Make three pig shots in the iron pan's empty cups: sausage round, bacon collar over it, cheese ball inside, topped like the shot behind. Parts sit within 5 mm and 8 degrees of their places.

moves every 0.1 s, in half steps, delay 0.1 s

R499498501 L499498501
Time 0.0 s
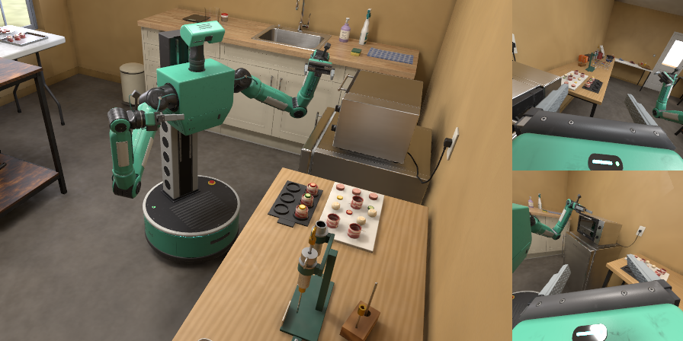C533 R438674599590507543541458419110e380760601 L580660699485506401401494514110e575741788

R499496501 L499496501
R499490501e500492500 L499490501e500492500
R499480501e501482501 L499480501e499482499
R497472500e501472501 L497470503e499472499
R496464502e501466501 L496464502e499466499
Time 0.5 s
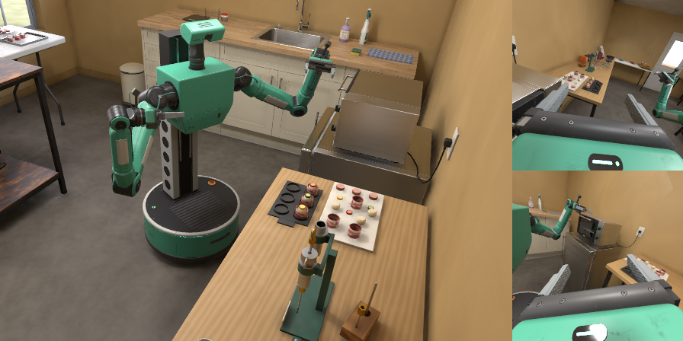C533 R438671599590507543541458419110e380757601 L581656699485506401401494514110e575739788

R497456503e501458499 L497456500e501458499
R499448501e500452494 L499448501e504452498
R499448501e500452494 L499448501e506450500
R499456501e501458499 L499454501e503456500
R499460501e501462501 L499458501e500462500
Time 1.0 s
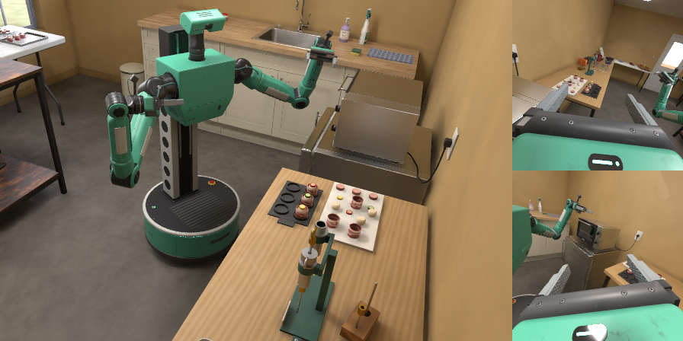C533 R438658600590507543541458419110e380745600 L580644699485507401401494514110e576726788

R499460501e500460500 L499460501e499462499
R499458501e500460500 L497458503e501460499
R497460500e500462500 L497458503e500462497
R497462500e501462501 L499460501e499464499
R499458501e501460501 L499460501e500462500
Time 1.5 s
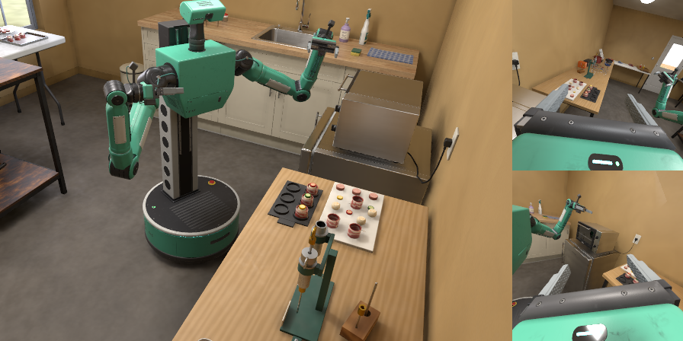C533 R438647599590507543541458419110e380734600 L581633699485506401401494514110e576715788

R497458503e501460501 L499460501e499460499
R497458503e501460501 L496456502e500458500
R499456501e501458499 L496454502e501458499
R499458501e501460499 L499458501e501460499
R497462500e500462500 L499462501e499464499
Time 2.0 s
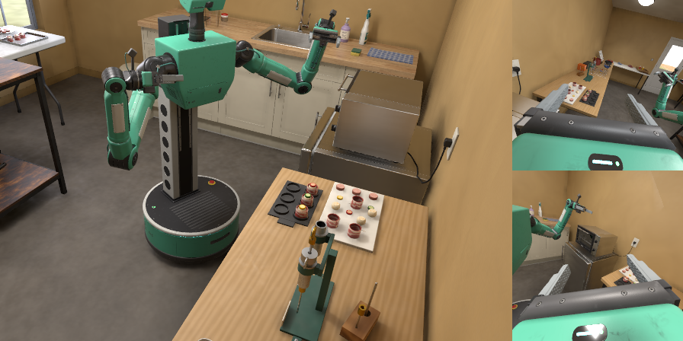C533 R438636600590507543541458419110e380723600 L580621699485506401401494514110e576704788

R499460501e500462500 L499460501e500462500
R497460503e501462501 L497460503e499462499
R497460503e501462501 L497460503e499462499
R499458501e500460500 L499456501e501460499
R499458501e501460499 L499458501e501460499
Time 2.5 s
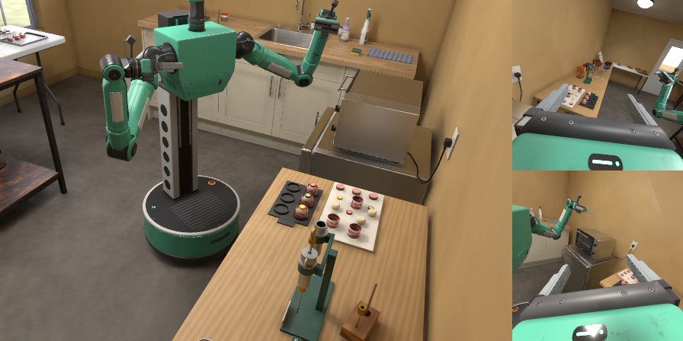C533 R438625600590507543541458419110e380712600 L581611699485506401401494514110e575693788

R497462500e501462501 L497462500e499464499
R497460500e501462501 L496460502e499462499
R497456503e501460501 L497456503e501458499
R497458503e501460501 L497456503e501458499
R499462501e502464504 L499462501e499464499
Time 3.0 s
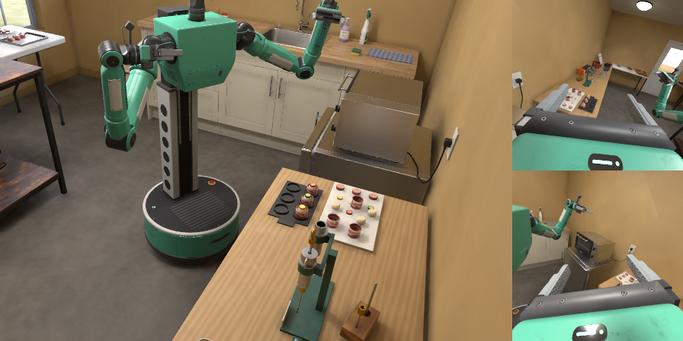C533 R438615599590507543541458419110e380701600 L580601699485506401401494514110e576682788

R499470501e503470508 L499470501e494472497
R499480501e503478506 L499478501e496480499
R499488501e501490501
L497496500
hold
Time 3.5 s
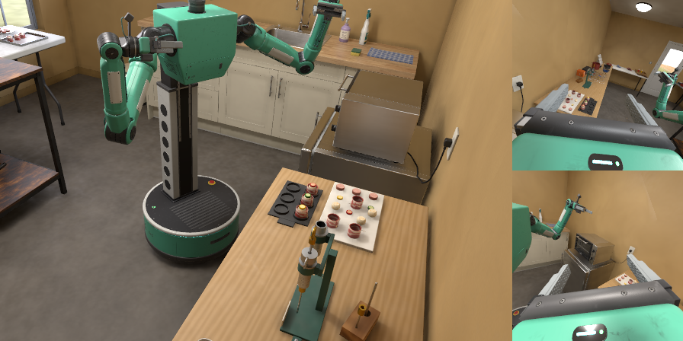C533 R438608599590507543541458419110e380694601 L581594699485506401401494514110e575675788

L497496503
hold
hold
B500499500
B502497501
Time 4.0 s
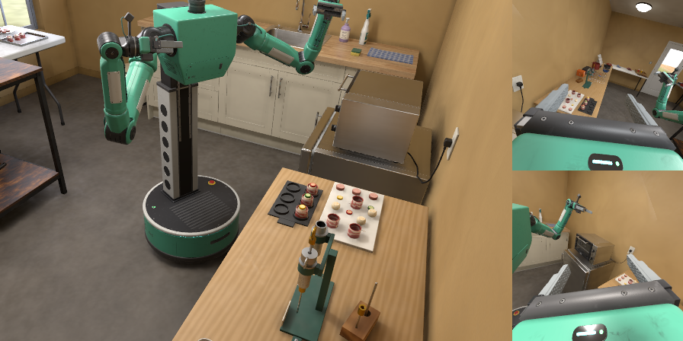C533 R438608599590507543541458419110e380694601 L581594699485506401401494514110e575675788

B504493502
B506488503
B508484505
B511481506
B513478506
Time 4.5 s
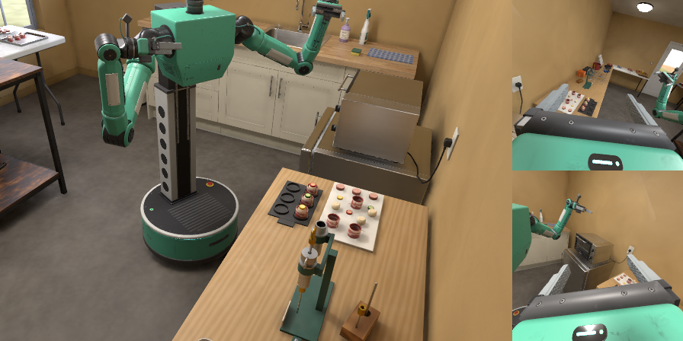C533 R438608593590507544542458420110e380694595 L579594695486506401401494513110e572675784

B514474507
B516470509
B518467510
B520463511
R496500499 B521460511
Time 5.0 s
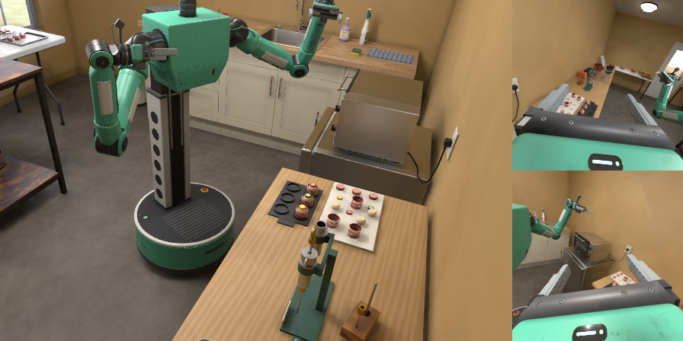C533 R436608577588507547545458421110e379694578 L574594682490506401401494510110e565675772

B523457512
B525455513
B527452514
B528449515
B529447516
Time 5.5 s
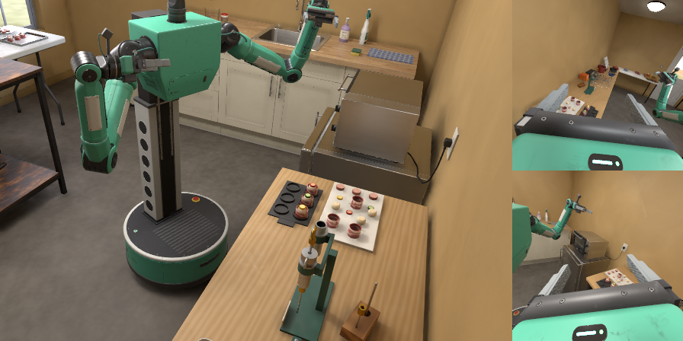C533 R435608550586507551549458424110e377694549 L568594662495506400400494505110e554675752

B530445516
B531443516
B533441517
B534440518
B534438518
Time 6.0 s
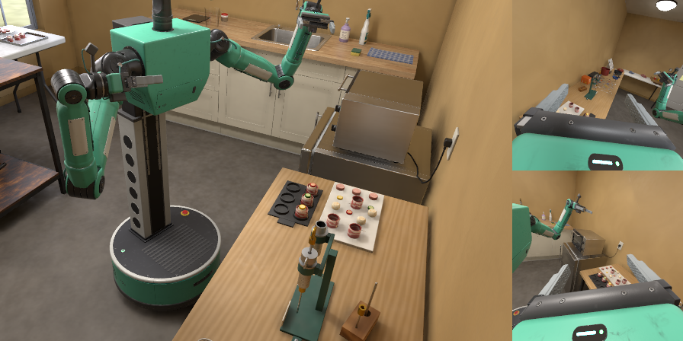C533 R435608516582507556554458427110e378694513 L560594637501506400400494499110e542675727

B534437518
B535436519
B536436519
B536435519
B536435519
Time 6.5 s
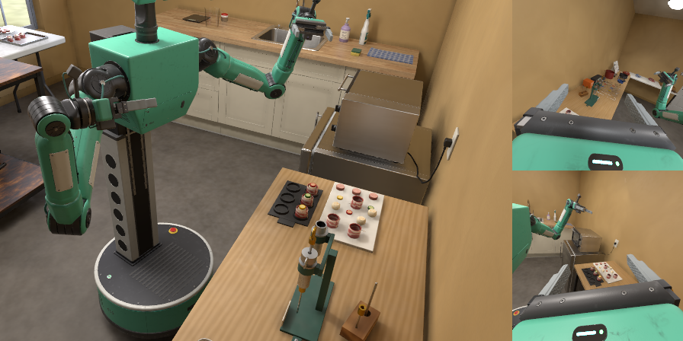C533 R438608479578507562559458431110e382694472 L554594608508506401401494491110e530675697

B536435519
B536436519
B536436519
B535436518
B535437518
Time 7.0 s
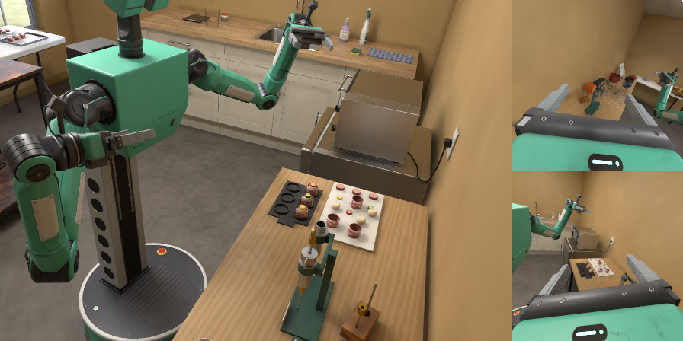C533 R445608441573507568564458435110e388694430 L551594579515506401401494484110e520675665

B534439518
B533440518
B532441517
B531443516
B530446516
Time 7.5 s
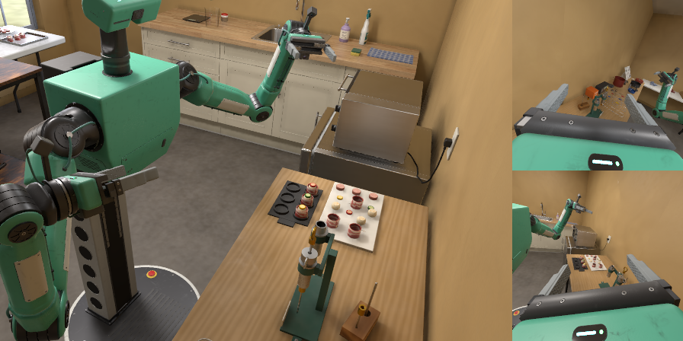C533 R452608406569507572568458440110e397694391 L549594551522506403403494478110e512675635

B529448516
B528450515
B526452514
B525455513
B523458512
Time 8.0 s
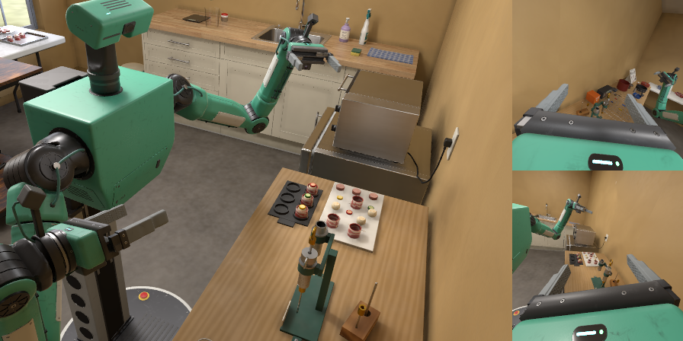C533 R461608378564507576571458444110e407694358 L550594528528506404404494472110e508675609

B521461511
B519464510
B518468509
B516471508
B514475508
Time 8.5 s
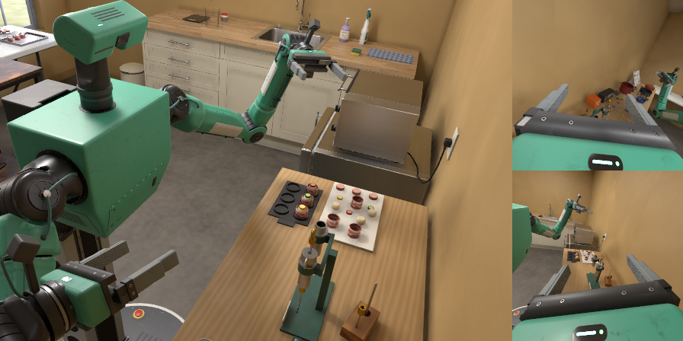C533 R468608358561507579573458447110e415694335 L550594511531506405405494468110e505675589

B511478507
B509482505
B508486504
B506490503
B503493502
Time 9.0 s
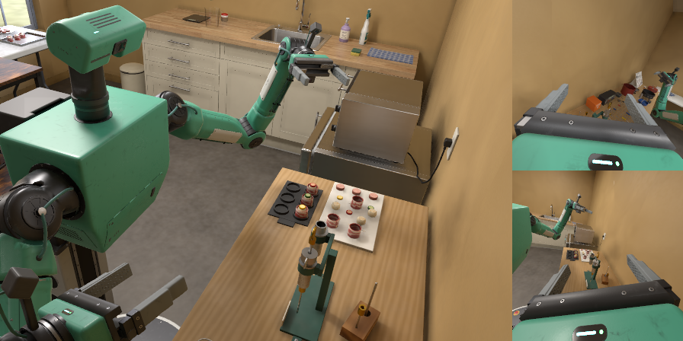C533 R472608348560507580574458448110e420694323 L551594503533506406406495466110e504675579

hold
hold
hold
hold
hold
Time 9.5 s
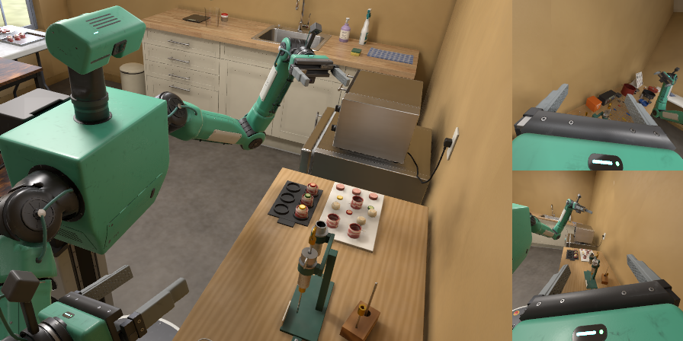C533 R472608347559507580575458449110e421694321 L551594502534506406406494466110e504675577

hold
hold
hold
E501500
E515505
E542515
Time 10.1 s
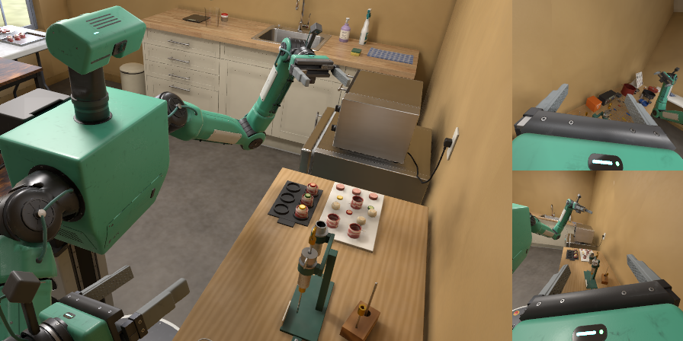C533 R472608347559507580575458448110e421694321 L551594502534506406406494466110e504675577

E576528
E606539
E626547
E632549
E623546
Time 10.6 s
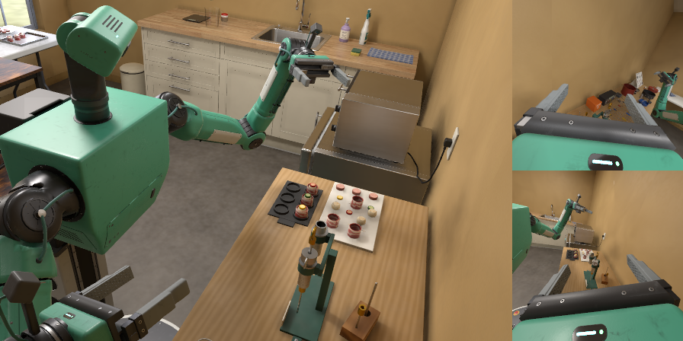C533 R473608347559507580575458448110e421694321 L551594502534506406406494466110e504675577

E600537
E565524
hold
hold
hold
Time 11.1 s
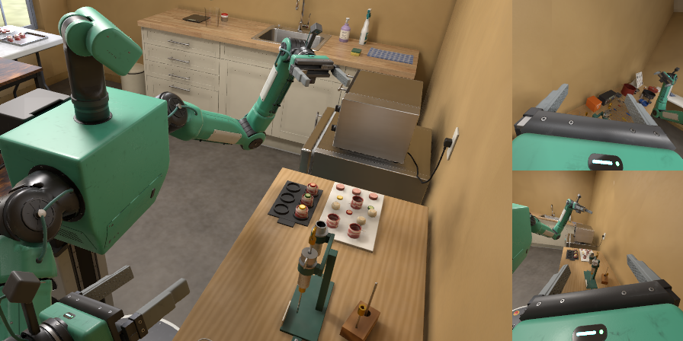C533 R473608347559507580575458448110e421694321 L551594502534506406406494466110e504675577

hold
hold
hold
L502496526502498501460
L505494554502496501460
L507492577503494502460
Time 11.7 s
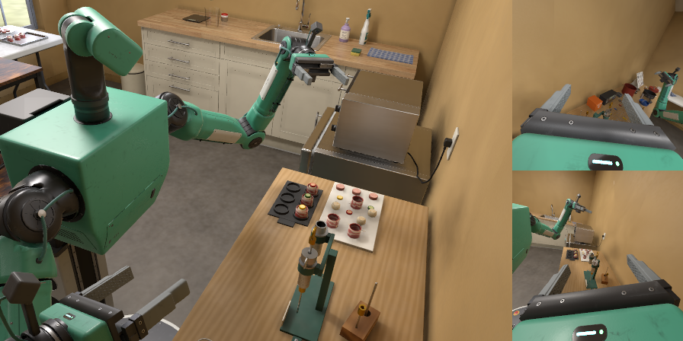C533 R473608347559507580575458448110e421694321 L552593505535507407407494465089e504675578

L511488592507490504470
L513488600508488506500
L512492601508486506500e481476528
L513498600509484508500e485480523
L514508598511482509500e479482524
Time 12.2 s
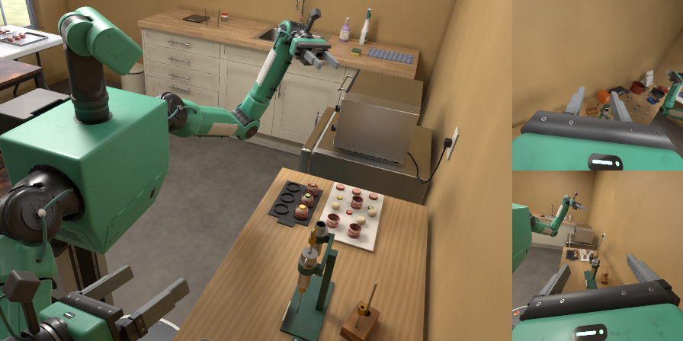C533 R472608347559507580575458448110e421694321 L556591531544515411411492455048e498670586

L513524595512482508500
L512540590512482508500
L509562573512480508500
L508580553513480509500
L505594532512480511500
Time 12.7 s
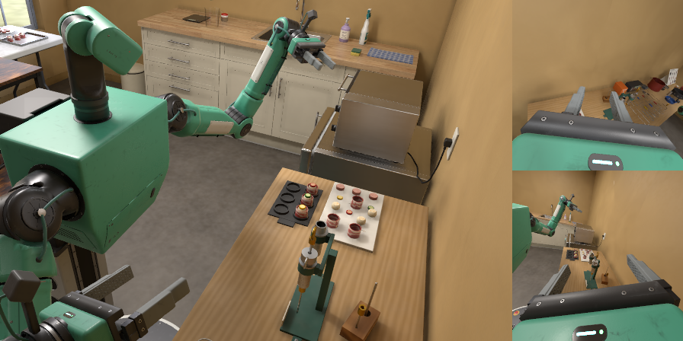C533 R472608347559507580575458449110e421694321 L560603555557527422421491439048e492671590

L502600516512480511500
L498602506513480509500e469568475
L497602505515480510500e466566472
L499604504512480511500
L499602504512480511500
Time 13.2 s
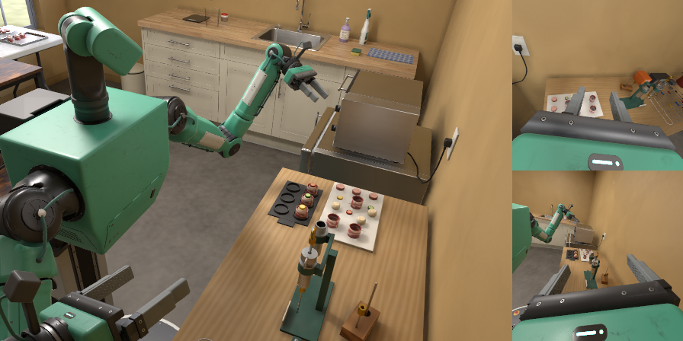C533 R473608347559507580575458449110e421694321 L561628559567540437434492425048e483689584

L498604506513482509500
L498602506512484508500
L498602506510484507500e450554467
L497602505510484507500e449550464
L499604504509484508500e447544465
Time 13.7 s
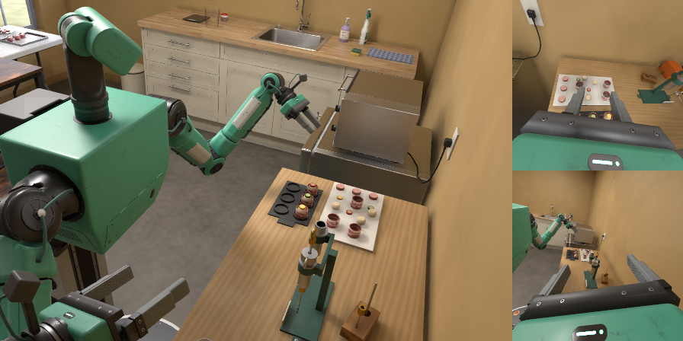C533 R472608347559507580575458449110e421694321 L561660561573552455450497414048e469705576

L499602504509486508500e447538465
L498596506508490506500e450536467
L498586506505492503500e456530468
L498570503e466524472
L498550503502498501500
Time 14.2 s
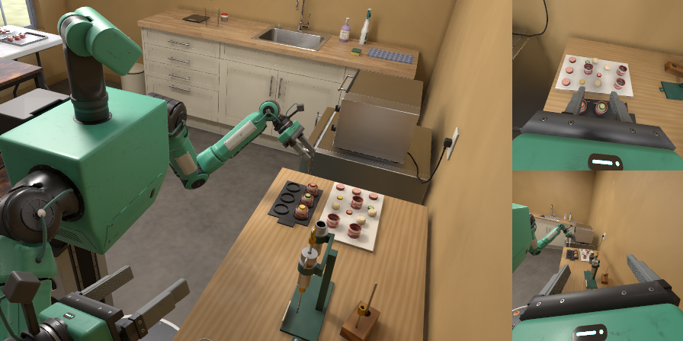C533 R472608347559507580575458448110e421694321 L562686562574558467459500409048e454715566

L498526503
hold
hold
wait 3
L497496501
hold
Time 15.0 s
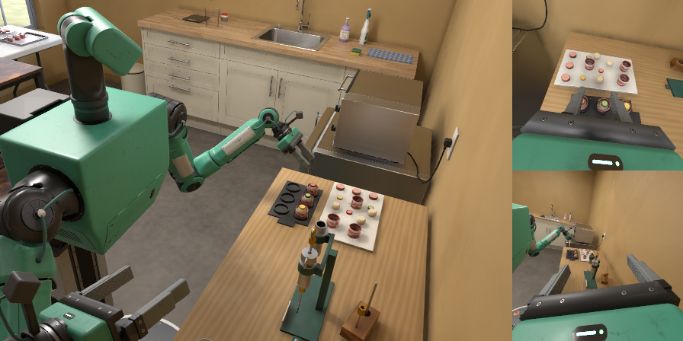C533 R472608347559507580575458448110e421694321 L562691563574559468460500408048e451717564

L497496501
hold
hold
L521496509500498500500
L546494521500496500500
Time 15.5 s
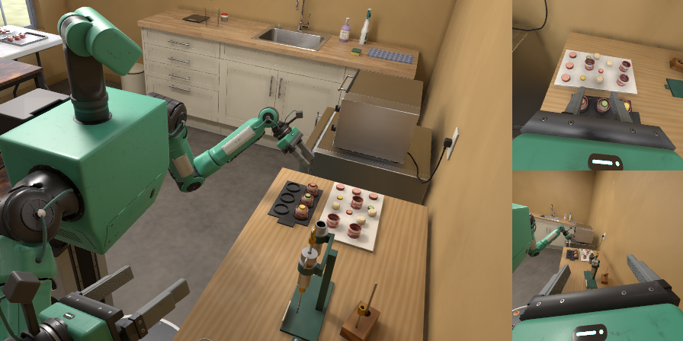C533 R472608347559507580575458448110e421694321 L562691563574559468460500408048e451717564

L569496529500494500500
L582500535500490500500e565480510
L585510538500488500500e564482502
L585526538500486500500e557484497
L579546533500486500500e544492488
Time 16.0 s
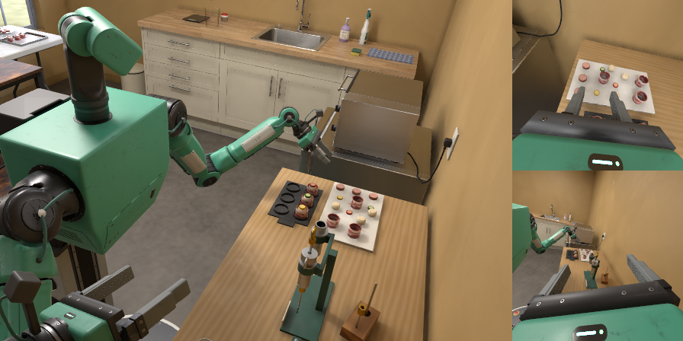C533 R473608347559507580575458448110e421694321 L581691570576559472466500406048e465712567

L566562527500486500500e532502481
L548574522501488498500e517510475
L532576514501490498500e506514473
L517566507500492500500
L508548503
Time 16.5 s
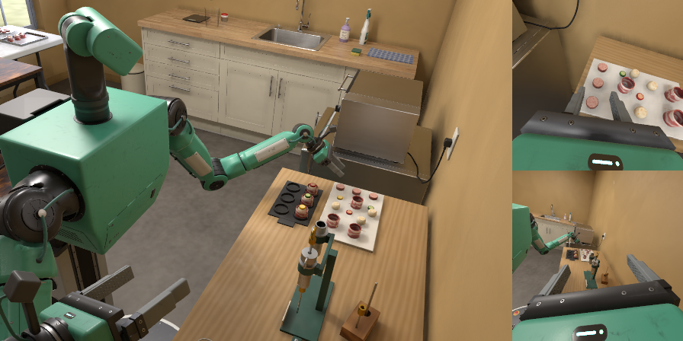C533 R473608347559507580575458448110e421694321 L598710578579559481477500403048e473713562

L501526503
hold
hold
hold
L506512499501500498500
L511526498
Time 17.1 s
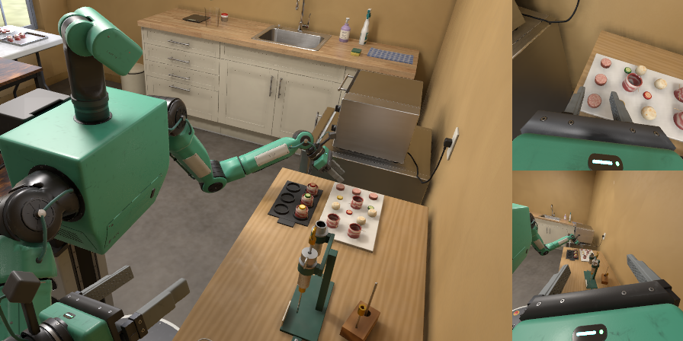C533 R472608347559507580575458448110e421694321 L599716578579559483479500402048e472714561

L508534498499500497500
L503532499501498496500
L498526499
L498514499500500500497e502504489
L497506501500500500496
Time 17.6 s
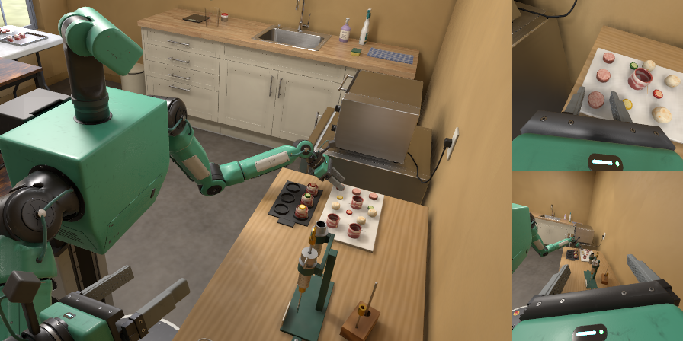C533 R472608347559507580575458448110e421694321 L601724578580557483479501402048e471715558

hold
L497500501500500500497
hold
L500498500500500500497
hold
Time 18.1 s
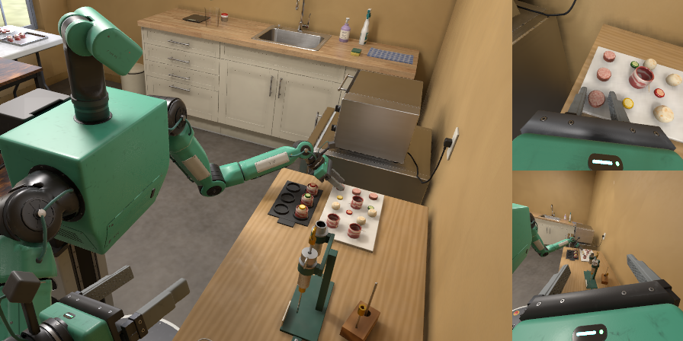C533 R472608347559507580575458448110e421694321 L601725578580558483479501402038e472716557

L497496501500500500497
hold
L497498501500500500497
hold
L498498499500500500497
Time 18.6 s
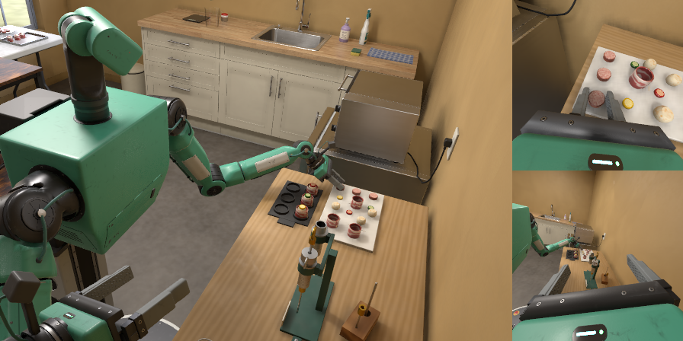C533 R472608347559507580575458448110e421694321 L601725578580558483479501402032e472716558

hold
hold
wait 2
L499474502500500500497
L497448501500500500496
L487432494501500498509e505492511
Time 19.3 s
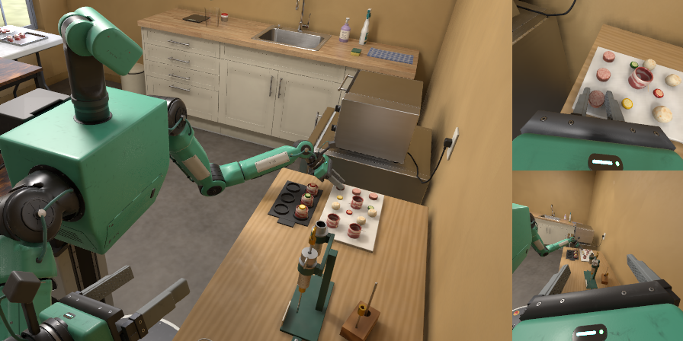C533 R473608347559507580575458448110e421694321 L601723578580558483479500402030e472715558

L472430484500502500509e494500506
L447448467500504500500e471510500
L426470456500506500500e445522492
L414486448500506500500
L413492447499506502500
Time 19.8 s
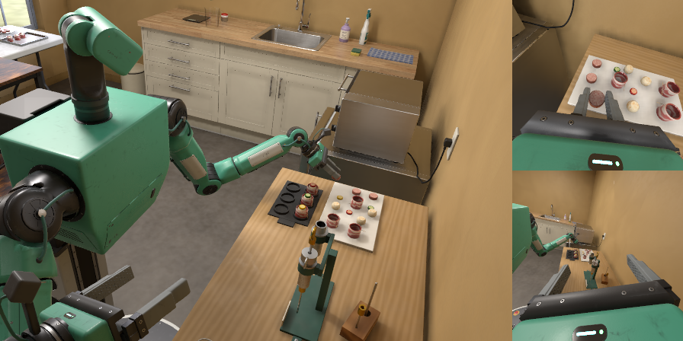C533 R473608347559507580575458449110e421694321 L590709571580558482477501403029e466717559

L413496447499508502500
L413500447499508502500e430520480
L413502447499508502500e428520474
L413504447499508502500e426514475
L413508447499508502500e421510474
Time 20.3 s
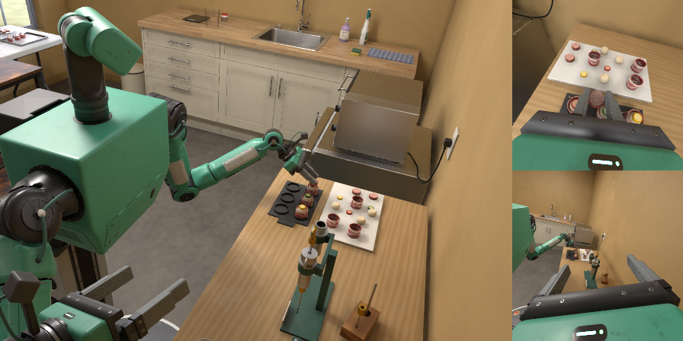C533 R472608347559507580575458449110e421694321 L567708557578559477471501404029e446723554

L414510448498508499500e419508470
L421514452498506499500e421506467
L429518458500504500500e427502466
L447522467499504502500e442500468
L462522477
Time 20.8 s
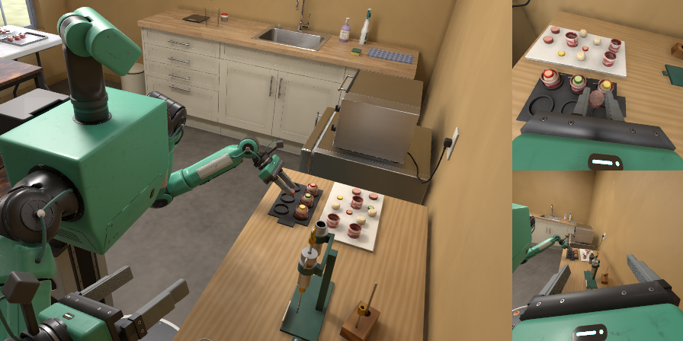C533 R472608347559507580575458448110e421694321 L545711543576559473466501406029e423725546

L481514489
hold
hold
hold
hold
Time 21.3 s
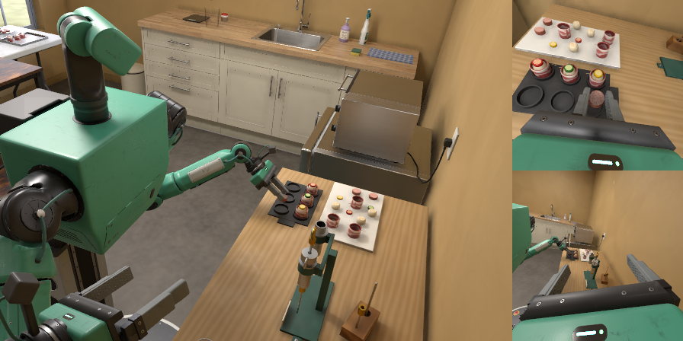C533 R472608347559507580575458448110e421694321 L540714540575559471465500406029e417724542

L498500503
hold
hold
L499500502
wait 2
L499518502
L502536501
L502544501
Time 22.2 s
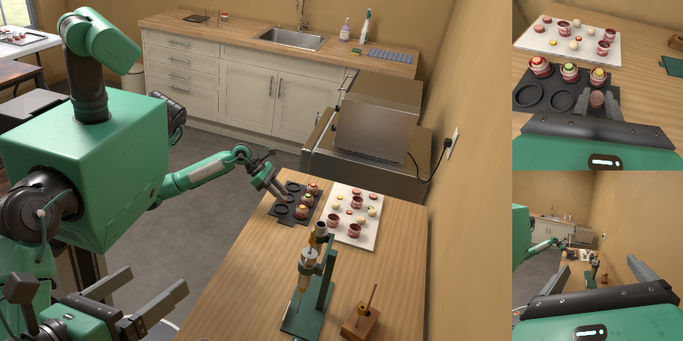C533 R472608347559507580575458448110e421694321 L540717540575559471465500406029e417724542

L499542502
L499532502
L499520502
L499510502
L499504502500500500513
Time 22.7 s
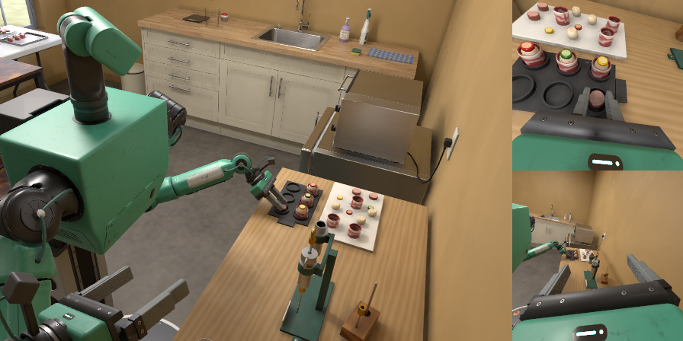C533 R472608347559507580575458448110e421694321 L541726540575559472465500406029e414724539

hold
hold
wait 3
L499472502
L502444504
L521434512
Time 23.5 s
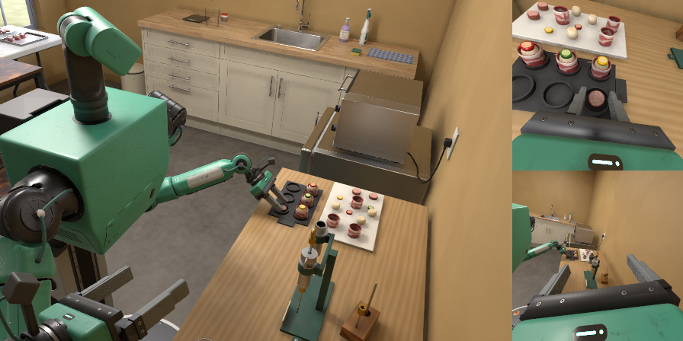C533 R472608347559507580575458448110e421694321 L541724540575559472465500406042e414724539

L543436522500502500506e576504541
L569456534500504500500
L588476541
L595488544498504499500
L595492544499506497500
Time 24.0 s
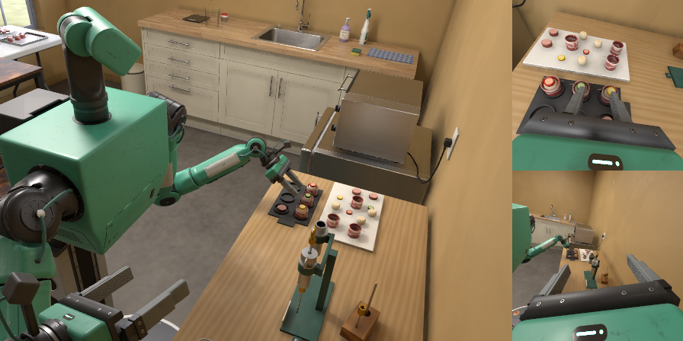C533 R473608347559507580575458448110e421694321 L556711547575559470463500407048e434724551

L594496546501506498500e592480532
L595498544501504498500
L594500543499504497500
L594502543499504497500
L595504544500504500500e590464516
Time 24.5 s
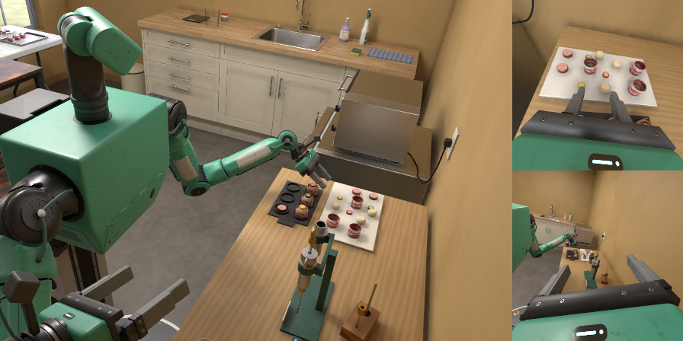C533 R472608347559507580575458448110e421694321 L580710557574558466459500409048e460718560

L594506543500504500500e590462512
L589512540501504498500e584460508
L579516536e574462504
L561518528e559468498
L541518518501500498500
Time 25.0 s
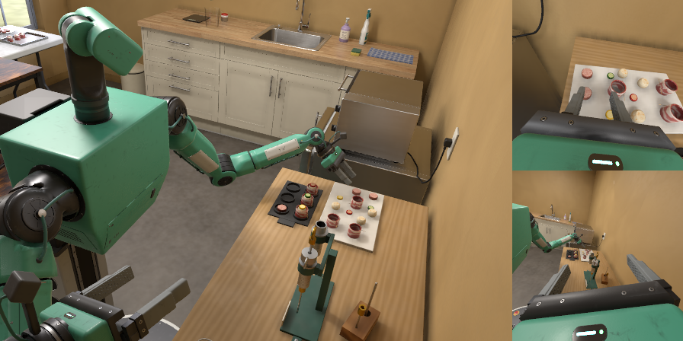C533 R473608347559507580575458448110e421694321 L608713570573558463455500411048e483707564

L519512508
L503504502500500500500
hold
hold
hold
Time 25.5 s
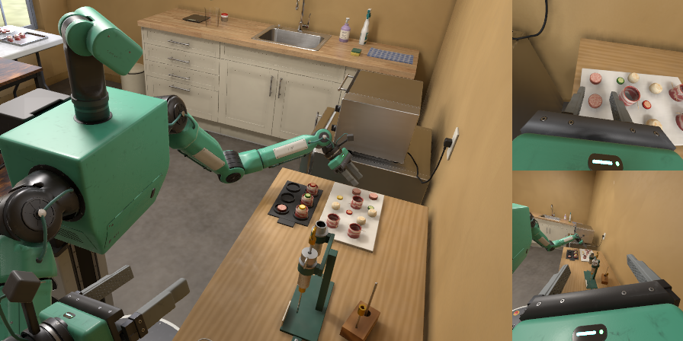C533 R472608347559507580575458448110e421694321 L614715573573558463454500411048e488704564

hold
hold
L497498498
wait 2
L498496499
hold
L501504498
L508520496499500497500
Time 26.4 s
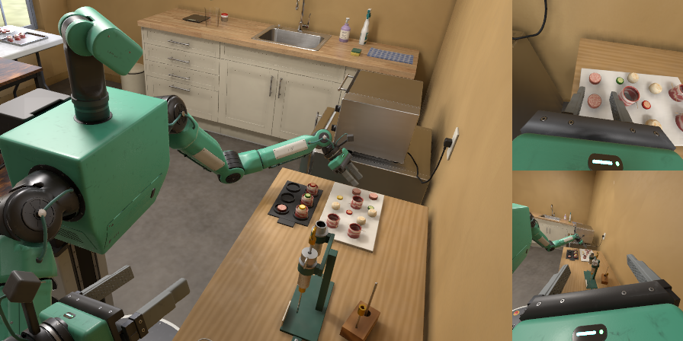C533 R473608347559507580575458448110e421694321 L614715572573558463454500411048e488704563

L509532494
L505534496
L501528498
L500518500
L497510501501500498497
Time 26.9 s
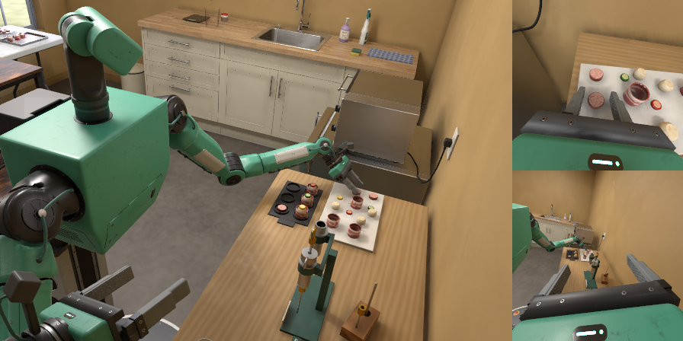C533 R473608347559507580575458448110e421694321 L616724572573557463454500411048e488705561

L497504501501500498496
hold
L498496499500500500497
hold
L497498501500500500497
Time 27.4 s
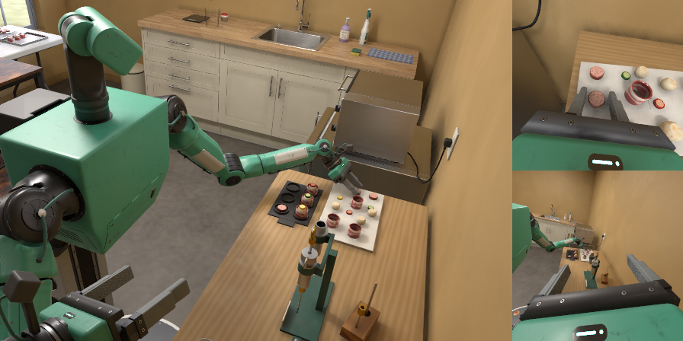C533 R473608347559507580575458448110e421694321 L616725571574557463454501411041e488705561

hold
L497498501500500500497
hold
L498496499500500500497
hold
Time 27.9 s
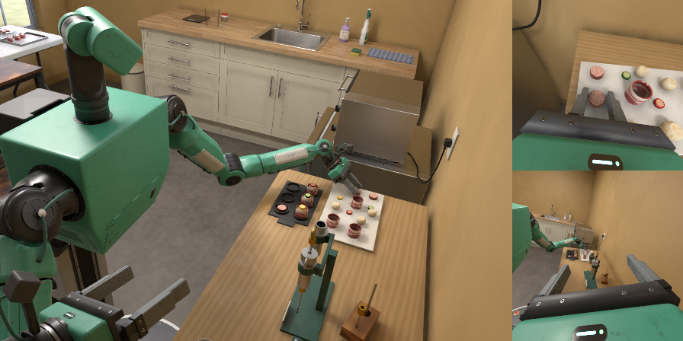C533 R473608347559507580575458448110e421694321 L616725572573557463454501411035e488705561

L498498499498500499497
hold
L497498501500500500500
hold
L497498501500500500497
L498498499500500500496
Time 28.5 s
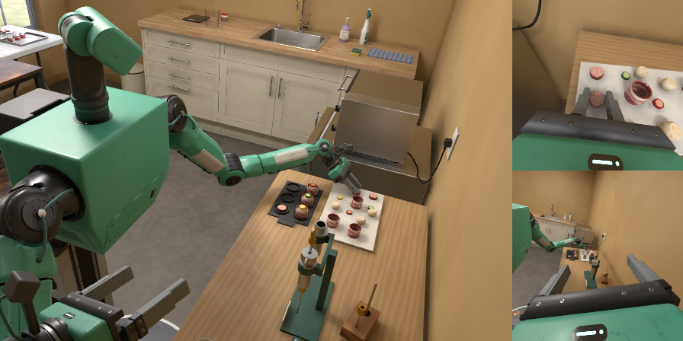C533 R473608347559507580575458448110e421694321 L616725572574557463454501411030e488705561

L498498499500500500509
L498498499500500500509
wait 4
L499472502e507498497
L494444501e505494503
L472430496e484500513
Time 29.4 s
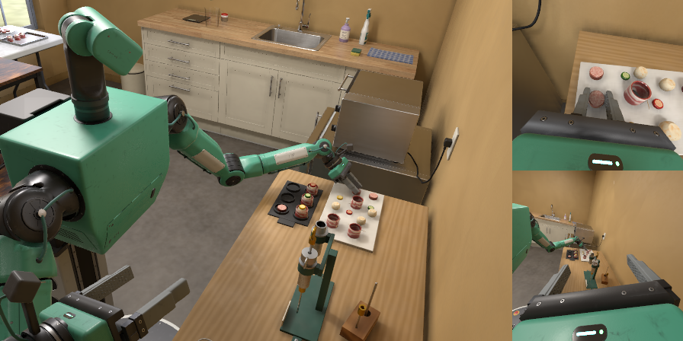C533 R473608347559507580575458448110e421694321 L616723572574557463454501411029e489705561

L445436490e459512518
L419454485e438528514
L401476480500502500500e421536507
L393490477499504502500e412536502
L393494477e413532497
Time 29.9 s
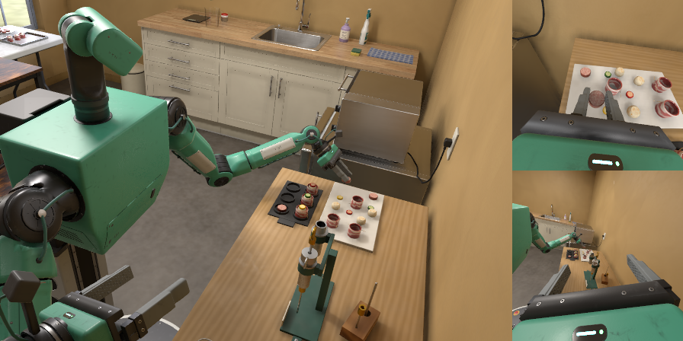C533 R472608347559507580575458449110e421694321 L599710568574557463454501411029e475710564

L393498477e411530494
L392500479500504500500e408526490
L392504479e407522484
L392508479499504502500e406520479
L398514480
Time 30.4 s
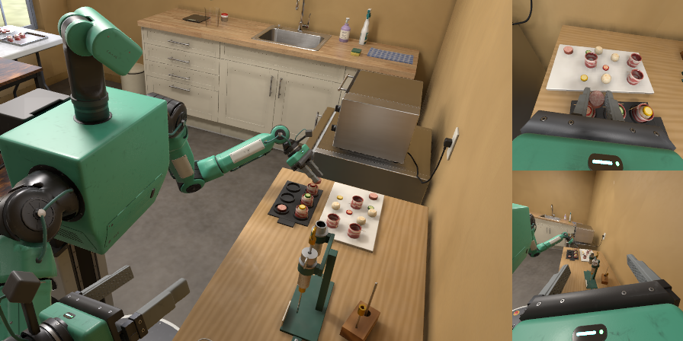C533 R472608347559507580575458449110e421694321 L570709562572557461452501412029e449718562

L407518481
L428522486
L451522491
L474514495
hold
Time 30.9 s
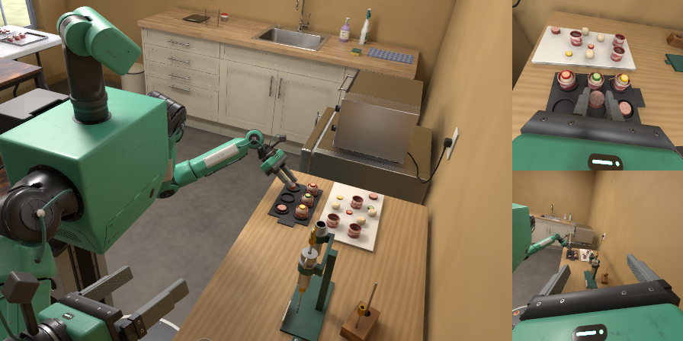C533 R472608347559507580575458448110e421694321 L549714558571558461451501413029e428721556

hold
hold
hold
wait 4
L497516501
L497534501
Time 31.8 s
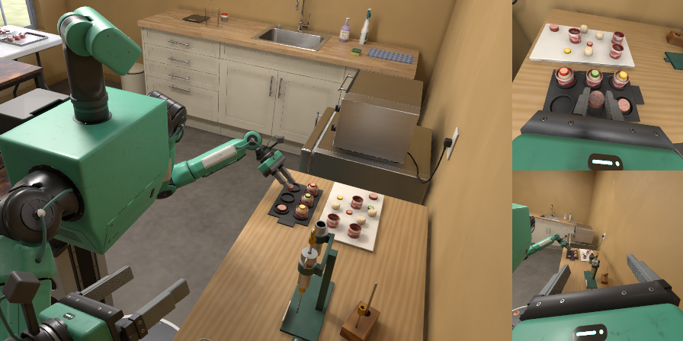C533 R472608347559507580575458448110e421694321 L547715558571558460451500413029e427721555

L497542501e493508478
L497540501e496508481
L498530499
L499518502
L499508502
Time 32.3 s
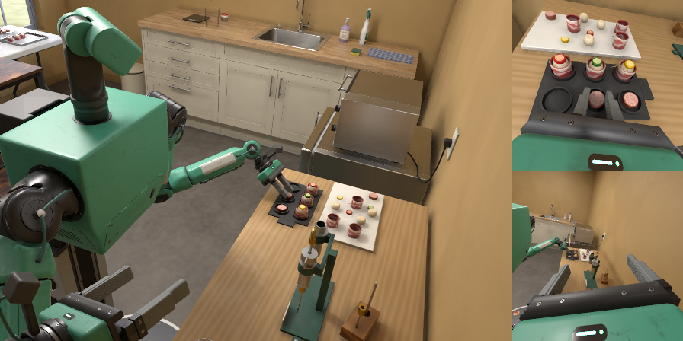C533 R472608347559507580575458448110e421694321 L547725557571558460451500413029e425723551

L499504502500500500513
hold
hold
hold
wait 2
L497472501
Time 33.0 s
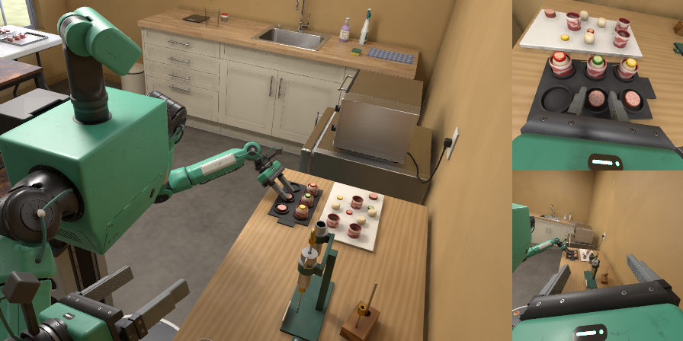C533 R472608347559507580575458448110e421694321 L547726558571558460451500413042e424723551

L503444502
L526432505
L553438507498500499506e570492532
L581456508498498499500e590494526
L599476510e600490523
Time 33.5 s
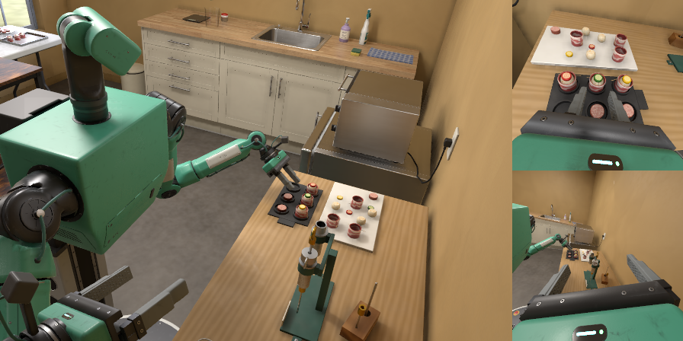C533 R472608347559507580575458448110e421694321 L553713558571558460451500413048e433721557

L605488512500496500500e600486519
L605494515e598482512
L605496512501496498500e594480507
L605498512499496497500e593476502
L605500512499496497500e593474497
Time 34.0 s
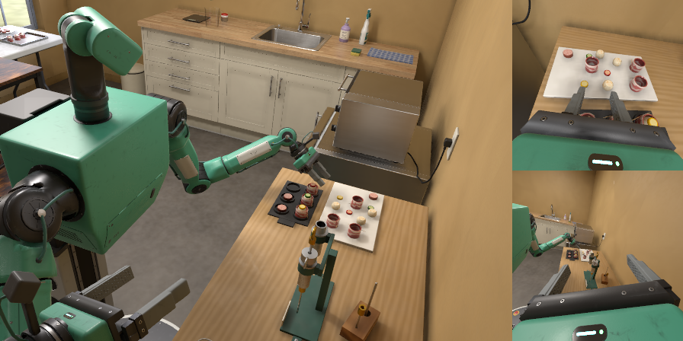C533 R473608347559507580575458448110e421694321 L582710561573557462454500411048e460717562

L607502513501494498500e594468495
L608504511e594464493
L603506511500496500500e593460487
L599510510e588458484
L590514509499498497500e580456481
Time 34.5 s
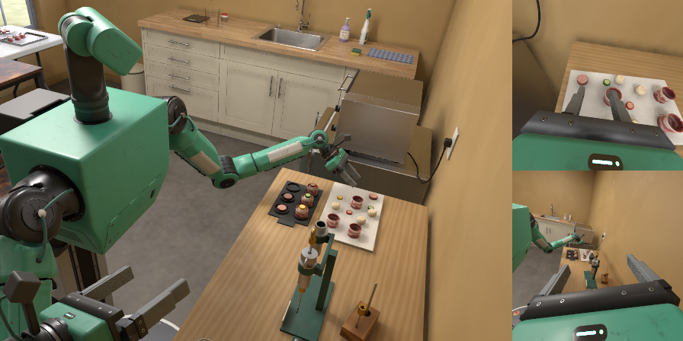C533 R473608347559507580575458448110e421694321 L609711564574557464456500410048e486707561

L569518508e563464482
L545520504501498498500e544474484
L522512500
L506502499
hold
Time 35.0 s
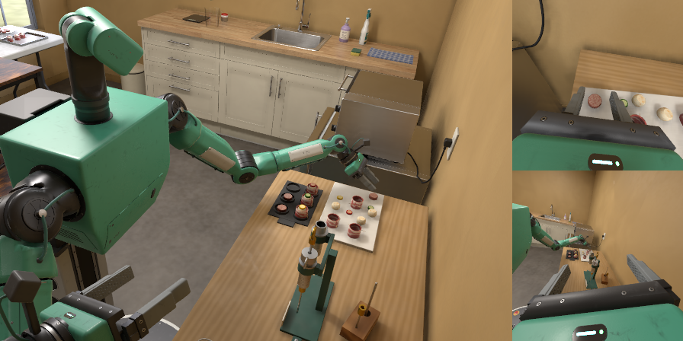C533 R473608347559507580575458448110e421694321 L629715567575556465458500409048e500699557

hold
hold
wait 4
L503512495
L509528494
L506534494
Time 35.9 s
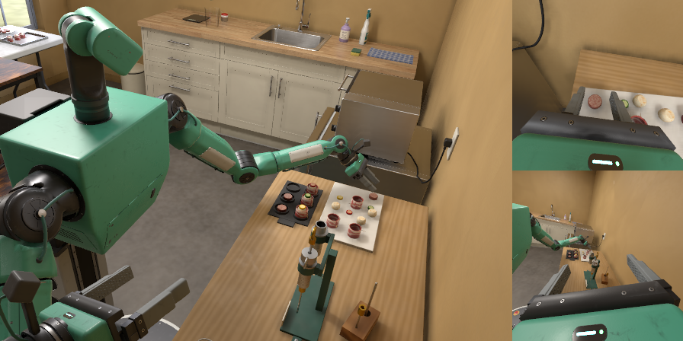C533 R472608347559507580575458448110e421694321 L630717566575556465458500409048e501699557

L502532497
L498524499
L499514502500498500497
hold
L498500499
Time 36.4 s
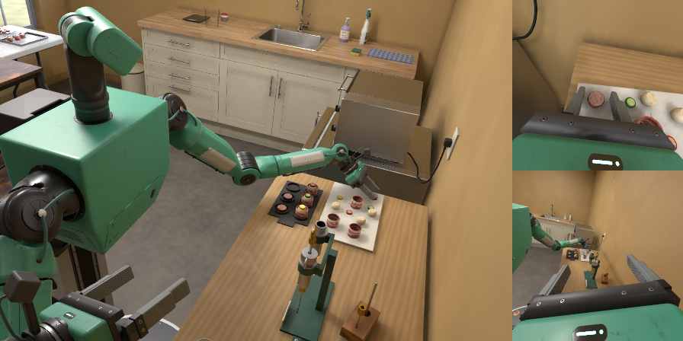C533 R473608347559507580575458448110e421694321 L631725566575556466459500409048e501699555

L497500501500500500496
hold
L497498501
L498496499501500498497
hold
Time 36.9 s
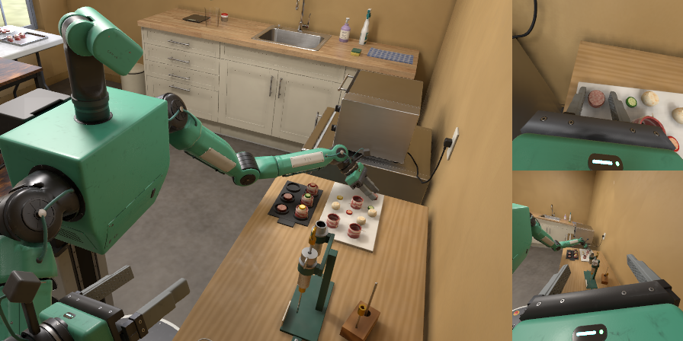C533 R473608347559507580575458448110e421694321 L631725566575556466459500409044e501699555

L497498501500500500497
hold
L497496501500500500497
hold
L498498499500500500497
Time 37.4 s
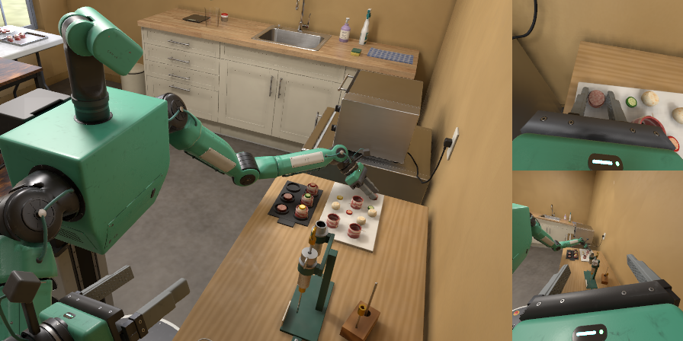C533 R473608347559507580575458448110e421694321 L631725566576556466459500409035e501699555

L498498499
L498496499500500500497
hold
L497498501
hold
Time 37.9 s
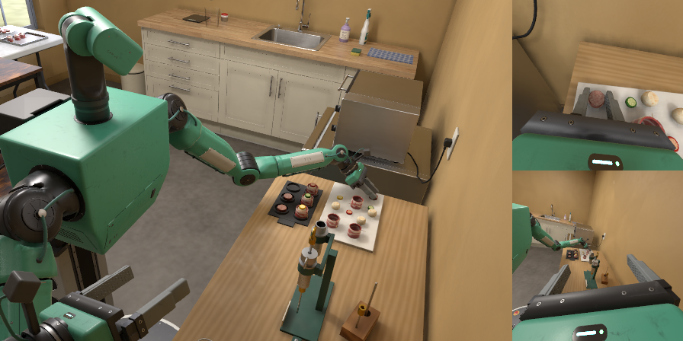C533 R473608347559507580575458448110e421694321 L631725565575556466459500409030e501699555

hold
L497496501500500500497
L497496501500500500496
L498498499500500500509
L498494499500500500509
L497472501e505498496
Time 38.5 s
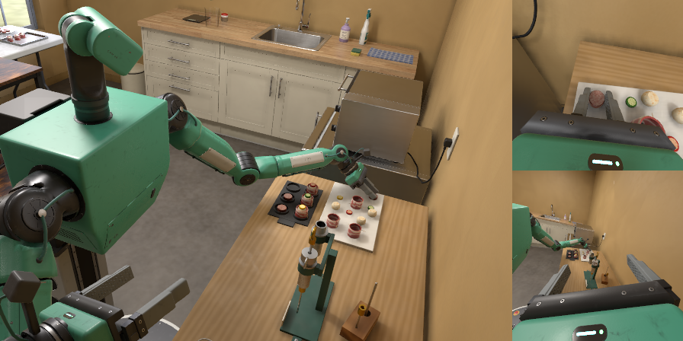C533 R473608347559507580575458448110e421694321 L631725566575556466459500409029e501699555

L494448501
L474434502
L450436507500502500500
L424454510e443528525
L406474512498504499500e427538523
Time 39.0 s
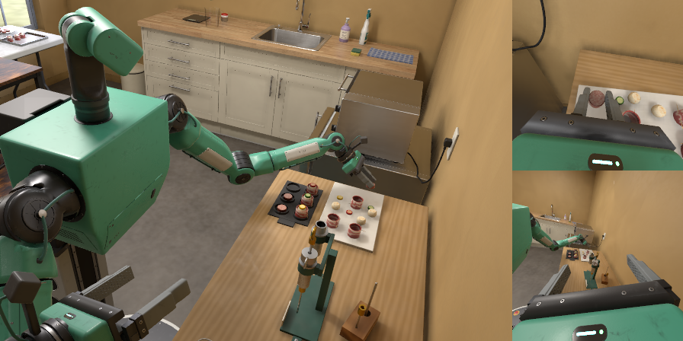C533 R473608347559507580575458449110e421694321 L624711567575556466458500409029e497701559

L396488512498506499500e418540522
L394494511e416534518
L396498512500504500500e415530516
L396500512500506500500e416526514
L394500511e415524508
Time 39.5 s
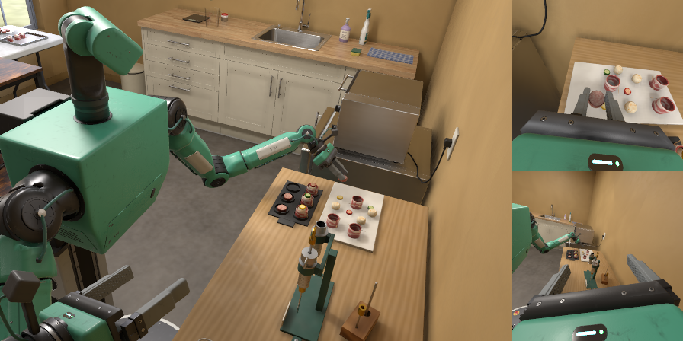C533 R472608347559507580575458449110e421694321 L596709570574556463455501411029e474711564

L393502513497504501500e416522504
L393504513497506501500e416520500
L396508512e417516495
L403512512500504500500e417514491
L411518511e425512486
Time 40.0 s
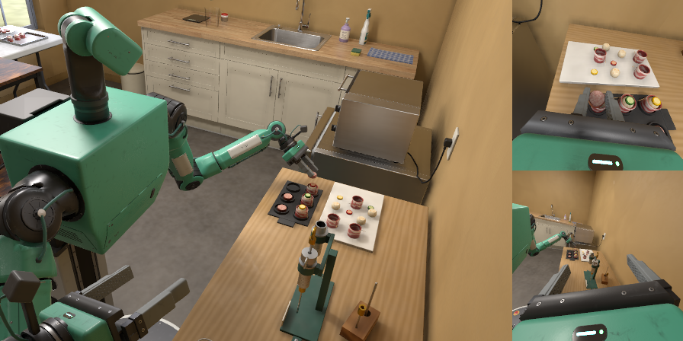C533 R472608347559507580575458449110e421694321 L570710573573556460452500412029e450717565

L431520510
L452520507
L474514502500502500500
hold
hold
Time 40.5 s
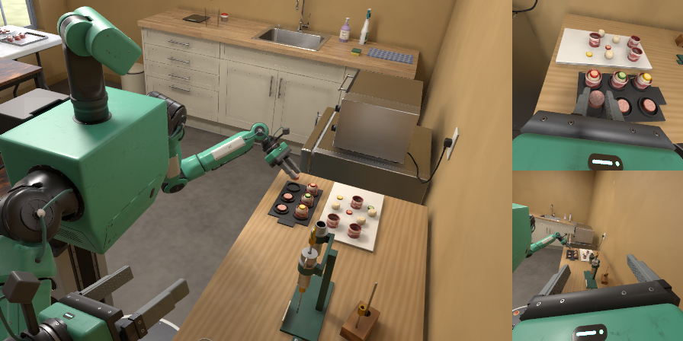C533 R472608347559507580575458448110e421694321 L554715575572556459451500413029e436719562

hold
L498516503
L498534503
L497542501
L497538501
L499528502e500508486
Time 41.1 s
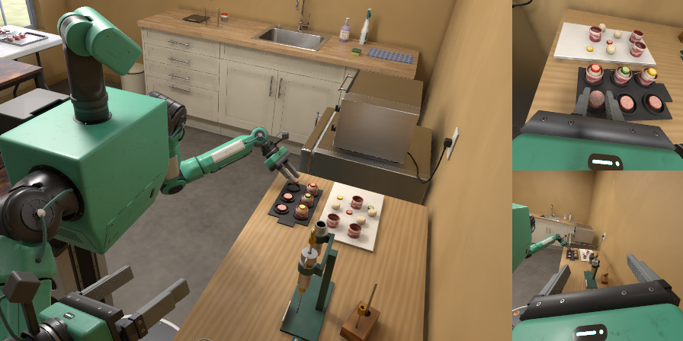C533 R472608347559507580575458448110e421694321 L554721575572556459450500413029e434719560

L500518500
L498510499
L497502501500500500513
hold
L499498502
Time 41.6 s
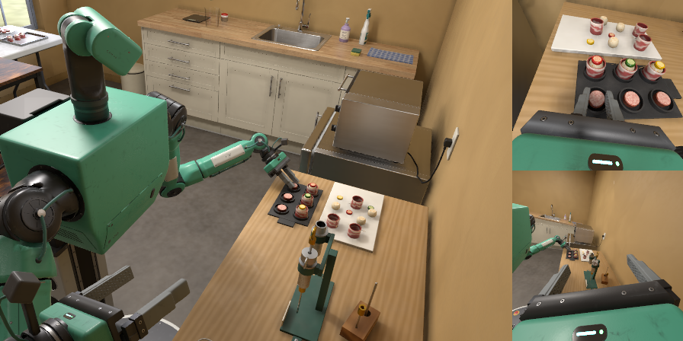C533 R473608347559507580575458448110e421694321 L554726575572556459451500413030e434721558

hold
hold
hold
L498474499
L499450497
L506438487
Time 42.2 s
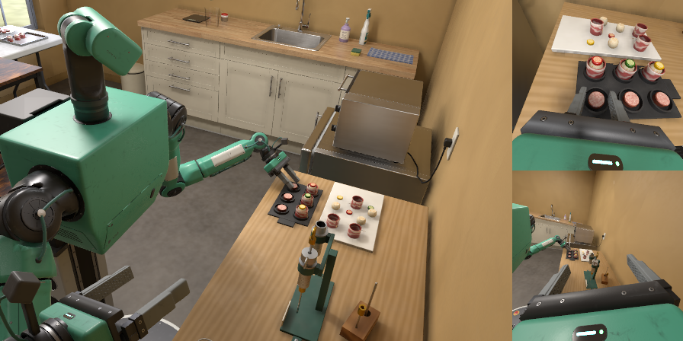C533 R473608347559507580575458448110e421694321 L554724575572556459450500413042e434720559

L515438469500502500514e526494512
L529454445502504501500e537500503
L543474425501504503500e542504494
L545486417501506503500e545504489
L544492416502506504500e547504488
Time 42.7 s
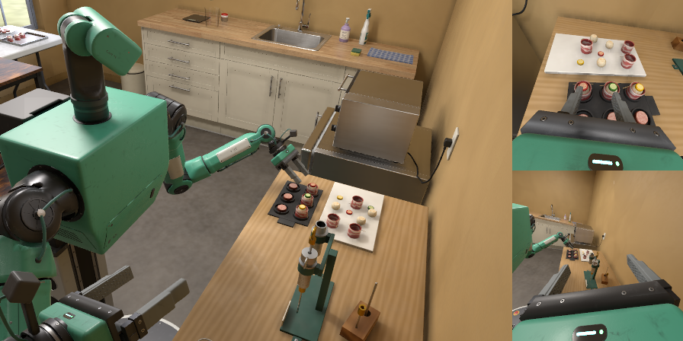C533 R472608347559507580575458448110e421694321 L559712566571557458449500414056e442719561

L544498416502506504500e548504486
L545500414502508504500e552504484
L544502416503508502500e552504479
L543506418502506501500e551504474
L541512424501504503500e545504472
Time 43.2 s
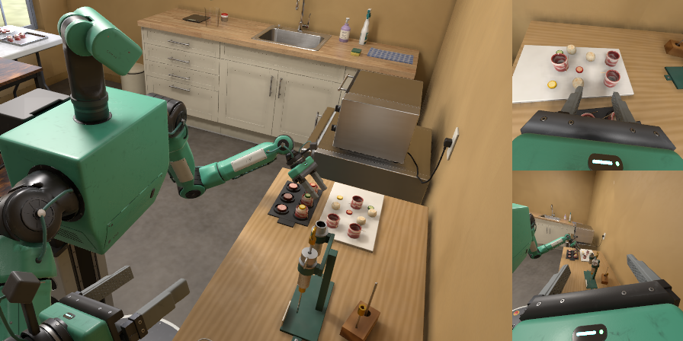C533 R473608347559507580575458448110e421694321 L573711540565561455443500418056e455720557

L535516432501504503500e539504471
L524516449
L516516465
L507510483
hold
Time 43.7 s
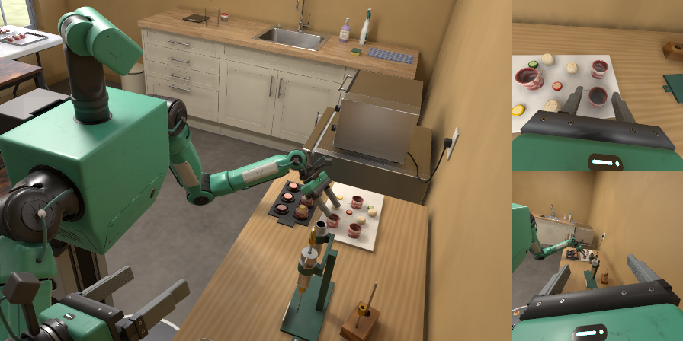C533 R473608347559507580575458448110e421694321 L582716523563562454441500419056e464721550

L499498502
hold
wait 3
L498498503
hold
hold
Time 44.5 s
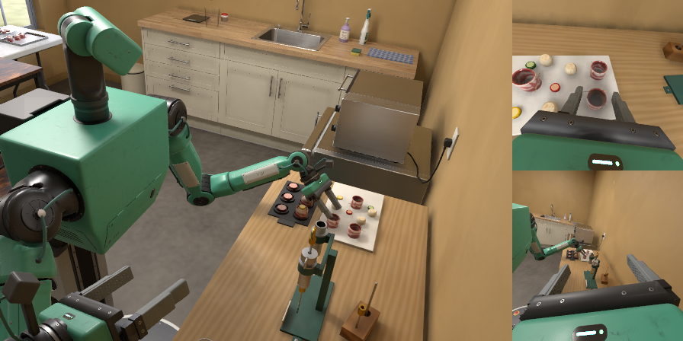C533 R472608347559507580575458448110e421694321 L583716523563562454441500419056e464722550

hold
L502512497501500498500
L506524492
L503524495499502497500
L500516500499500497497
L497508501
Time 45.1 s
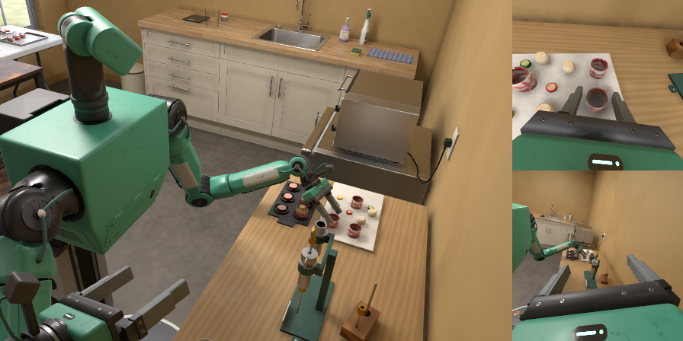C533 R473608347559507580575458448110e421694321 L584721522564561453440501420056e463722549

L497502501500500500497
hold
L499500502500500500497
hold
L499498502500500500497
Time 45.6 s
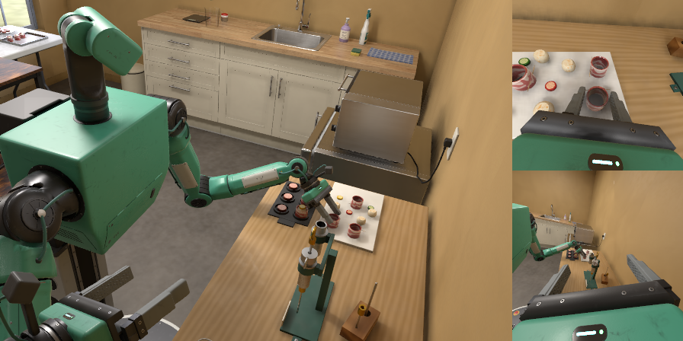C533 R472608347559507580575458448110e421694321 L584722522564561454441501419047e462722548

hold
L499498502500500500497
hold
L497498501500500500497
hold
hold
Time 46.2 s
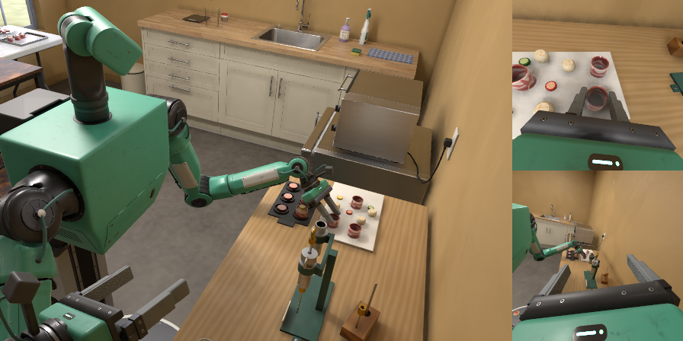C533 R472608347559507580575458448110e421694321 L584722522564561454441501419041e462722549

hold
hold
L499476502
L499450502e519494503
L489430505e522492507
L477426509500498500500
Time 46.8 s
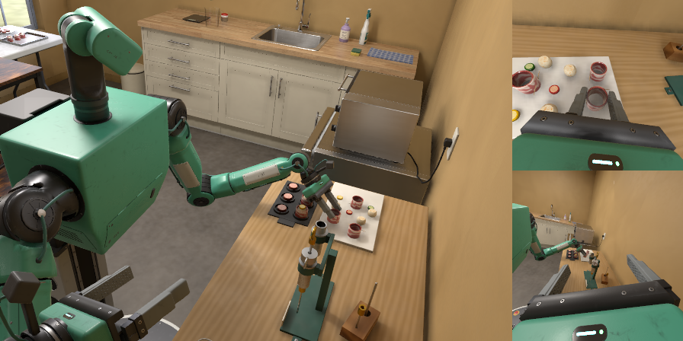C533 R472608347559507580575458448110e421694321 L584715522564561454441501419040e464722549

L450446522500496500500
L423470533500494500500e445506518
L410486538500494500500e424510510
L408496537499492502500e416510507
L410504538499492502500e410508502
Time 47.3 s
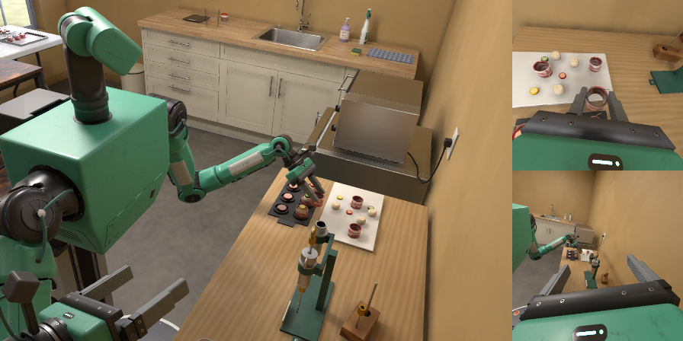C533 R472608347559507580575458449110e421694321 L566704530566562457445501417040e455722554

L411512537499492502500e407506496
L417520534500494500500e408502490
L430526530500494500500e415500487
L447528522e433498485
L463526516
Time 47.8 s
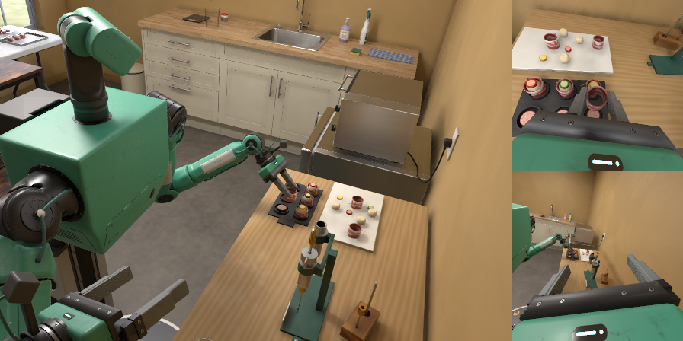C533 R472608347559507580575458448110e421694321 L545709538568562461451500413040e430723552

L482516509
hold
L497500501
hold
hold
hold
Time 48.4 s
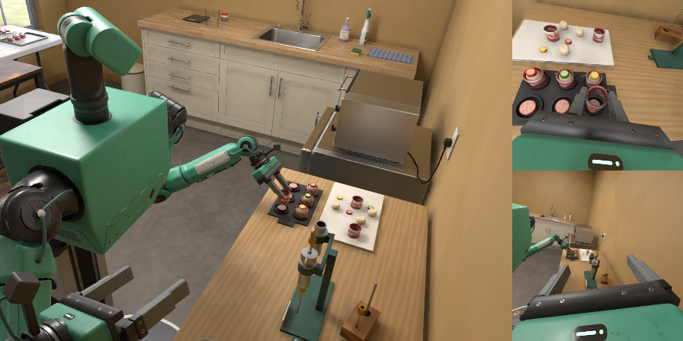C533 R473608347559507580575458448110e421694321 L541712540568562461451500413040e423723550

L497518501
L496534502
L496540502
L497538501
L497530501
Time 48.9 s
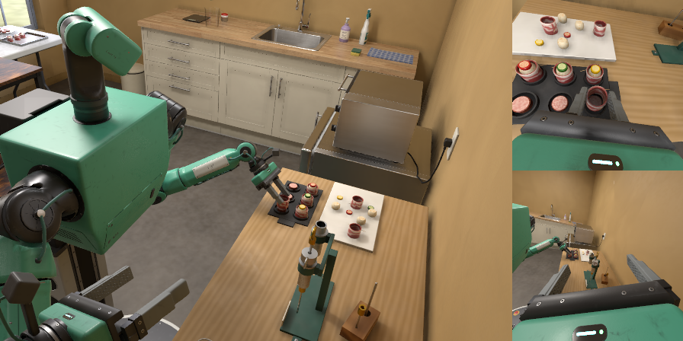C533 R472608347559507580575458448110e421694321 L541719540568562461451500413040e420723548

L497518501
L499508502
L499502502500500500510
L499500502
hold
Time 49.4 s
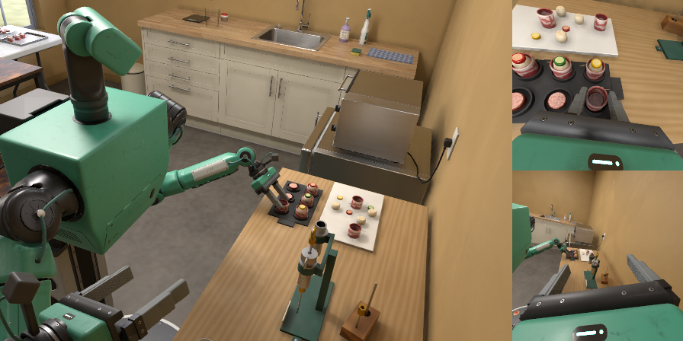C533 R472608347559507580575458448110e421694321 L541723540568562461451500413050e418723547

hold
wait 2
L499472502
L505448503e528500516
L533446508e562502527
L566454513498504499506e590498538
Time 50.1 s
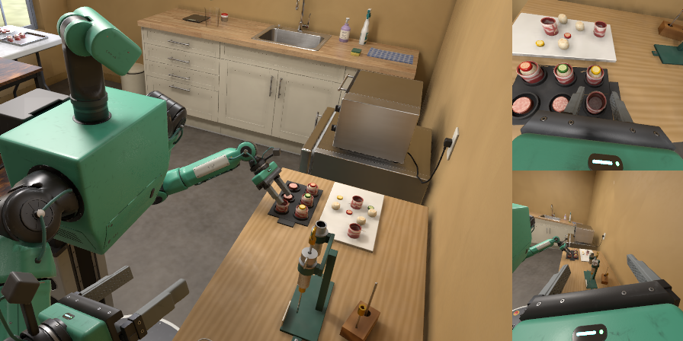C533 R472608347559507580575458448110e421694321 L542716540568562461451500413050e421723548

L590468516498506499500e603494540
L598484519498506499500e605488534
L600492519498508499500e602486527
L600494519499508497500e599480520
L600496519499508497500e594476517
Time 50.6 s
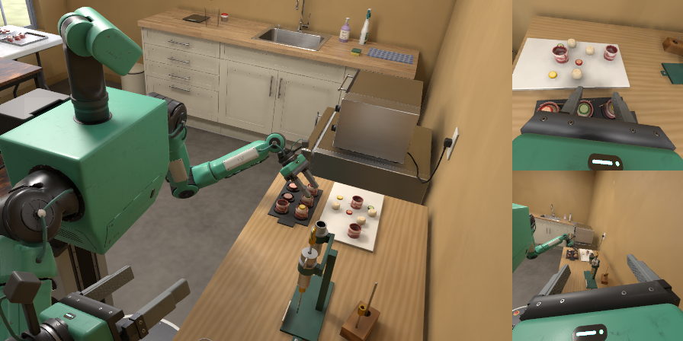C533 R473608347559507580575458448110e421694321 L568710544566561456445499416056e447721558

L600500519499508497500e595474513
L599504518499508497500e593472509
L599508518499508497500e590468502
L593512516499506497500e586468497
L584514515498504499500e577468493
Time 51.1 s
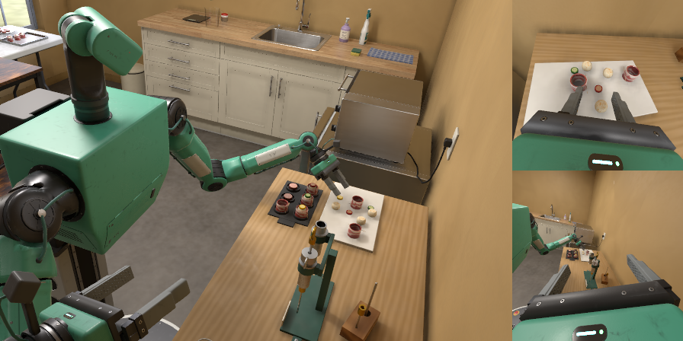C533 R473608347559507580575458448110e421694321 L593711549563560451439500421056e473713561

L564518512
L543518507
L519512503501500498500
hold
hold
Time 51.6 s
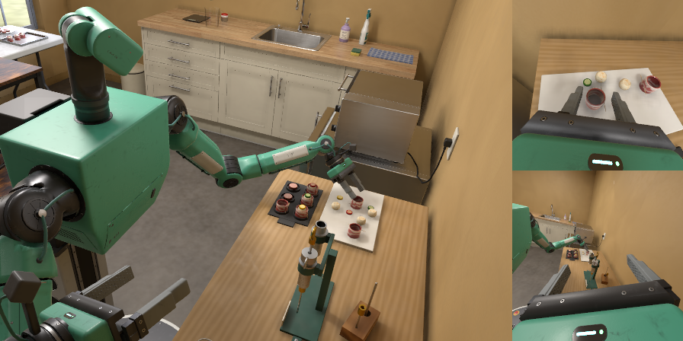C533 R473608347559507580575458448110e421694321 L609715552563559449437499422056e487707560

hold
hold
L498500499
hold
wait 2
L503504495499500497500
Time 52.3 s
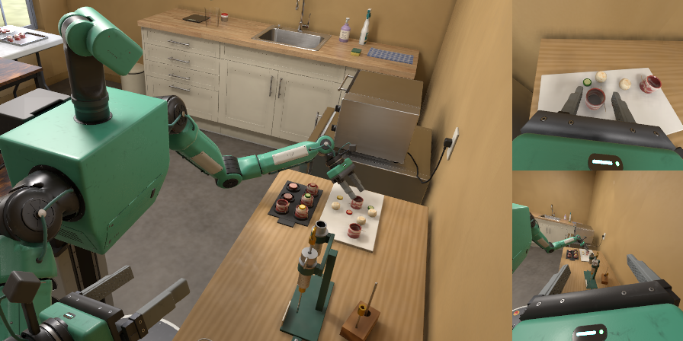C533 R473608347559507580575458448110e421694321 L609716552563559449438500422056e487707560

L510514492
L507520493
L502520497
L498514499
L497508501501502498497
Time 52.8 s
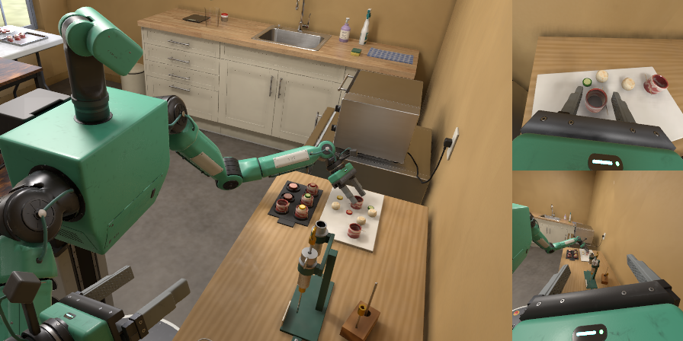C533 R473608347559507580575458448110e421694321 L611720550564558449437500422056e487708558

L497504501501502498496
L497500501500500500500
L497498501500500500497
L499498502500500500500
L499498502500500500497
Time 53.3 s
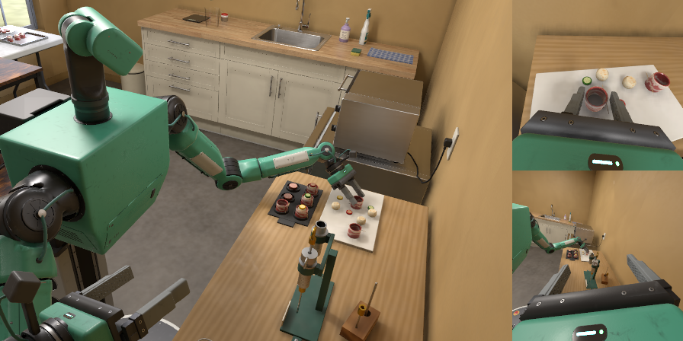C533 R473608347559507580575458448110e421694321 L611721550563558449437501422049e487708558

hold
L498498499500500500497
hold
L497498501500500500497
hold
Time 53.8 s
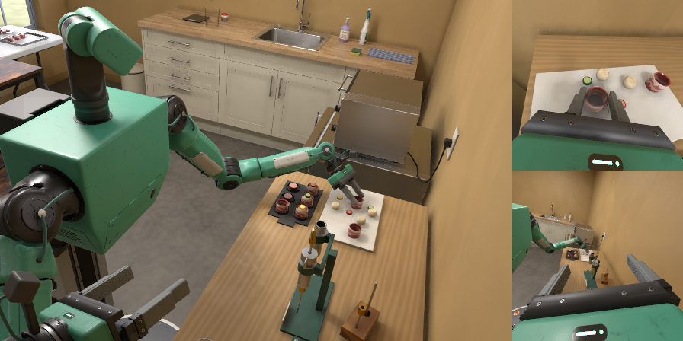C533 R473608347559507580575458448110e421694321 L611722550563558449437501422041e487708558

L497498501498500499497
hold
hold
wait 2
L498474499e508496498
L494448501e507494504
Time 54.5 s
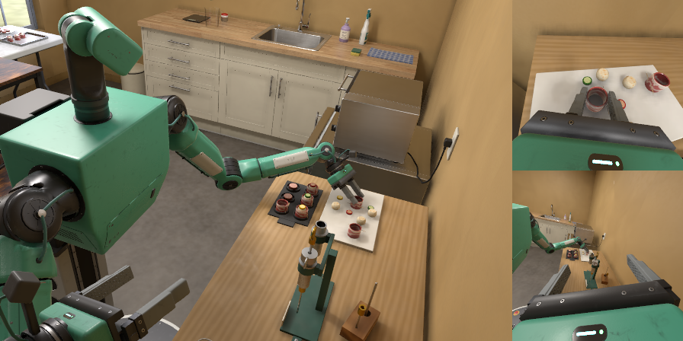C533 R473608347559507580575458448110e421694321 L611721550563558449437500422039e487708558

L473434504502498501500e490498515
L448436506502496501500e468506519
L424452510500494500500e442518519
L408472511500492500500e425528515
L400486510500492500500e417530510
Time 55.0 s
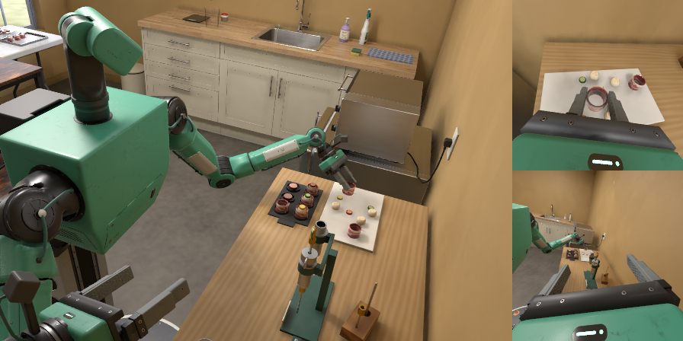C533 R472608347559507580575458449110e421694321 L598707552565558452440501420039e480709562

L400492510499492502500e414530503
L400498510499492502500e413526497
L397502511500492500500e409524492
L399506512500492500500e407522489
L400510510499492502500e408520482
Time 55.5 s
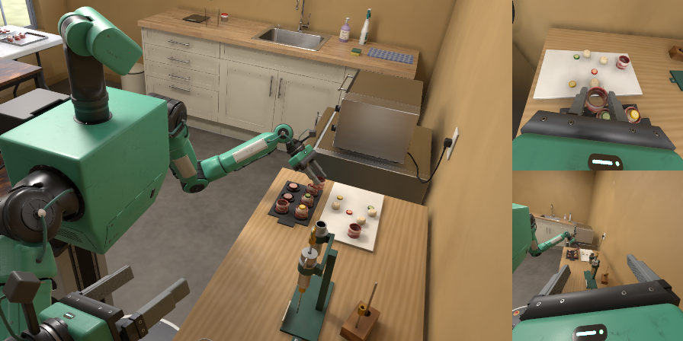C533 R473608347559507580575458449110e421694321 L571705555569559458447501415039e455717563

L407514510499494502500e412516480
L417518510500496500500e419510477
L435522507500498500500e433506477
L455522506e453504483
L476514503
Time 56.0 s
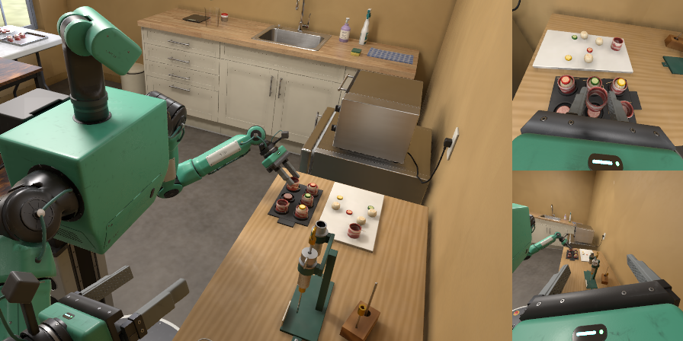C533 R472608347559507580575458448110e421694321 L550709557571559461451501413039e432721557

L492504502
hold
hold
L499518502
L499536502
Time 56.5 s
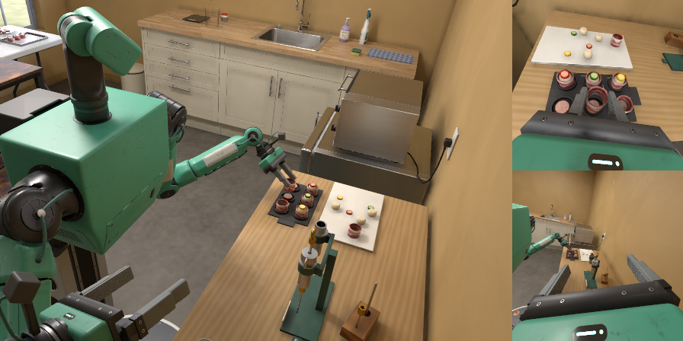C533 R473608347559507580575458448110e421694321 L547712557570559461451501413039e429721556

L498542499
L498540499
L499532502
L499520502
L497508501
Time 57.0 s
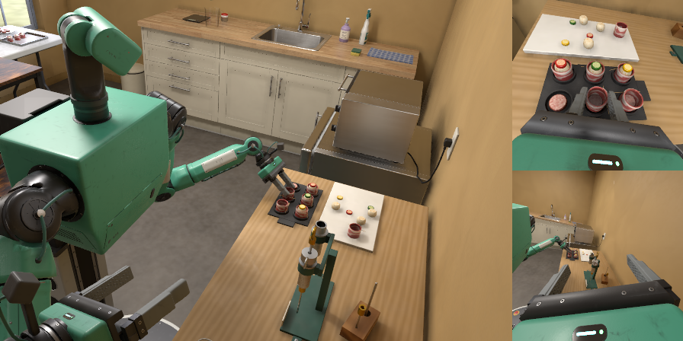C533 R472608347559507580575458448110e421694321 L548722557570559461451500413039e426722553

L497504501500500500511
hold
hold
hold
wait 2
L499472502e511500502
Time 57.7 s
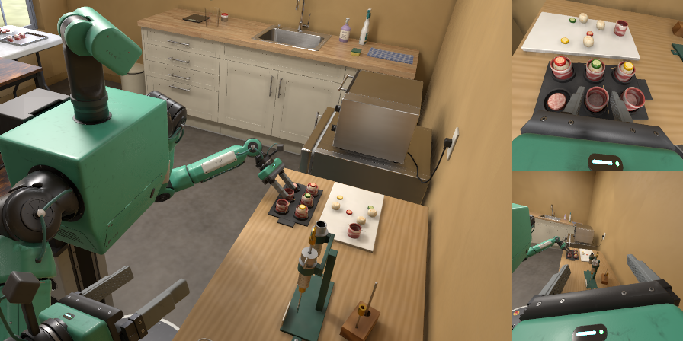C533 R472608347559507580575458448110e421694321 L547723557570559461451501413050e426722552

L504448498
L526444479500510500500
L549454458500520500506
L565470445500528500500
L568484442499534502500e594486529
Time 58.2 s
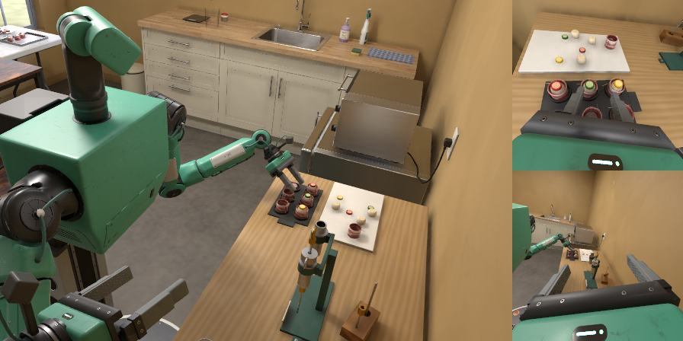C533 R472608347559507580575458448110e421694321 L553713552567559456444501417051e435721558

L564490444500536500500
L557492447500536500500
L553496449500536500500
L555496450500536500500e590476505
L557498451500534500500
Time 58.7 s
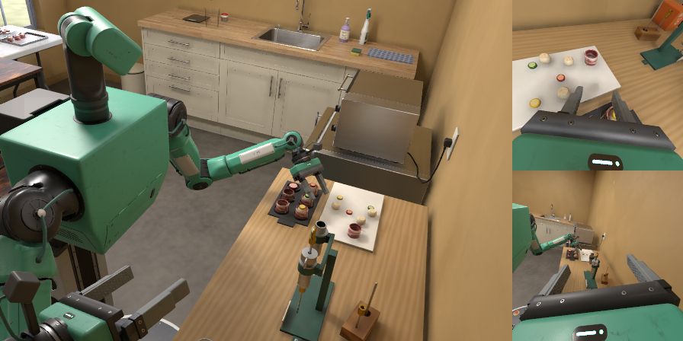C533 R472608347559507580575458448110e421694321 L572711536546560435418500443056e460715565

L558500449500534500500
L560502446500536500500
L561504444500534500500e601466471
L561508444500530500500e597466459
L560514446500526500500e588466455
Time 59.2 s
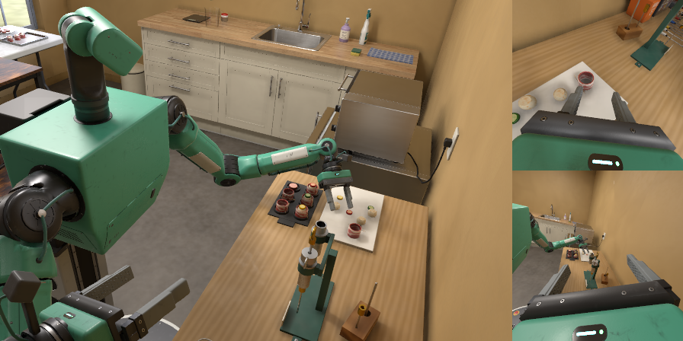C533 R473608347559507580575458448110e421694321 L588711522524560424405500470056e486706561

L548516457498516499500
L532516471501508498500
L514508486501502498500
hold
hold
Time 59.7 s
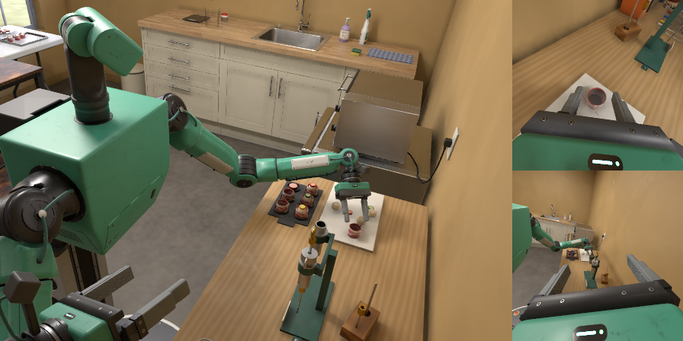C533 R473608347559507580575458448110e421694321 L600716512513560421401500484056e501701553

hold
L499508490
L499516483501502498500
L499520487
L499520497
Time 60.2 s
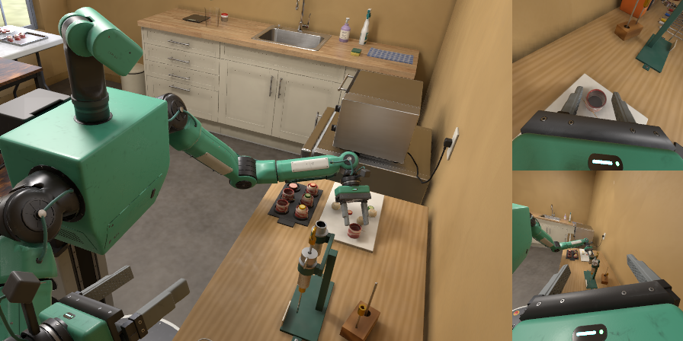C533 R473608347559507580575458448110e421694321 L600718510513561421401500484056e501701552

L497518501
L497510501500500500497
L497504501500500500496
hold
L497500501500500500497
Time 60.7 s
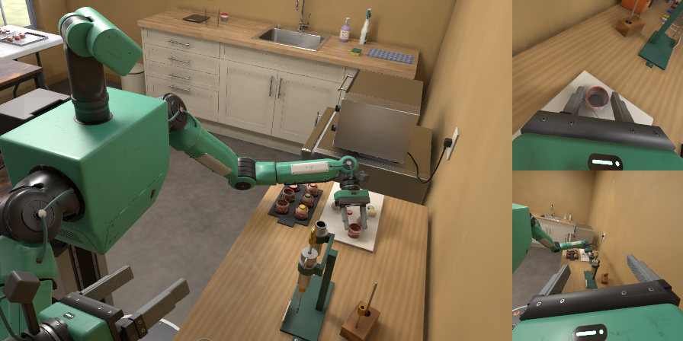C533 R472608347559507580575458448110e421694321 L600722510513561421401500484052e501702552

hold
L499498502500500500497
hold
L497496501500500500497
hold
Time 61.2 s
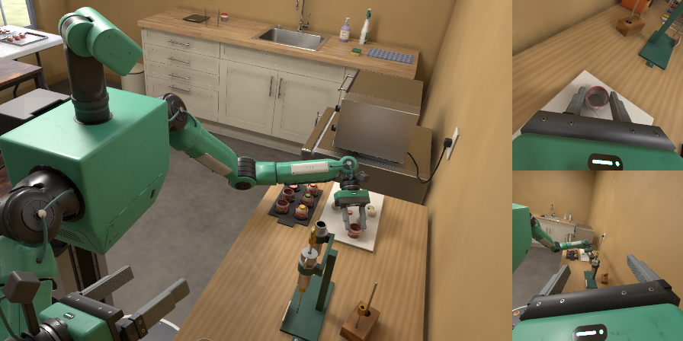C533 R473608347559507580575458448110e421694321 L600722510513561421401500484043e501702552

L497498501498500499497
hold
L500498500500500500497
hold
L497498501
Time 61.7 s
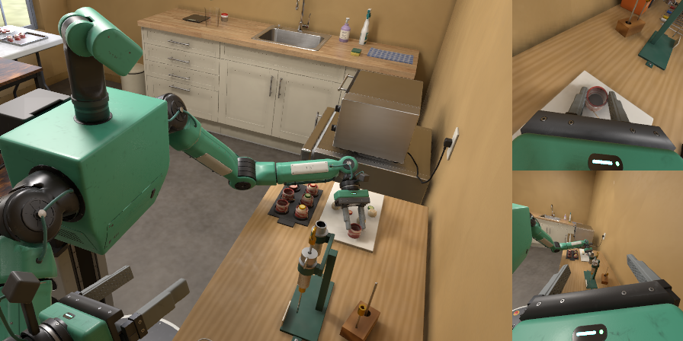C533 R472608347559507580575458448110e421694321 L600722510513560421401500484040e501702552

hold
hold
hold
L500472500
L497446505500498500500e508492503
L482434524500494500500e491498518
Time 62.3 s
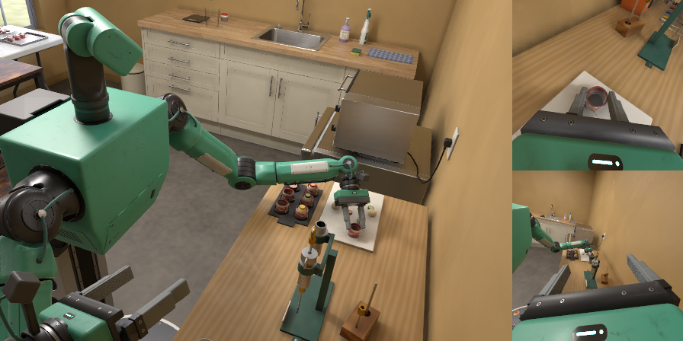C533 R473608347559507580575458448110e421694321 L600722510513560421401500484040e501702552

L465438546500488500500e470504535
L450454568500484500500e447512547
L442472579500480500500e434516549
L439486584500478500500e423520547
L439492584500476500500e420520541
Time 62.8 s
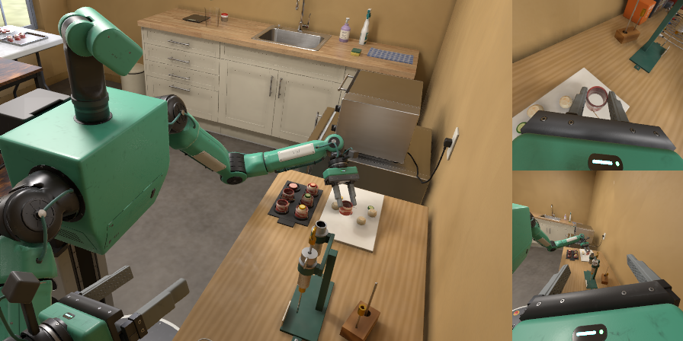C533 R472608347559507580575458449110e421694321 L592707521521561423403500474040e490704562

L439498584499474502500e417520534
L438498586500472500500e417518527
L438500586500472500500e418516518
L437502583500474500500e422514513
L439506584500476500500e427514509
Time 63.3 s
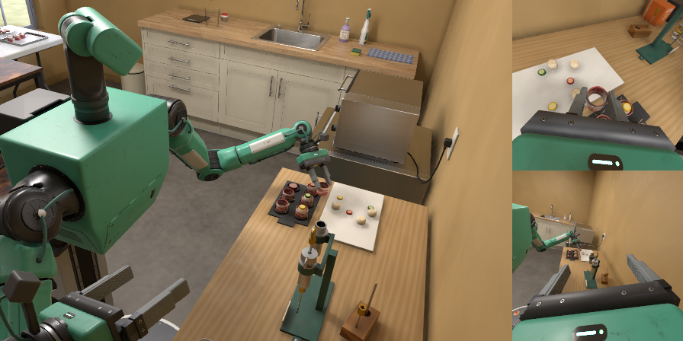C533 R472608347559507580575458449110e421694321 L573706547541561432414500449040e466709571

L439508584500478500500e432512505
L442514579499482502500e440508501
L448518571499486502500e450506500
L459522554500490500500
L471520536
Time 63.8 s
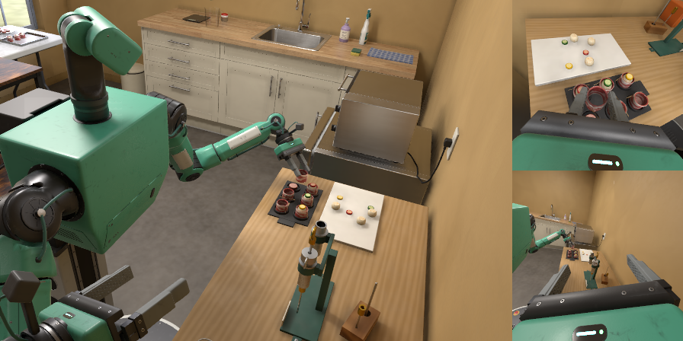C533 R472608347559507580575458448110e421694321 L557709570553560441426500433040e448712572

L485512519500498500500
hold
hold
hold
L496516499
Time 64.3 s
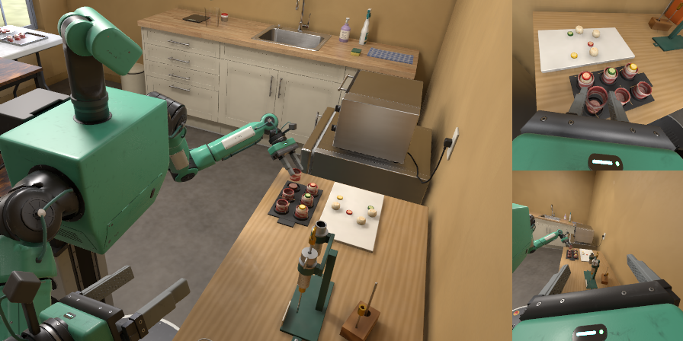C533 R473608347559507580575458448110e421694321 L554712575555560442428500431040e444712572

L496534499
L496542499
L496540499
L497530501
L497516501
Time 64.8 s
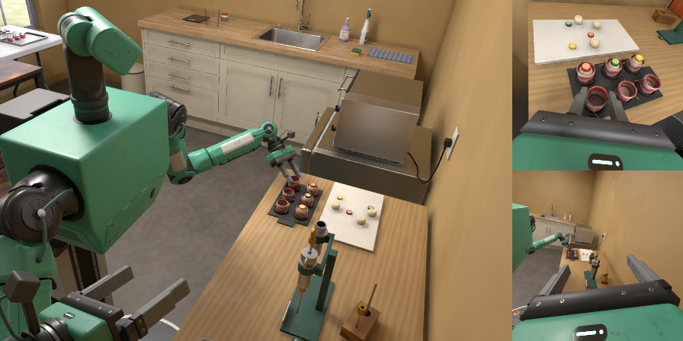C533 R473608347559507580575458448110e421694321 L553721575555560442428500431040e442714570

L498508499e504504493
L498502499500500500510e504504493
hold
hold
hold
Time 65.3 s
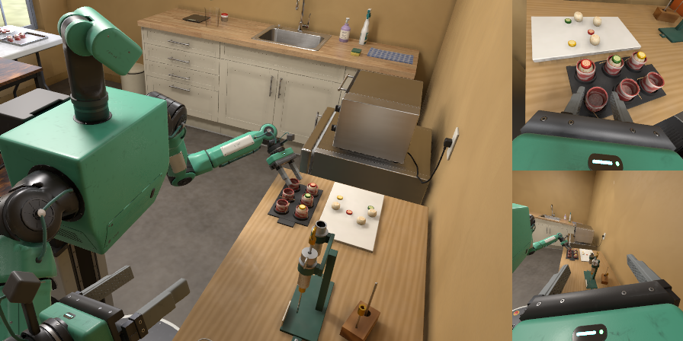C533 R472608347559507580575458448110e421694321 L553723575555560442428500431050e442715569

L497500501
hold
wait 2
L499472502
L504446498
L526442479500494500500
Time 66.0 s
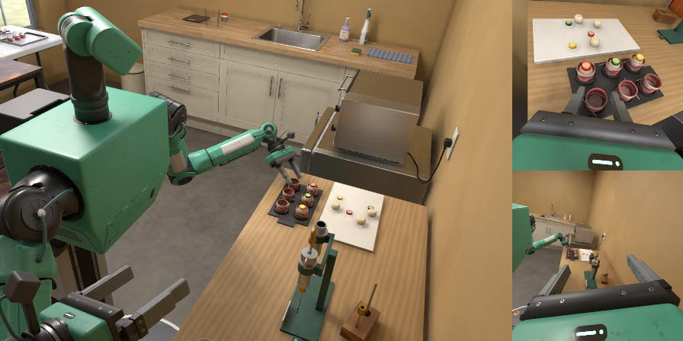C533 R473608347559507580575458448110e421694321 L554719575555560442428500431050e442714569

L553452456500486500497e542504492
L572470442502480501500e550510478
L579486435502478501500e550514471
L580498433500476500500e550516464
L579508435501476498500e549516458
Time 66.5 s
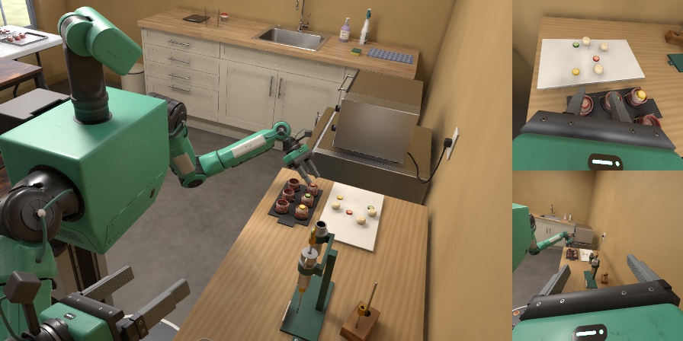C533 R473608347559507580575458448110e421694321 L571711561562561452439500421047e453715567

L571518439503478499500e547516454
L561528447502482501500e542514456
L545532461500488500500e530512462
L531530475
L513518487
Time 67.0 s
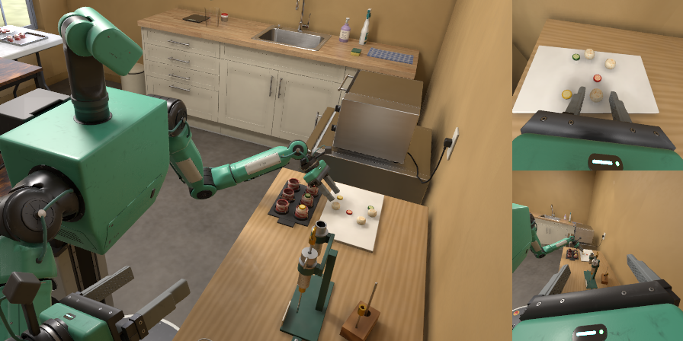C533 R473608347559507580575458448110e421694321 L588717547569562463453500412047e464719556

hold
hold
hold
L506506499499498497500
L509514497499498494500
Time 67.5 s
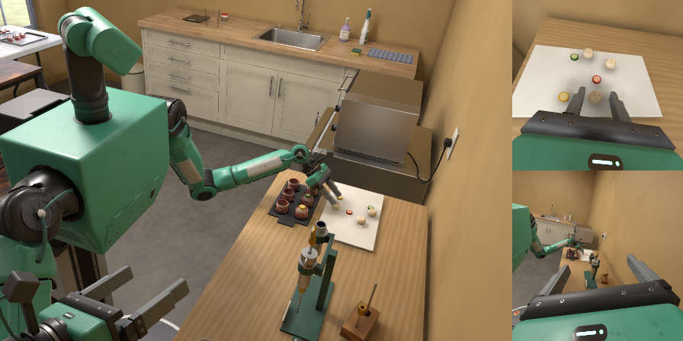C533 R472608347559507580575458448110e421694321 L589719546570561463453500412047e465719555

L507516497
L500512500500498500497
L497506501500500500496
hold
L499500502500500500497
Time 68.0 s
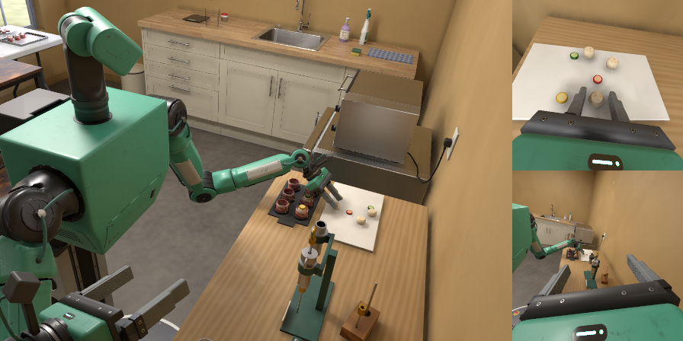C533 R472608347559507580575458448110e421694321 L591723545571560463454501411043e465720553

hold
L500498500500500500497
hold
L497498501500500500497
hold
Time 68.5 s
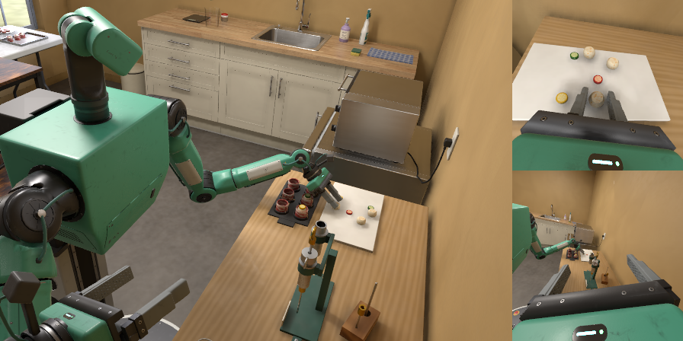C533 R473608347559507580575458448110e421694321 L591723545571560463454501411034e465720553

L497498501500500500497
hold
L499498502500500500497
hold
hold
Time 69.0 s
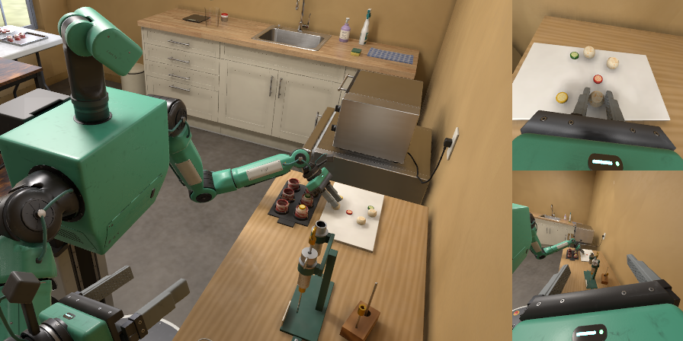C533 R472608347559507580575458448110e421694321 L591723546571560463454501411029e465720553

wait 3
L498472499
L496446499e516492506
L486430500500498500500
L468428498
L437448494500496500500
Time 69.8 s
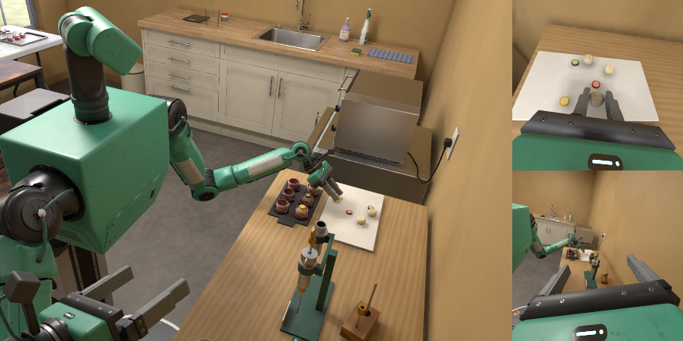C533 R473608347559507580575458448110e421694321 L590713545571560464454501411029e466719554

L410472491500494500500e435520493
L398488490500494500500e418524482
L397496489499492502500e412520480
L397504489499492502500e406518479
L398510490499492502500e402514474
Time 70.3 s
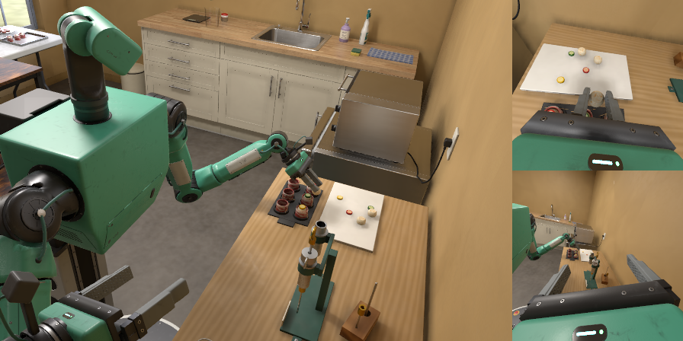C533 R472608347559507580575458448110e421694321 L567706543573561468459501409029e449723553

L406518490499494502500e401510468
L417526491500496500500
L437530494500496500500
L457526496
L479516498
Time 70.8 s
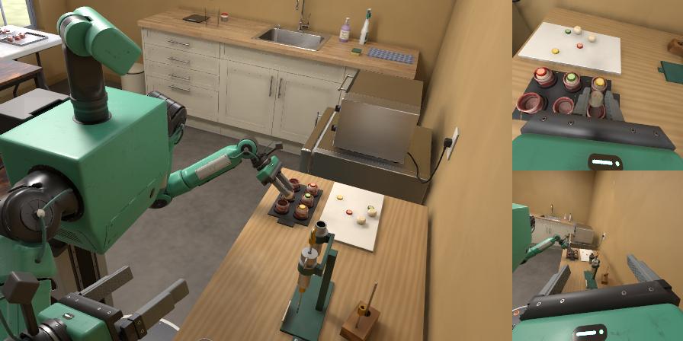C533 R472608347559507580575458448110e421694321 L543711540574561472465500406029e423725545

L493506500
hold
hold
hold
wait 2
L499500504
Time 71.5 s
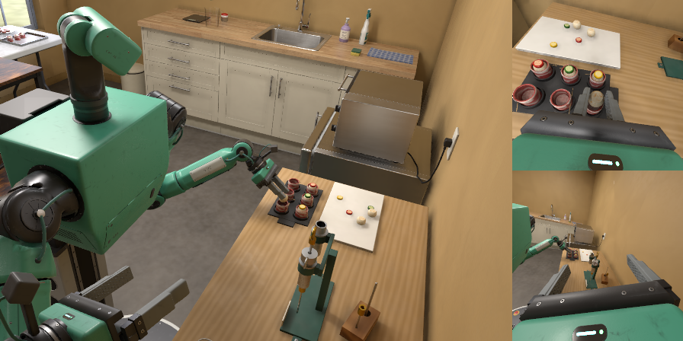C533 R472608347559507580575458448110e421694321 L541713540574561472465500406029e419724543

hold
hold
hold
L496514502
L496530502
L496530502
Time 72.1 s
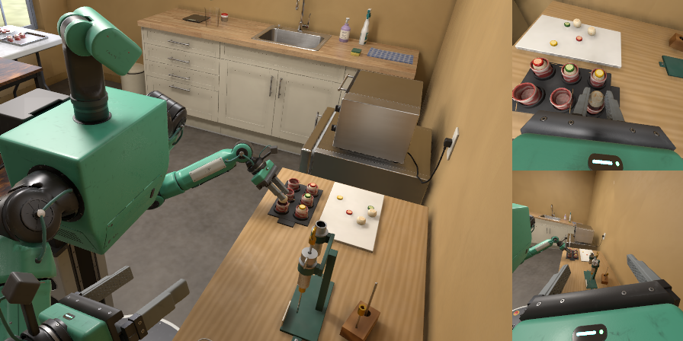C533 R472608347559507580575458448110e421694321 L541715540574561472465500406029e419724543

L497520501
L497510501
L499504502500500500511
hold
hold
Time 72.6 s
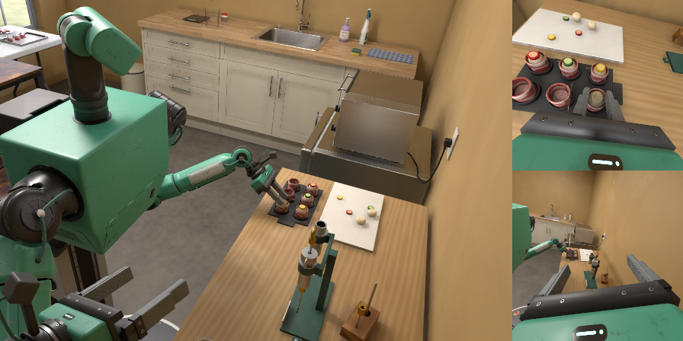C533 R472608347559507580575458448110e421694321 L541720540574561472465500406040e416724541

hold
hold
hold
L506478502
L521458502498502499500
L549458502498508499500e574504533
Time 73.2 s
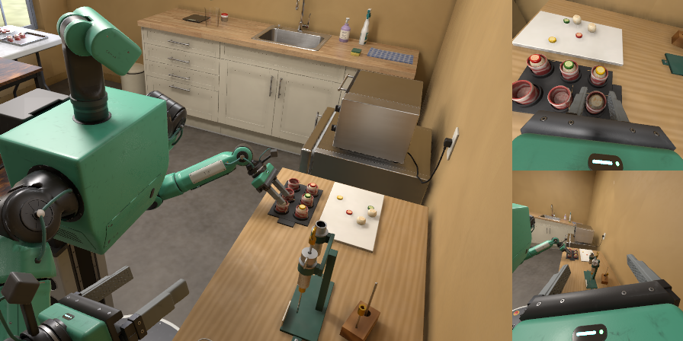C533 R472608346559507580575458448110e421694321 L542716540574561472465500406040e418724542

L578470502500512500506e600502538
L594482500500516500500e608496540
L598490500498518499500
L597494502498518499500
L598494500499520497500
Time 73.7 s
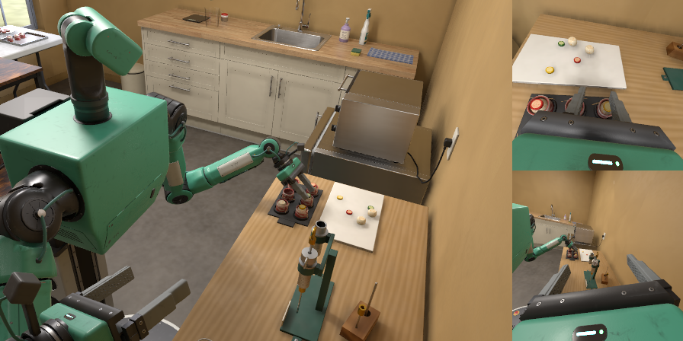C533 R473608347559507580575458448110e421694321 L562711540570560463454499411046e443723553

L598496500499522497500e604474521
L597498499499522497500e604470514
L598500498497522498500e602464510
L598502500497522498500e602460505
L597506499499520497500e600456497
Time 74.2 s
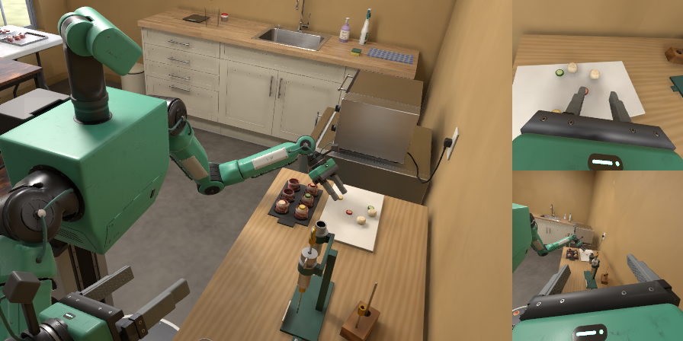C533 R473608347559507580575458448110e421694321 L593711540561559447435499424046e471715559

L595512498499518497500e599454489
L589516499499514497500e591452482
L578522499501510498500e582454478
L560524497501506498500e562464479
L538524497500504500500e543476483
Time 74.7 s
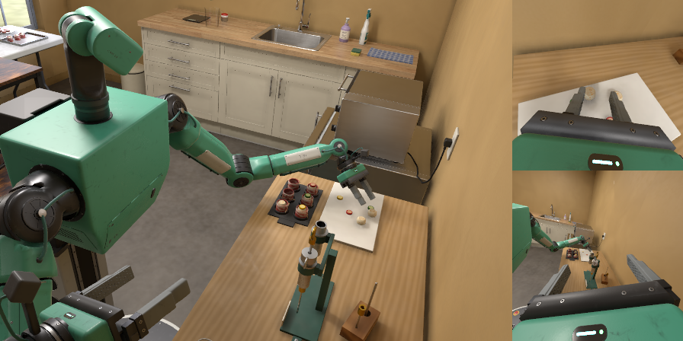C533 R473608347559507580575458448110e421694321 L617715540554558439425499434046e497702556

L517514499
L503504499
L498500499
hold
L499500497
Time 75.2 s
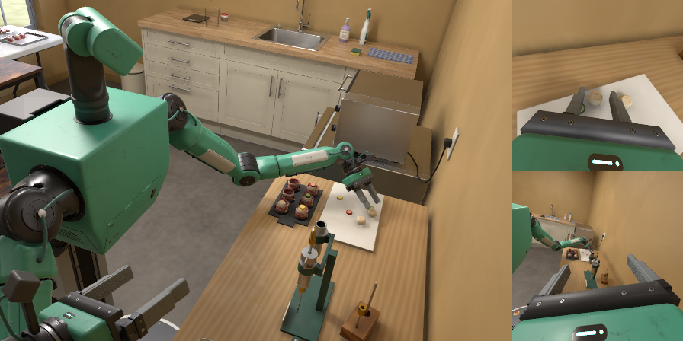C533 R472608347559507580575458448110e421694321 L621718540553558438424499435046e502699554

L504508493499500497500
L508518488501498496500
L505520489
L501516496501500498497
L497508501500500500496
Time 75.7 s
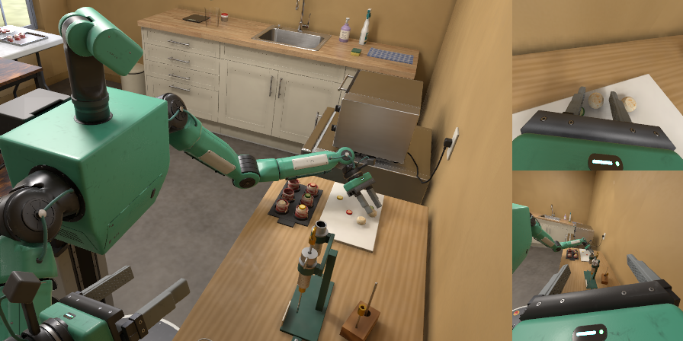C533 R473608347559507580575458448110e421694321 L623722538554557439425501434045e502700552

hold
L497498501500500500497
hold
L498498499500500500497
hold
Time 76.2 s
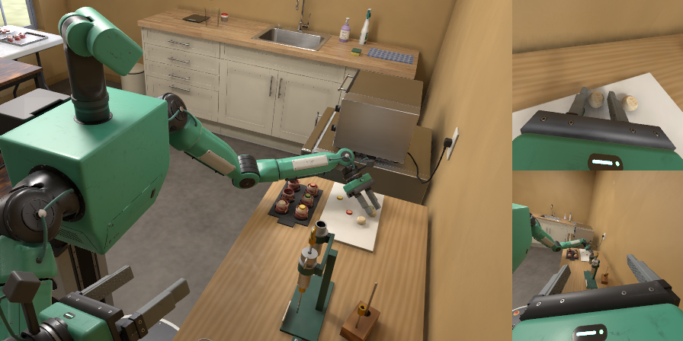C533 R473608347559507580575458448110e421694321 L623723538554557438425501434039e502700552

L497498501500500500497
hold
L497496501500500500497
hold
L498498499500500500497
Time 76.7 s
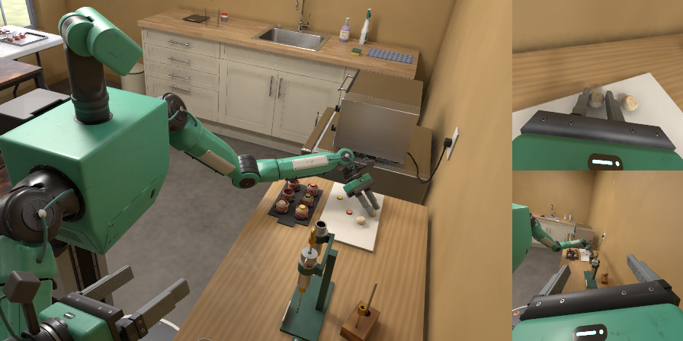C533 R473608347559507580575458448110e421694321 L623723538554557439425501434030e502700552

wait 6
L497496501
hold
hold
hold
L497472501
L494446501
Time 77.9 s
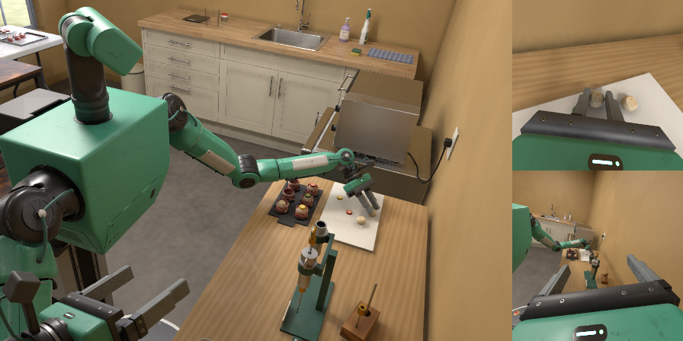C533 R473608347559507580575458448110e421694321 L623723538554557438425501434029e502700552

L471434507e486504514
L445438514e464518522
L422454520e441528531
L407470525498498499500e425532534
L399484526e417534531
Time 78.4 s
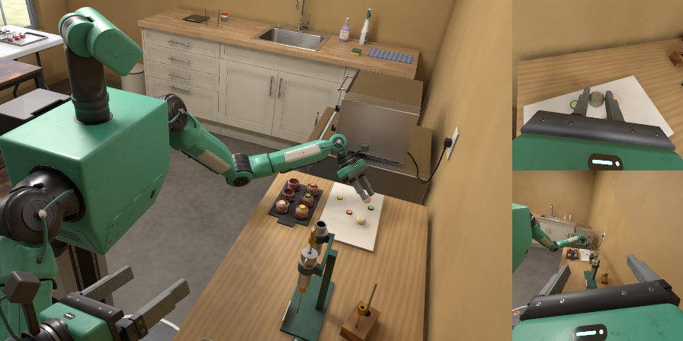C533 R472608347559507580575458449110e421694321 L612709540554557439425501434029e494703558

L399492526e416532526
L397498525499500502500e416530521
L399500526e414526517
L397500528500498500500e413522512
L396502527e412520506
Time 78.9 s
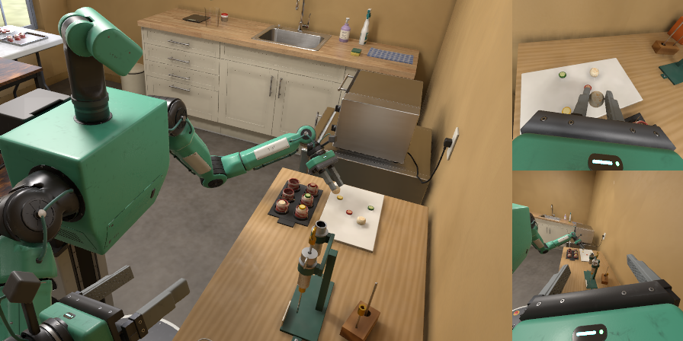C533 R473608347559507580575458449110e421694321 L585706547555557439426501433029e470712565

L397506525e412518502
L400510525499500502500e413516497
L405512523e418514493
L414518522e423512490
L433520518
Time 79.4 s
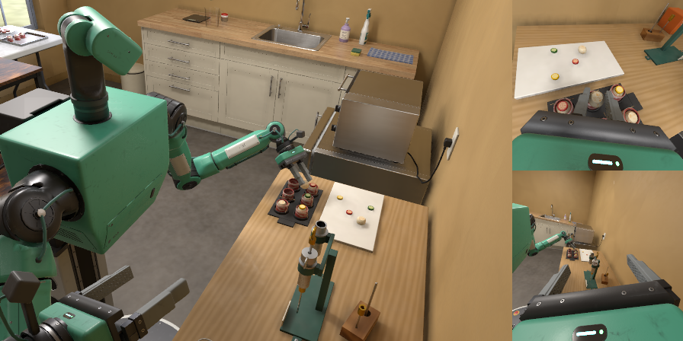C533 R472608347559507580575458449110e421694321 L558708554556558440427501432029e446717565

L452520514
L476514508
L492506502500498500500
hold
L497498501500500500500
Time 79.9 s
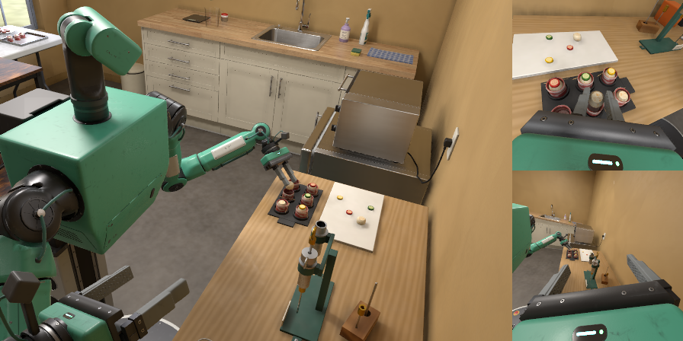C533 R472608347559507580575458448110e421694321 L547712557556558441427501431029e435718563

L497500501
L497512501
L497522501
L499526502
L500524500
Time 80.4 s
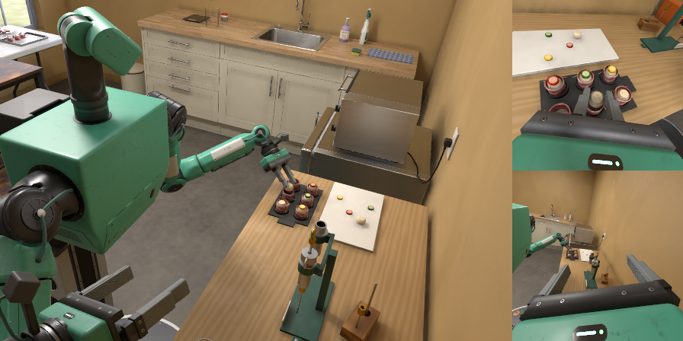C533 R472608347559507580575458448110e421694321 L547715557556558441427501432029e434718562

L498518499
L497510501
L499504502
L499502502500500500511
hold
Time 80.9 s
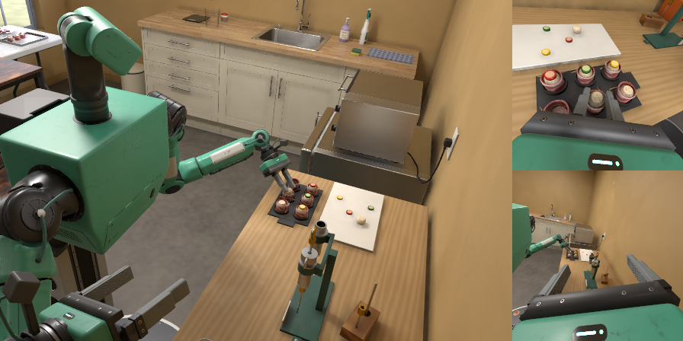C533 R472608347559507580575458448110e421694321 L547720557556558441427501431029e433719561

hold
hold
hold
hold
L504476498e515500503
L516456491500502500500
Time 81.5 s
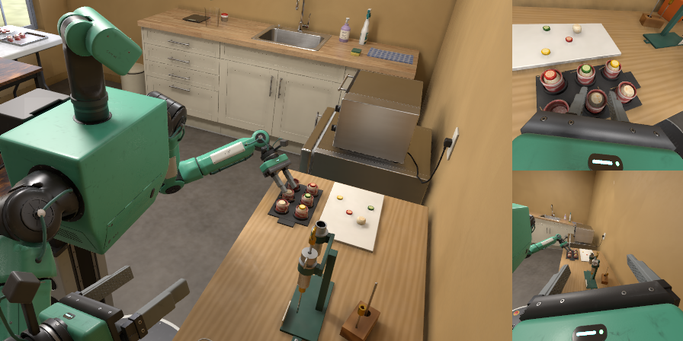C533 R472608347559507580575458448110e421694321 L547720557556558441427500431040e433719561

L543458478500508500500
L570472467500512500505
L583482462500514500500e595484515
L587488459500516500500e600482509
L588494458502520501500e602476505
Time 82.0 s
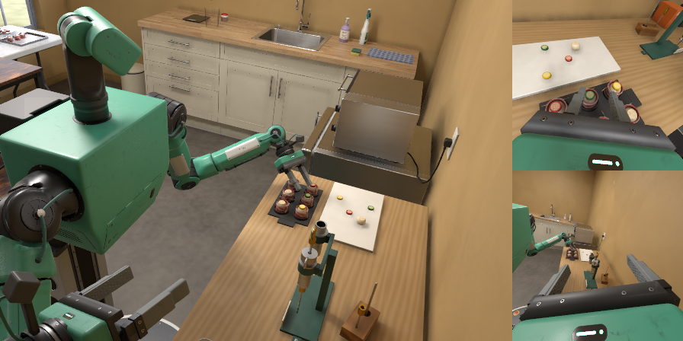C533 R473608347559507580575458448110e421694321 L561711550551558436422500438045e450716566

L585496458502520501500e603472501
L585498458500520500500e603470494
L586502457500520500500e603468487
L588506458501518498500e601464478
L585510458501518498500e599462470
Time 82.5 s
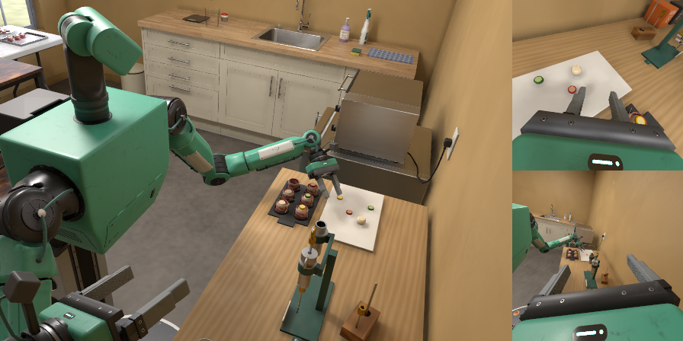C533 R473608347559507580575458448110e421694321 L586711538537559428411499454045e478708565

L579518461500514500500e591462464
L569524464500510500500e578466463
L552526472501508498500e558474467
L534524482
L514514490
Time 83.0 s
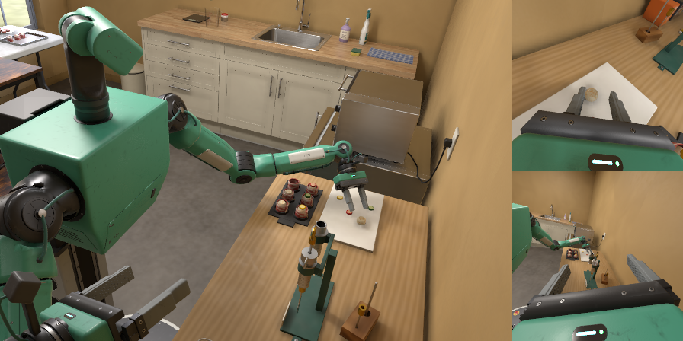C533 R473608347559507580575458448110e421694321 L607717529528559424406500466045e500699557

L502504497
hold
hold
L501508491
L503516485
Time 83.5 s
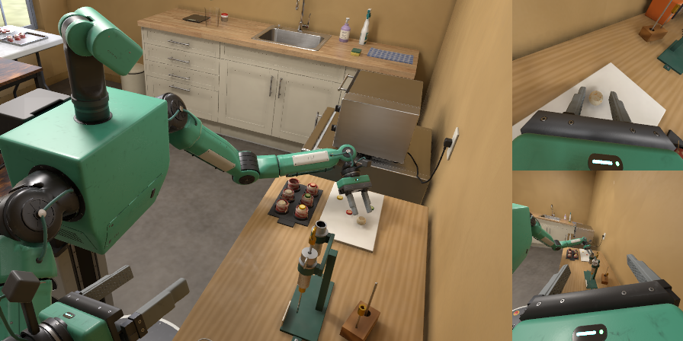C533 R472608347559507580575458448110e421694321 L609719528528559424406500466045e502698555

L501516488
L498512496501500498497
L497508501
L497504501500500500497
hold
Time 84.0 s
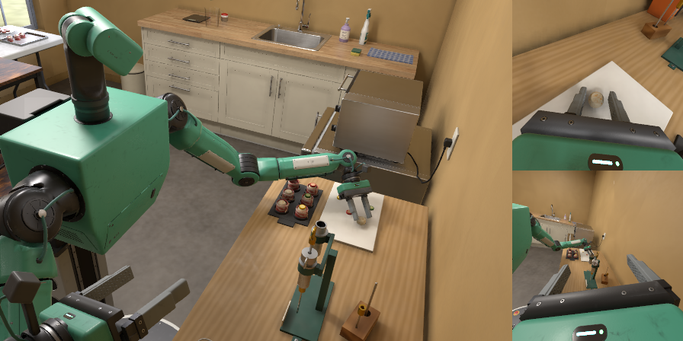C533 R473608347559507580575458448110e421694321 L610723525528559424406501466042e502699554

L498498499500500500497
hold
L499496502500500500497
hold
L497498501500500500497
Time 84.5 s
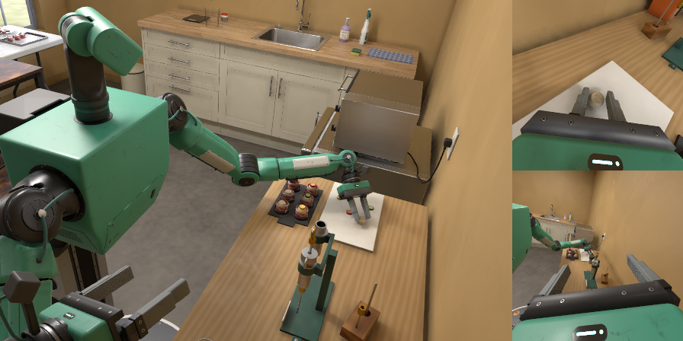C533 R473608347559507580575458448110e421694321 L610723525528559424406500466033e502699554

hold
L498498499500500500497
hold
hold
hold
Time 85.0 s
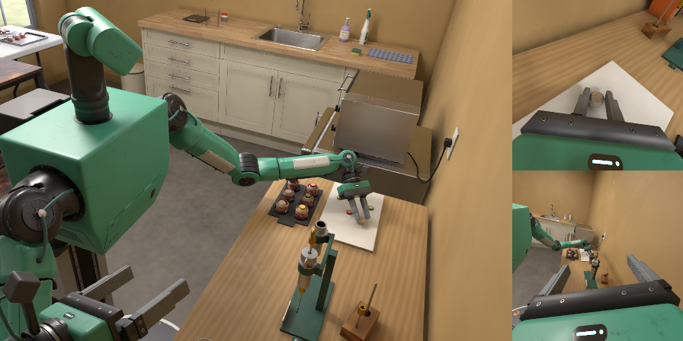C533 R473608347559507580575458448110e421694321 L610723525528559424406500466029e502699553

hold
L496474502
L491450506500498500500
L476438522501494498500e480506520
L456442538500490500500e461514529
L440454551500488500500e445520540
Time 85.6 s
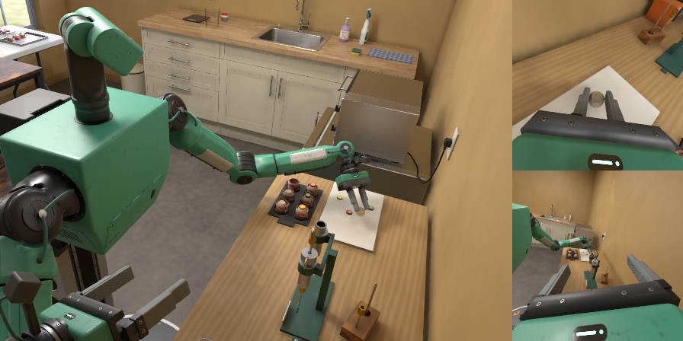C533 R473608347559507580575458449110e421694321 L606713528530560426407501463029e500699557

L431468560500486500500e433522542
L427480562497484501500e425524537
L426488564497484501500e423522533
L425496566500484500500e422522527
L424498564500482500500e421522522
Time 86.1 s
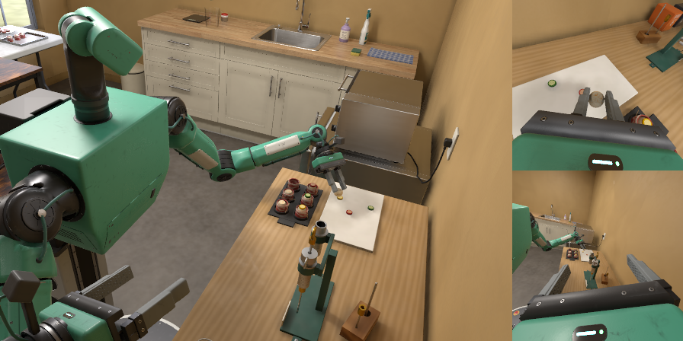C533 R472608347559507580575458449110e421694321 L589707543540559430413500451029e481706567

L425500563500482500500e421520515
L425504563500484500500e424518510
L425506566499484502500e426514506
L426510564499486502500e428514503
L431514560500488500500e435512500
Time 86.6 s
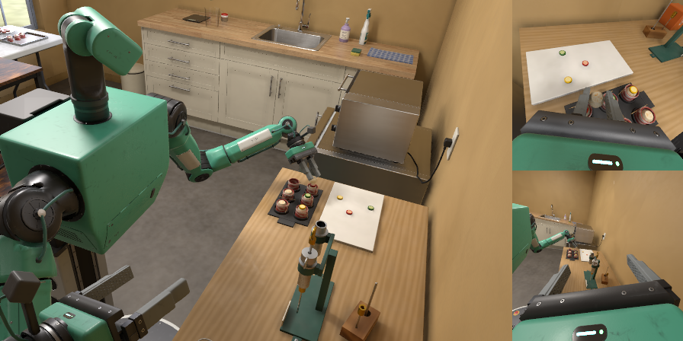C533 R472608347559507580575458449110e421694321 L567708563552559438423500436029e458711571

L439518553500490500500e445510497
L453520538
L466520526500498500500
L483512515
hold
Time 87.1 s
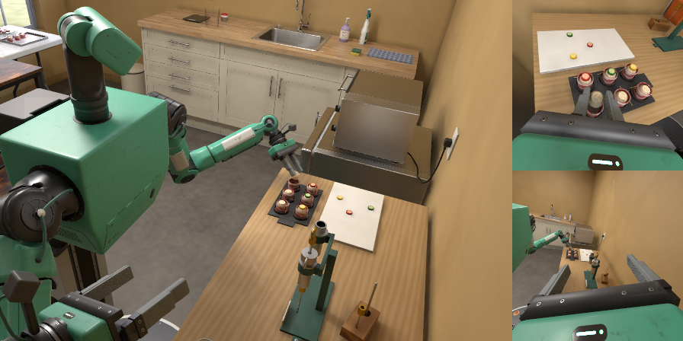C533 R472608347559507580575458448110e421694321 L554713574556559442428500431029e444713571

hold
L498498499
L498500499
L498516499
L498530499
L497528501
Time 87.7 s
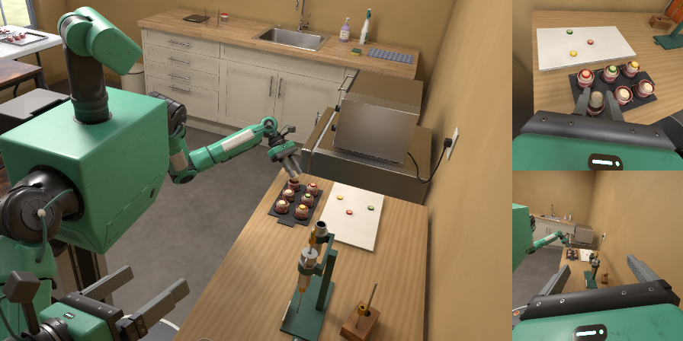C533 R472608347559507580575458448110e421694321 L554715574556559442427501431029e443714570

L497520501
L500510500
L500502500500500500511
hold
L497498501
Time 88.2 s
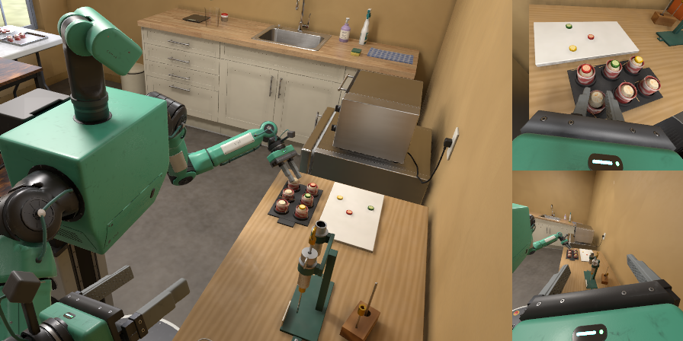C533 R473608347559507580575458448110e421694321 L554720574555559442427500431039e443714569

hold
hold
hold
L504476498
L513456494500498500500e522494507
L541456489500494500500e540494505
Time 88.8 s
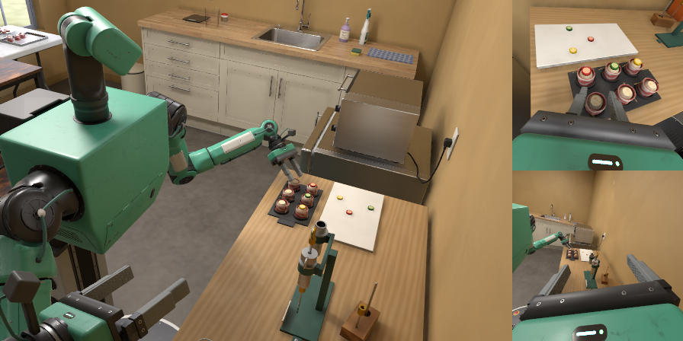C533 R473608347559507580575458448110e421694321 L554718574555559442427500431040e443714570

L568470480500490500497e557494502
L586482475502488501500e564494497
L591492472500486500500e567494489
L591502472500484500500e566496484
L590512473500484500500e564498480
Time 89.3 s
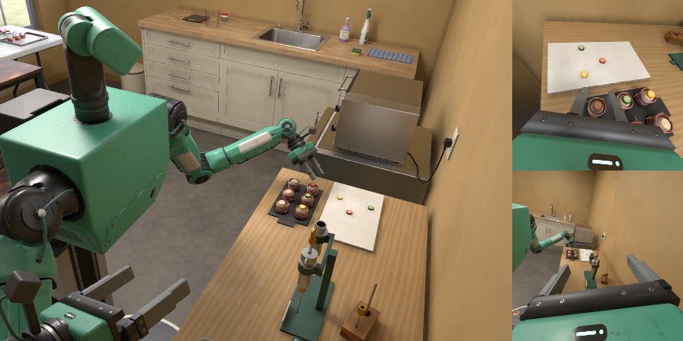C533 R473608347559507580575458448110e421694321 L576711568561560448435500424037e458712570

L582522475500486500500e557500476
L568530478502488501500e548500474
L549532484
L531530489501496498500
L513518494
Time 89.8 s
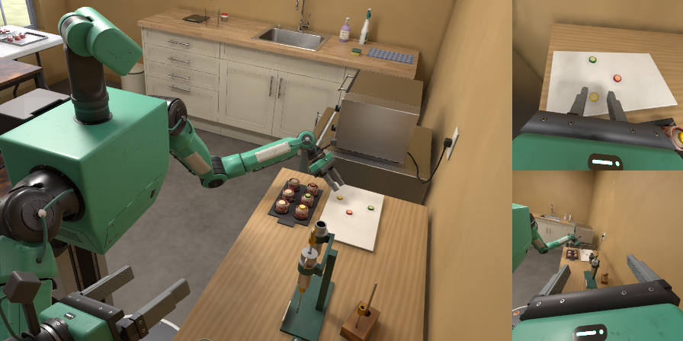C533 R473608347559507580575458448110e421694321 L595718562565561454443500418037e472711564

hold
hold
hold
L504508498498500499500
L509520494499500497500
L506524494
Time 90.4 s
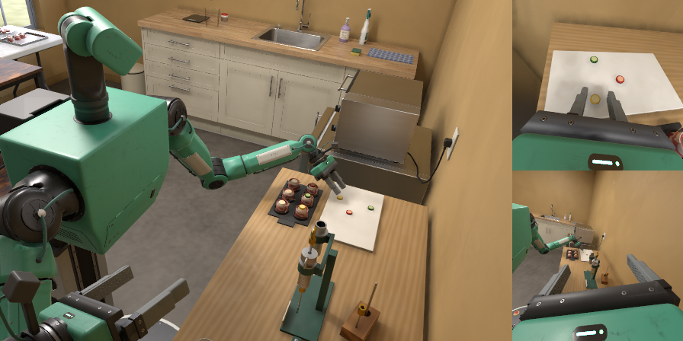C533 R472608347559507580575458448110e421694321 L596721562566560455443500418037e474712563

L501524498
L499516502
L497510501498500499497
L497504501498500499496
L497502501
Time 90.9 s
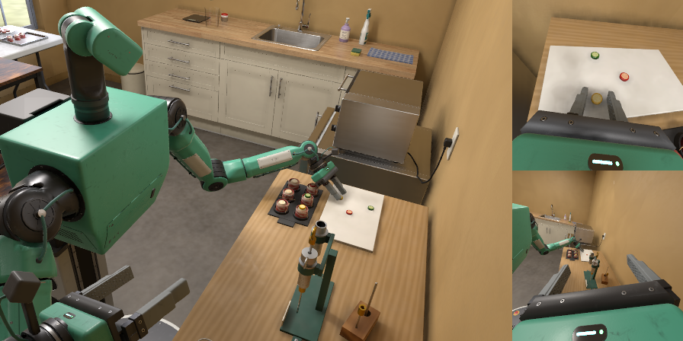C533 R473608347559507580575458448110e421694321 L598726561567559455443501418037e473713561

L500498500500500500497
hold
L497498501501500498497
L497498501
L497498501500500500497
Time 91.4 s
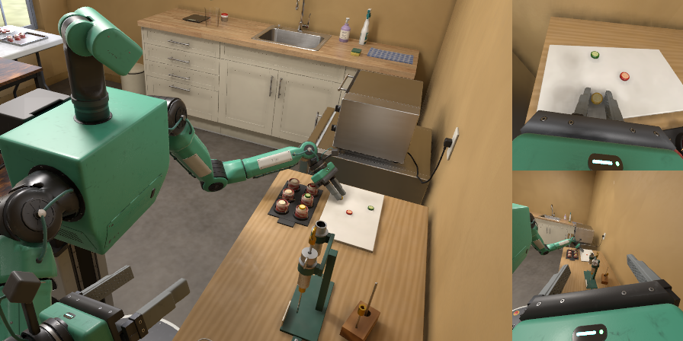C533 R473608347559507580575458448110e421694321 L598727561567559454443500418027e473713561

hold
L498498499500500500497
hold
hold
L499498502500500500497
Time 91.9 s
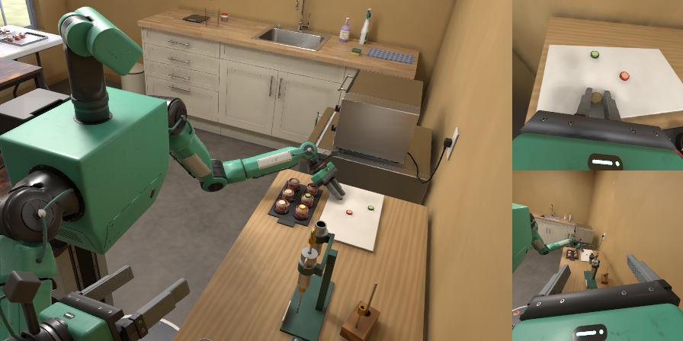C533 R473608347559507580575458448110e421694321 L598727561567559454443501418022e473713561

hold
hold
hold
L497474501e507498497
L496448499
L484430494
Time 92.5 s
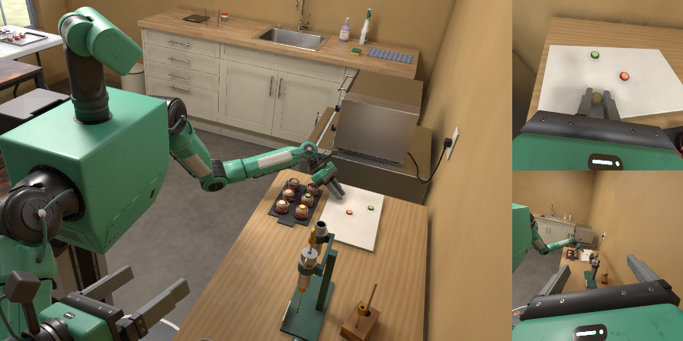C533 R473608347559507580575458448110e421694321 L598725561567559454443501418021e474713561

L469428489500498500500
L442446478e462514503
L419470470500496500500e437528490
L407488467499496502500e422530484
L403494465499496502500e418528482
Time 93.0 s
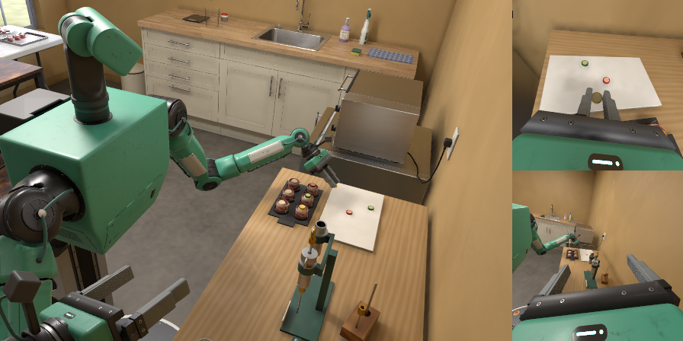C533 R473608347559507580575458449110e421694321 L588711558567559456444501417021e465715563

L403498465500496500500e416528478
L405502463500496500500e414524474
L405506463499496502500e412520470
L405510466499496502500e411516465
L411516467499496502500e412512463
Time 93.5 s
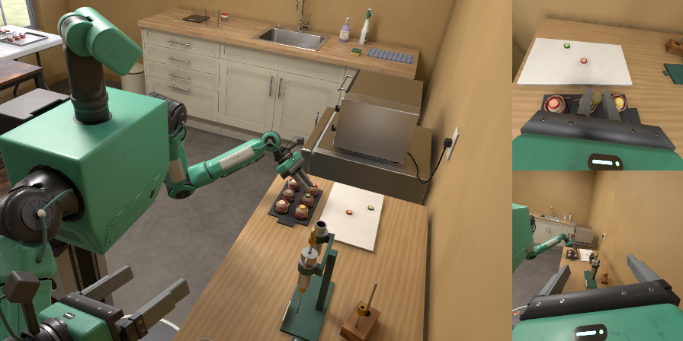C533 R472608347559507580575458448110e421694321 L560710547569560459449500414021e441722556

L422520472e419506463
L440522479500498500500
L459522485
L478514493
hold
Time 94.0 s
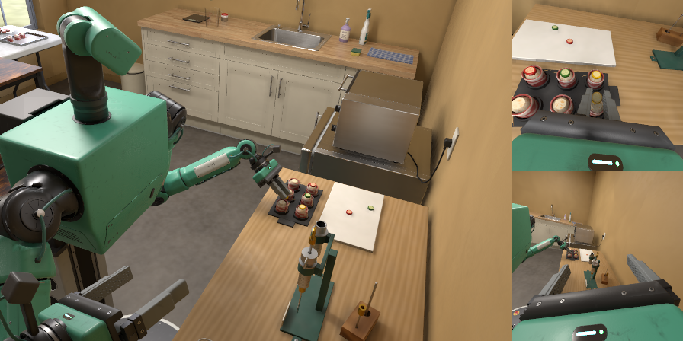C533 R472608347559507580575458448110e421694321 L541715540570560461452500412021e421723547

hold
hold
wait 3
L499500502
hold
hold
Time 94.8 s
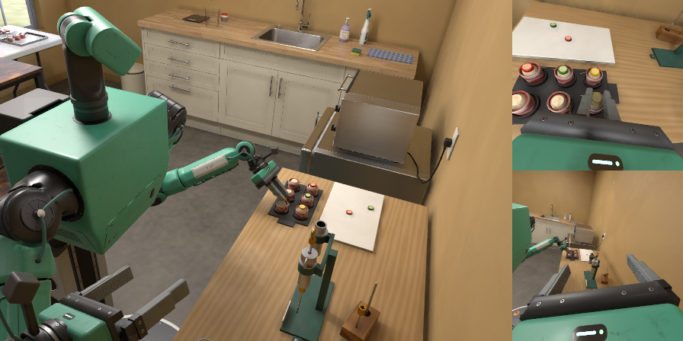C533 R472608347559507580575458448110e421694321 L541716540570560461451500413021e420723547

L499508502
L496516502
L496514502
L496508502
L499504502
L499502502500500500510
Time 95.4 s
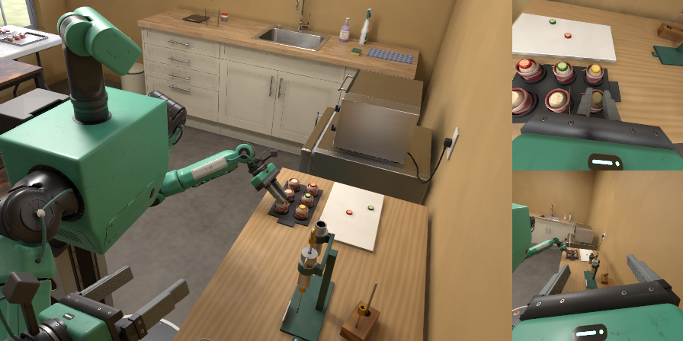C533 R472608347559507580575458448110e421694321 L540719540570560461451500413021e418723546

hold
hold
hold
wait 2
L508478503500502500500
L522458503
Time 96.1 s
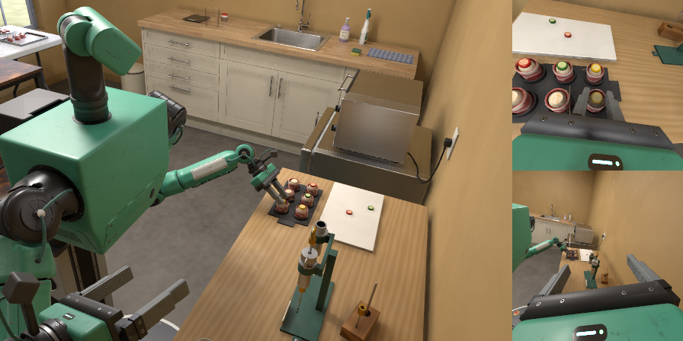C533 R472608347559507580575458448110e421694321 L540719540570560461451500413031e418723546

L552460508500504500500
L582474511500508500507e599500535
L597484514498510499500
L600488511498510499500
L599492513498510499500
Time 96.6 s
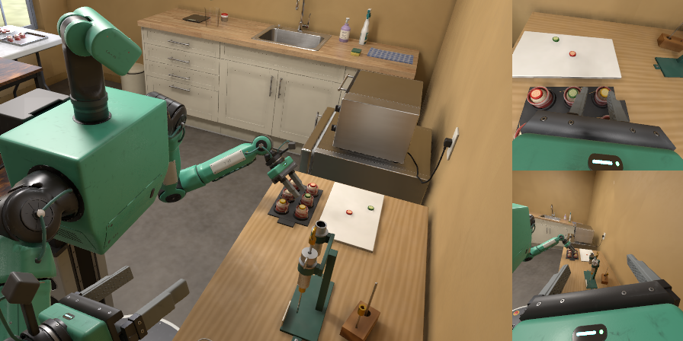C533 R472608347559507580575458448110e421694321 L554712541568560458447500415038e439723555

L598496512499512497500e601478521
L598498512499514497500e601474514
L600498511499512497500e600468511
L600500511501512498500e600462509
L599504513500512500500e600460501
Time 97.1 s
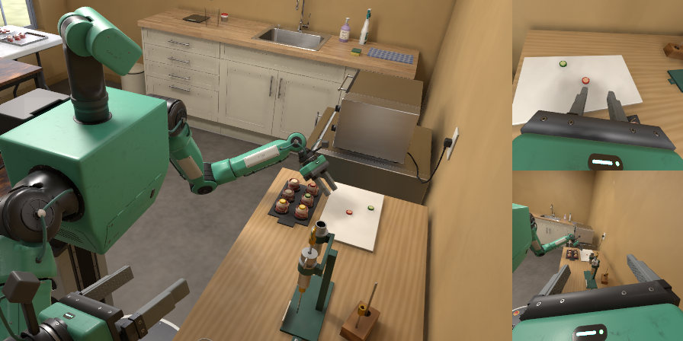C533 R473608347559507580575458448110e421694321 L585710545563559449437500422038e467716561

L599506513498512499500e599456496
L597510509499510497500e596452489
L590518509499508497500e590452483
L580524510499506497500e583452480
L559528505501504498500e563462482
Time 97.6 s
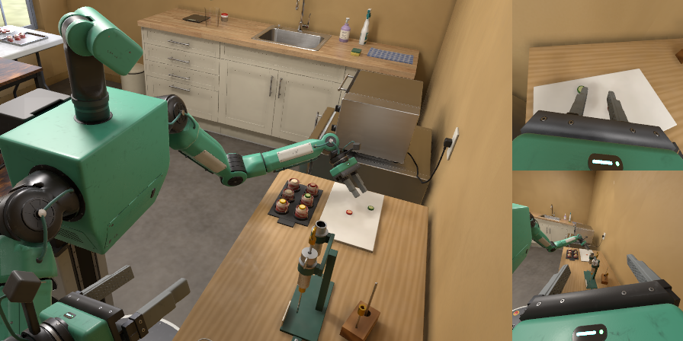C533 R473608347559507580575458448110e421694321 L613713548557558442429500430038e493703559

L538526504
L518516502
L503502499500500500500
hold
hold
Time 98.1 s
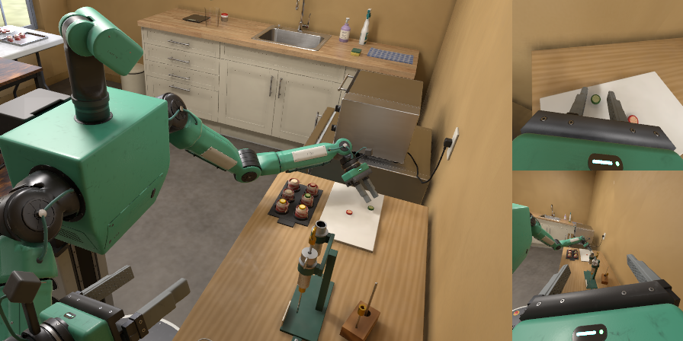C533 R473608347559507580575458448110e421694321 L623719549556558441427500431038e503697557

L498500499
hold
L501504498
L506516492499500497500
L507526490
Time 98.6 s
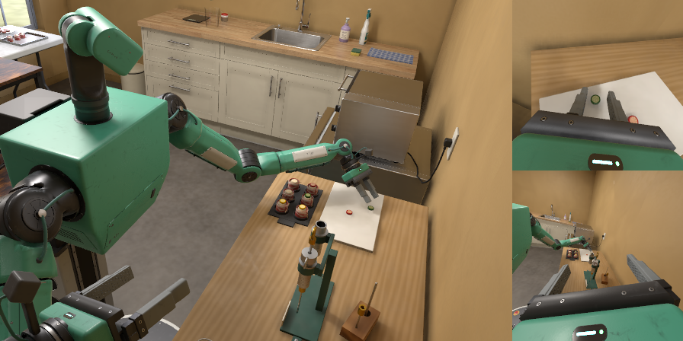C533 R473608347559507580575458448110e421694321 L623719549556558441427500431038e503697556

L504530493
L499524497501498498500
L498516499
L497508501500500500497
L497502501500500500496
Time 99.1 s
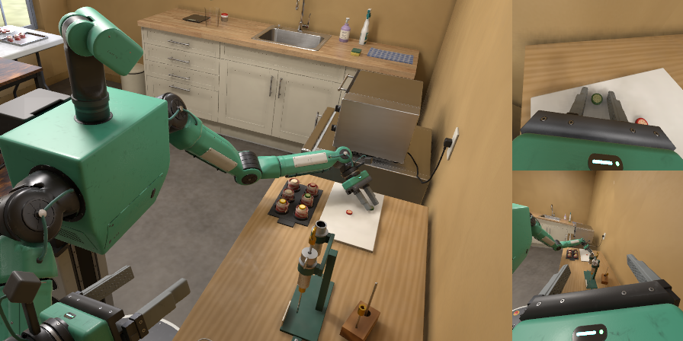C533 R473608347559507580575458448110e421694321 L625726548557557441428501431038e503698554

hold
L498498499500500500497
hold
L497498501500500500497
hold
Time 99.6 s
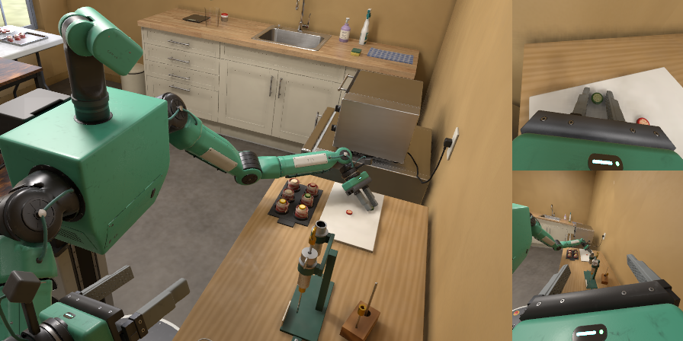C533 R473608347559507580575458448110e421694321 L625727548557557441428501431031e504698554

L497496501500500500497
hold
L498498499498500499497
hold
L497498501500500500497
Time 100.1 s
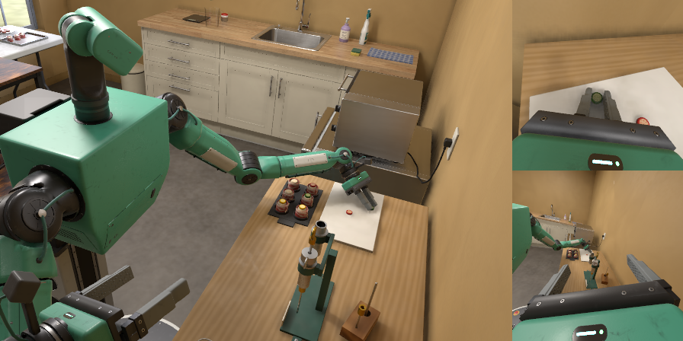C533 R473608347559507580575458448110e421694321 L625727548557557441428501431022e503698554

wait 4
L498498499
hold
L497498498
hold
hold
L498498499
hold
L498494499
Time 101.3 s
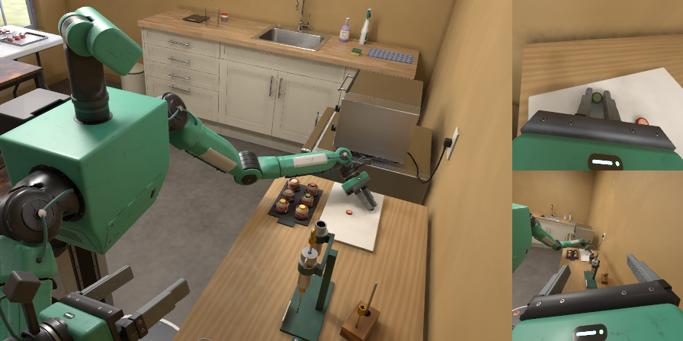C533 R472608347559507580575458448110e421694321 L624727547557557441428501431021e503698554

L496472499
L489450502e497500505
L465438506e477512513
L441438506e455524525
L418450511e436532532
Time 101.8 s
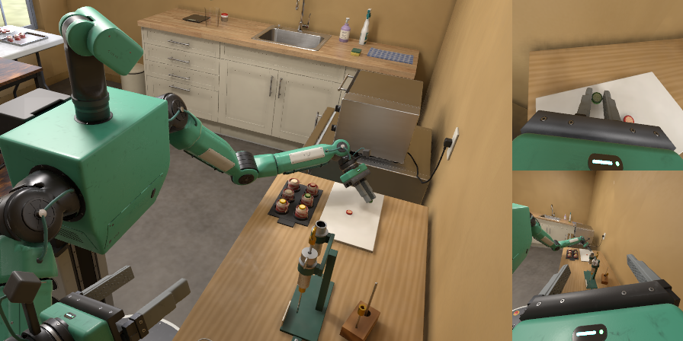C533 R473608347559507580575458448110e421694321 L619717548557557441428501431021e500699556

L406468512e425536530
L400482513e420536526
L399488512e418532522
L397494511499502502500e417530517
L396498512e416526511
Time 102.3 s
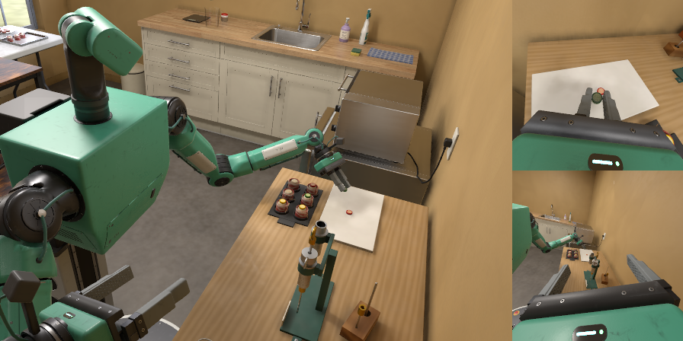C533 R472608347559507580575458449110e421694321 L594710551557557441428501431021e479709564

L396500512e413524507
L396502512e414522503
L396506512e413520500
L399508512e414516496
L404512511e417514491
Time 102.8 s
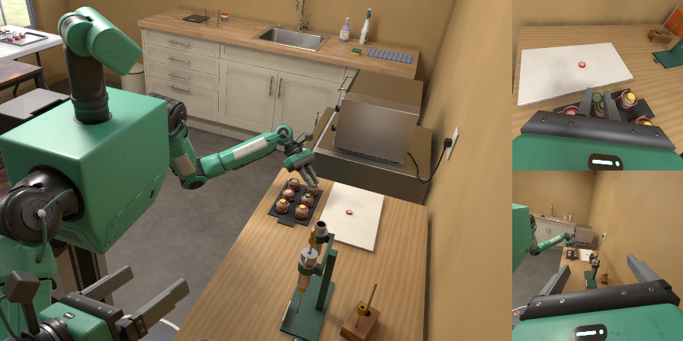C533 R472608347559507580575458449110e421694321 L565711555557557441428501431021e454716566

L414516510e427510487
L434518509e441508487
L454518508e459504490
L474512502e480502494
Le497500498
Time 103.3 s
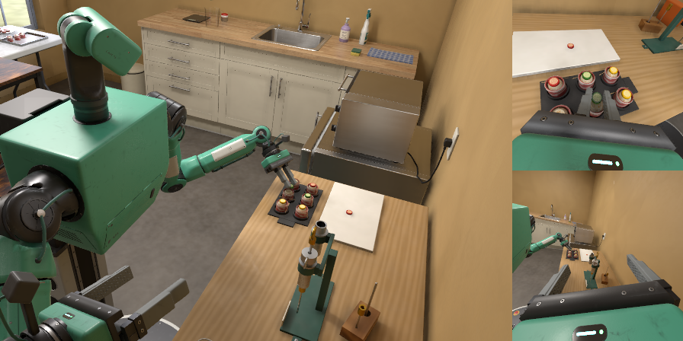C533 R472608347559507580575458448110e421694321 L548715557557557441428501431021e435718563

hold
L499500502
L499502502
L496510502
L496516502
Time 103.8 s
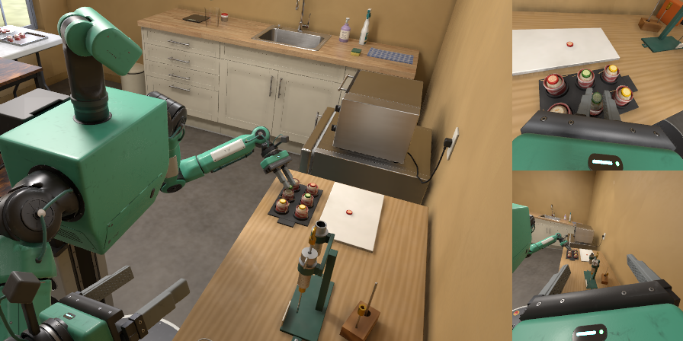C533 R472608347559507580575458448110e421694321 L547716557557557441427500431021e434719562

L497516501
L499510502
L499504502
L499502502500500500510
hold
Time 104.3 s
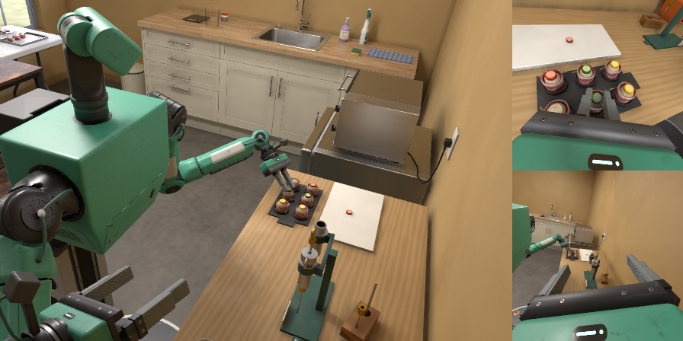C533 R472608347559507580575458448110e421694321 L547719557556557441427500431024e433719561

hold
hold
L498498499
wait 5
L498498503
hold
hold
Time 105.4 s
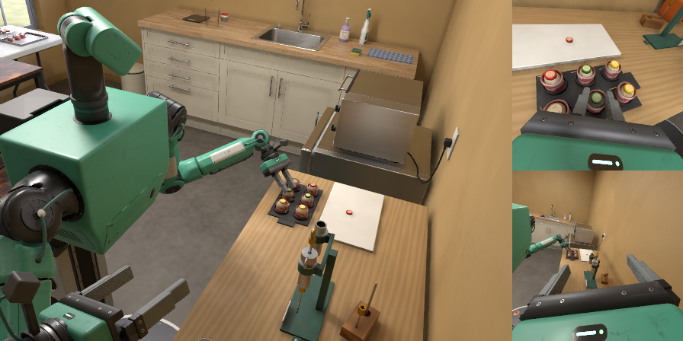C533 R472608347559507580575458448110e421694321 L547720557556557441427500431031e433719561

hold
L506478499500502500500
L518458495502502501500
L546458485502504501500e558488522
L572470478503508502507e584486522
L587482474503510502500e597480521
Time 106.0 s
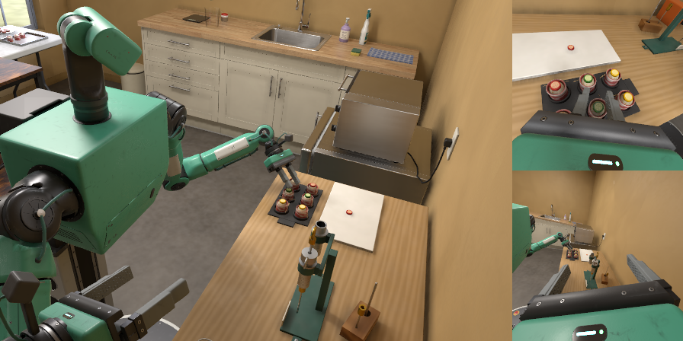C533 R472608347559507580575458448110e421694321 L552713556555558440426500433031e440717565

L593492473505512503500e599476518
L593496473505512503500e602472513
L591500472505512503500e601470507
L591506472505512503500e599468499
L591512472505512503500e597468488
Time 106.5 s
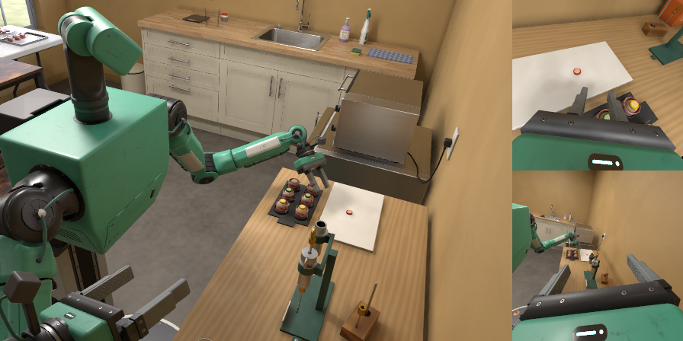C533 R473608347559507580575458448110e421694321 L578711548546563437419500442038e467710569

L583520473504510501500e587470481
L572526475503508499500e573476477
L553528482502504501500e554484476
L534528489502502501500
L513518494
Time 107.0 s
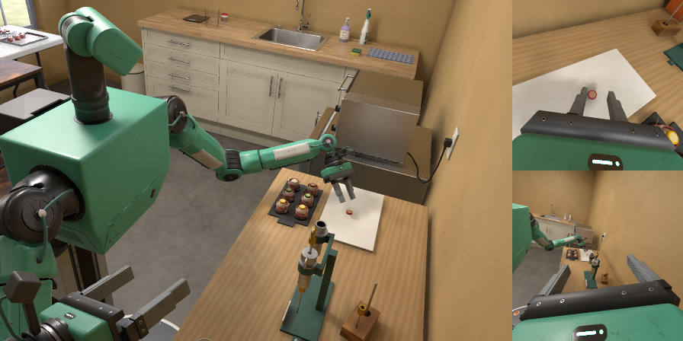C533 R473608347559507580575458448110e421694321 L599717541538566435414500449038e488703565

L501504498
hold
hold
L503510492499500497500
L504520486
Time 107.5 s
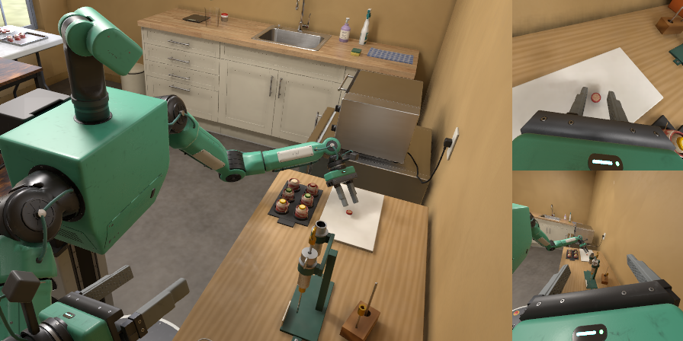C533 R472608347559507580575458448110e421694321 L601720541538566435414500449038e490703563

L502524489499500497500
L501524496
L498518499
L498510499500500500497
L498504499
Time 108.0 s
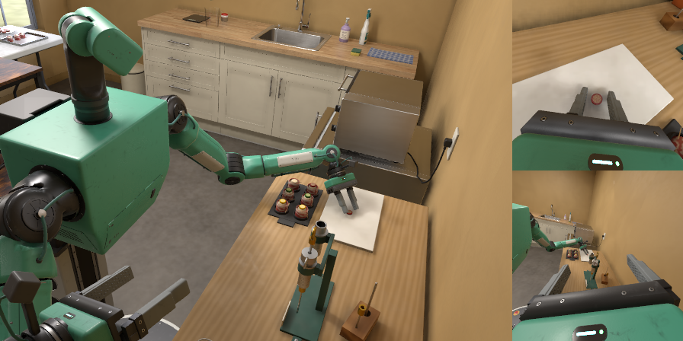C533 R473608347559507580575458448110e421694321 L602726539539565435414501449038e490704561

L497502501
hold
L497498501500498500496
hold
L498498499500500500497
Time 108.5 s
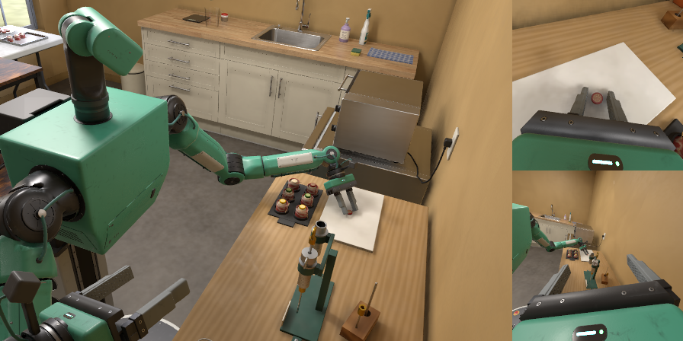C533 R473608347559507580575458448110e421694321 L602727539540565435414501449034e489705561

hold
L499498502500500500497
hold
L497496501500500500497
hold
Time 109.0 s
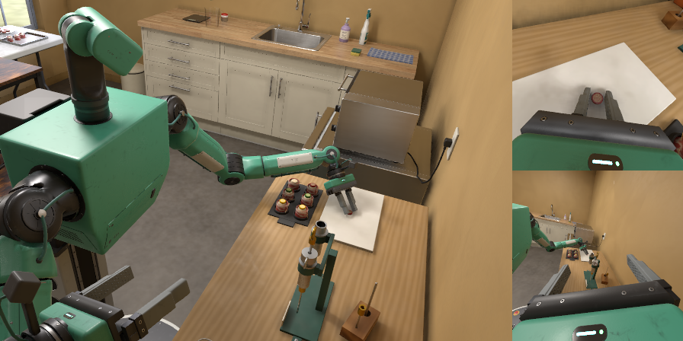C533 R473608347559507580575458448110e421694321 L602727539539565435414501449028e489705561

L498498499501500498497
hold
L497500501500500500497
hold
hold
hold
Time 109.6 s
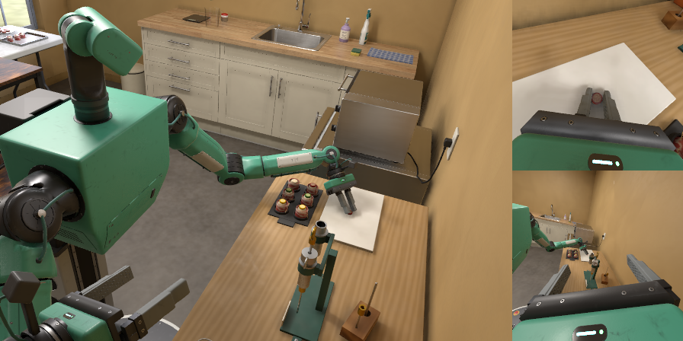C533 R472608347559507580575458448110e421694321 L602727539540565435414501449021e489705561

hold
L498474499
L497450501e509492504
L489430509e503490509
L473428518500496500500
L450446536500490500500
L430470552500486500500e434516531
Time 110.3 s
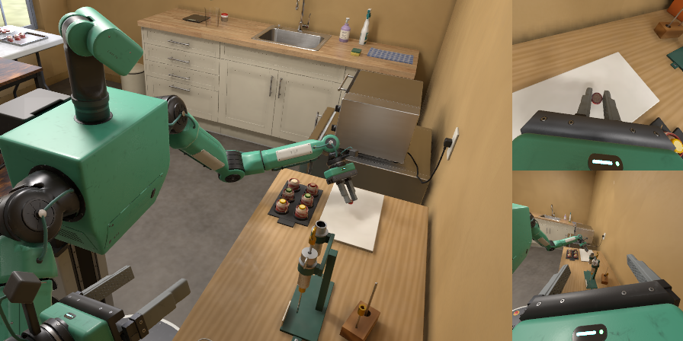C533 R473608347559507580575458448110e421694321 L600714541541565436415501447021e488703565

L421486558497484501500e423524526
L420494559497482501500e417524520
L420498559499480502500e415522516
L420500559501478503500e415520508
L418506558499478502500e417520502
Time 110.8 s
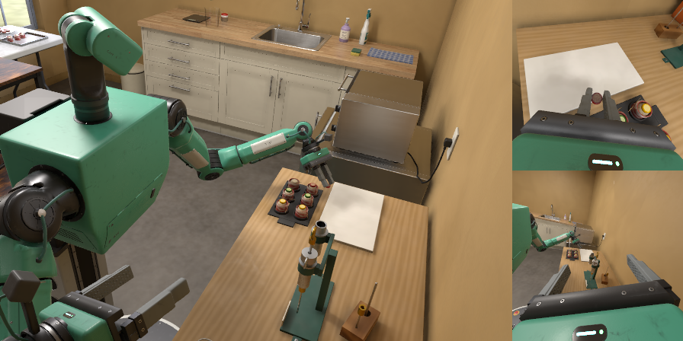C533 R472608347559507580575458448110e421694321 L579710556550565443425501434021e467708572

L421508558500482500500e420518497
L426514554500484500500e427516495
L435520548500488500500e436512491
L448522538499492502500e452508492
L463520526e468506493
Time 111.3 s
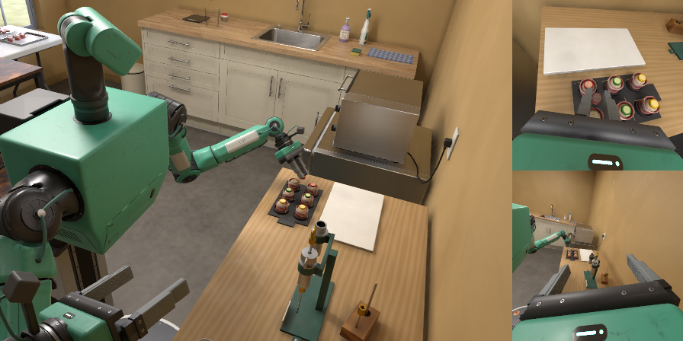C533 R472608347559507580575458449110e421694321 L559713571559565452437500422021e445713571

L479512513
hold
hold
hold
L500508500
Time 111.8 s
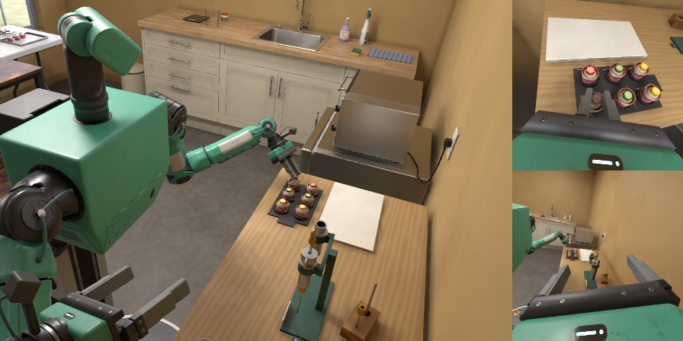C533 R473608347559507580575458448110e421694321 L554716575559565453438500422021e441714570

L500516500
L497514501
L497506501
L498502499
L498502499501500498510
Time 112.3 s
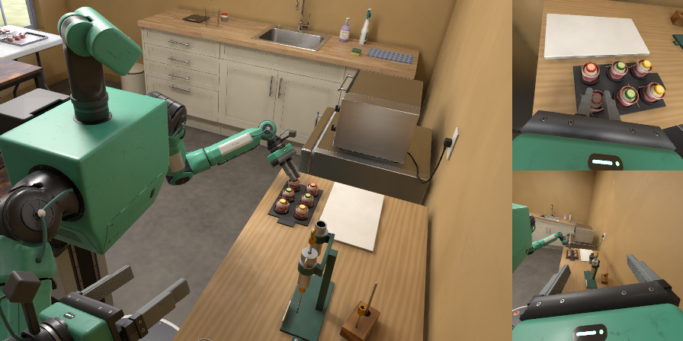C533 R473608347559507580575458448110e421694321 L554719575559565453438499422021e440714569

hold
L497498501500500500500
hold
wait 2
L499476502
L495454504500500500540
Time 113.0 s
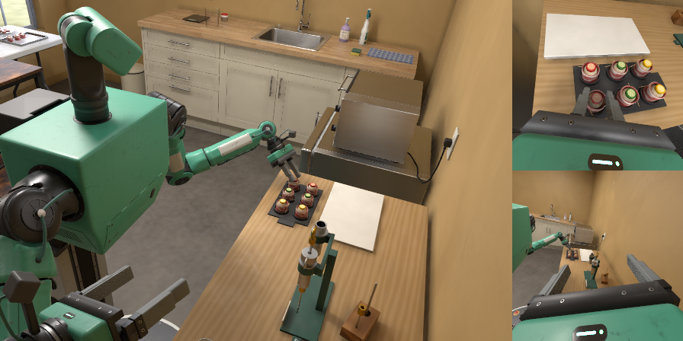C533 R473608347559507580575458448110e421694321 L554719575559565453438500422031e440715569

L484440516500500500540
L473436530500500500540e500484522
L460444546500500500520
L451456556
L450470553
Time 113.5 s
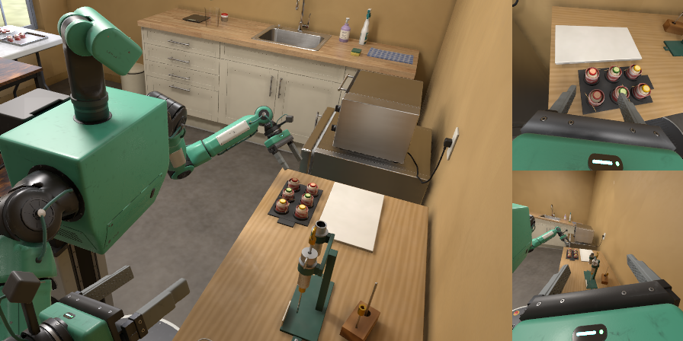C533 R472608347559507580575458448110e421694321 L550706579559566453438500421080e439710575

L457482546
L468490534
L480492523
L488496511
hold
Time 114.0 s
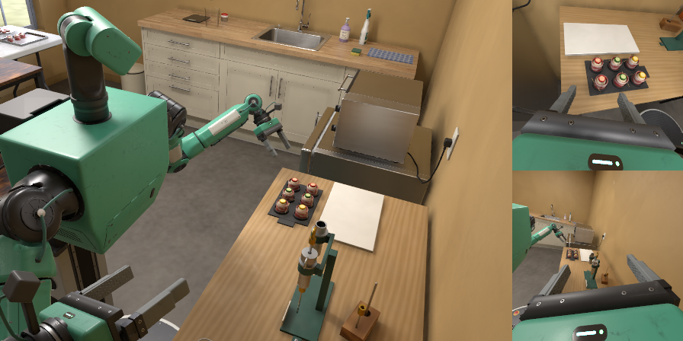C533 R472608347559507580575458448110e421694321 L539700592559566453438500422080e434707578

hold
hold
hold
hold
hold
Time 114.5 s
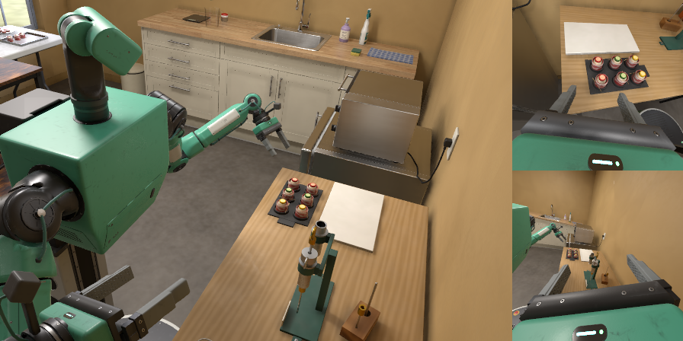C533 R473608347559507580575458448110e421694321 L539700592559566453438500422080e434707579

hold
hold
hold
hold
hold
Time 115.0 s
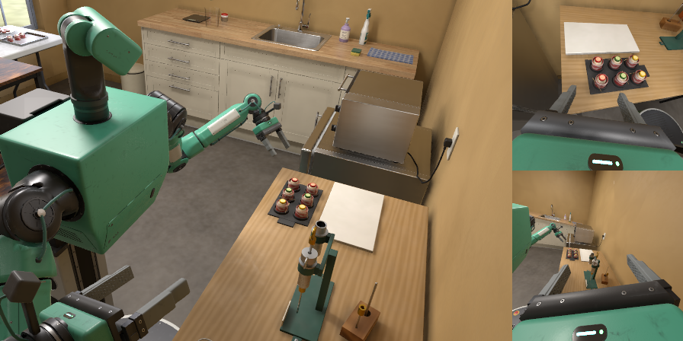C533 R473608347559507580575458448110e421694321 L539700592559566453438500422080e434707579

done
